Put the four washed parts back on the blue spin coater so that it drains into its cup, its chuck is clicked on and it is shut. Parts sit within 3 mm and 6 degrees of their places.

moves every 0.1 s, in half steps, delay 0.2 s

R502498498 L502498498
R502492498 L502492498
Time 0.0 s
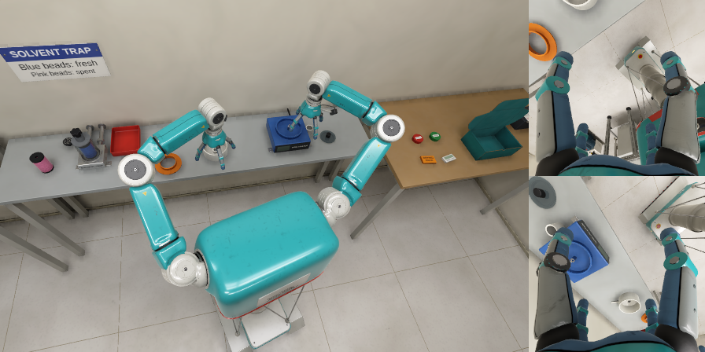C558 R559725457500600500410500456126t500427623i572500623m500572623r428500623e619686419 L470727417500600500590500543126t500573623i573500623m500427623r427500623e419688367

R500476498e502504514 L502478498e499496504
R500460498e503500520 L502460498e497486509
R502452498e503490518 L502450498e501474506
R502446498e499486516 L500446498e503470504
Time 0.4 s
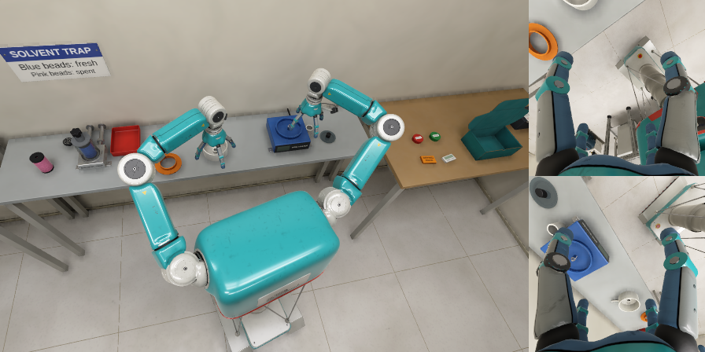C558 R559720457500600500410500456126t500427623i572500623m500572623r428500623e619686421 L470723417501600500590499543126t500573623i573500623m500427623r427500623e419686368

R500450498e498482514 L500448498e503470504
R500456500e498482513 L500456500e501470504
R500464498e500484512 L502466500e499472504
R500480498e500496512 L500480498e497486505
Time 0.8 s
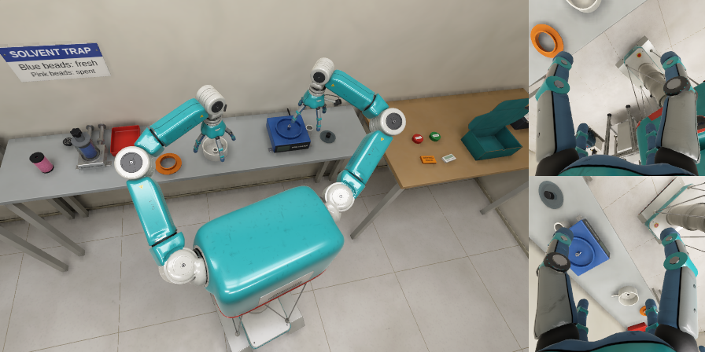C558 R559710457500600500410500456126t500427623i572500623m500572623r428500623e619682425 L470712417501600500590499543126t500573623i573500623m500427623r427500623e420679369

Re501508508 L500494498
hold
hold
L502494498
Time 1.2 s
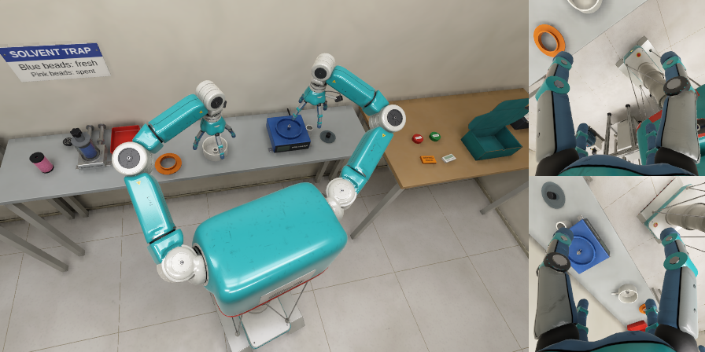C558 R559708457500600500410500456126t500427623i572500623m500572623r428500623e619682427 L470710417501600500590500543126t500573623i573500623m500427623r427500623e419678369

R502496498
B505500503
B517500511
B532501523
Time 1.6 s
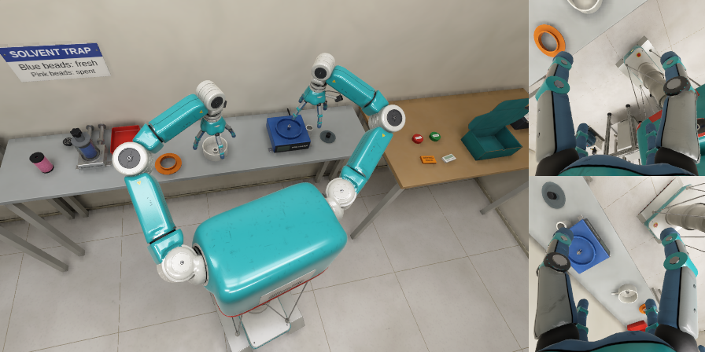C558 R559708457500600500410500456126t500427623i572500623m500572623r428500623e618682427 L470710417500600500590500543126t500573623i573500623m500427623r427500623e419678370

B544501532
L493502505 B551501535
R500498500 B551502536
B544503528
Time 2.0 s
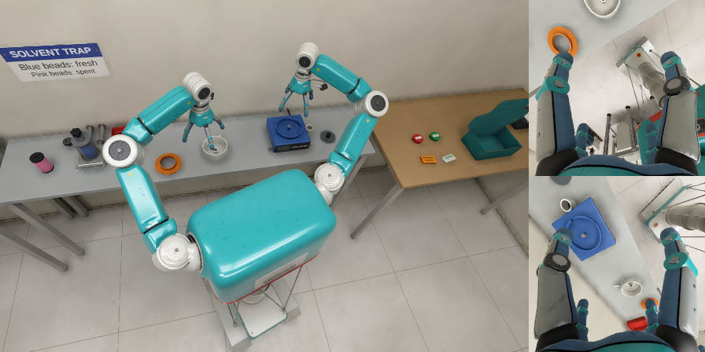C558 R540708476500600500414500448126t500427623i572500623m500572623r428500623e602682451 L454710429500600500586500550126t500573623i573500623m500427623r427500623e407678377

B533504515
R507494493 B518505500
L509492492
hold
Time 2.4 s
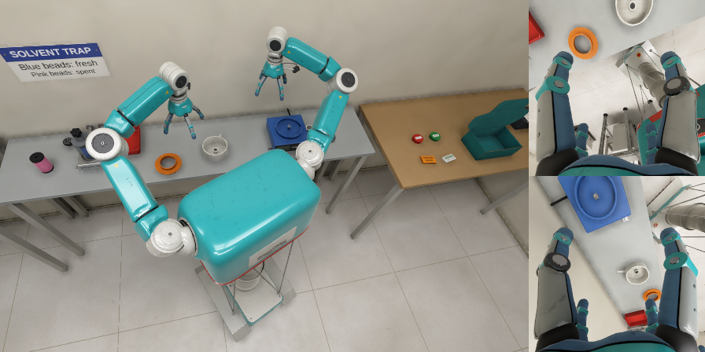C558 R522708491501600499418500442126t500427623i572500623m500572623r428500623e586682470 L440711438501600500582499557126t500573623i573500623m500427623r427500623e398678382

hold
hold
hold
hold
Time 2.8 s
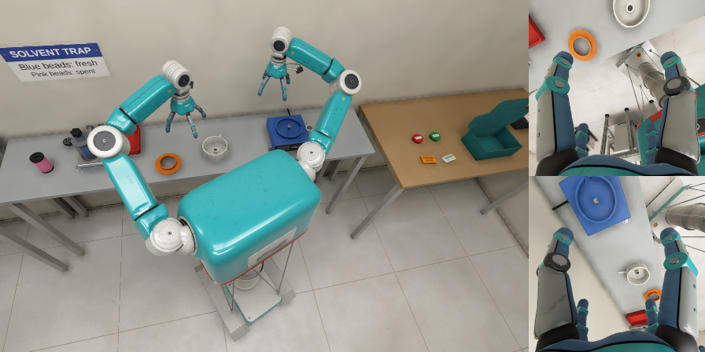C558 R524708490500600500418500443126t500427623i572500623m500572623r428500623e588682469 L442710438501600500583499556126t500573623i573500623m500427623r427500623e399677383

R503496495
hold
hold
R489510496500494500500 L493498485e489490486 B500500500
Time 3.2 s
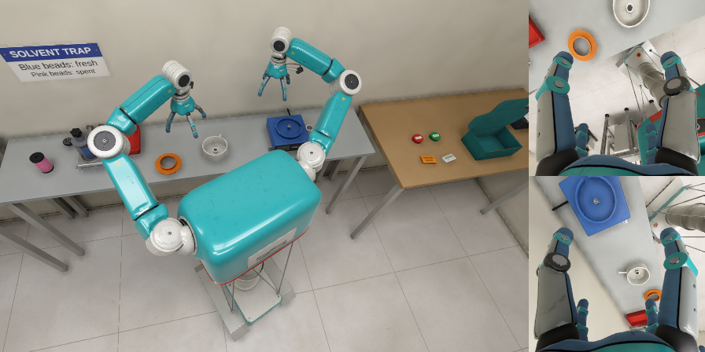C558 R524708490500600500418500443126t500427623i572500623m500572623r428500623e588682468 L442710437500600500583500555126t500573623i573500623m500427623r427500623e399677383

R476524488500488500500 L486496468e477480470
R456540481500482500500 L475496448e460486456
R440556482500476500500 L465498435
R430570480500472500500 L457498426
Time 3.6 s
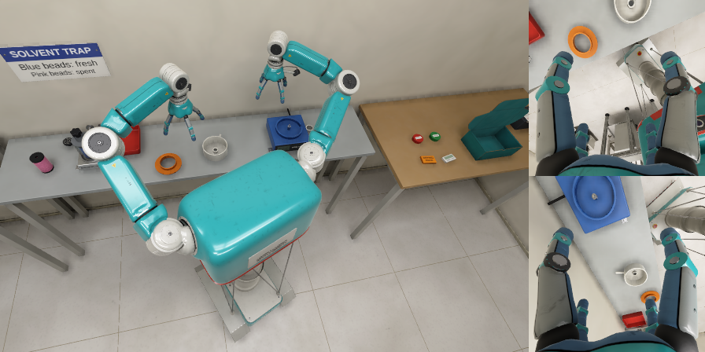C558 R519713488500600500422500437126t500427623i572500623m500572623r428500623e585683470 L439710431500600501583500555126t500573623i573500623m500427623r427500623e394675377

R427572476500472502500 L456496422
R427576474500474502500 L463496427
R425576474500474500500 L472498442
R425576476500474500500 L479498461
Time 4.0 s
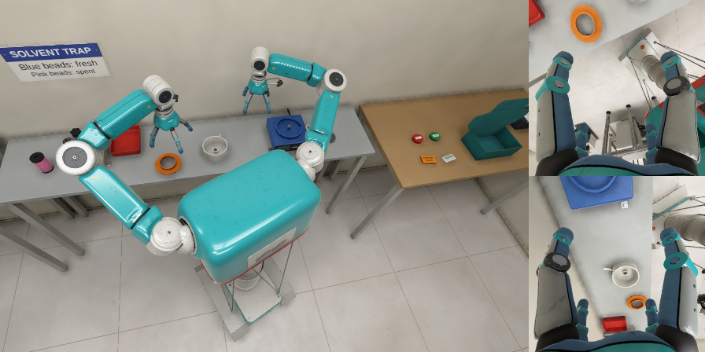C558 R503730484500600500437500422126t500427623i572500623m500572623r428500623e574689476 L430710415500600501583499556126t500573623i573500623m500427623r427500623e382675363

R425574476500474502500 L485496474
R427574476500474502500 L493496485
R427574476500474502500
R425576476500474500500 L502498498
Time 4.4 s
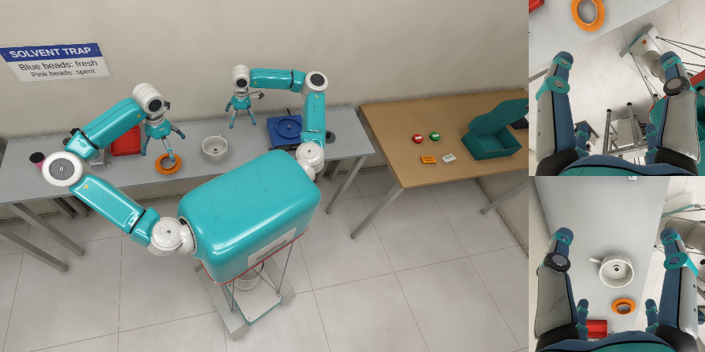C558 R486747479500600500454500411126t500427623i572500623m500572623r428500623e559698480 L426710409500600501583500555126t500573623i573500623m500427623r427500623e379676358

R425576476500474500500
R431578477500474502500
R437576478500472502500
R451570484502472502500
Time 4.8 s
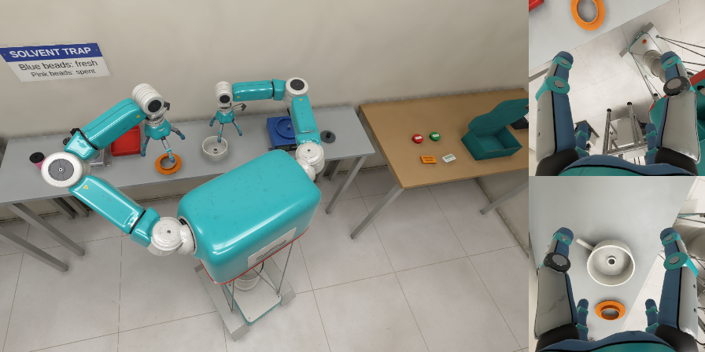C558 R470764474500600499472499404126t500427623i572500623m500572623r428500623e542708480 L426710409500600500583500555126t500573623i573500623m500427623r427500623e379676358

R463560488502474502500
R476544490500480500500
R487528494500486500500
R495512497
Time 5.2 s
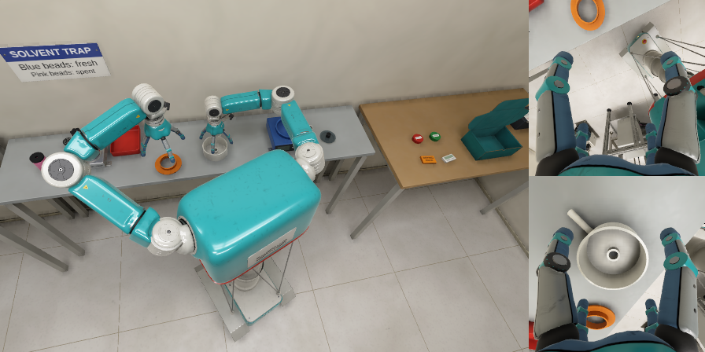C558 R461778472500600500491500400126t500427623i572500623m500572623r428500623e533716478 L426710409500600500583500555126t500573623i573500623m500427623r427500623e379676358

hold
hold
hold
hold
L502496498
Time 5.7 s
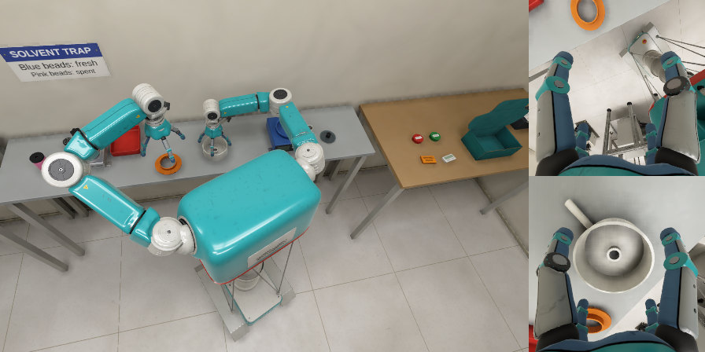C558 R460780472500600500494500400126t500427623i572500623m500572623r428500623e532717477 L426710409500600500583500555126t500573623i573500623m500427623r427500623e379676358

R502494498 L502494498
hold
hold
hold
R501508504
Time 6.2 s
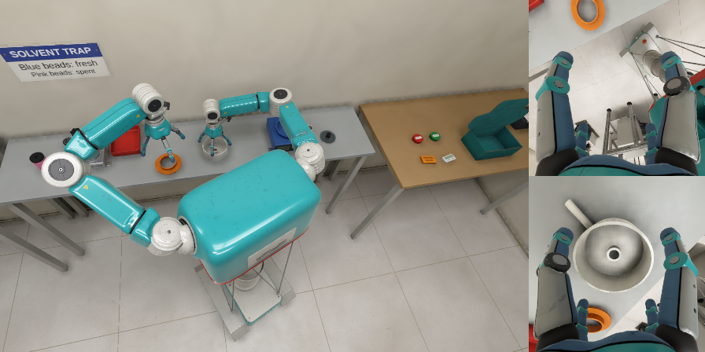C558 R460780471500600500494500400126t500427623i572500623m500572623r428500623e532717478 L426710409500600500583500556126t500573623i573500623m500427623r427500623e379676358

R499520508
R499532506
R500538502
R502532500
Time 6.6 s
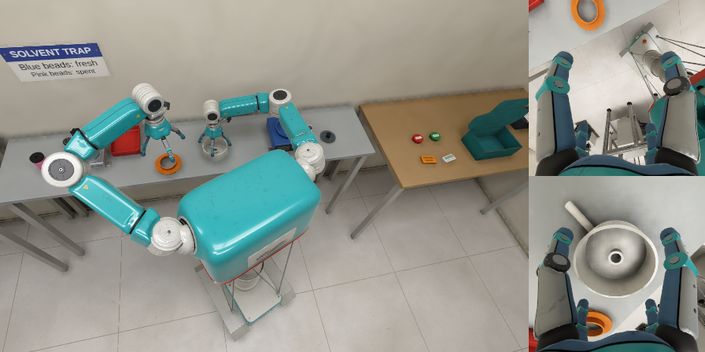C558 R460784473500600500494500400126t500427623i572500623m500572623r428500623e532719477 L426710409500600500583500555126t500573623i573500623m500427623r427500623e379676358

R502522498
R502510498
hold
hold
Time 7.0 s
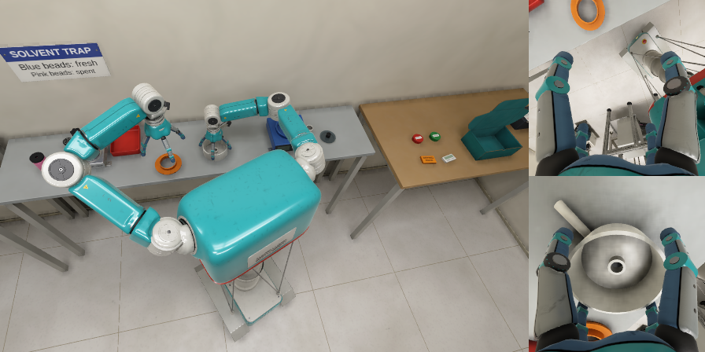C558 R460790473500600500494500400126t500427623i572500623m500572623r428500623e531722477 L426710409500600500583500555126t500573623i573500623m500427623r427500623e379676358

Rt500504500i496500500m500496500r504500500
R500498498t500505500i495500500m500495500r505500500
hold
Rt500504500i496500500m500496500r504500500
Rt500503500i496500500m500496500r504500500
Rt500503500i496500500m500496500r504500500
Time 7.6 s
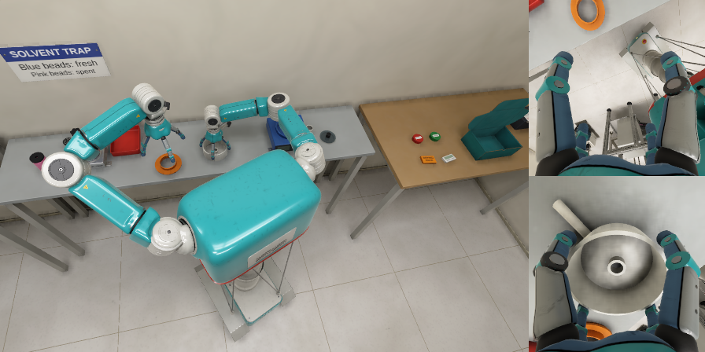C558 R460790473500600500494500400118t500434623i565500623m500566623r434500623e531722477 L426710409500600500583500555126t500573623i573500623m500427623r427500623e379676358

Rt500503500i496500500m500501500r499500500
Rt500501501i496500501m500496501r504500501
Rt500507502i487500503m500486503r514500503
Rt500513503i479500503m500476503r525500503
R502494500t500515502i477500502m500475502r525500502
R502480500i477500502
R504464499
R513448502
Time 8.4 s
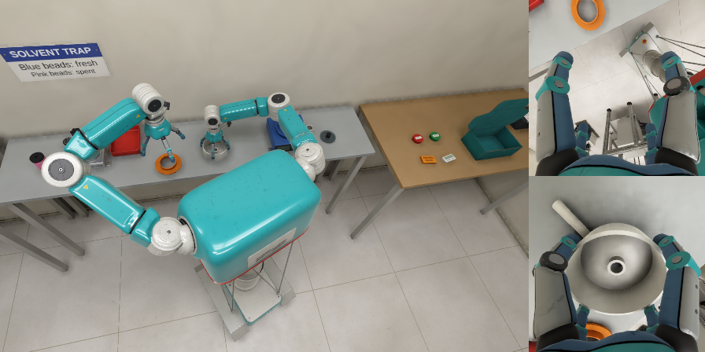C558 R460789473500600500494500400114t500436624i563500624m500564624r436500624e531722477 L426710409500600500583500555126t500573623i573500623m500427623r427500623e379676358

R525440506
R543442513500506500500e545460515
R560448518500516500500
R577458523500524500500
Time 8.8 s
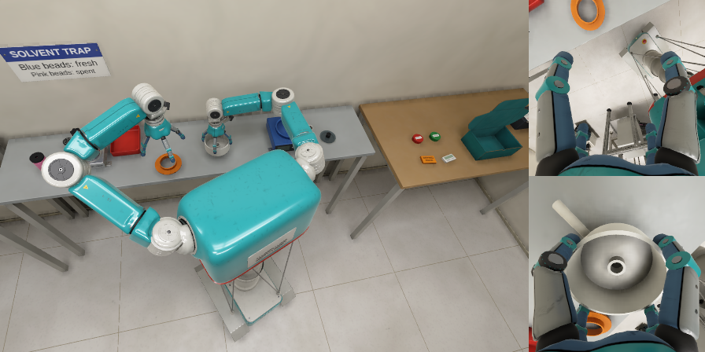C558 R466777475500600500492500400114t500436624i563500624m500564624r436500624e537715479 L426710409500600500583500555126t500573623i573500623m500427623r427500623e379676358

R588466528500532500500
R596472530500536500500
R596472530500534500500
R598472530500534498500
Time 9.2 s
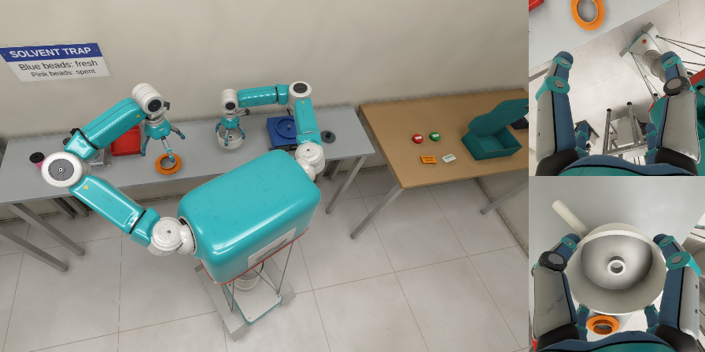C558 R484770481500600500470500405114t500436624i563500624m500564624r436500624e556709481 L426710409500600500583500555126t500573623i573500623m500427623r427500623e379676358

R596474530500536498500
R596474530500536500500
R596474530500534500500
R598476530500534500500
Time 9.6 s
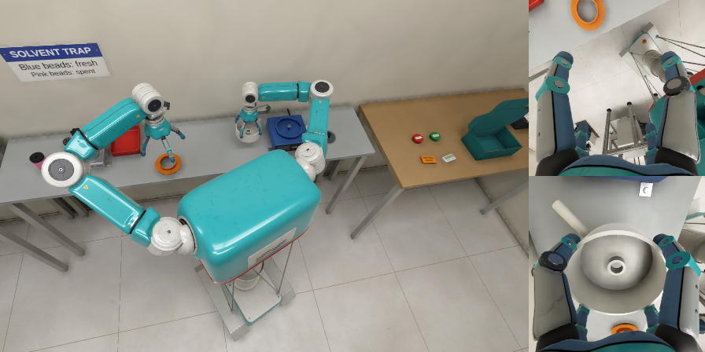C558 R505765487500600500446500416114t500436624i563500624m500564624r436500624e577704478 L426710409500600500583500556126t500573623i573500623m500427623r427500623e379676358

R598478530500534500500
R598480530500536500500
R596484530500534498500
R596488530500534498500
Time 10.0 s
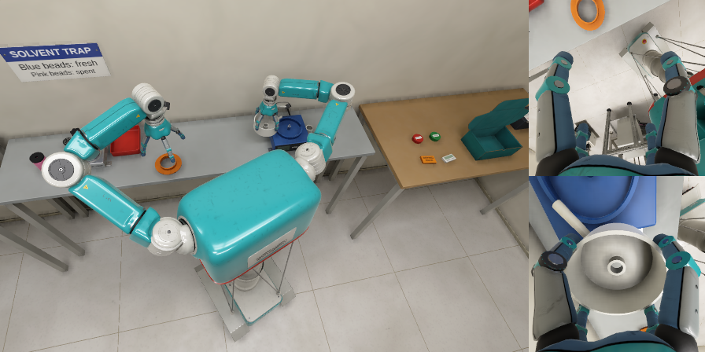C558 R526761494499600500426500433114t500436624i563500624m500564624r436500624e595699470 L426710409500600500583500556126t500573623i573500623m500427623r427500623e379676358

R590492529500534500500
R577498523500536500500
R562502520500534498500
R543508513500528498500
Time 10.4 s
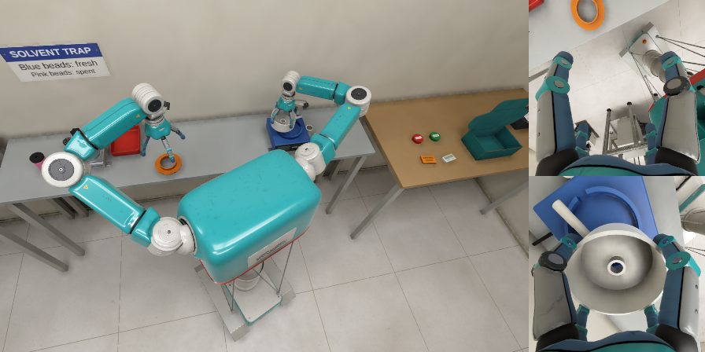C558 R546760500500600500411500455114t500436624i563500624m500564624r436500624e606695461 L426710409500600500583500556126t500573623i573500623m500427623r427500623e379676358

R525510506502520500500
R510506500
R504500499500502500500
hold
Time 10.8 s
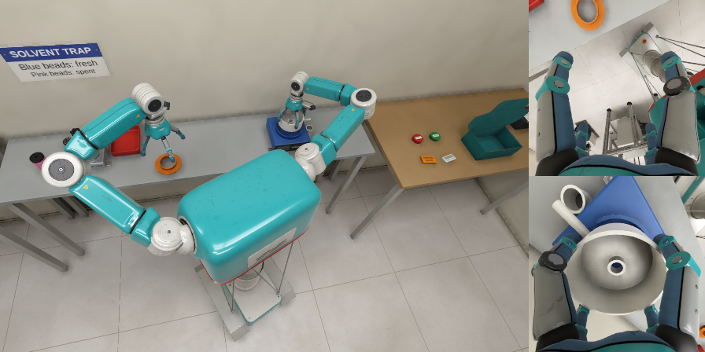C558 R552762502500600500405500469114t500436624i563500624m500564624r436500624e608695459 L426710409500600500583500556126t500573623i573500623m500427623r427500623e379676358

hold
hold
R500496498
R498496498
hold
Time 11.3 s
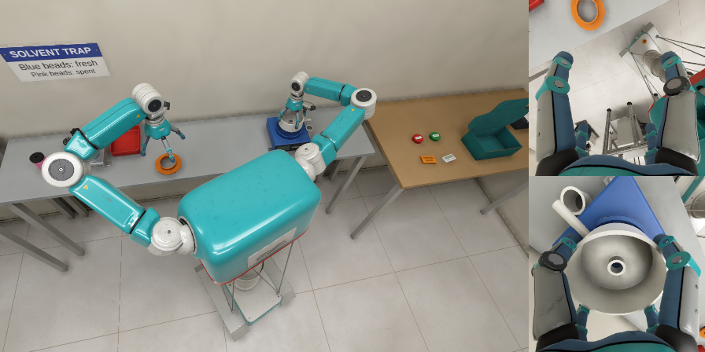C558 R552762502500600500405500469114t500436624i563500624m500564624r436500624e608695459 L426710409500600500583500555126t500573623i573500623m500427623r427500623e379676358

hold
hold
R500498498
R500502498500502500500
R500506498
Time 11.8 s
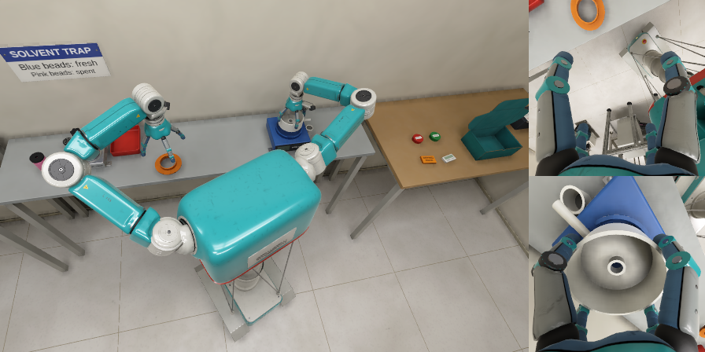C558 R552762502500600500405500469114t500436624i563500624m500564624r436500624e608695459 L426710409500600500583500555126t500573623i573500623m500427623r427500623e379676358

R500506500
R500506500
R502508498
R502508498
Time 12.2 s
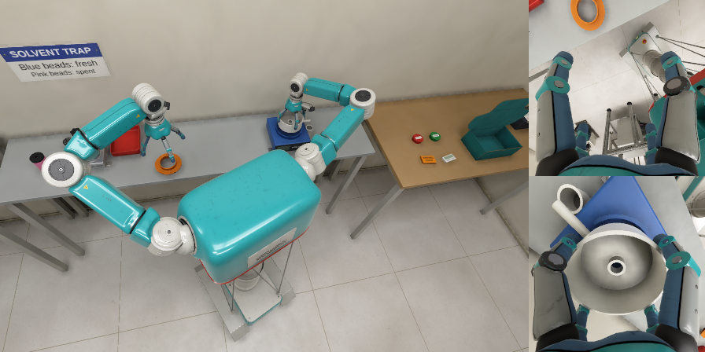C558 R551764502500600500405500470114t500436624i563500624m500564624r436500624e608695460 L426710409500600500583500555126t500573623i573500623m500427623r427500623e379676358

R500508498
R500508500
R500508498i477500502m499477502
R502506498
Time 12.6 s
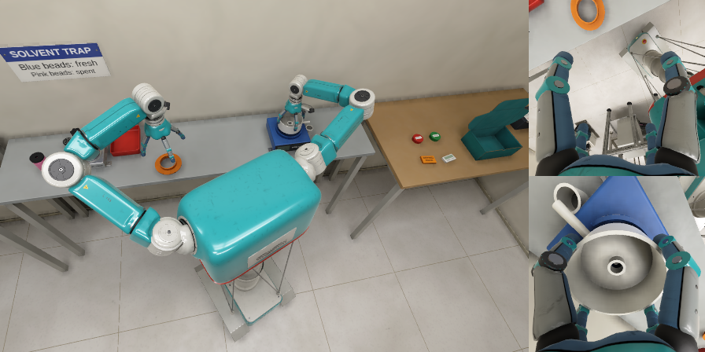C558 R551767502500600500405500470114t500436624i563500624m500564624r436500624e608696460 L426710409500600500583500556126t500573623i573500623m500427623r427500623e379676358

R502506498m499477502
R502506500m499477502
R500508500m499477502
R500508498m499477502
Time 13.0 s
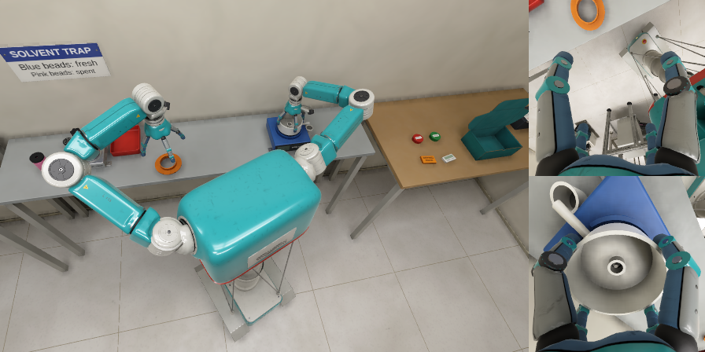C558 R552769502500600500405500470114t500436624i563500624m500564624r436500624e607697460 L426710409500600500583500556126t500573623i573500623m500427623r427500623e379676358

R502508498m499477502
R502506498m499477502e498494500
R500506500m499477502
R500506500m499477502
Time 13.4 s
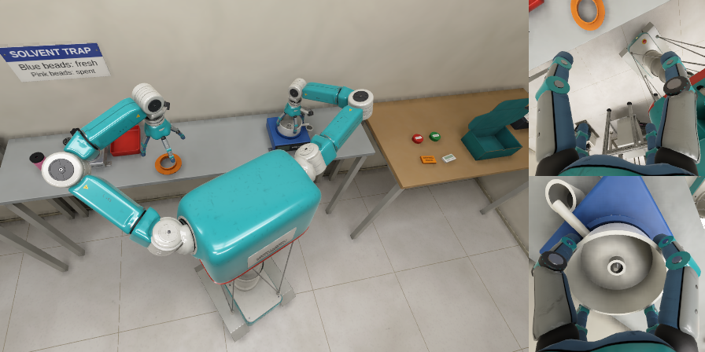C558 R552771502500600500405500470114t500436624i563500624m500564624r436500624e607697461 L426710409500600500583500556126t500573623i573500623m500427623r427500623e379676358

R502508498m499477502
R502506498m499477502
R500504498m499477502
R500502498m499477502
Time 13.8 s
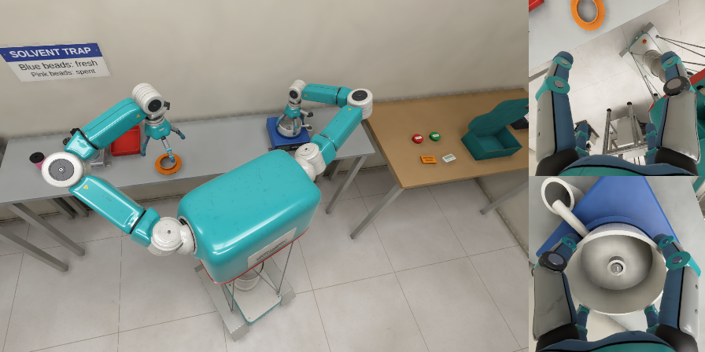C558 R552773502500600500405500470114t500436624i563500624m500564624r436500624e607697461 L426710409500600500583500556126t500573623i573500623m500427623r427500623e379676358

Rm498477502
Rm498477502
Rm498477502
Rm498477502
Rt500507501i488500502m499488502r512500502
R502496498t500500501i500500501m500500501r500500501
Rt500498500i502500500m500502500r499500500
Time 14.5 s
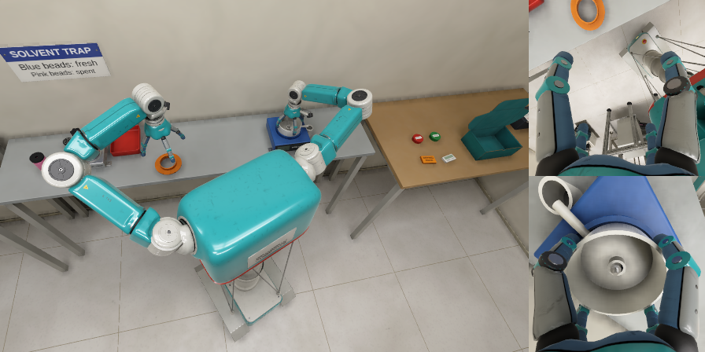C558 R551774502500600500405500470116t500435624i564500624m500565624r435500624e607697461 L426710409500600500583500555126t500573623i573500623m500427623r427500623e379676358

R500494500t500497500i503500500m500503500r498500500
R500490500t500497500i503500500m500503500r497500500
R500484500t500495500i505500500m500505500r495500500
R500474498
R502464498
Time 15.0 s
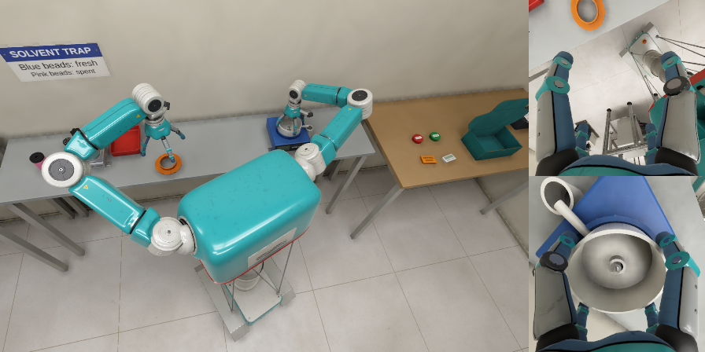C558 R551772502500600500405500470124t500431624i568500624m500569624r431500624e607697461 L426710409500600500583500556126t500573623i573500623m500427623r427500623e379676358

R502462500i501500500
R502470500
R500482500t500500499i501500499m500500499
R500490500
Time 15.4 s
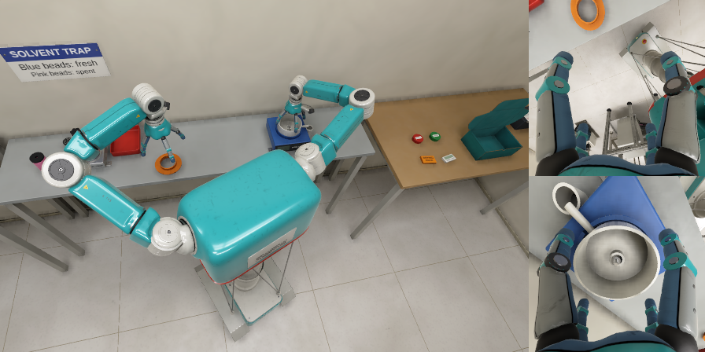C558 R552766502500600500405500470126t500428624i571500624m500571624r429500624e608695460 L426710409500600500583500556126t500573623i573500623m500427623r427500623e379676358

hold
Rm500501500
hold
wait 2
R502500500
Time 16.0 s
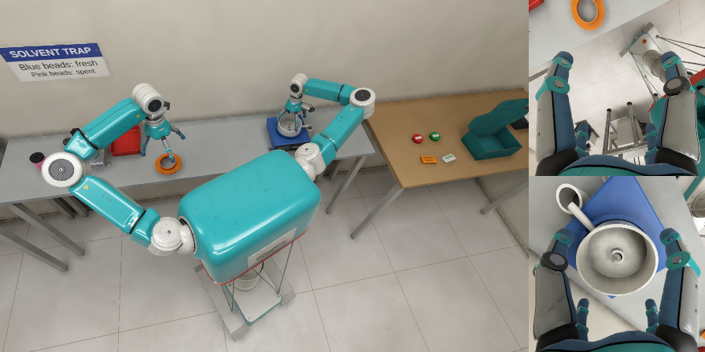C558 R551765502500600500405500470126t500429623i572500623m500572623r429500624e608695460 L426710409500600500583500556126t500573623i573500623m500427623r427500623e379676358

hold
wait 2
R497484494500496500500
R490470490500492500500
R474464476500488502500
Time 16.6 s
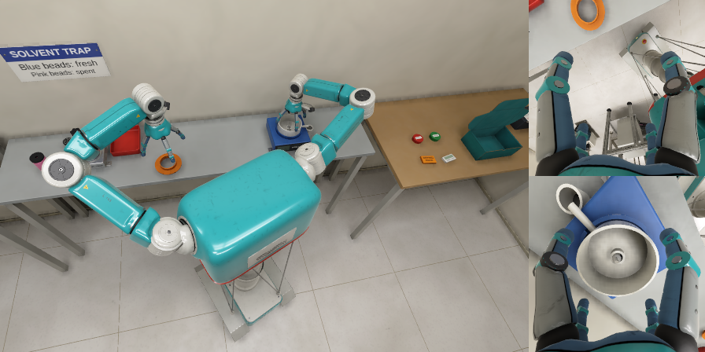C558 R552765502500600500405500470126t500429623i572500623m500572623r429500624e608695459 L426710409500600500583500556126t500573623i573500623m500427623r427500623e379676358

R457464461500484500500
R441464449500482500500
R431466443500482500500
R429466441500482500500
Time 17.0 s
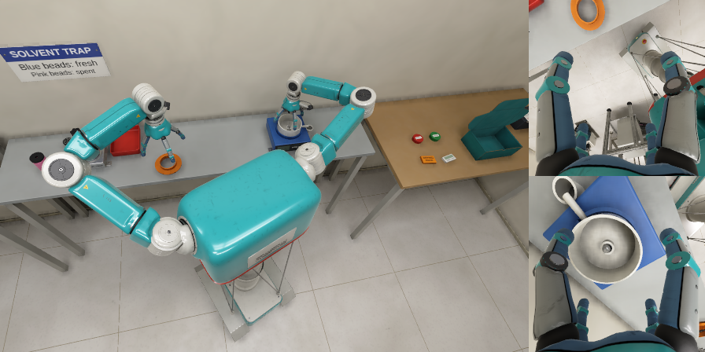C558 R544757496500600500408500460126t500429623i572500623m500572623r429500624e606694461 L426710409500600500583500556126t500573623i573500623m500427623r427500623e379676358

R429468439500482500500
R431472441498482500500
R434474446498482502500e454494528
R446476455500482502500
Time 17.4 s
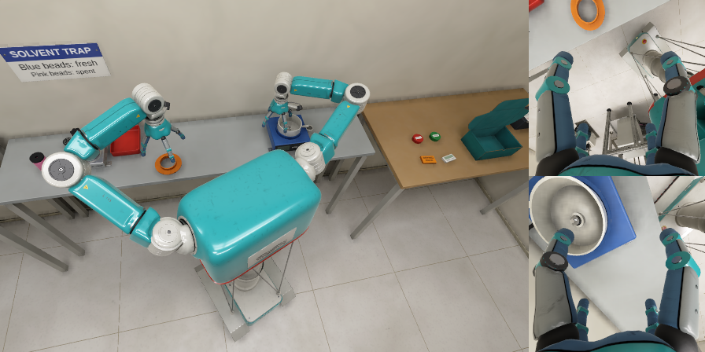C558 R529751483500600500415500448126t500429623i572500623m500572623r429500624e598694467 L426710409500600500583500556126t500573623i573500623m500427623r427500623e379676358

R457480463500482500500
R471486473500486500500
R481490481500490500500
R490492490
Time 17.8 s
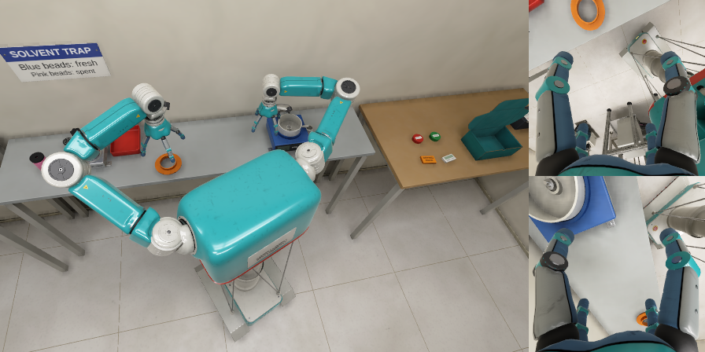C558 R518747474500600500422500437126t500429623i572500623m500572623r429500624e590693471 L426710409500600500583500555126t500573623i573500623m500427623r427500623e379676358

hold
hold
hold
B500500499
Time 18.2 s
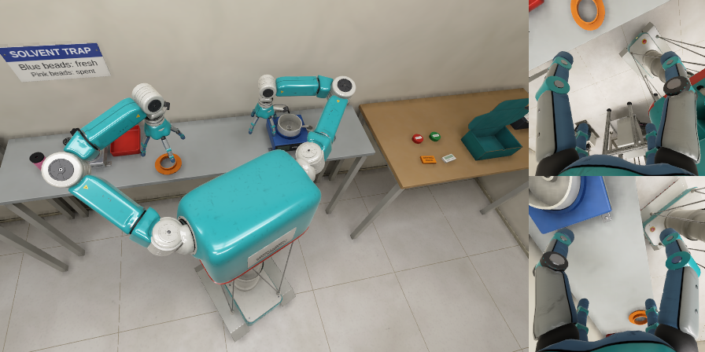C558 R516746473500600500424500435126t500429623i572500623m500572623r429500624e588693472 L426710409500600500583500555126t500573623i573500623m500427623r427500623e379676358

B500500495
B500500489
R502498498 B500500482
B500499476
B501499472
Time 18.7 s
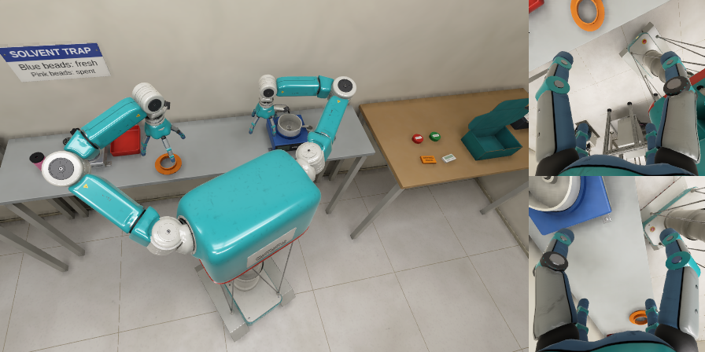C558 R517746473500600500423500436126t500429623i572500623m500572623r429500624e591693470 L427710411500600500584500554126t500573623i573500623m500427623r427500623e378676361

R502498500 B501498467
B500497462
B500495458
L502498500 B501494453
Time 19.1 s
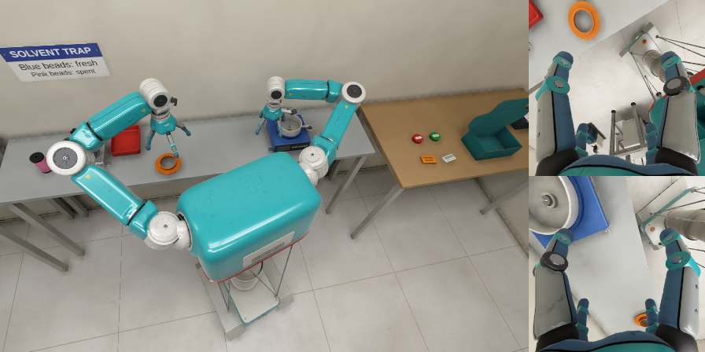C558 R527746471500600500418500443126t500429623i572500623m500572623r429500624e601693460 L431710417500600500589500546126t500573623i573500623m500427623r427500623e379676372

R502498500 B501493449
B501491445
B501489443
B500487441
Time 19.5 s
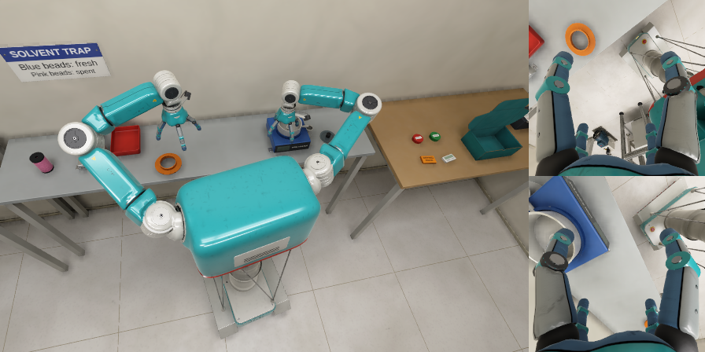C558 R543746466500600500410500456126t500429623i572500623m500572623r429500624e614693444 L440710427500600500595500533126t500573623i573500623m500427623r427500623e381676392

B499485438
B499483432
B500481427
R502498500 L502498502 B500478426
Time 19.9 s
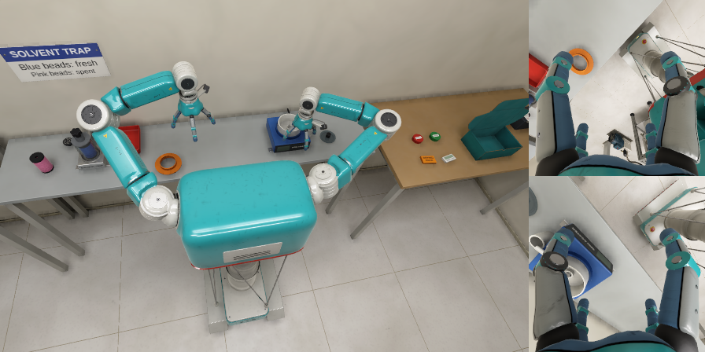C558 R561746456500600500403500474126t500429623i572500623m500572623r429500624e627693421 L452710438500600500599500514126t500573623i573500623m500427623r427500623e389676416

B501476425
B502473423
B503471423
B504468423
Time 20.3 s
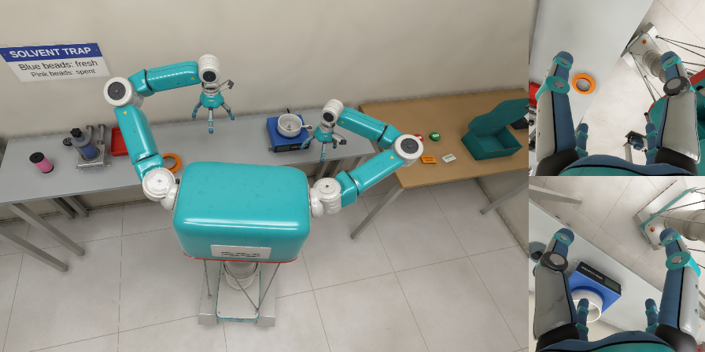C558 R581746440500600500400500497126t500429623i572500623m500572623r429500624e637693389 L471710448500600500600500490126t500573623i573500623m500427623r427500623e404676442

R500498500 L500498498 B505466419
B507463423
B508461430
B507458434
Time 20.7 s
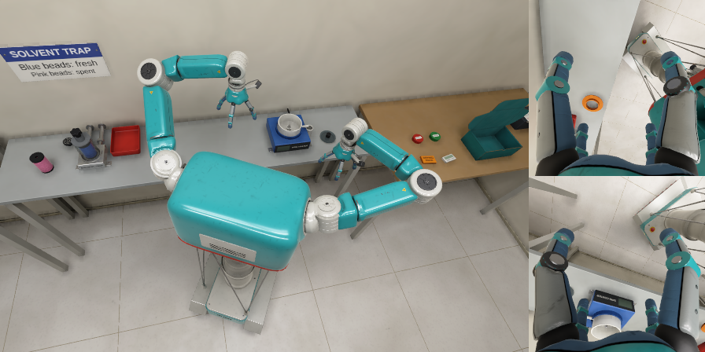C558 R598746417500600500403500524126t500429623i572500623m500572623r429500624e639693353 L494710454500600500593500464126t500573623i573500623m500427623r427500623e429676466

B506456436
B506453439
B506451439
B506448441
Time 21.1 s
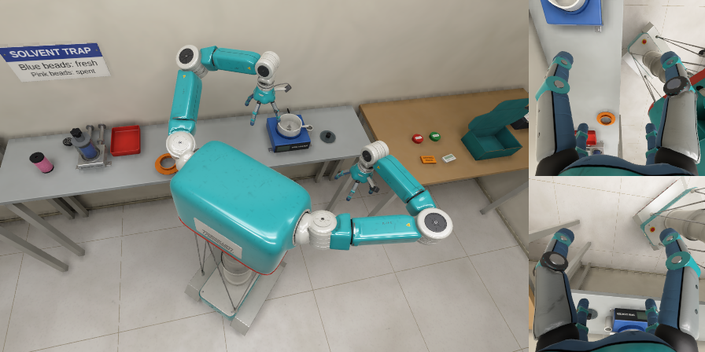C558 R609746393500600500412500548126t500429623i572500623m500572623r429500624e632693321 L518710455500600500581500441126t500573623i573500623m500427623r427500623e457676484

B505446442
B504443445
B503441448
B503438451
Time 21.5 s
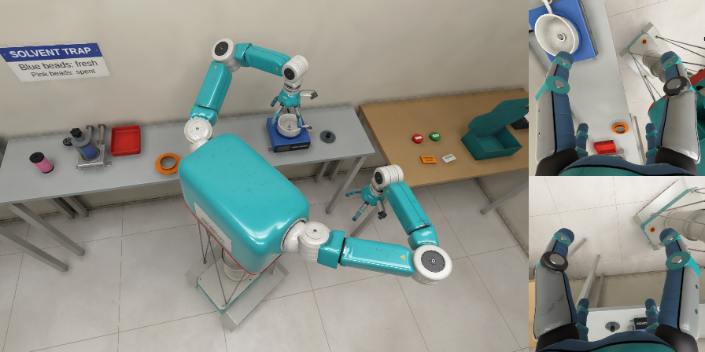C558 R614746370500600500426500568126t500429623i572500623m500572623r429500624e619693295 L541710452500600500565500424126t500573623i573500623m500427623r427500623e488676495

B503436455
R502498500 B503434457
B502432461
B501430466
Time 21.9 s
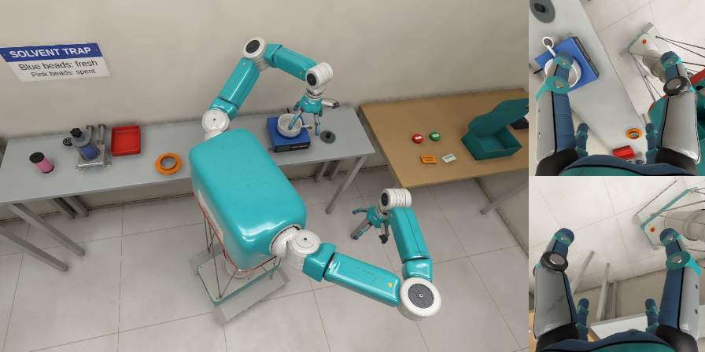C558 R614746350500600500442500581126t500429623i572500623m500572623r429500624e604693276 L559710445500600500548500412126t500573623i573500623m500427623r427500623e516676498

B501428471
B500426476
B499424480
B499423485
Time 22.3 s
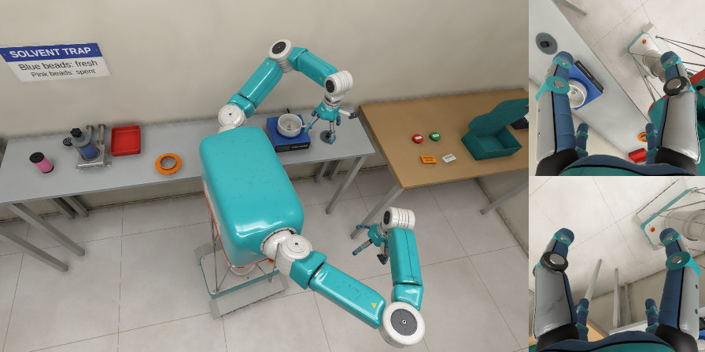C558 R612746335500600500456500590126t500429623i572500623m500572623r429500624e591693264 L573710437500600500533500406126t500573623i573500623m500427623r427500623e537676496

B499421490
B498420496
B497419500
B496418506
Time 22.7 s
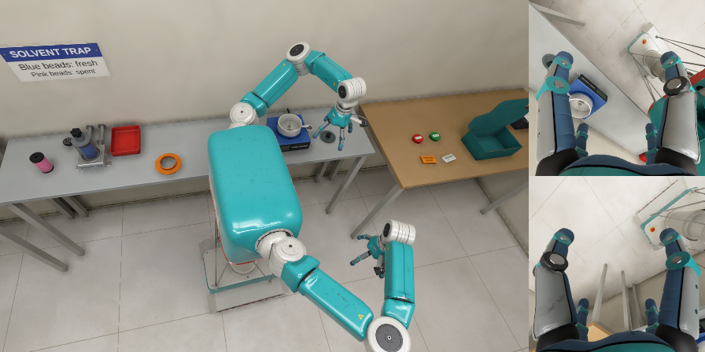C558 R609746325500600500465500594126t500429623i572500623m500572623r429500624e582693257 L581710431500600500523500403126t500573623i573500623m500427623r427500623e551676494

R496496501 B495418504
hold
L499498496 B491421475
B486421478
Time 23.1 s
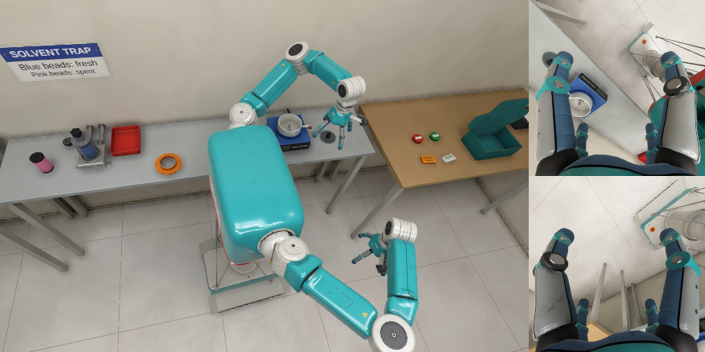C558 R611746329500600500461500592126t500429623i572500623m500572623r429500624e586693260 L578710434500600500527499404126t500573623i573500623m500427623r427500623e545676495

R494496501 B478421479
B470422477
B462423477
B455424477
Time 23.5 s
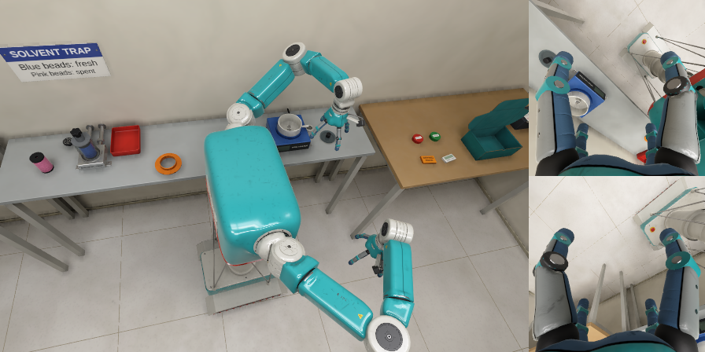C558 R605746327500600500462500592126t500429623i572500623m500572623r429500624e579693258 L573710432500600500526500404126t500573623i573500623m500427623r427500623e537676493

B448425477
B441426477
B436427477
B432428478
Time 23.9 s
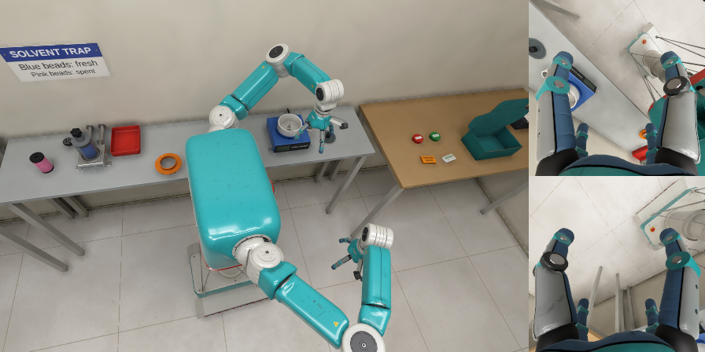C558 R587746322500600500462500592126t500429623i572500623m500572623r429500624e560693253 L555710427500600500527500404126t500573623i573500623m500427623r427500623e518676488

B429429478
B427430478
B426432478
B425433478
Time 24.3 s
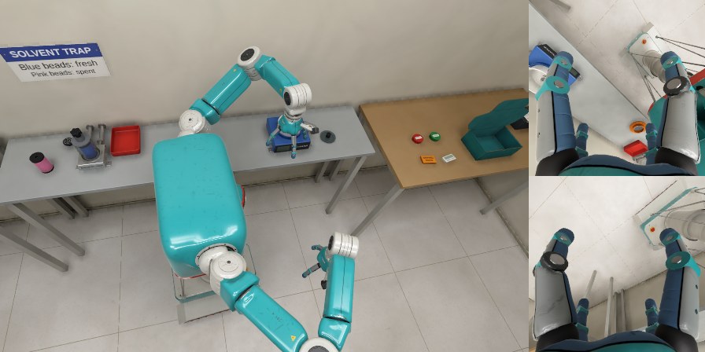C558 R560746314500600500462500592126t500429623i572500623m500572623r429500624e532693245 L528710419500600500527500404126t500573623i573500623m500427623r427500623e490676480

B425434478
B427435478
B430436478
B434437478
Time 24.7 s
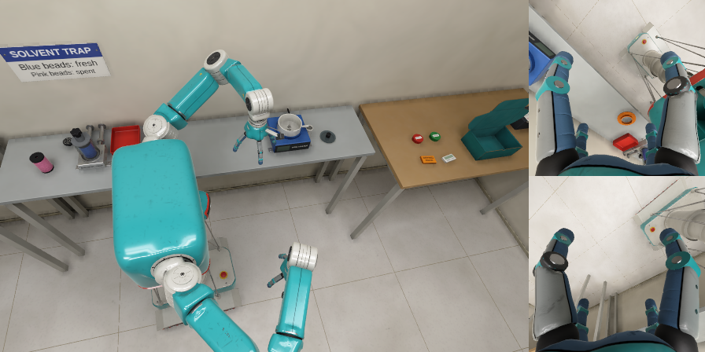C558 R530746306500600500461500592126t500429623i572500623m500572623r429500624e503693237 L498710411500600500527500404126t500573623i573500623m500427623r427500623e460676471

B439438479
B444439479
B450440478
B457441478
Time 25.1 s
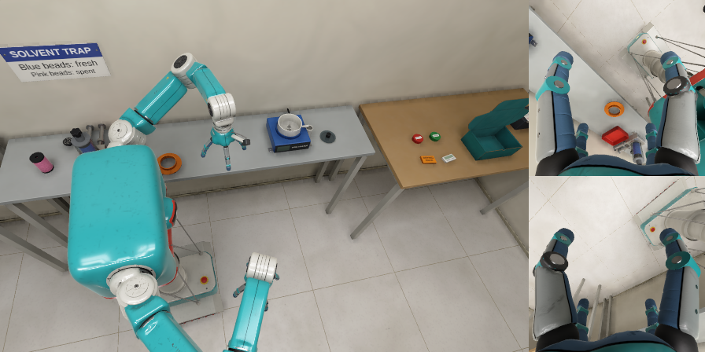C558 R505746299500600500461500592126t500429623i572500623m500572623r429500624e479693230 L472710404500600500527500404126t500573623i573500623m500427623r427500623e436676464

B465441478
B472441478
B481442478
B489442478
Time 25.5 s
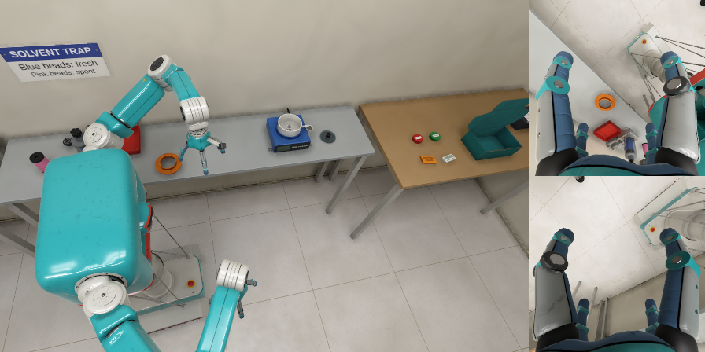C558 R490746294500600500461500592126t500429623i572500623m500572623r429500624e465693226 L457710399501600500527500404126t500573623i573500623m500427623r427500623e422676460

B490442482
B483442495
R494496501 L492496501 B471442503
B460444508
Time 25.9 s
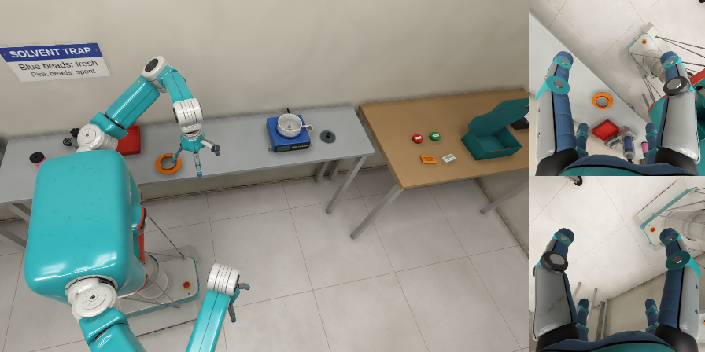C558 R487746294500600500460500592126t500429623i572500623m500572623r429500624e463693226 L454710399500600500528500404126t500573623i573500623m500427623r427500623e416676459

B451446515
R500498500 B443448523
L500498502 B435449530
B430452534
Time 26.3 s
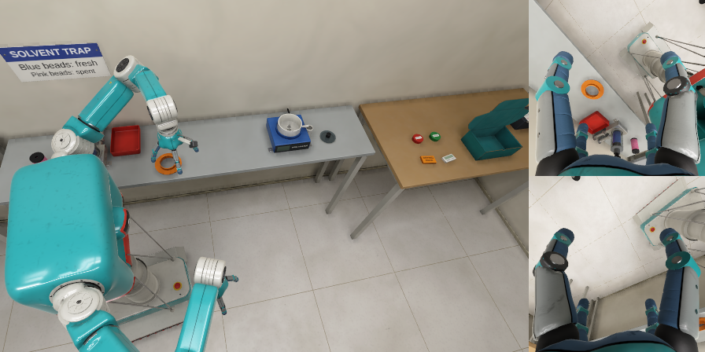C558 R474746298500600500451500587126t500429623i572500623m500572623r429500624e457693228 L430710399500600500537500407126t500573623i573500623m500427623r427500623e384676455

R496496499 B428456534
L498498498 B428459533
B430462534
B434464532
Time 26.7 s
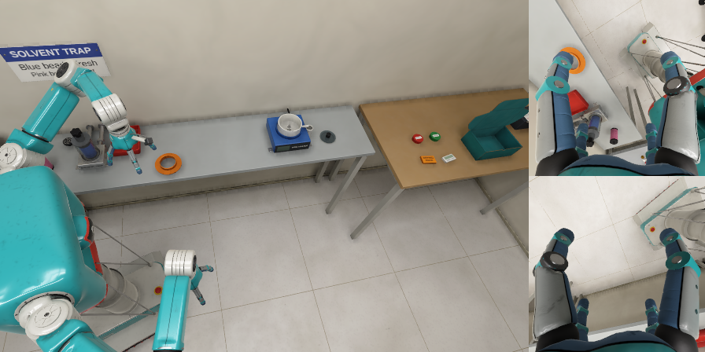C558 R453746302500600500438500578126t500429623i572500623m500572623r429500624e448693231 L393709394501600500552500415126t500573623i573500623m500427623r427500623e338676442

B441467526
B450470518
B460472511
L502498502 B472473501
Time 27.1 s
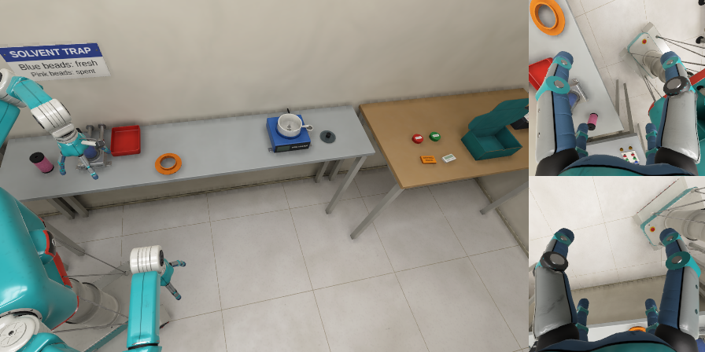C558 R434746303500600500427500568126t500429623i572500623m500572623r429500624e440693232 L361709386501600500564500423126t500573623i573500623m500427623r427500623e302676427

B484474491
hold
R502500500
R500498498
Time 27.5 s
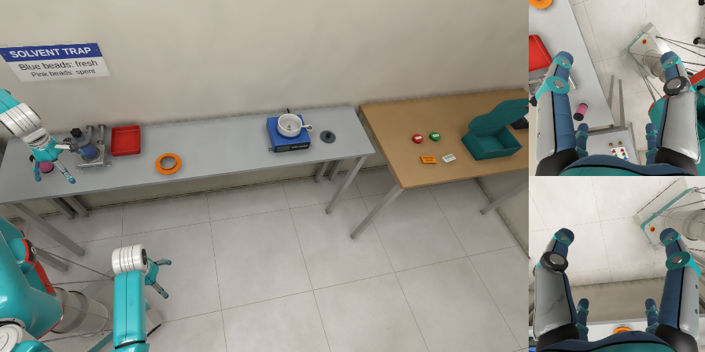C558 R427746302500600500424500566126t500429623i572500623m500572623r429500624e436693230 L351709382501600500567500426126t500573623i573500623m500427623r427500623e294676422

hold
hold
hold
hold
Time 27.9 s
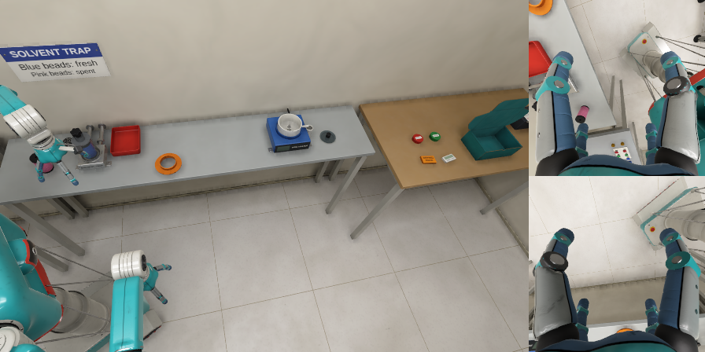C558 R427746300500600500426500567126t500429623i572500623m500572623r429500624e435693228 L353710381500600500565500424126t500573623i573500623m500427623r427500623e296676422

hold
hold
L490502510t500498500i498500500m500502500r502500500 B500500500
L478508526t500490500i490500500m500510500r510500500
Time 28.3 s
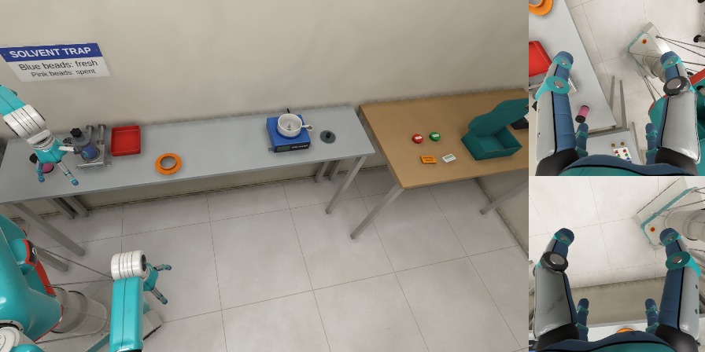C558 R427746300500600500426500567126t500429623i572500623m500572623r429500624e435693228 L353710381500600500565500424126t500573623i573500623m500427623r427500623e296676422

L465514547t500488500i488500500m500512500r512500500
L449516559500498500500t500489500i489500500m500511500r511500500
L441522569t500492500i489500500m500511500r511500500
L442526579500498500500t500494500i489500500m500511500r511500500
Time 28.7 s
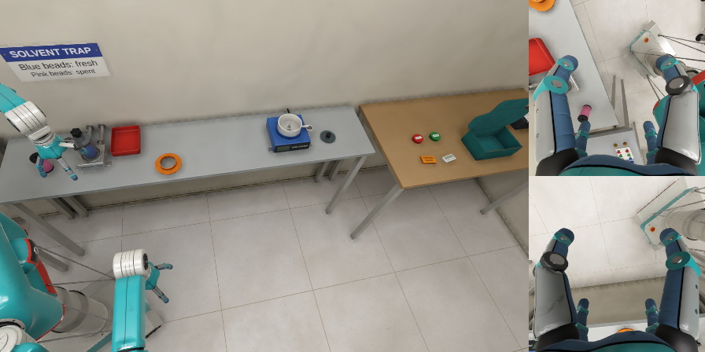C558 R428746300500600500426500567126t500429623i572500623m500572623r429500624e435693228 L348712389500600500566500424112t500563623i563500624m500437624r437500624e286679427

L441528583t500495500i489500500m500511500r511500500
L439526580500498500500t500495500i489500500m500511500r511500500
L436526578t500494500i489500500m500511500r511500500e413518499
L437526580t500493500i489500500m500511500r511500500e415514492
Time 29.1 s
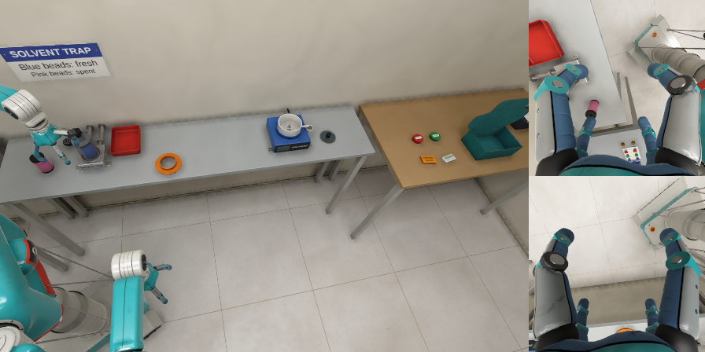C558 R427746300500600500426500567126t500429623i572500623m500572623r429500624e435693228 L335718406501600500567499425092t500555624i551500623m500449623r449500623e267686430

L437526582500498502500t500492500i489500500m500511500r511500500e421510487
L439526581t500491500i495500500m500505500r505500500
L439526580500498500500t500491500i495500500m500505500r505500500
L439526580t500490500
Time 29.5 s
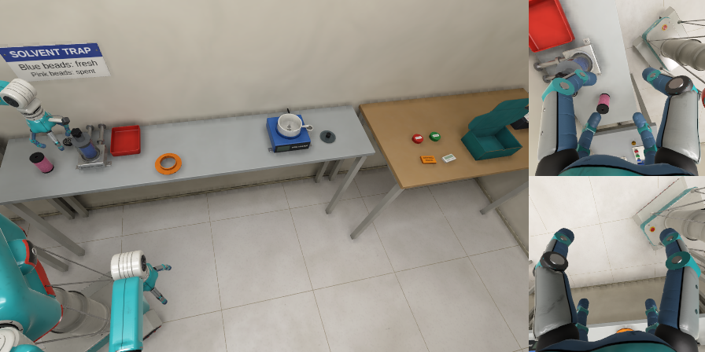C558 R427746300500600500426500567126t500429623i572500623m500572623r429500624e435693228 L322725424500600499568499426072t500547624i539500624m500461624r461500624e249688428

L439526581502498500500t500488497i480500494m500520494r520500494
L439526581502498500500t500497500i499500500m500501500r501500500
L439526580t500499500m500498500
L439528580500498500500i508500502
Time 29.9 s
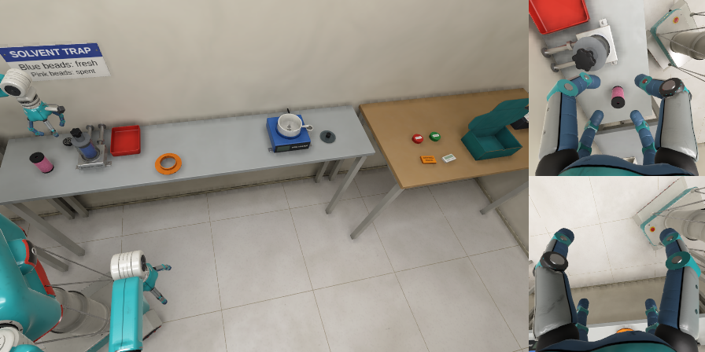C558 R427746300500600500426500567126t500429623i572500623m500572623r429500624e435693228 L309731442500600500569499427050t500534622i529500622m500471622r471500622e238690424

L443532573
L449538568
L457548556502498500500
L463556545
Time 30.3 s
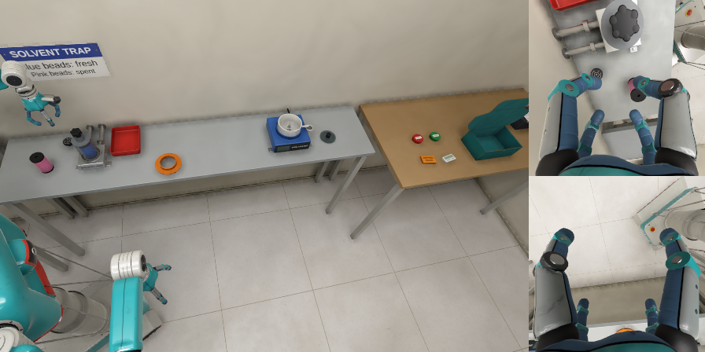C558 R427746300500600500426500567126t500429623i572500623m500572623r429500624e435693228 L297738459501600499569499428057t500535623i535500623m500465623r465500623e234691422

L471564533
L477574522500498500500
L486584511
L489594506502498500500
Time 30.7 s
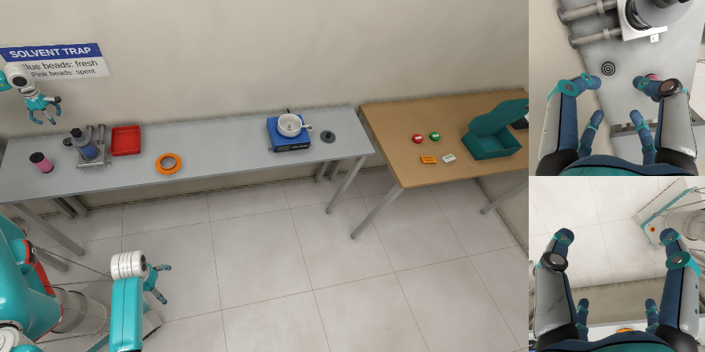C558 R427746300500600500426500567126t500429623i572500623m500572623r429500624e435693228 L289752469501600500570499429057t500535623i535500623m500465623r465500624e233694423

L491596506
L491594506500498500500e515526514
L491580508500498500500e517522513
L492564512
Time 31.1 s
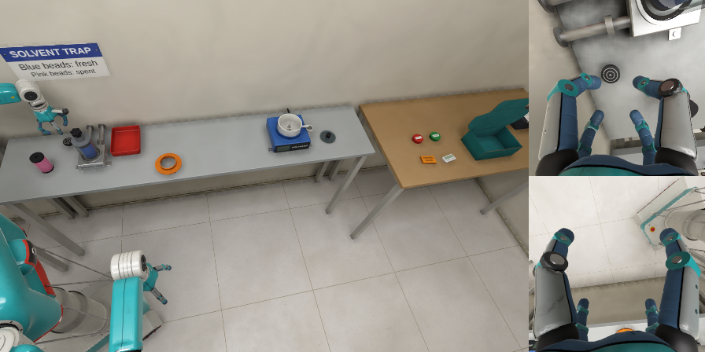C558 R427746300500600500426500567126t500429623i572500623m500572623r429500624e435693228 L287773470501600500571499430057t500535623i535500623m500465623r465500624e235700425

L491544518
L491530520
L494512513
L499502504500498500500
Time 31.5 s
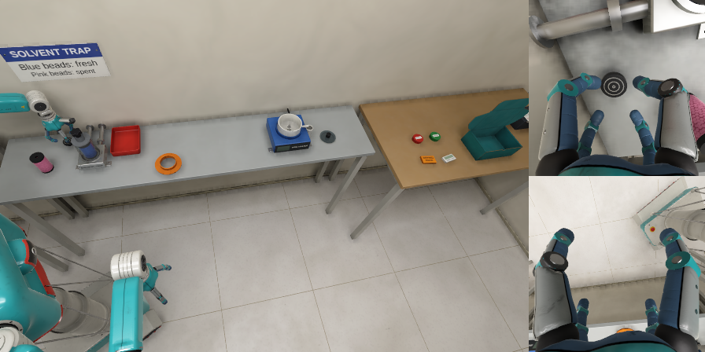C558 R427746300500600500426500567126t500429623i572500623m500572623r429500624e435693228 L285786474501600500572499430057t500535623i535500623m500465623r465500624e238704427

hold
hold
L501506496
L501516492
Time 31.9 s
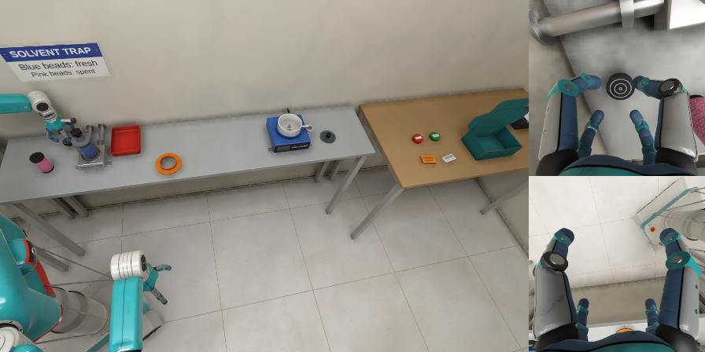C558 R427746300500600500426500567126t500429623i572500623m500572623r429500624e435693228 L285787475501600500572499431057t500535623i535500623m500465623r465500624e238705427

L501526492
L499530496
L500526498
L498518498
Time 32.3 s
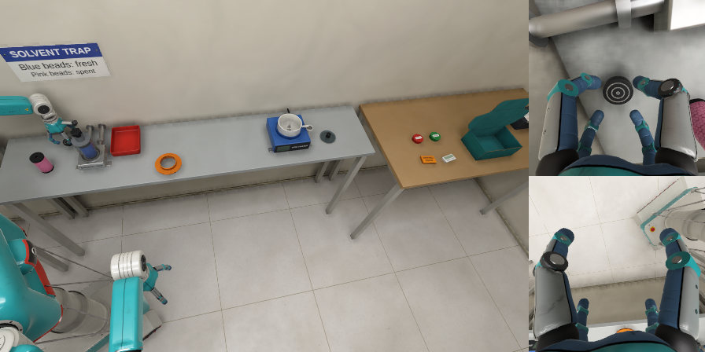C558 R427746300500600500426500567126t500429623i572500623m500572623r429500624e435693228 L286792474501600500572499431057t500535623i535500623m500465623r465500624e239707428

hold
hold
hold
Lt500495500i495500500m500505500r506500500
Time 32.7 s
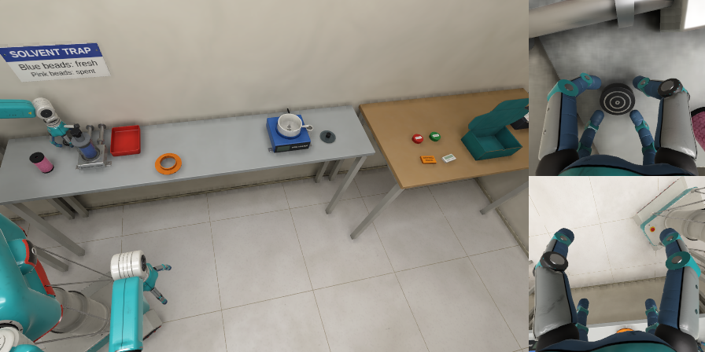C558 R427746300500600500426500567126t500429623i572500623m500572623r429500624e435693228 L285795474501600500572499431057t500535623i535500623m500465623r465500624e239708428

hold
Lt500495500i495500500
Lt500495500i495500500m500505500r506500500
Lt500495500i495500500m500505500r506500500
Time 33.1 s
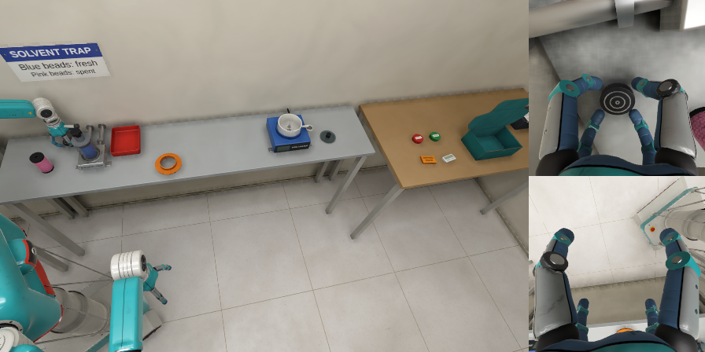C558 R427746300500600500426500567126t500429623i572500623m500572623r429500624e435693228 L285795474501600500572499431049t500531623i531500623m500468623r469500624e239708428

Lt500495500i495500500r506500500
Lt500495500i495500500m500505500r506500500
Lt500500499i499500500m500505500r501500499
Lt500493497i489500496m500510497r512500495
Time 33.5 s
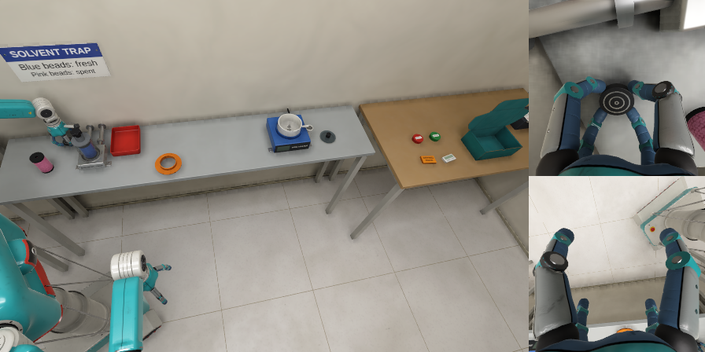C558 R427746300500600500426500567126t500429623i572500623m500572623r429500624e435693228 L286795474501600500572499431040t500527624i527500624m500473623r474500624e239708428

Lt500480490i472500485m500527486r529500484
Lt500469483i459500472m500539473r541500471
L500498498t500468480i457500468m500541469r543500467
L500488498i458500469m500540470r542500468
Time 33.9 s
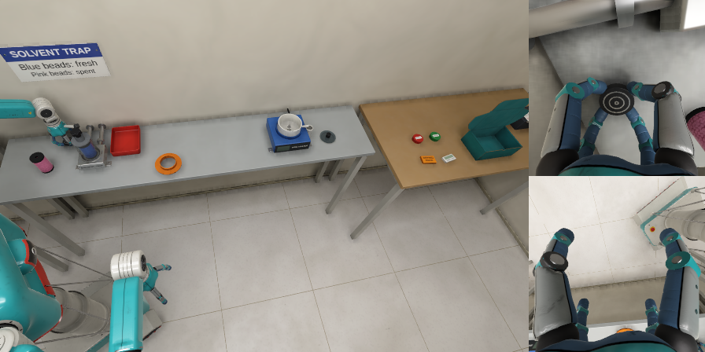C558 R427746300500600500426500567126t500429623i572500623m500572623r429500624e435693228 L285795474501600500572499431036t500525622i525500623m500475622r475500623e239708428

L500472498t500469481
L501446496
L504422485t500470481
L507404481
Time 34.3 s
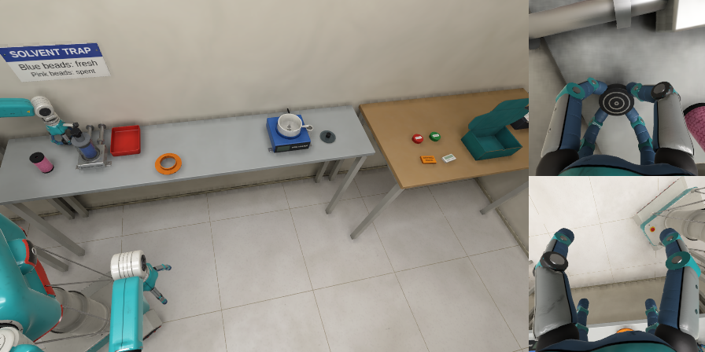C558 R427746300500600500426500567126t500429623i572500623m500572623r429500624e435693228 L286790473501600500572499431036t500525622i525500622m500475622r476500623e238705427

L509394480
L509390482
L509390484
L511394484
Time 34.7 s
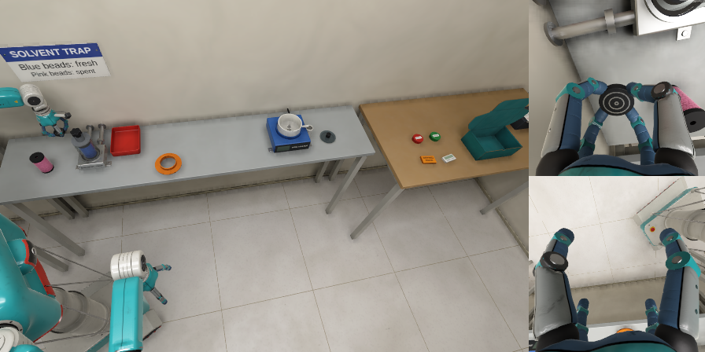C558 R427746300500600500426500567126t500429623i572500623m500572623r429500624e435693228 L287768469501600500572500431036t500525622i525500622m500475622r476500623e233697423

L512402486
L517412479
L521424470
L529438458
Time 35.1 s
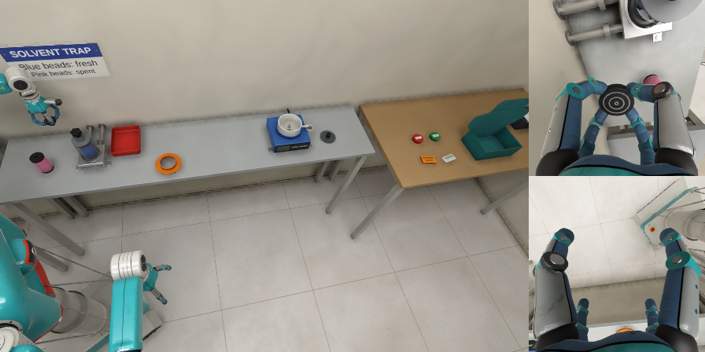C558 R427746300500600500426500567126t500429623i572500623m500572623r429500624e435693228 L290747466500600500572500431036t500525622i525500622m500475622r476500623e232692421

L538450447
L545460431
L551470420
L555478416e517492507
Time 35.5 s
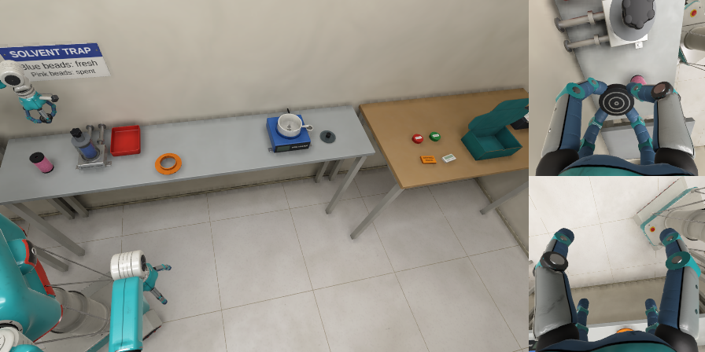C558 R427746300500600500426500567126t500429623i572500623m500572623r429500624e435693228 L298736454500600500572500431036t500525622i525500622m500475622r476500623e233690421

L556480413
L553482418
L543484432
L532488448
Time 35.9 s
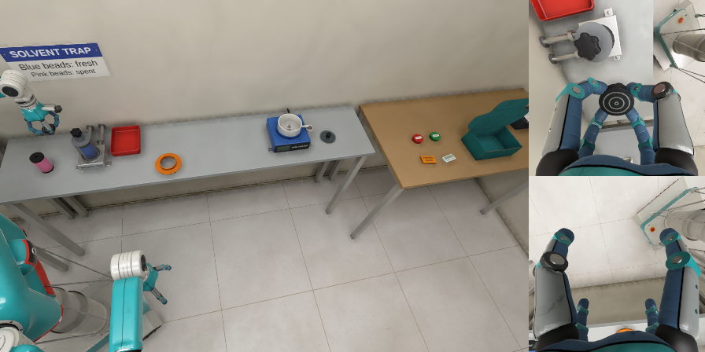C558 R427746300500600500426500567126t500429623i572500623m500572623r429500624e435693228 L310732436500600500572500431036t500525622i525500622m500475622r476500623e239689424

L522490464
L512494478
L505496491
hold
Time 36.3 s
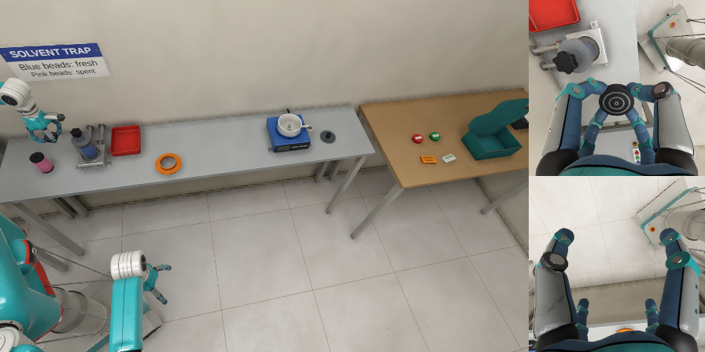C558 R427746300500600500426500567126t500429623i572500623m500572623r429500624e435693228 L315730427500600500572500431036t500525622i525500622m500475622r476500623e243689426

hold
hold
B503500498
B510500491
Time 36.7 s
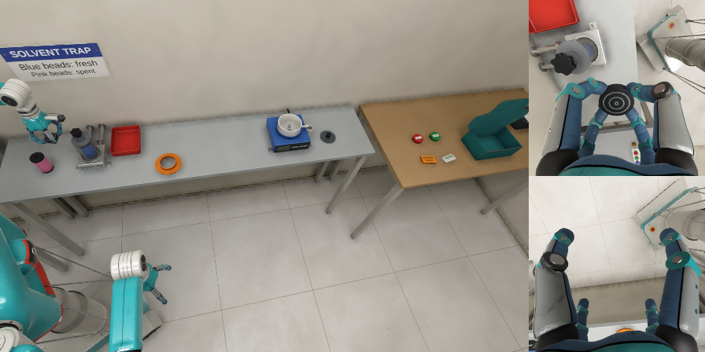C558 R427746300500600500426500567126t500429623i572500623m500572623r429500624e435693228 L315730427500600500572500431036t500525622i525500622m500475622r476500623e243689426

B520500480
B531499469
R504500499 L506500501 B542498459
B550498452
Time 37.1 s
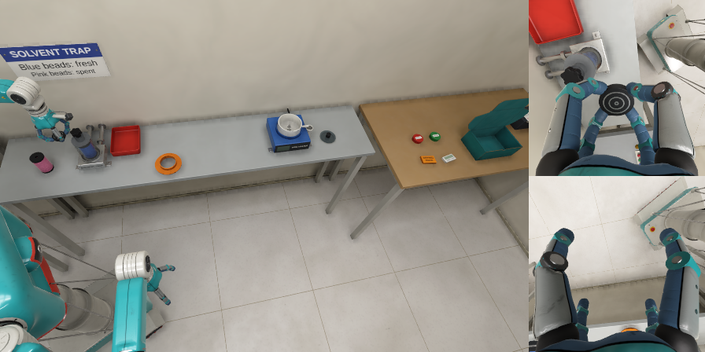C558 R433746299500600500429500571126t500429623i572500623m500572623r429500624e438693227 L328730432501600500569500427036t500525622i525500622m500475622r476500623e256689434

B556497449
L500496500 B562495445
B565494445
B566494448
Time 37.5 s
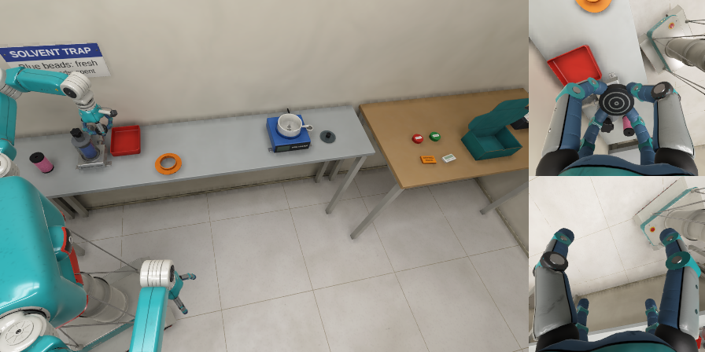C558 R450746293500600500442500582126t500429623i572500623m500572623r429500624e443693221 L369730442500600500555500417036t500525622i525500622m500475622r476500623e300689457

B565493452
B562492458
B558491467
B550490475
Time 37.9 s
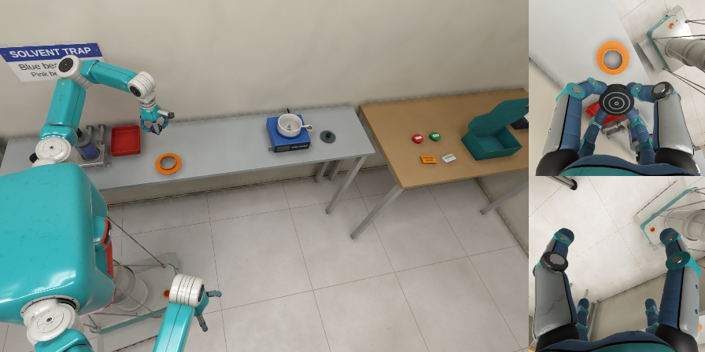C558 R469746283500600500460500592126t500429623i572500623m500572623r429500624e447693214 L420730445500600500538500407036t500525622i525500622m500475622r476500623e354689474

B541489483
R496496501 L494496501 B531488493
Lm500540469r542500469 B521487503
B510486513
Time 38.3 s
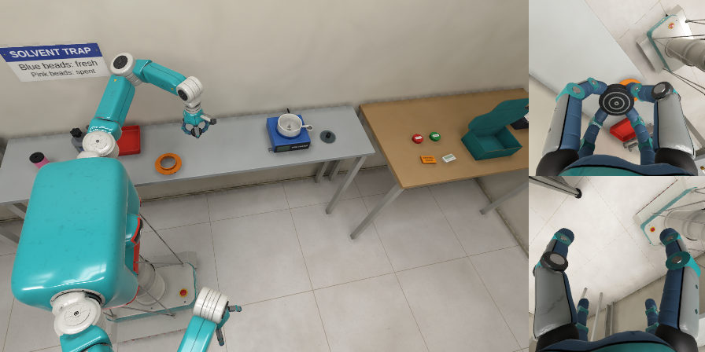C558 R482746277500600500471500596126t500429623i572500623m500572623r429500624e451693211 L453730443500600500526500403036t500525622i525500622m500475622r476500623e390689480

L494496499 B504486518
B506487509
B513487504
B520488506
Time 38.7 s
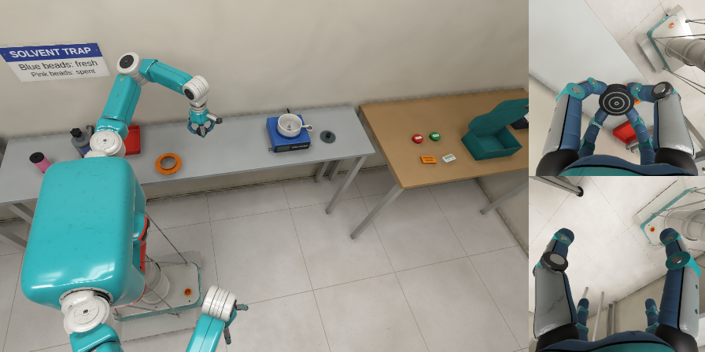C558 R485745278501600500470500595126t500429623i572500623m500572623r429500624e456693212 L453730445501600500527500404036t500525622i525500622m500475622r476500623e392689480

B527489515
R498498502 B533489520
B538490522
B544490522
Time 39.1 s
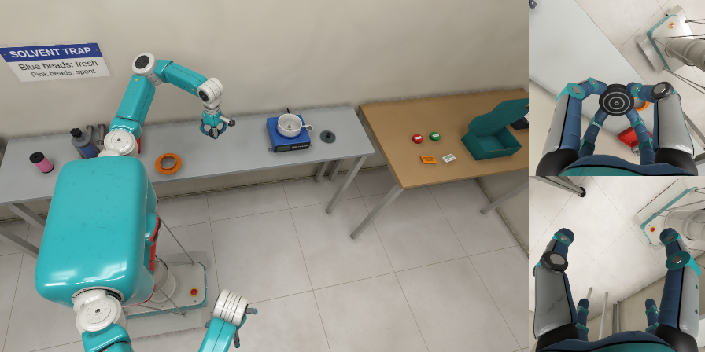C558 R495746277500600500473500596126t500429623i572500623m500572623r429500624e464693212 L468730445500600500524500403036t500525622i525500622m500475622r476500623e407689482

L502500500 B549491522
B554492522
B559493522
B563494522
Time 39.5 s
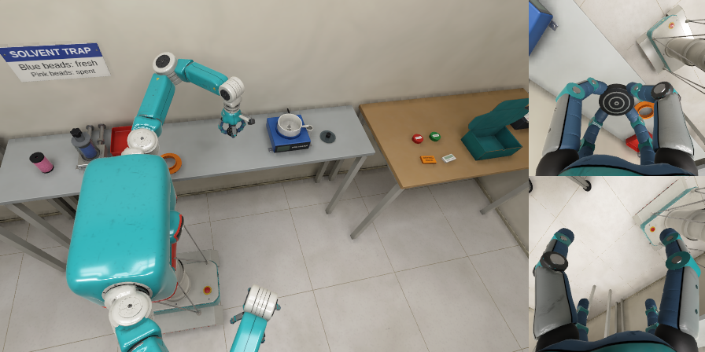C558 R516746281500600500473500596126t500429623i572500623m500572623r429500624e485693215 L489730448500600500524500403036t500525622i525500622m500475622r476500623e428689485

B567495522
B568497522
B570498522
B572499519
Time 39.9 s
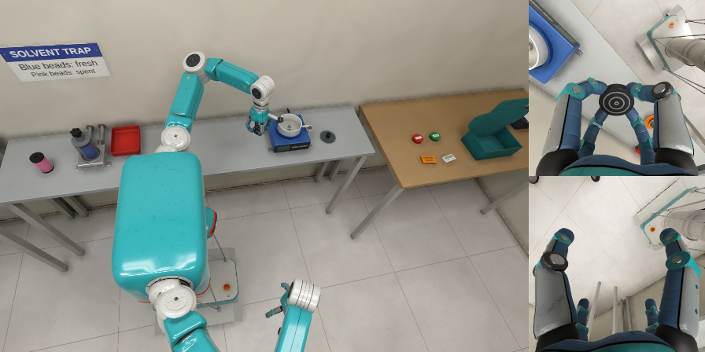C558 R545746285500600500473500596126t500429623i572500623m500572623r429500624e513693220 L517730453500600500525500403036t500525622i525500622m500475622r476500623e455689490

B573500517
L500496500 B573501516
B572502514
L496496499 B571502511
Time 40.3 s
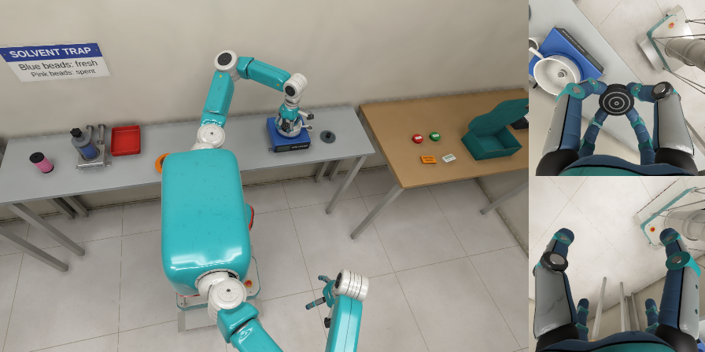C558 R577746292500600500471500596126t500429623i572500623m500572623r429500624e546693226 L547730459500600500526500404036t500525622i525500622m500475622r476500623e484689495

B571503508
B568503506
B564503503
B561503500
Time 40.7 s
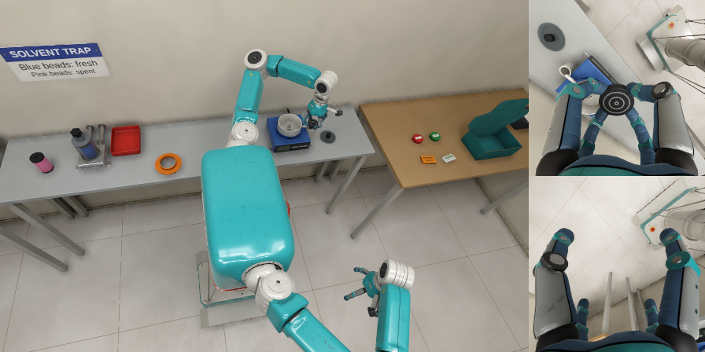C558 R608746299500600500469500595126t500429623i572500623m500572623r429500624e579693233 L575730466500600500528500404036t500525622i525500622m500475622r476500623e512689500

B558503498
B554503496
B548503495
Lt500470482i459501469r541501470 B543503494
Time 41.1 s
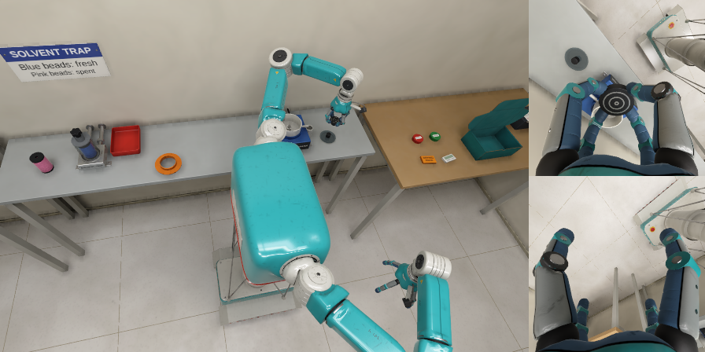C558 R634746305500600500468500595126t500429623i572500623m500572623r429500624e605693239 L599730471500600500529500404036t500525622i525500622m500475622r476500623e535689505

B537503493
B532503493
B525502492
B519502490
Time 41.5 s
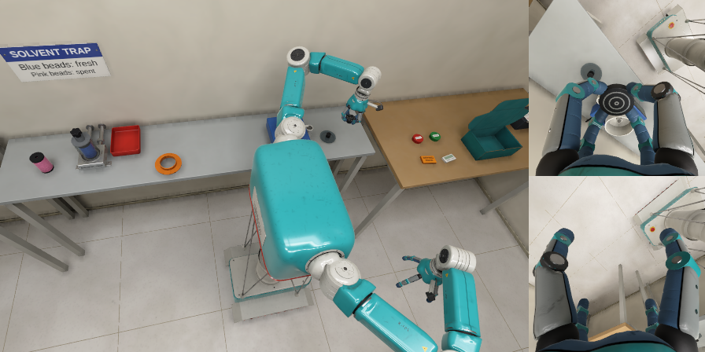C558 R650746310500600500468500595126t500429623i572500623m500572623r429500624e622693243 L614730475500600500530500405036t500525622i525500622m500475622r476500623e550689509

B512502489
B506502490
B502502496
B501502505
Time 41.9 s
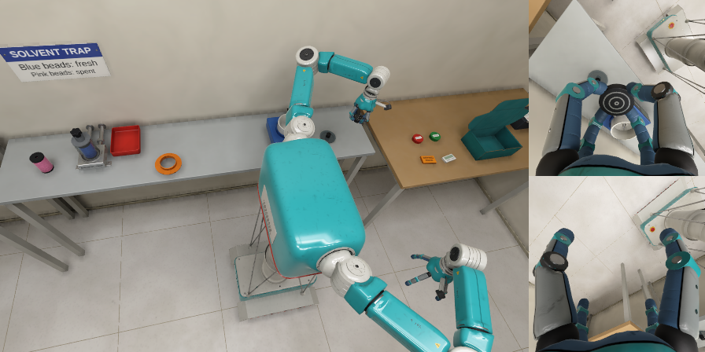C558 R655746310500600500469500595126t500429623i572500623m500572623r429500624e626693243 L621730476500600500528500404036t500525622i525500622m500475622r476500623e558689510

B502502513
B503502523
R500498502 B504502531
L496496501 B506503536
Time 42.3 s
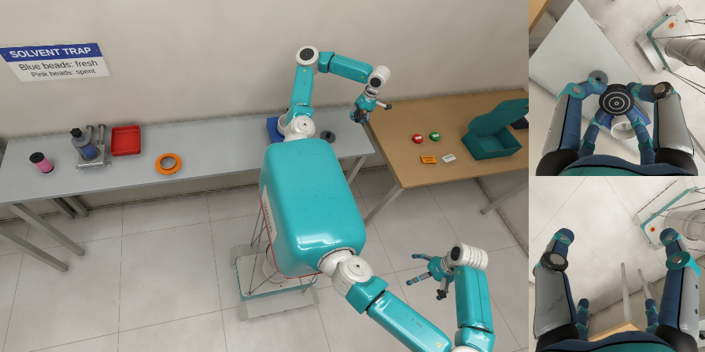C558 R658746312500600500466500594126t500429623i572500623m500572623r429500624e631693245 L619730477500600500531500405036t500525622i525500622m500475622r476500623e555689510

B507505539
L500500502 B508505542
R500498500 B509507546
B509508550
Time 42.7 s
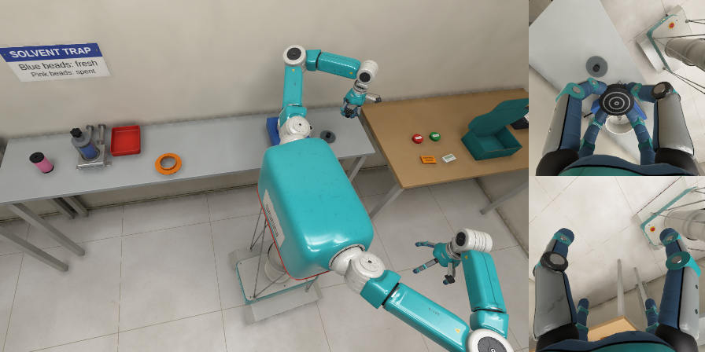C558 R667746326500600500455500589126t500429623i572500623m500572623r429500624e649693256 L607730485500600500543500410036t500525622i525500622m500475622r476500623e540689509

B510510554
B512512558
B514514561
L500498502 B515516558
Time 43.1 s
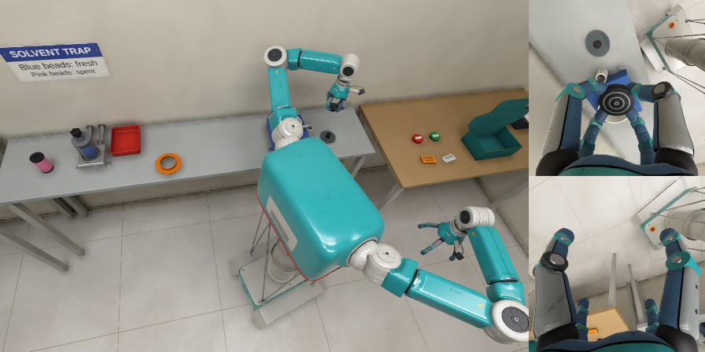C558 R677746348500600500439500579126t500429623i572500623m500572623r429500624e673693277 L588730493500600500559500419036t500525622i525500622m500475622r476500623e517689504

R500498502 B515517558
B516520557
B518522559
Li459501469r541501470 B519524561
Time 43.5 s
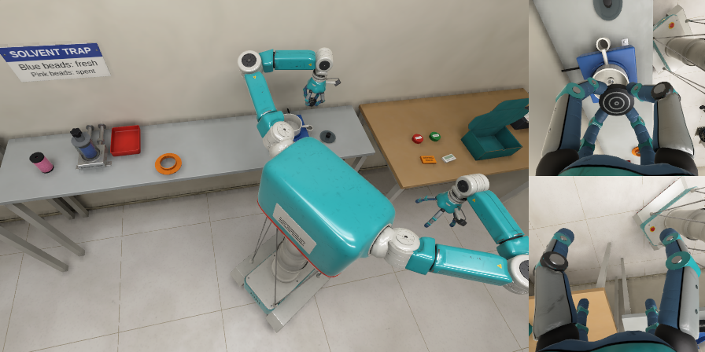C558 R684746379500600500422500562126t500429623i572500623m500572623r429500624e697693308 L564730498500600500576500435036t500525622i525500622m500475622r476500623e493689493

L500498502i459501469r541501470 B519525565
Li459501469r541501470 B519527564
L498498500i459501469r541501470 B518529562
Li459501469r541501470 B518532563
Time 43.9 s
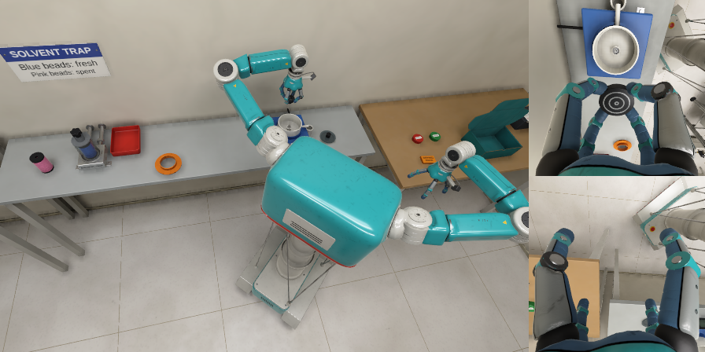C558 R685746413500600500409500541126t500429623i572500623m500572623r429500624e715693347 L539730499500600500590500456036t500525622i525500622m500475622r476500623e471689476

Li459501469r541501470 B518534563
Li459501469r541501470 B518536562
R498498500 Li459501469r541501470 B516538560
Li459501469r541501470 B515540557
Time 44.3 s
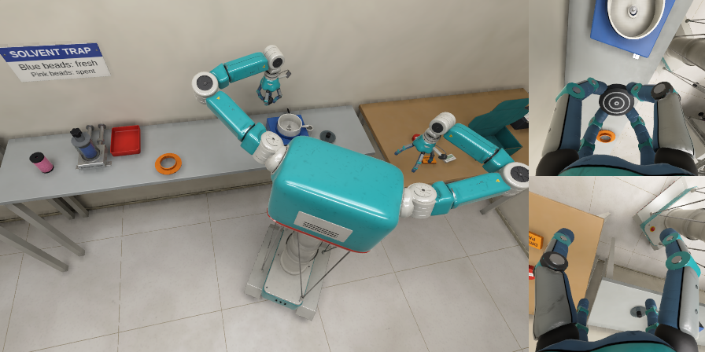C558 R678746446500600500402500518126t500429623i572500623m500572623r429500624e722693389 L515730494500600500598500479036t500525622i525500622m500475622r476500623e455689455

Li459501469r541501470 B515542553
Li459501469r541501470 B514544550
Li459501469r541501470 B512546548
Li459501469r541501470 B511548543
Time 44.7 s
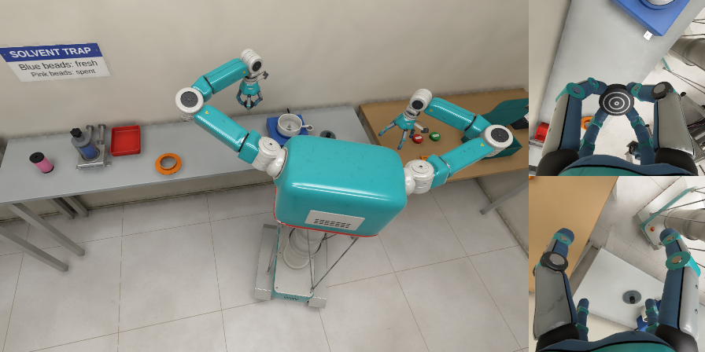C558 R664746475500600500400500495126t500429623i572500623m500572623r429500624e721693429 L495730485500600500600500502036t500525622i525500622m500475622r476500623e445689434

Li459501469r541501470 B510550537
Li459501469r541501470 B509552533
Li459501469r541502470 B508554528
L500496500i459501469r541502470 B506555522
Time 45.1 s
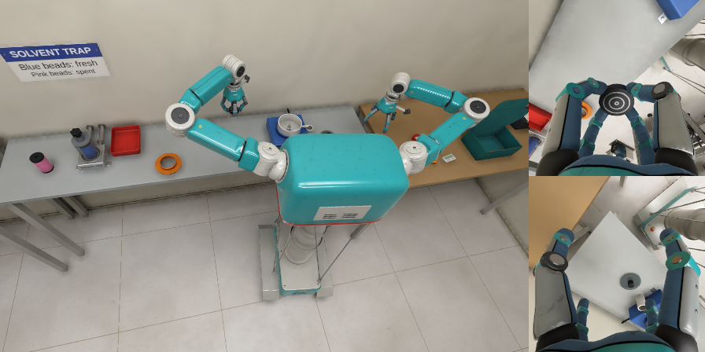C558 R649746495500600500403500478126t500429623i572500623m500572623r429500624e713693461 L481730475500600500598500520036t500525622i525500622m500475622r476500623e441689416

Li459501469r541502470 B504557516
L500498500i459502469r541502470 B503558510
R502498498 Li459502469r541502470 B501560504
Li459502469r541502470 B500561498
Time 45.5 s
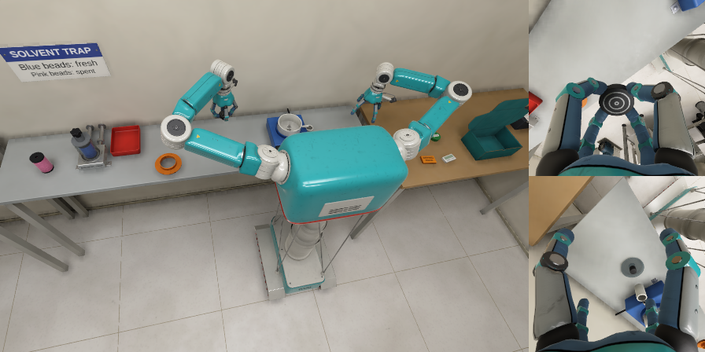C558 R638746507500600500406500467126t500429623i572500623m500572623r429500624e705693480 L473730469500600500595500531036t500525622i525500622m500475622r476500623e440689404

Li459502469r541502470 B499561497
Li459502469r541502470 B499561499
Li459502469r541502470
Li459502469r541502470
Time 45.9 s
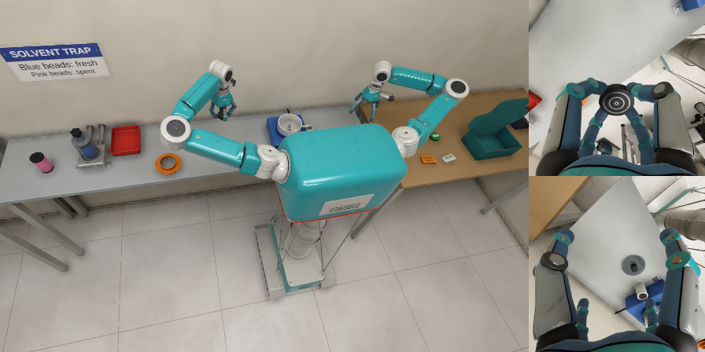C558 R639746507500600500405500468126t500429623i572500623m500572623r429500624e706693479 L473730470500600500596500529036t500525622i525500622m500475622r476500623e440689407

Li459502469r541502470
Li459502469r541502470
Li459502469r541502470
Li459502469r541502470
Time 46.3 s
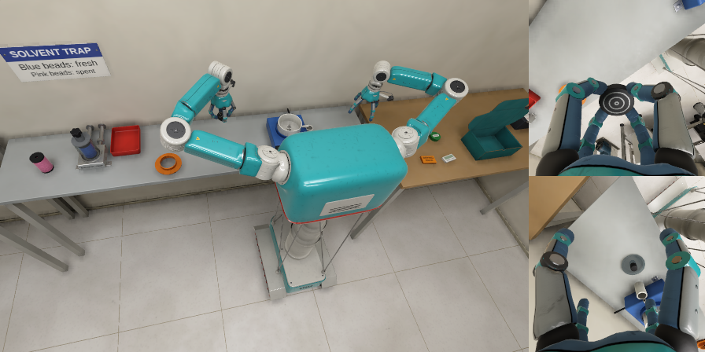C558 R636746508500600500406500465126t500429623i572500623m500572623r429500624e704693482 L472730467500600500595500532036t500525622i525500622m500475622r476500623e440689403

Li459502469r541502470
Li459502469r541502470
L502496498i459502469r541502470
Li459502469r541502470 B500500500
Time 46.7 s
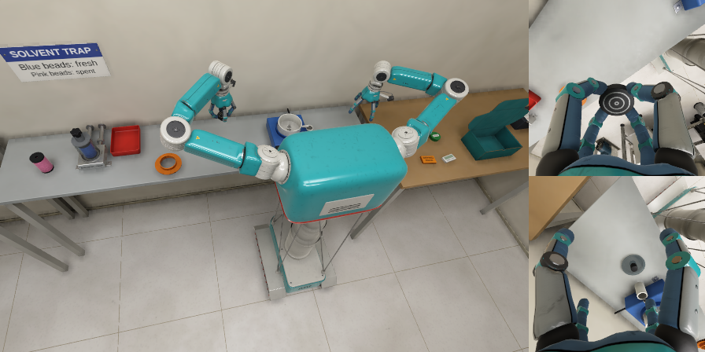C558 R638746507500600500406500467126t500429623i572500623m500572623r429500624e705693480 L473730469500600500595500531036t500525622i525500622m500475622r476500623e440689405

L511502504i459502469r541502470
L524508508i459502469r541502470
L548516518i459502469r541502470
L568522529i459502469r541502470
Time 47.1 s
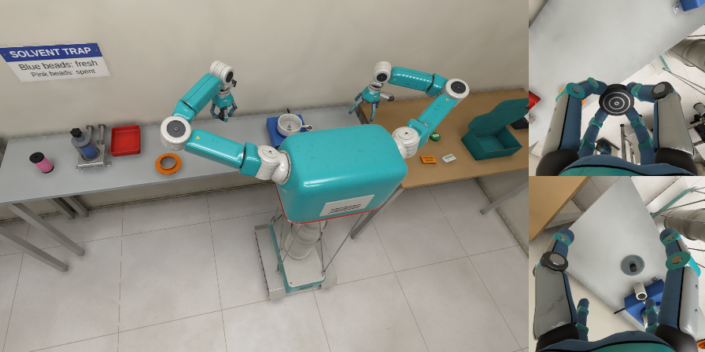C558 R638746507500600500406500466126t500429623i572500623m500572623r429500624e705693480 L475731469500600500595500531036t500525622i525500622m500475622r476500623e440690407

R502498500 L583528534i459502469r541502470
L592532537i459502469r541502470
L596534536i459502469r541502470
L596534536i459502469r541502470e540516593
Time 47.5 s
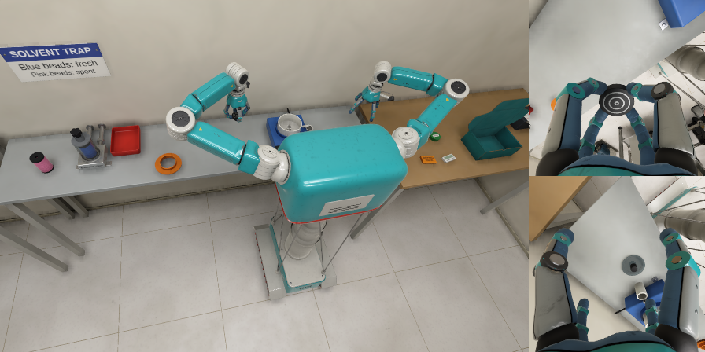C558 R638746507500600500406500467126t500429623i572500623m500572623r429500624e705693480 L492738477500600500595500531036t500525622i525500622m500475622r476500623e443693424

L596534538i459502470r541502471e548514591
L596532538i459502470r541502471
L596534536i459502469r541502471
L594534537i459502469r541502471
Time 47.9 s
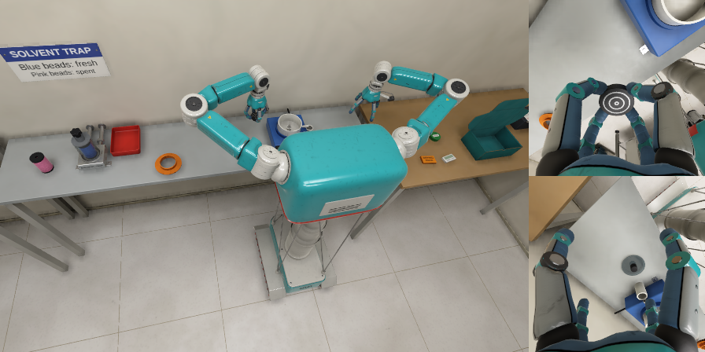C558 R638746507500600500406500467126t500429623i572500623m500572623r429500624e705693480 L513746485500600500595500531036t500525622i525500622m500475622r476500623e454697444

L594532539i459502469r541502471
L596534538i459502470r541502471
L593536535i459502470r541502471
L589538533i459502470r541502471
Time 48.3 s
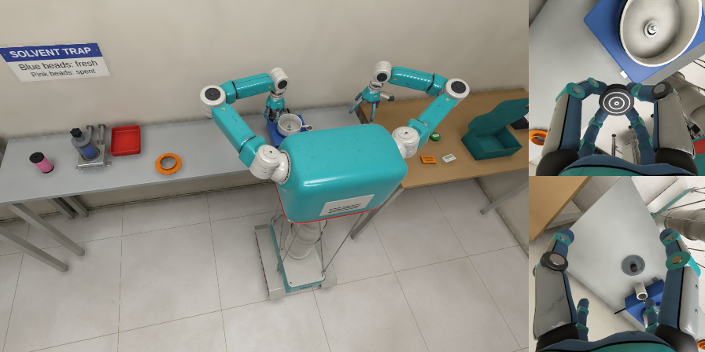C558 R638746507500600500406500467126t500429623i572500623m500572623r429500624e705693480 L534754494501600500595500531036t500525622i525500622m500475622r476500623e469702460

L574538528i459502470r541502471
L556540521502500502500i459502470r541502471
L535536512i459502470r541502471
L517530505i459502470r541502471
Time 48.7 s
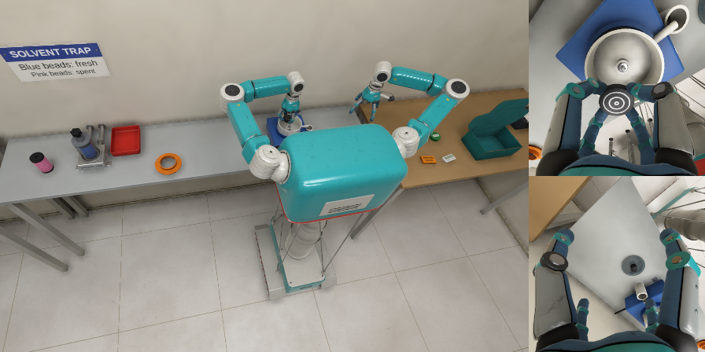C558 R638746507500600500406500467126t500429623i572500623m500572623r429500624e705693480 L551763500500600500595500531036t500525622i525500622m500475622r476500623e485708469

L504516501i459502470r541502471
L500506498i459502470r541502471
R500498498 Li459502470r541502471
Li459502470r541502471
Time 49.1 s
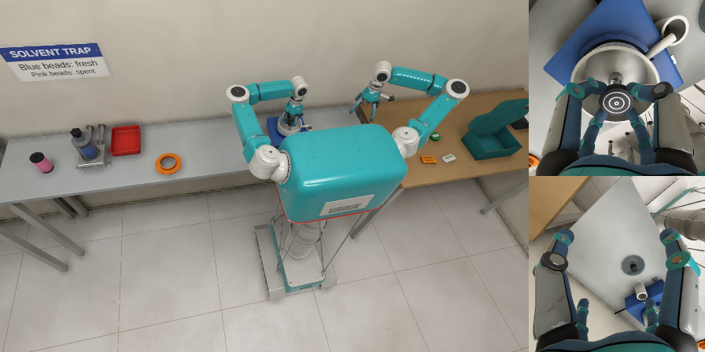C558 R638746507500600500406500467126t500429623i572500623m500572623r429500624e705693480 L553768501500600500595500531036t500525622i525500622m500475622r476500623e487710470

Li459502470r541502471
L500500502i459502470r541502471
L501506506i459502470r541502471
L501510506i459502470r541502471
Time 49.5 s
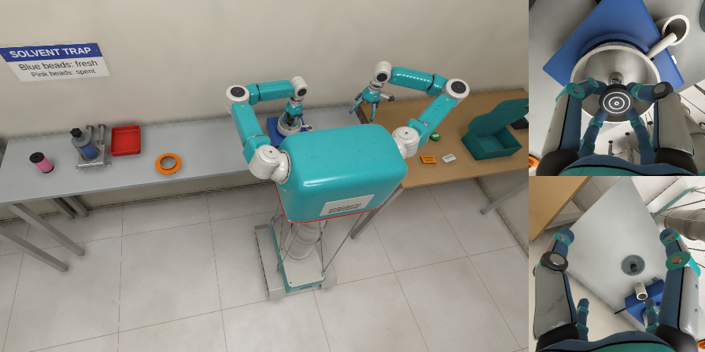C558 R638746507500600500406500467126t500429623i572500623m500572623r429500624e705693480 L553768501500600500595500531036t500525622i525500622m500475622r476500623e487711470

L500510502i459502470r541502471
L500510500i459502470r541502471
L500512498i459502470r541502471
L500510498i459502469r541502471
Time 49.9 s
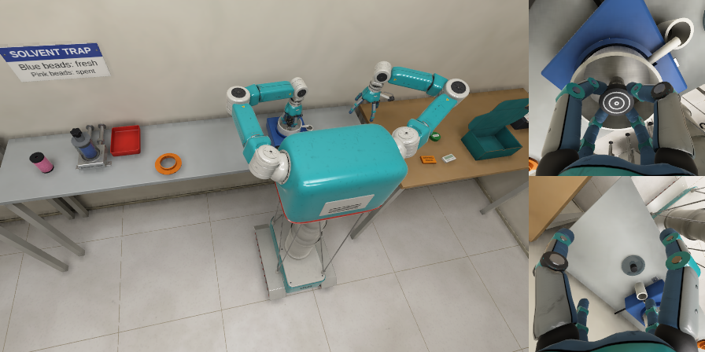C558 R638746507500600500406500467126t500429623i572500623m500572623r429500624e705693480 L553771502500600500595500531036t500525622i525500622m500475622r476500623e488712470

L502508498i459502469r541502471
L502510498i459502470r541502471
L500514498i459502470r541502471
L500520498i459502470r541502471
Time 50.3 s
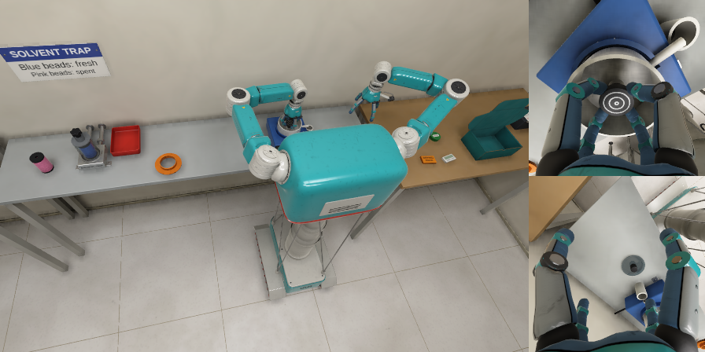C558 R638746507500600500406500467126t500429623i572500623m500572623r429500624e705693480 L553773502500600500595500531036t500525622i525500622m500475622r476500623e488714470

L500526498i459502470r541502471
L500528498t500470481m500540471r542500468
L500528498
L500520498
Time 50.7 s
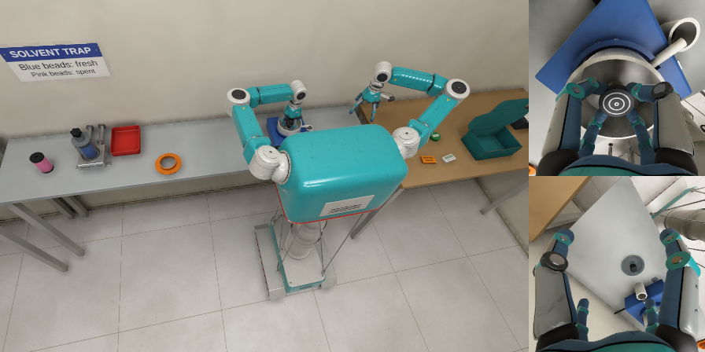C558 R638746506500600500406500467126t500429623i572500623m500572623r429500624e705693480 L553774502500600501595499531035t500524622i525500622m500475621r476500622e488714470

L500510498
L500502498
L500496498
L500494498
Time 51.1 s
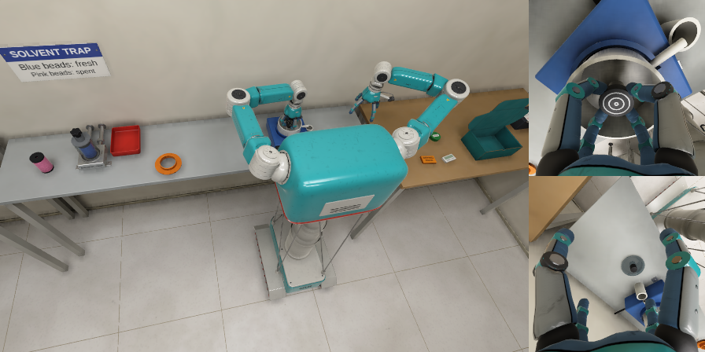C558 R638746507500600500406500467126t500429623i572500623m500572623r429500624e705693480 L553773502500600501595500531035t500524622i525500622m500475622r476500622e488714470

hold
hold
L500494498
hold
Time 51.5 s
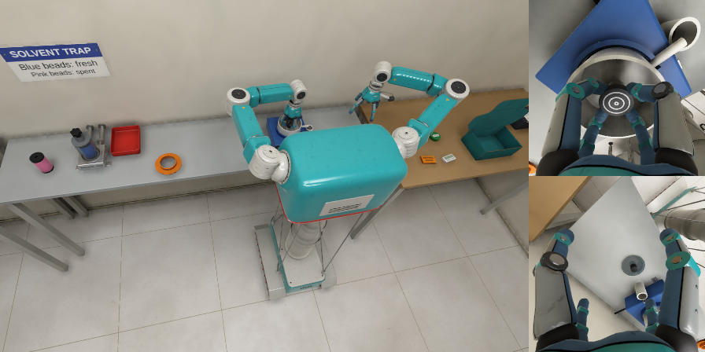C558 R638746507500600500406500467126t500429623i572500623m500572623r429500624e705693480 L553773502500600500595500531035t500524622i525500622m500475622r476500622e488714470

hold
hold
hold
Lt500483493i476500489m500523489r525500488
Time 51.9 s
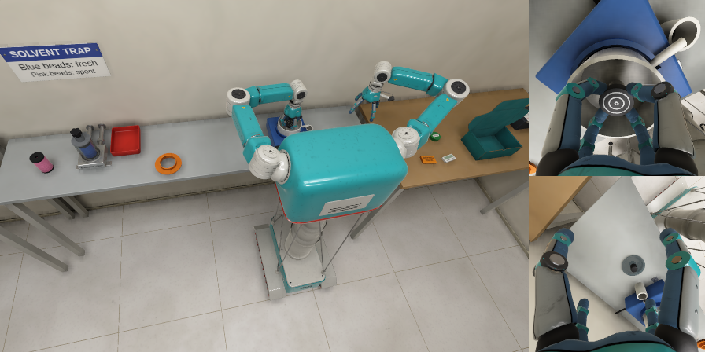C558 R638746507500600500406500467126t500429623i572500623m500572623r429500624e705693480 L553773502500600500595500531036t500524622i525500622m500475622r476500622e488714470

L500496498t500500499i499500500m500501500r501500500
Lt500501500i501500500m500499500r499500500
L500494498t500502500i502500500m500498500r498500500
L502486498t500503500i503500500m500497500r497500500
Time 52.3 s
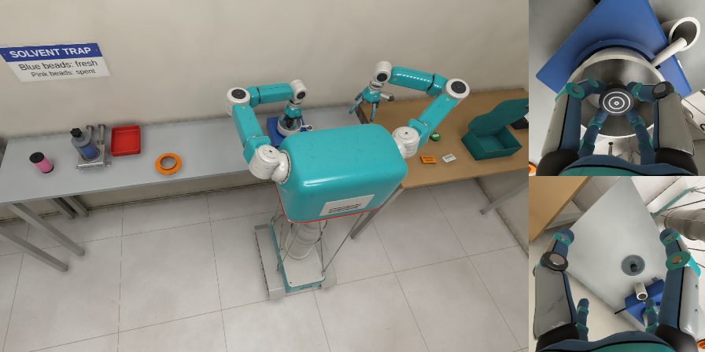C558 R638746507500600500406500467126t500429623i572500623m500572623r429500624e705693480 L553773502500600500595500531040t500527622i527500623m500474622r474500623e488714470

L502474498t500505500i505500500m500495500r494500500
L500466498t500505500i505500500m500495500r494500500
L500464498
L500468498t500502501
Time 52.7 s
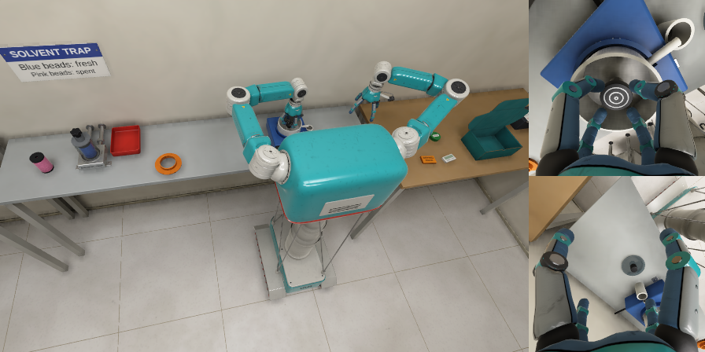C558 R638746507500600500406500467126t500429623i572500623m500572623r429500624e705693480 L553769502500600500595500531048t500531622i531500623m500469623r469500623e488711470

L502478498m500498501
L502488498
hold
L500496500
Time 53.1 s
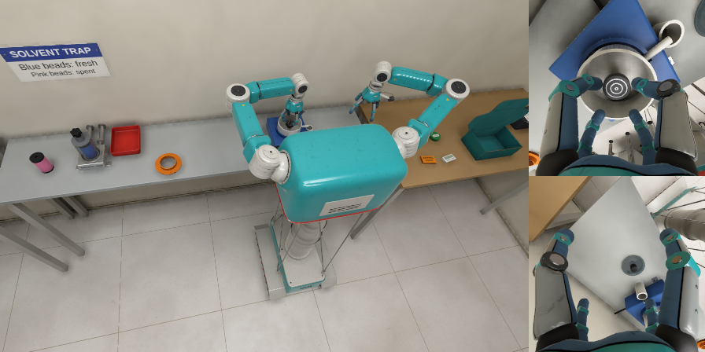C558 R638746507500600500406500467126t500429623i572500623m500572623r429500624e705693480 L553764502500600500595500531053t500533623i533500623m500467623r467500623e487709470

hold
L497496496t500504500i504500500m500497500r496500500
L486496492t500512500i513500500m500488500r488500500
L469496487t500519500i520500500m500481500r480500500
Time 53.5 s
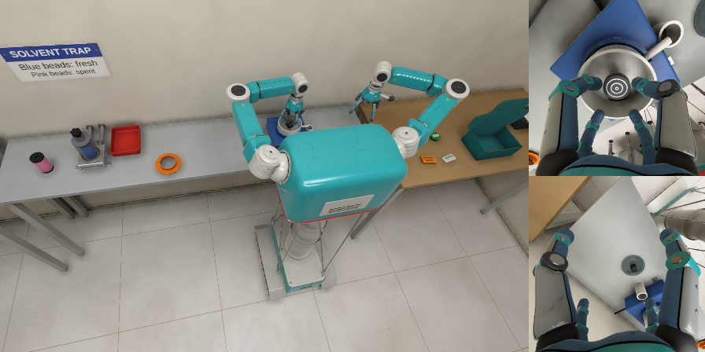C558 R638746507500600500406500467126t500429623i572500623m500572623r429500624e705693480 L553764502500600500595500531054t500534623i534500623m500466623r466500623e487708470

L446496479r483500500
L426496470
L411496465
L404498462
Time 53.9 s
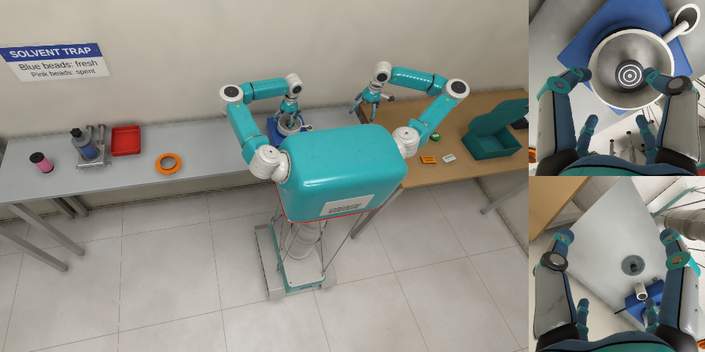C558 R638746507500600500406500467126t500429623i572500623m500572623r429500624e705693480 L542764498500600501595500531089t500552623i552500623m500449624r449500623e477708465

L402500462t500501500e418488437
L400502462
L402502462
L402502462
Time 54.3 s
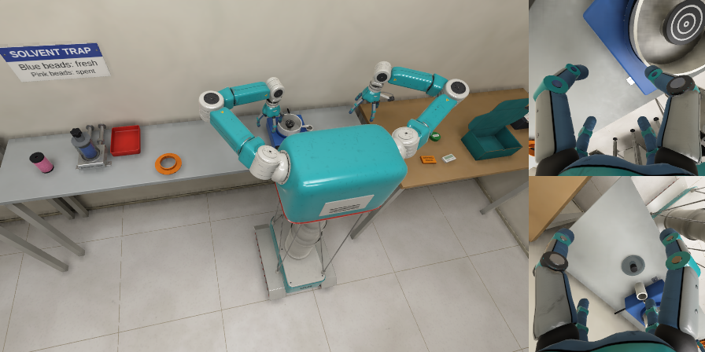C558 R638746507500600500406500467126t500429623i572500623m500572623r429500624e705694480 L520764491500600501595500531092t500553623i553500623m500447623r447500623e459706451

L402506462
L402508462
L400508462
L403508464
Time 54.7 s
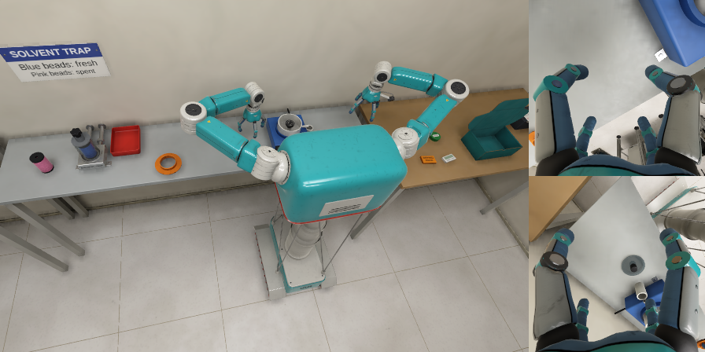C558 R638746507500600500406500467126t500429623i572500623m500572623r429500624e705694480 L499766483500600501595500531092t500553623i553500623m500447623r447500623e446705433

L402508462498500498500
L402508462
L402508462500500500500e485478421
L403508464e492474430
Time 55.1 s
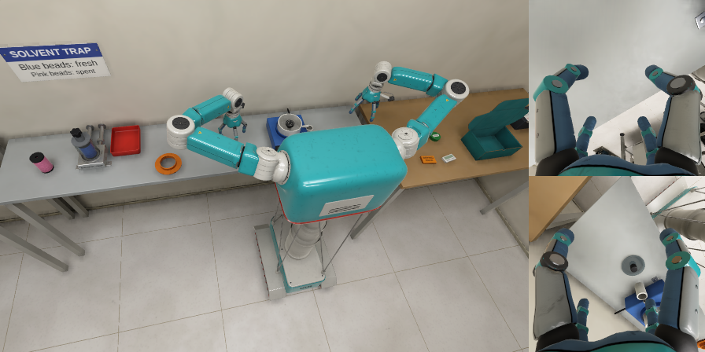C558 R638746507500600500406500467126t500429623i572500623m500572623r429500624e705694480 L477768475501600500595499531092t500553623i553500623m500447623r447500623e439702414

L403508464
L402510462
L400508462
L402508462
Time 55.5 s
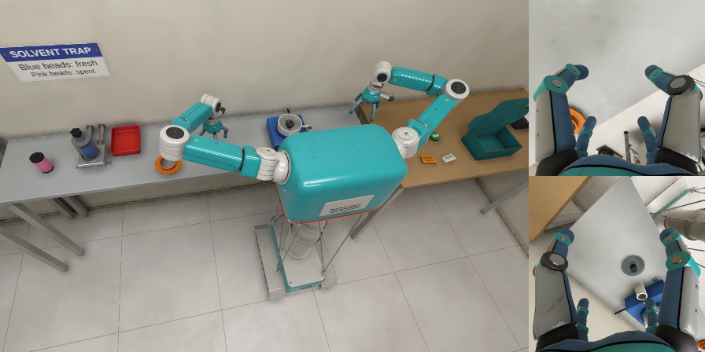C558 R638746507500600500406500467126t500429623i572500623m500572623r429500624e705693480 L455771468501600500595499531092t500553623i553500623m500447623r447500623e438698400

L403508464
L403508464
L402510462
L404514462
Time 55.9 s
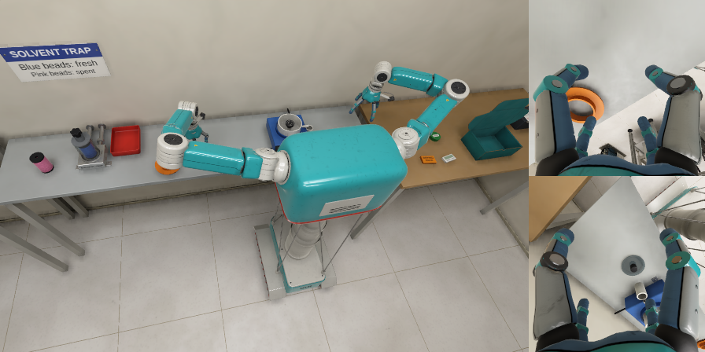C558 R638746507500600500406500467126t500429623i572500623m500572623r429500624e705693480 L434773460501600500595499531092t500553623i553500623m500447623r447500623e438695391

L409522465
L418532469
L437538476
L454540481
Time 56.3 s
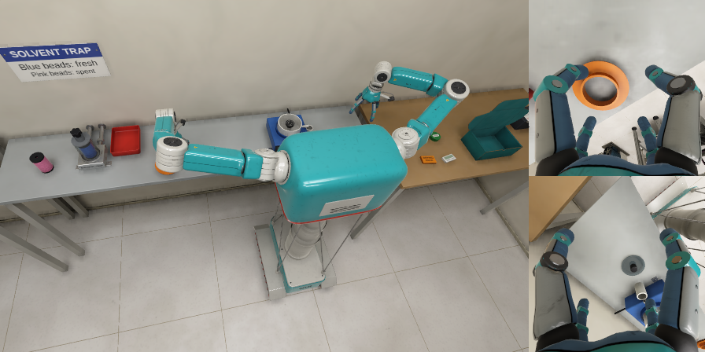C558 R638746507500600500406500467126t500429623i572500623m500572623r429500624e705693480 L414778453501600500595499531092t500553623i553500623m500447623r447500623e438697390

L472534489
L485526493
L495512497
hold
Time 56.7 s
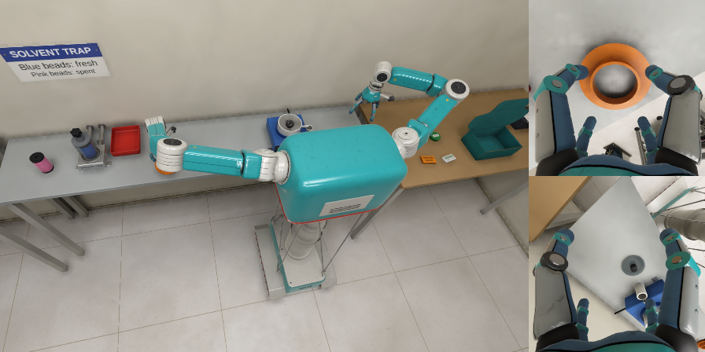C558 R638746507500600500406500467126t500429623i572500623m500572623r429500624e705693480 L407786451501600500595499531092t500553623i553500623m500447623r447500623e437701392

hold
L500506502
L501518504
L501528504
L500530502
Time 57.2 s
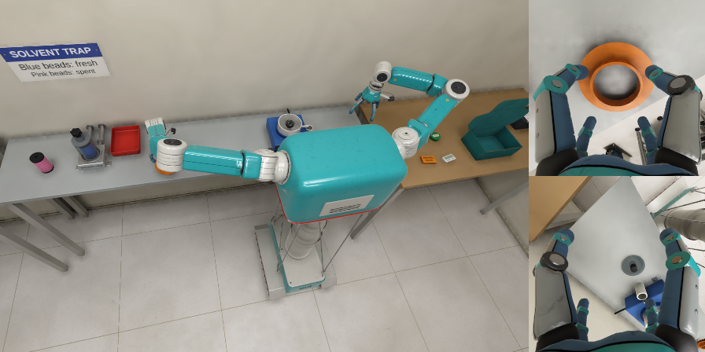C558 R638746507500600500406500467126t500429623i572500623m500572623r429500624e705693480 L407788451500600500595499531092t500553623i553500623m500447623r447500623e437702394

L500524500
L500516500
hold
L500500498
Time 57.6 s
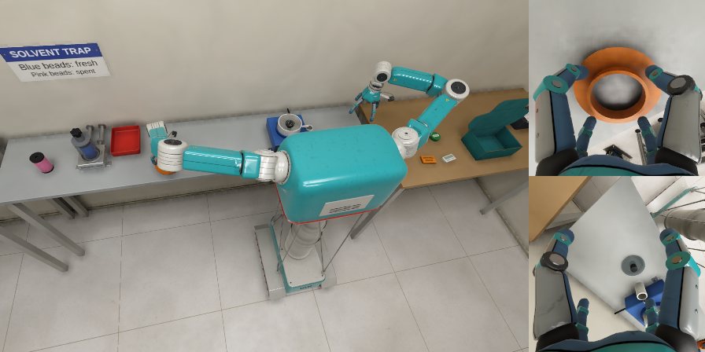C558 R638746507500600500406500467126t500429623i572500623m500572623r429500624e705693480 L407794451501600500595499531092t500553623i553500623m500447623r447500623e436705395

hold
hold
Lt500495500i496500500m500503500r504500500
Li495500500m500504500r505500500
Lt500495500i495500500
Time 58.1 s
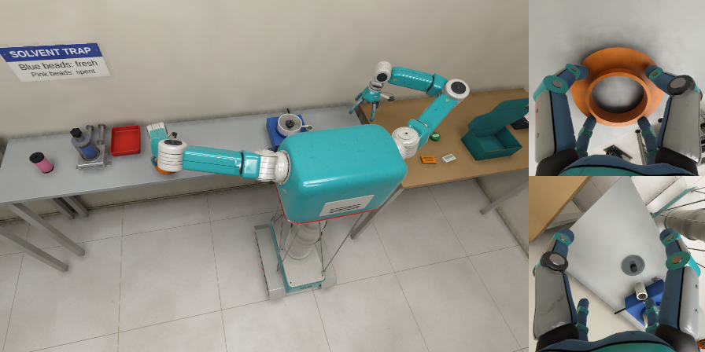C558 R638746507500600500406500467126t500429623i572500623m500572623r429500624e705693480 L406795451500600500595499531092t500553623i553500623m500447623r447500623e436705395

Li495500500m500504500r505500500
Li495500500m500504500r505500500
Lt500499500i495500500m500504500r505500500
Lt500498500i495500500m500505500r505500500
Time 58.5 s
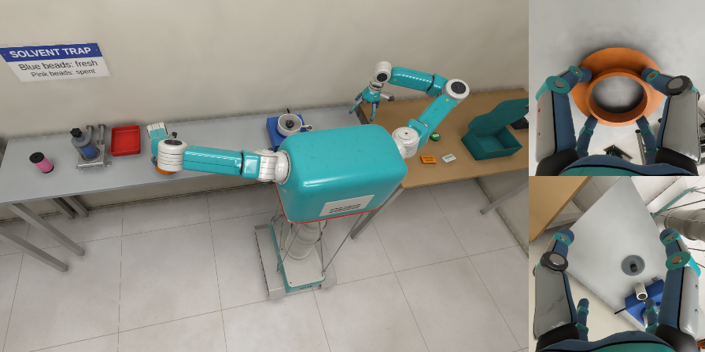C558 R638746507500600500406500467126t500429623i572500623m500572623r429500624e705693480 L407795451500600500595499531083t500548623i548500623m500451623r452500623e436705395

Lt500497500i499500500m500505500r500500499
Lt500496500m500505500
Lt500500499i499500500m500501500r501500500
Lt500495499i490500499m500509499r511500499
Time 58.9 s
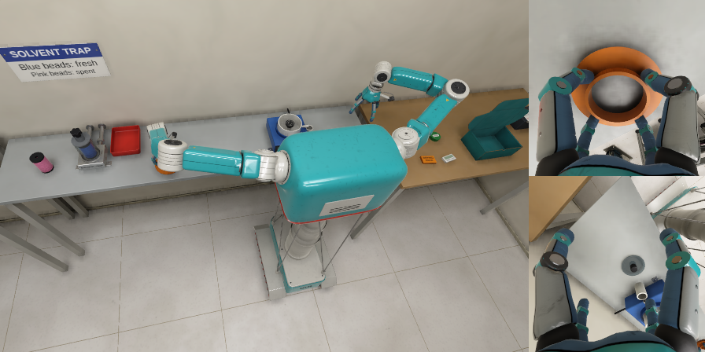C558 R638746507500600500406500467126t500429623i572500623m500572623r429500624e705693480 L406795451500600500595499531077t500547623i545500623m500456623r454500623e436705395

Lt500489499i482500498m500517497r519500498
L502494500t500484498i477500496m500522495r523500496
L502480500
L504462501t500486498
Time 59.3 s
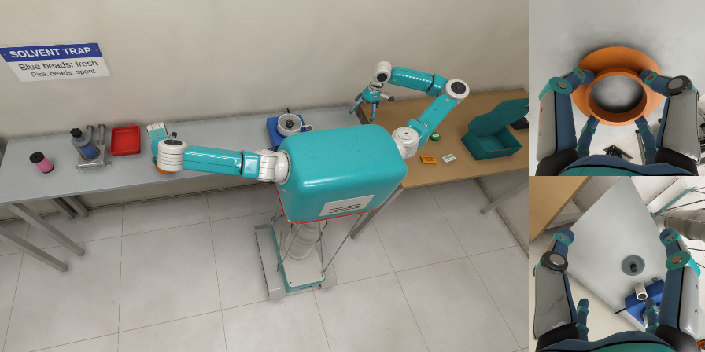C558 R638746507500600500406500467126t500429623i572500623m500572623r429500624e705693480 L407795451500600500595499531075t500545623i544500623m500457623r456500623e436705395

L515446504
L532440509
L552444518
L569454525
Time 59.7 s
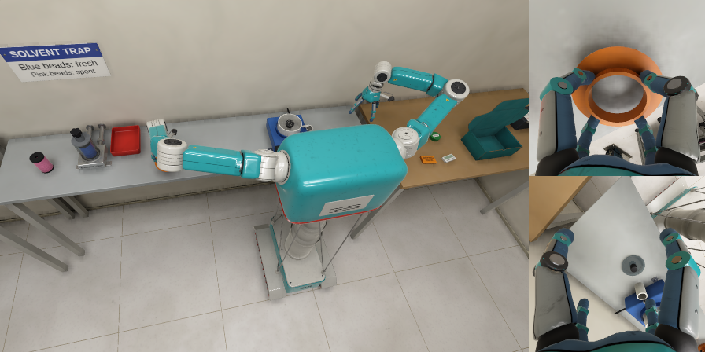C558 R638746507500600500406500467126t500429623i572500623m500572623r429500624e705693480 L409786452500600500595500531074t500545623i544500623m500458623r456500623e437700392

L587466532
L597474534e502488510
L601478535
L604476537
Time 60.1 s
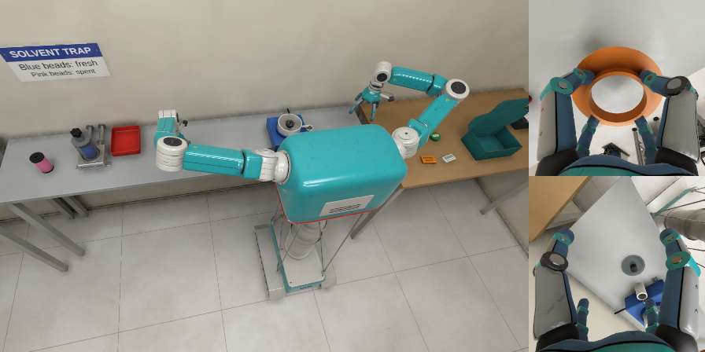C558 R638746507500600500406500467126t500429623i572500623m500572623r429500624e705693480 L425778458500600500595500531074t500545623i544500623m500458623r456500623e438697392

L604478537
L604480537
L604478537
L604478537
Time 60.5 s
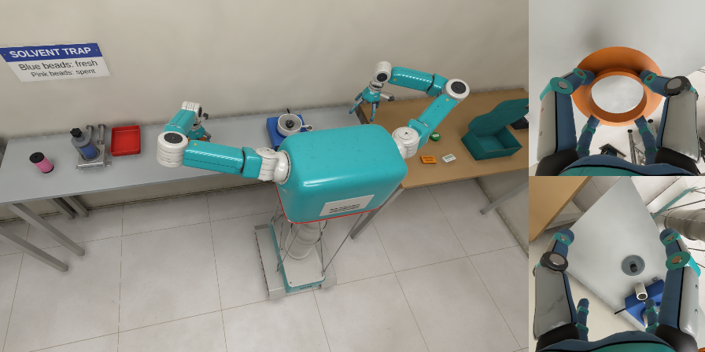C558 R638746507500600500406500467126t500429623i572500623m500572623r429500624e705693480 L448773466500600500595500531074t500545623i544500623m500458623r456500623e438698398

L604478537
L602478537e511512575
L604478537e516510580
L604478537e523510585
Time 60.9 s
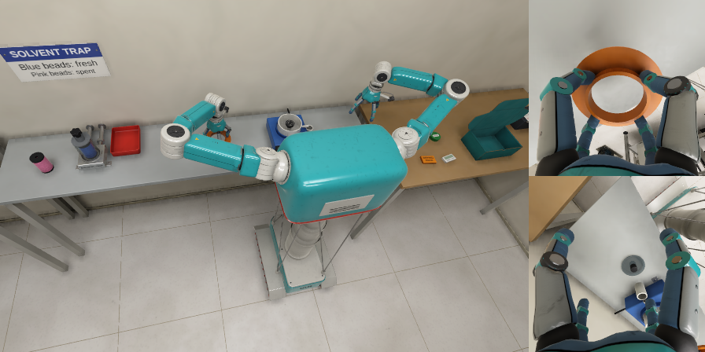C558 R638746507500600500406500467126t500429623i572500623m500572623r429500624e705693480 L470769474500600500595500531074t500545623i544500623m500458623r456500623e439701412

L603478535
L603478535
L604478537
L604480537
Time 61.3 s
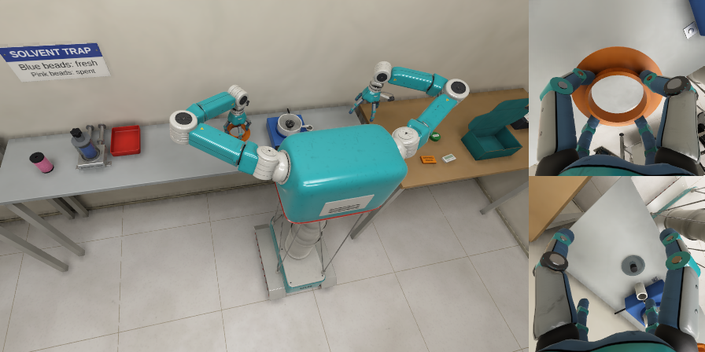C558 R638746507500600500406500467126t500429623i572500623m500572623r429500624e705693480 L493765482500600500595500531074t500545623i544500623m500458623r456500623e445703431

L604482537
L604484537
L603488535
L605490535e582498573
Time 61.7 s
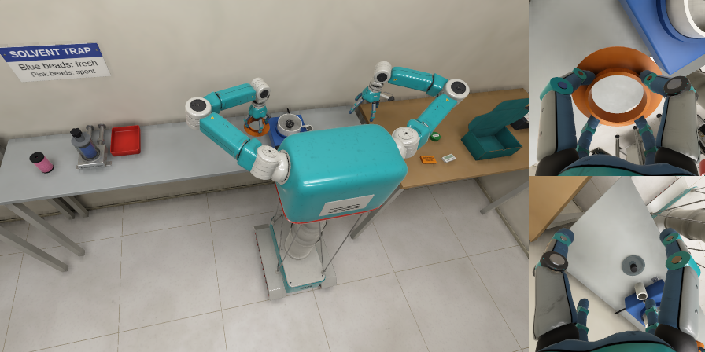C558 R638746507500600500406500467126t500429623i572500623m500572623r429500624e705693480 L516761490500600500595500531074t500545623i544500623m500458623r456500623e458705450

L603494535e586496566
L599496534502500500500
L584502530
L569504525
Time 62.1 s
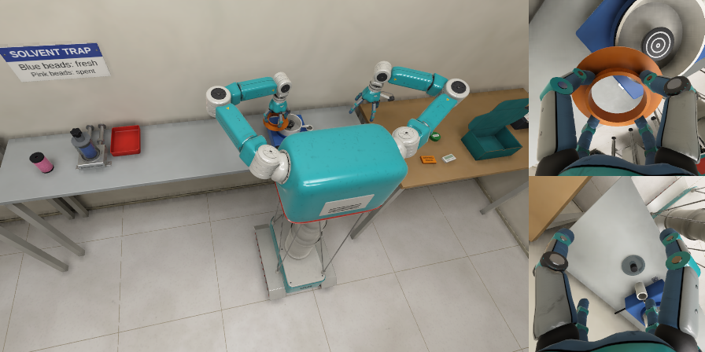C558 R638746507500600500406500467126t500429623i572500623m500572623r429500624e705693480 L539760498500600500595500531074t500545623i544500623m500458623r456500623e477705465

R500496498 L545508515
L528510507
L511506502
hold
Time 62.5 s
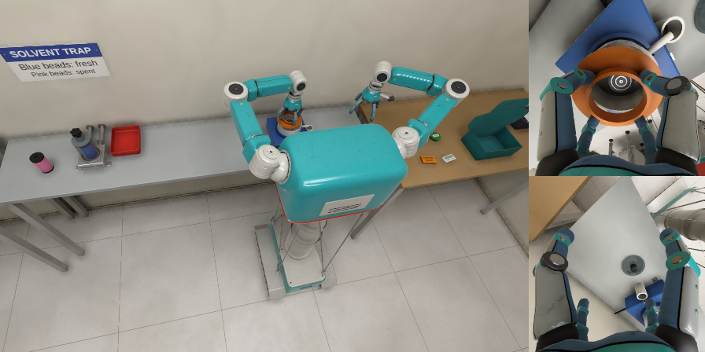C558 R638746507500600500406500467126t500429623i572500623m500572623r429500624e705693480 L552762502500600500595500531074t500545623i544500623m500458623r456500623e487707470

L500498498
hold
hold
L500500498
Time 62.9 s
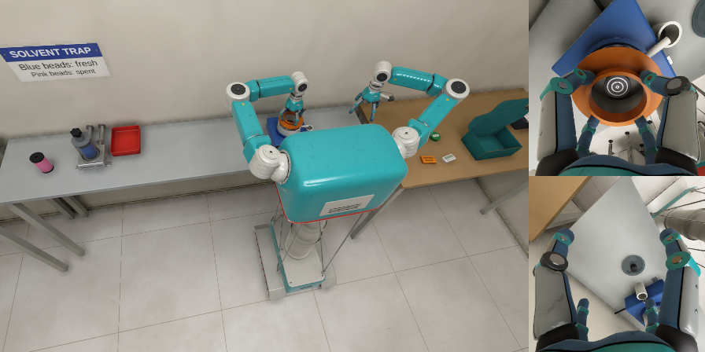C558 R638746507500600500406500467126t500429623i572500623m500572623r429500624e705693480 L553763503501600500595499531074t500545623i544500623m500458623r456500623e487707470

L499502496
L499504496
L500506498i478501495r522501496
L502508498
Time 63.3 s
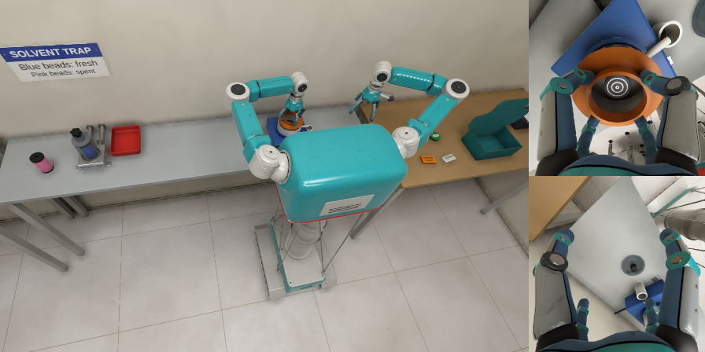C558 R638746507500600500406500467126t500429623i572500623m500572623r429500624e705693480 L553764502501600500595499531074t500545623i544500623m500458623r456500623e487707470

L502508498
L500506498
L500506498
L500506500
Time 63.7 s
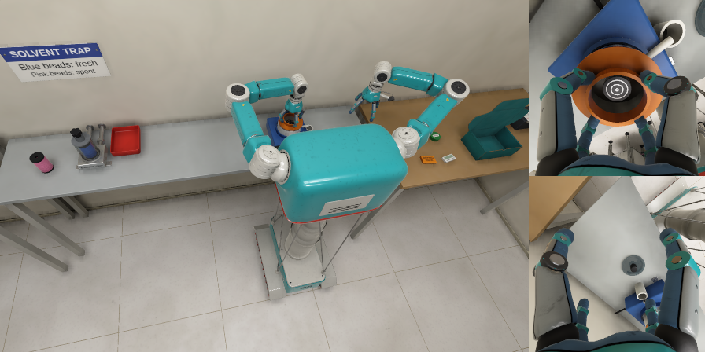C558 R638746507500600500406500467126t500429623i572500623m500572623r429500624e705693480 L553766502501600500595499531074t500545623i544500623m500458623r456500623e487709470

L502502500
Li478501495r522501496
Li478501495r522501496
L500500498i478501495r522501496
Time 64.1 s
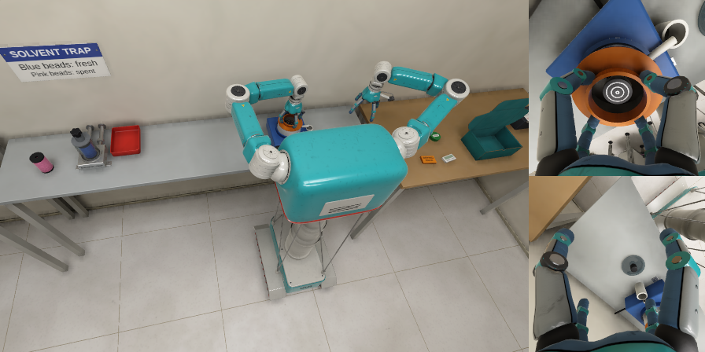C558 R638746507500600500406500467126t500429623i572500623m500572623r429500624e705693480 L553767502501600500595499531074t500545623i544500623m500458623r456500623e487709470

Li478501495r522501496
L500498498500500502500t500489498i484501497m500515497r516501497
L500496498t500496500i494500500m500505500r506500500
Lt500501500i501500500m500499500r499500500
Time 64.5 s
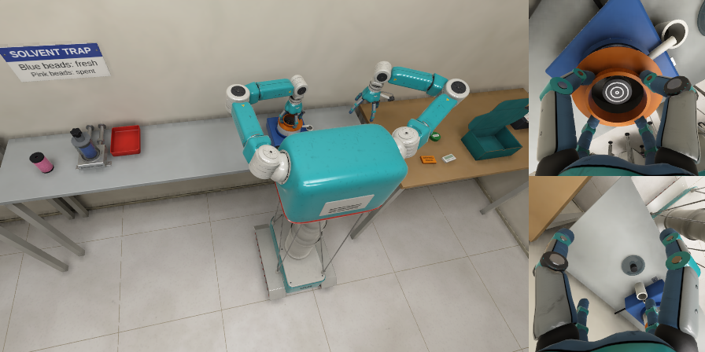C558 R638746507500600500406500467126t500429623i572500623m500572623r429500624e705693480 L553767502501600500595499531074t500545623i544500623m500458623r456500623e487709470

L500494498t500502500i502500500m500498500r498500500
L500492498t500503500i503500500m500497500r497500500
L500482500t500504500i504500500m500496500r496500500
L502472500t500504500i505500500m500494500r495500500
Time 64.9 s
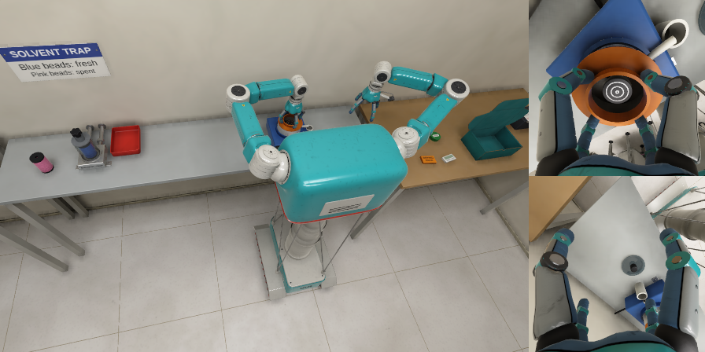C558 R638746507500600500406500467126t500429623i572500623m500572623r429500624e705693480 L552767502500600500595500531078t500547623i546500623m500455623r454500623e487709470

L502466498t500502500i503500500r497500500
L500470498i502500500m500497500r498500500
L500480498
hold
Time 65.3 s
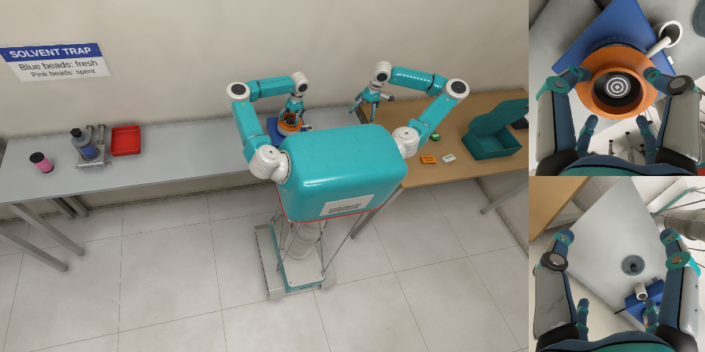C558 R638746507500600500406500467126t500429623i572500623m500572623r429500624e705693480 L553761502500600500595500531087t500551623i550500623m500450623r450500623e487706470

hold
hold
R489510498500494500500t500509500i491500500m500492499r507500499 L485492494
R475526496500488500500t500513500i487500500m500488499r511500499 L466486490
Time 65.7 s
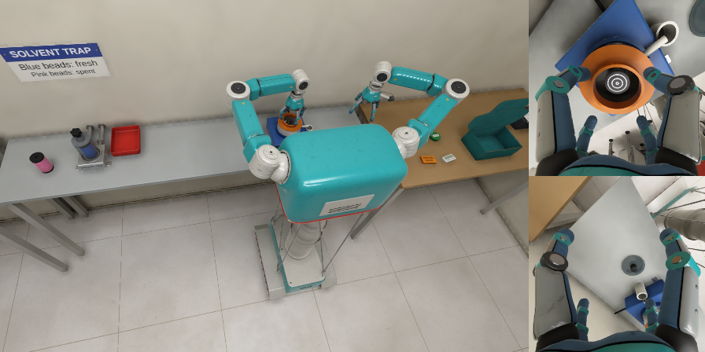C558 R638746507500600500406500467126t500429623i572500623m500572623r429500624e705693480 L553760502500600500595500531087t500551623i550500623m500450623r450500623e487705470

R456546493500480500500t500512500i488500500m500489499r511500499 L440484484
R444562493500474500500t500508500i489500500m500489500r511500500 L421482477
R434574493500472500500t500505500i488500500m500487500r512500500 L406478473
R430580492500472500500t500505500i488500500m500487500r512500500 L398478471
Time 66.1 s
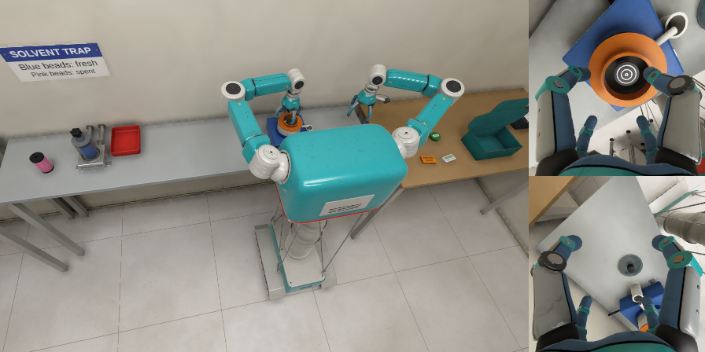C558 R631754506500600500410500456106t500441623i559500623m500560623r440500623e699698487 L543758500500600500595500531087t500551623i550500623m500450623r450500623e477703465

R430580492502472502500t500505500i488500500m500488500r512500500 L396478471
R436578493502472502500t500506500i488500500m500488500r512500500 L398478471
R446570493500472500500t500507500i488500500m500488500r512500500 L398476471
R458558493500474500500t500508500i488500500m500488500r512500500 L398478471
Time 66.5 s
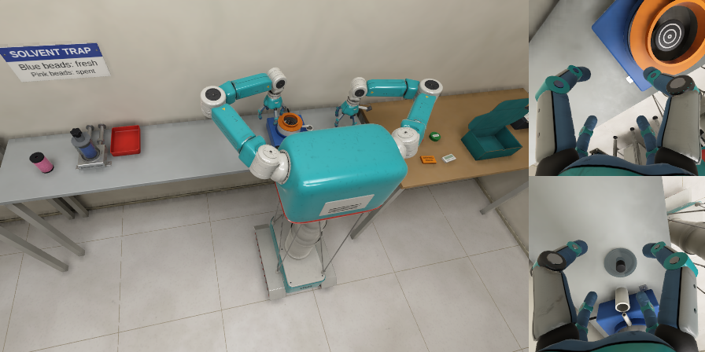C558 R616772505500600500421500438086t500447623i546500623m500547623r453500623e686710497 L521753495500600501595500531087t500551623i550500623m500450623r450500623e459701451

R471540495500480502500t500509500i488500500m500488500r512500500 L400478473
R483526497500484502500t500509500i488500500m500488500r512500500 L404478472
R492512499t500512500i495500500m500495500r505500500e489502504 L417480476
R498502498502498500500t500512500i495500500m500495500r505500500 L432484479
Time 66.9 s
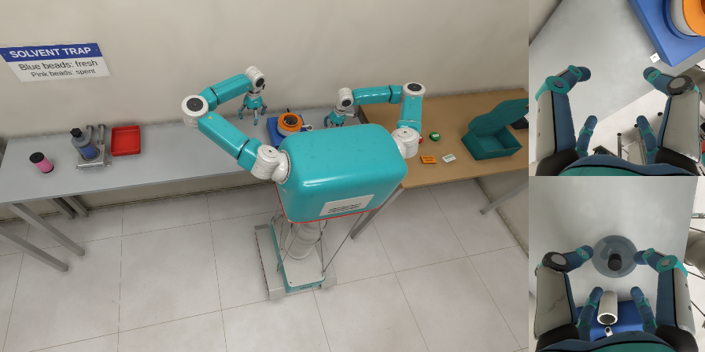C558 R608784505500600500433500425063t500456623i533500623m500533623r466500623e679717500 L499749489500600501595500531087t500551623i550500623m500450623r450500623e447698434

Rt500512500i497500500m500497500r504500500 L451488486
Rt500501499i495500499m500496499r505500499 L468492491
Rt500505498i488500497m500488497r512500497 L485496494
Rt500501500i498500500m500499500r502500500 L495496497500500498500
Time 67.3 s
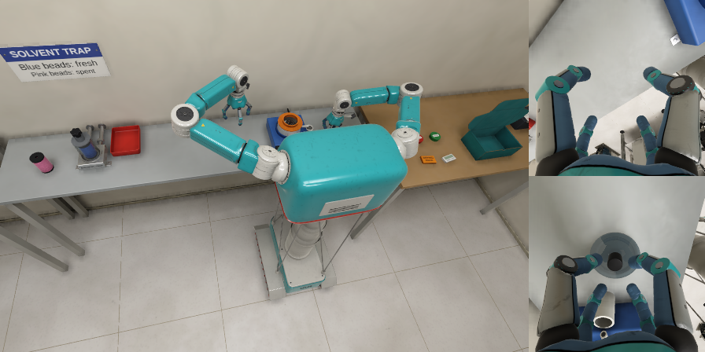C558 R607785505500600500435500424044t500470623i527500623m500527623r473500623e678717500 L485746485500600501595500531087t500551623i550500623m500450623r450500623e443697425

Rt500508499i493500498m500493498r507500498
Rt500500501i505500501m500504501r495500501
R500498500t500501500i500500499m500499500r501500500
R500508502t500500501i505500502m500505502r495500502
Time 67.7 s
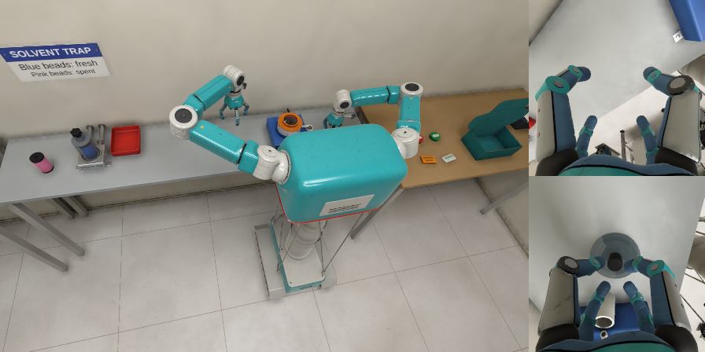C558 R607785505500600500435500424034t500474622i521500622m500521622r479500622e678717500 L484746485501600500595499530087t500551623i550500623m500450623r450500623e443697424

R501518504r497500501
R502528502i503500501m500503501
R502532500i502500500
R500528500
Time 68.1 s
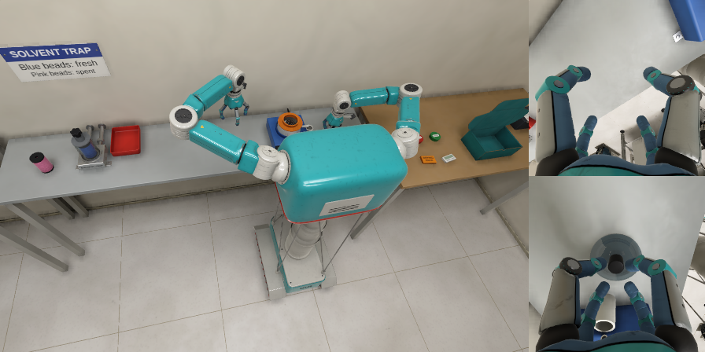C558 R607788505500600500435500424037t500474623i524500623m500525623r475500623e678719500 L484746485501600500595499531087t500551623i550500623m500450623r450500623e443697425

R500518500
R500508498
hold
hold
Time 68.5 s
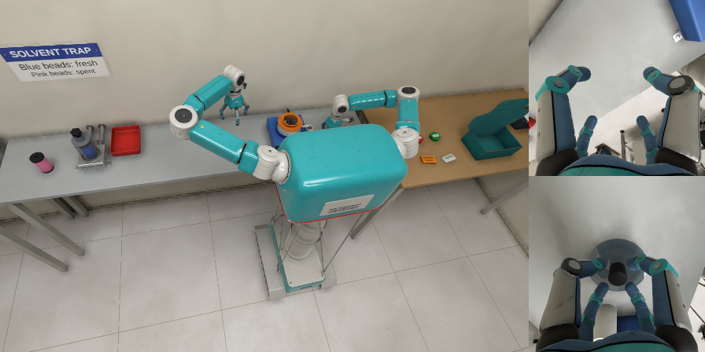C558 R607793506500600500435500424038t500474623i526500623m500525623r475500623e677722500 L484746485501600500595499531087t500551623i550500623m500450623r450500623e443697425

hold
Rt500505500i495500500m500495500r505500500
hold
Rt500505500m500495500r505500500
Rt500505500i495500500m500494500r505500500
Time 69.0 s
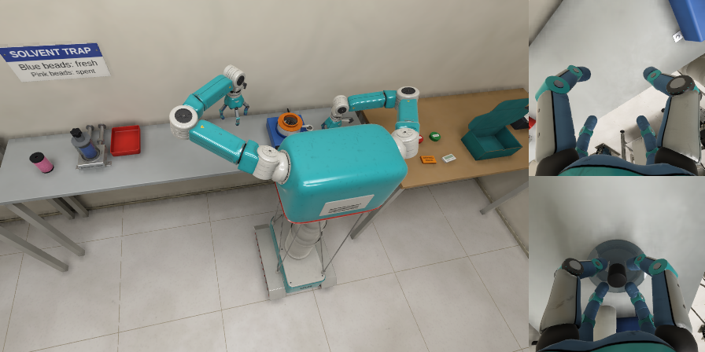C558 R607794506500600500435500424032t500478623i523500623m500523623r477500623e677722500 L484746485501600500595499531087t500551623i550500623m500450623r450500623e443697425

Rt500505500i495500500m500495500r505500500
Rt500505500i495500500m500494500r505500500
Rt500505500i495500500m500494500r506500500
Rt500501500i495500500m500499500r506500500
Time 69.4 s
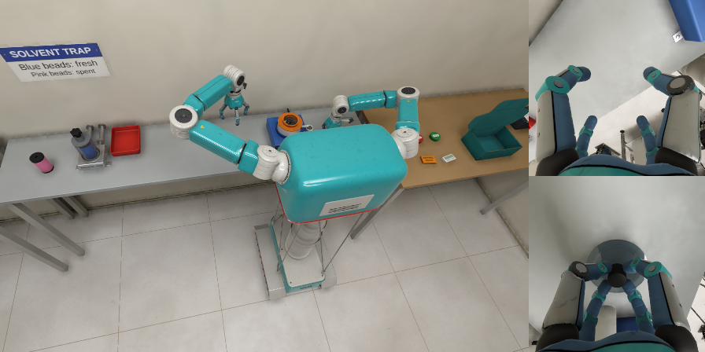C558 R607794506500600500435500424021t500483623i518500623m500518624r482500623e677722500 L484746485501600500595499531087t500551623i550500623m500450623r450500623e443697425

Rt500503498i496500498m500495497r504500498
Rt500509495i488500494m500487493r511500494
Rt500514493i482500489m500480489r518500489
Rt500515492i480500488m500479488r520500488
R500488498t500514493i481500489m500480489r519500489
R500472498
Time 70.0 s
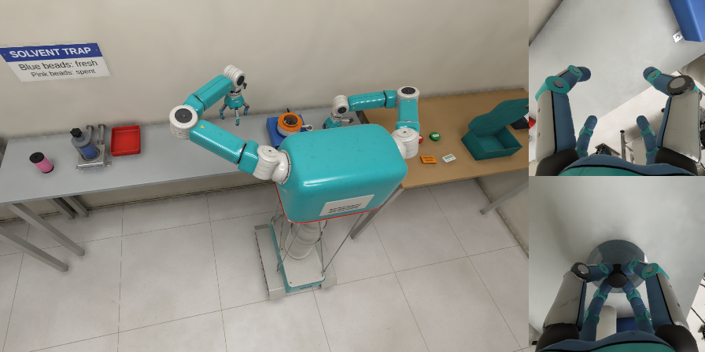C558 R607794506500600500435500424018t500485623i516500623m500516623r485500623e677722500 L484746485501600500595499531087t500551623i550500623m500450623r450500623e443697425

R498450500
R496428499
R483418497
R469418497
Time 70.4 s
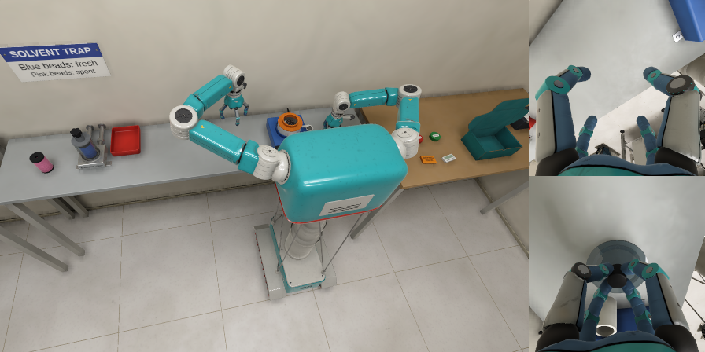C558 R607784506500600501435500424018t500485623i516500623m500516623r485500623e678717500 L484746485501600500595499531087t500551623i550500623m500450623r450500623e443697425

R449420497
R434424495
R422428495e426460517
R416434494 Le502494502
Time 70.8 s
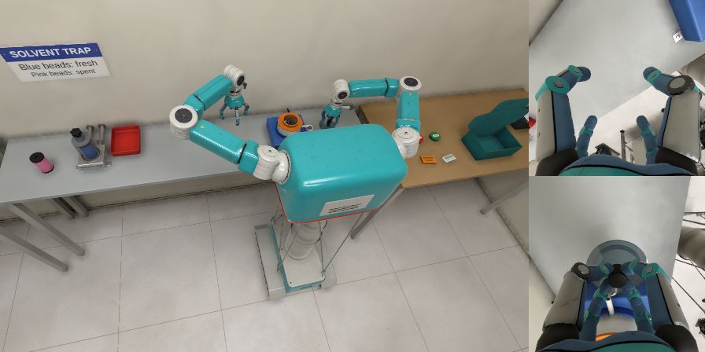C558 R597767505500600501435500424018t500485623i516500623m500516623r485500623e669709503 L484746485501600500595499531087t500551623i550500623m500450623r450500623e443697425

R410444493
R401458493
R399474491
R399484493
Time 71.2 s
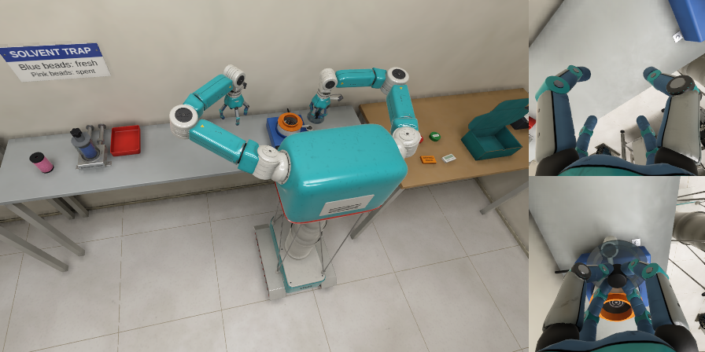C558 R577756504500600500435500424018t500485623i516500623m500516623r485500623e649702505 L484746485501600500595499531087t500551623i550500623m500450623r450500623e443696424

R410492493
R424498493
R444506495
R465510498
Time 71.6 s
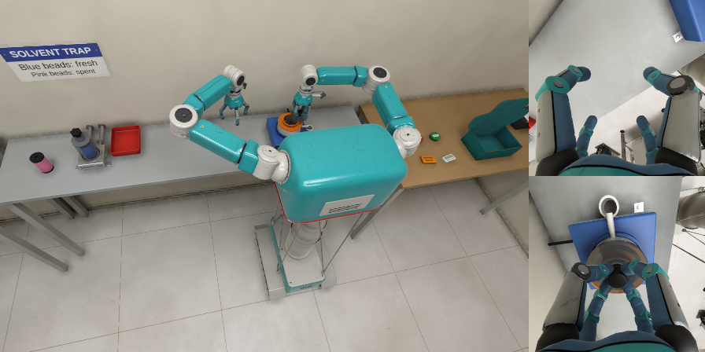C558 R557754503500600500435500424018t500485623i516500623m500516623r485500623e629702502 L484746485501600500595499531087t500551623i550500623m500450623r450500623e443696424

R484510499
hold
hold
hold
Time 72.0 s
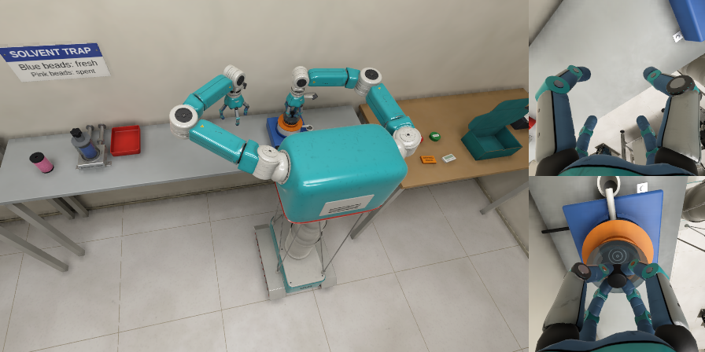C558 R552756503500600500435500424018t500485623i516500623m500516623r485500623e624703501 L484746485501600500595499531087t500551623i550500623m500450623r450500623e443696424

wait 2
R499500496
R501502496
R501504496
R502506498
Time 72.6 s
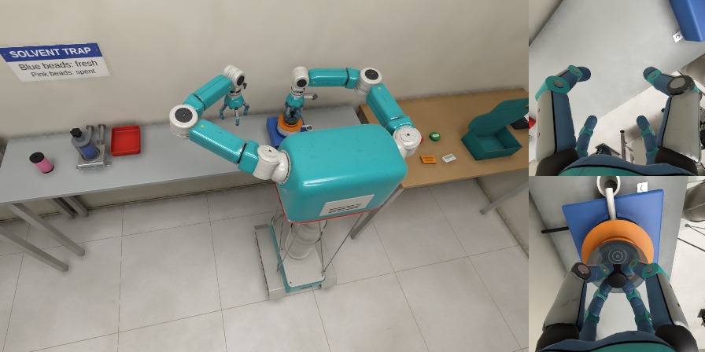C558 R552757503500600500435500424018t500485623i516500623m500516623r485500623e624703501 L484746485501600500595499531087t500551623i550500623m500450623r450500623e443696424

R500508498
R500506498
R500506500
R502506500
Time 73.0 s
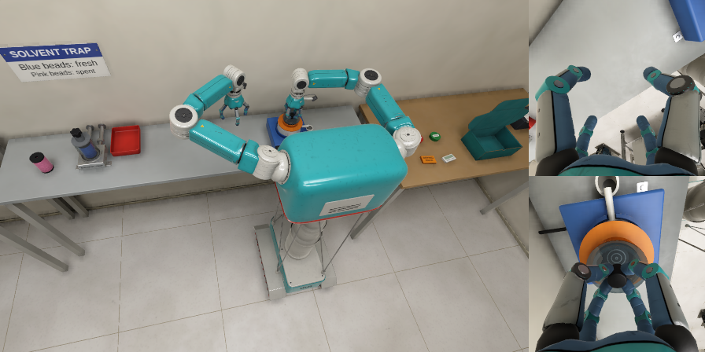C558 R552759502500600500435500424018t500485623i516500623m500516623r485500623e624704501 L484746485501600500595499531087t500551623i550500623m500450623r450500623e443696424

R502508498
R502508498
R500504498
R500502498
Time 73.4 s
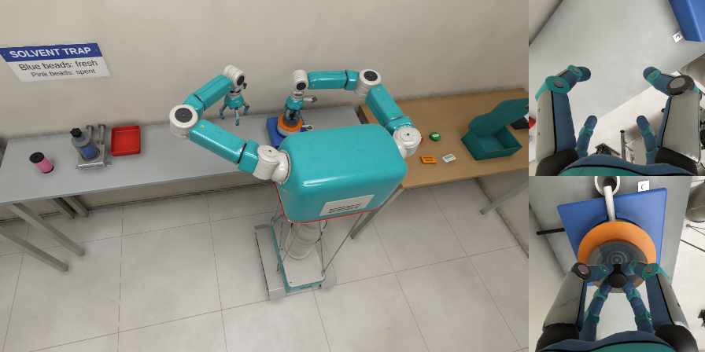C558 R552761502500600500435500424018t500485623i516500623m500516623r485500623e624705501 L484746485501600500595499531087t500551623i550500623m500450623r450500623e443696424

hold
hold
hold
R500496498t500507497i490500496m500490496r510500495
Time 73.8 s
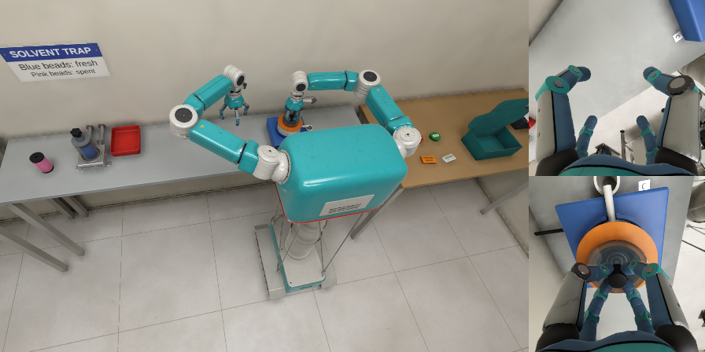C558 R552762502500600500435500424018t500485623i516500623m500516623r485500623e624706501 L484746485501600500595499531087t500551623i550500623m500450623r450500623e443696424

R500494498t500501500i499500500m500499500r501500500
R502492498t500498500i501500500m500501500r499500500
R502490498t500497500i503500500m500503500r497500500
R502482498t500496499i503500499m500503499r497500499
R502472498t500493499i507500499m500508499r492500499
R506454489t500494500i506500500m500507500r493500500
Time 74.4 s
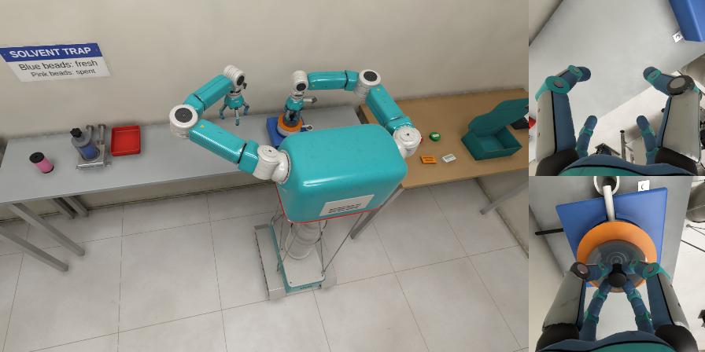C558 R552760502500600500435500424023t500482623i519500623m500518624r482500623e624705501 L484746485501600500595499531087t500551623i550500623m500450623r450500623e443696424

R512440478m500505500
R524438461
R533448446
R539458434
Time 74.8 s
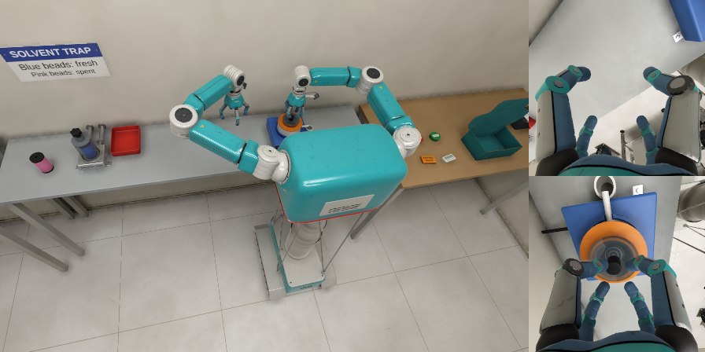C558 R554750499500600501435500424035t500476623i524500623m500525623r476500623e627698501 L484746485501600500595499531087t500551623i550500623m500450623r450500623e443696424

R543464430
R538470437
R531476446
R522484462
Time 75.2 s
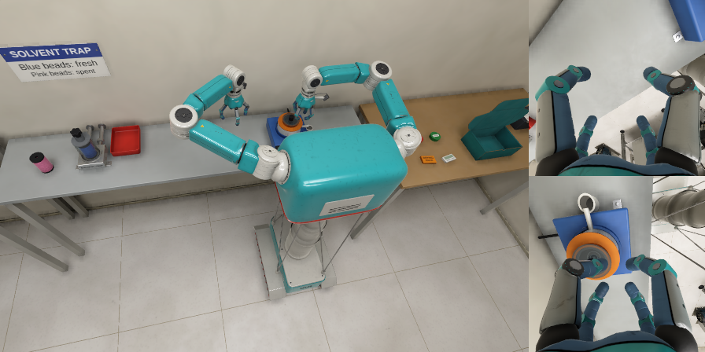C558 R563742485500600501435501424036t500476623i524500623m500525623r475500623e633693502 L484746485501600500595499531087t500551623i550500623m500450623r450500623e443696424

R516488473
R508492486
hold
hold
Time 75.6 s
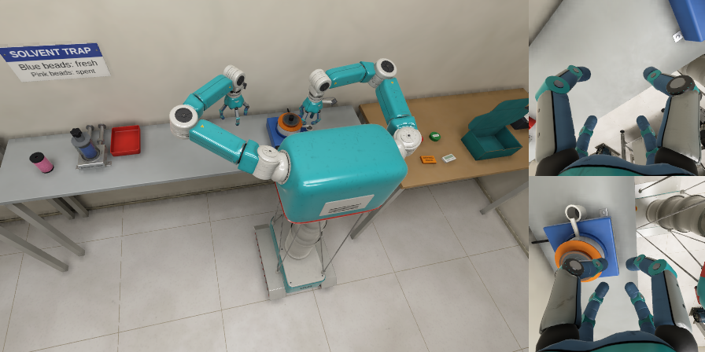C558 R567739478500600501435501424036t500476623i524500623m500525623r475500623e635691502 L484746485501600500595499531087t500551623i550500623m500450623r450500623e443696424

R500498498
hold
hold
hold
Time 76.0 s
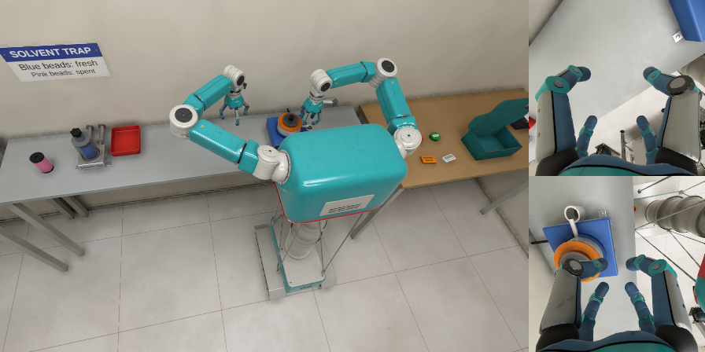C558 R567739478500600501435501424036t500476623i524500623m500525623r475500623e635691502 L484746485501600500595499531087t500551623i550500623m500450623r450500623e443696424

hold
hold
hold
hold
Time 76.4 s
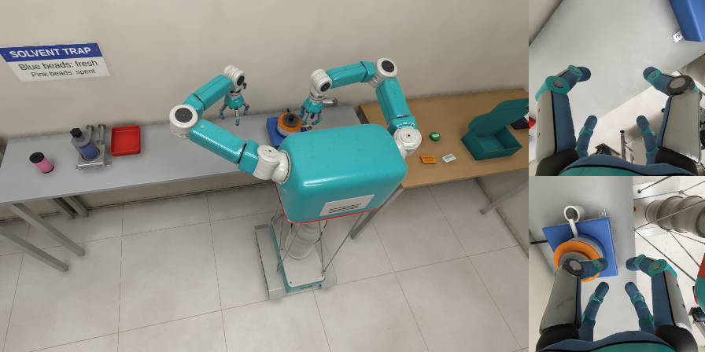C558 R567739478500600501435501424036t500476623i524500623m500525623r475500623e635691502 L484746485501600500595499531087t500551623i550500623m500450623r450500623e443696424

done
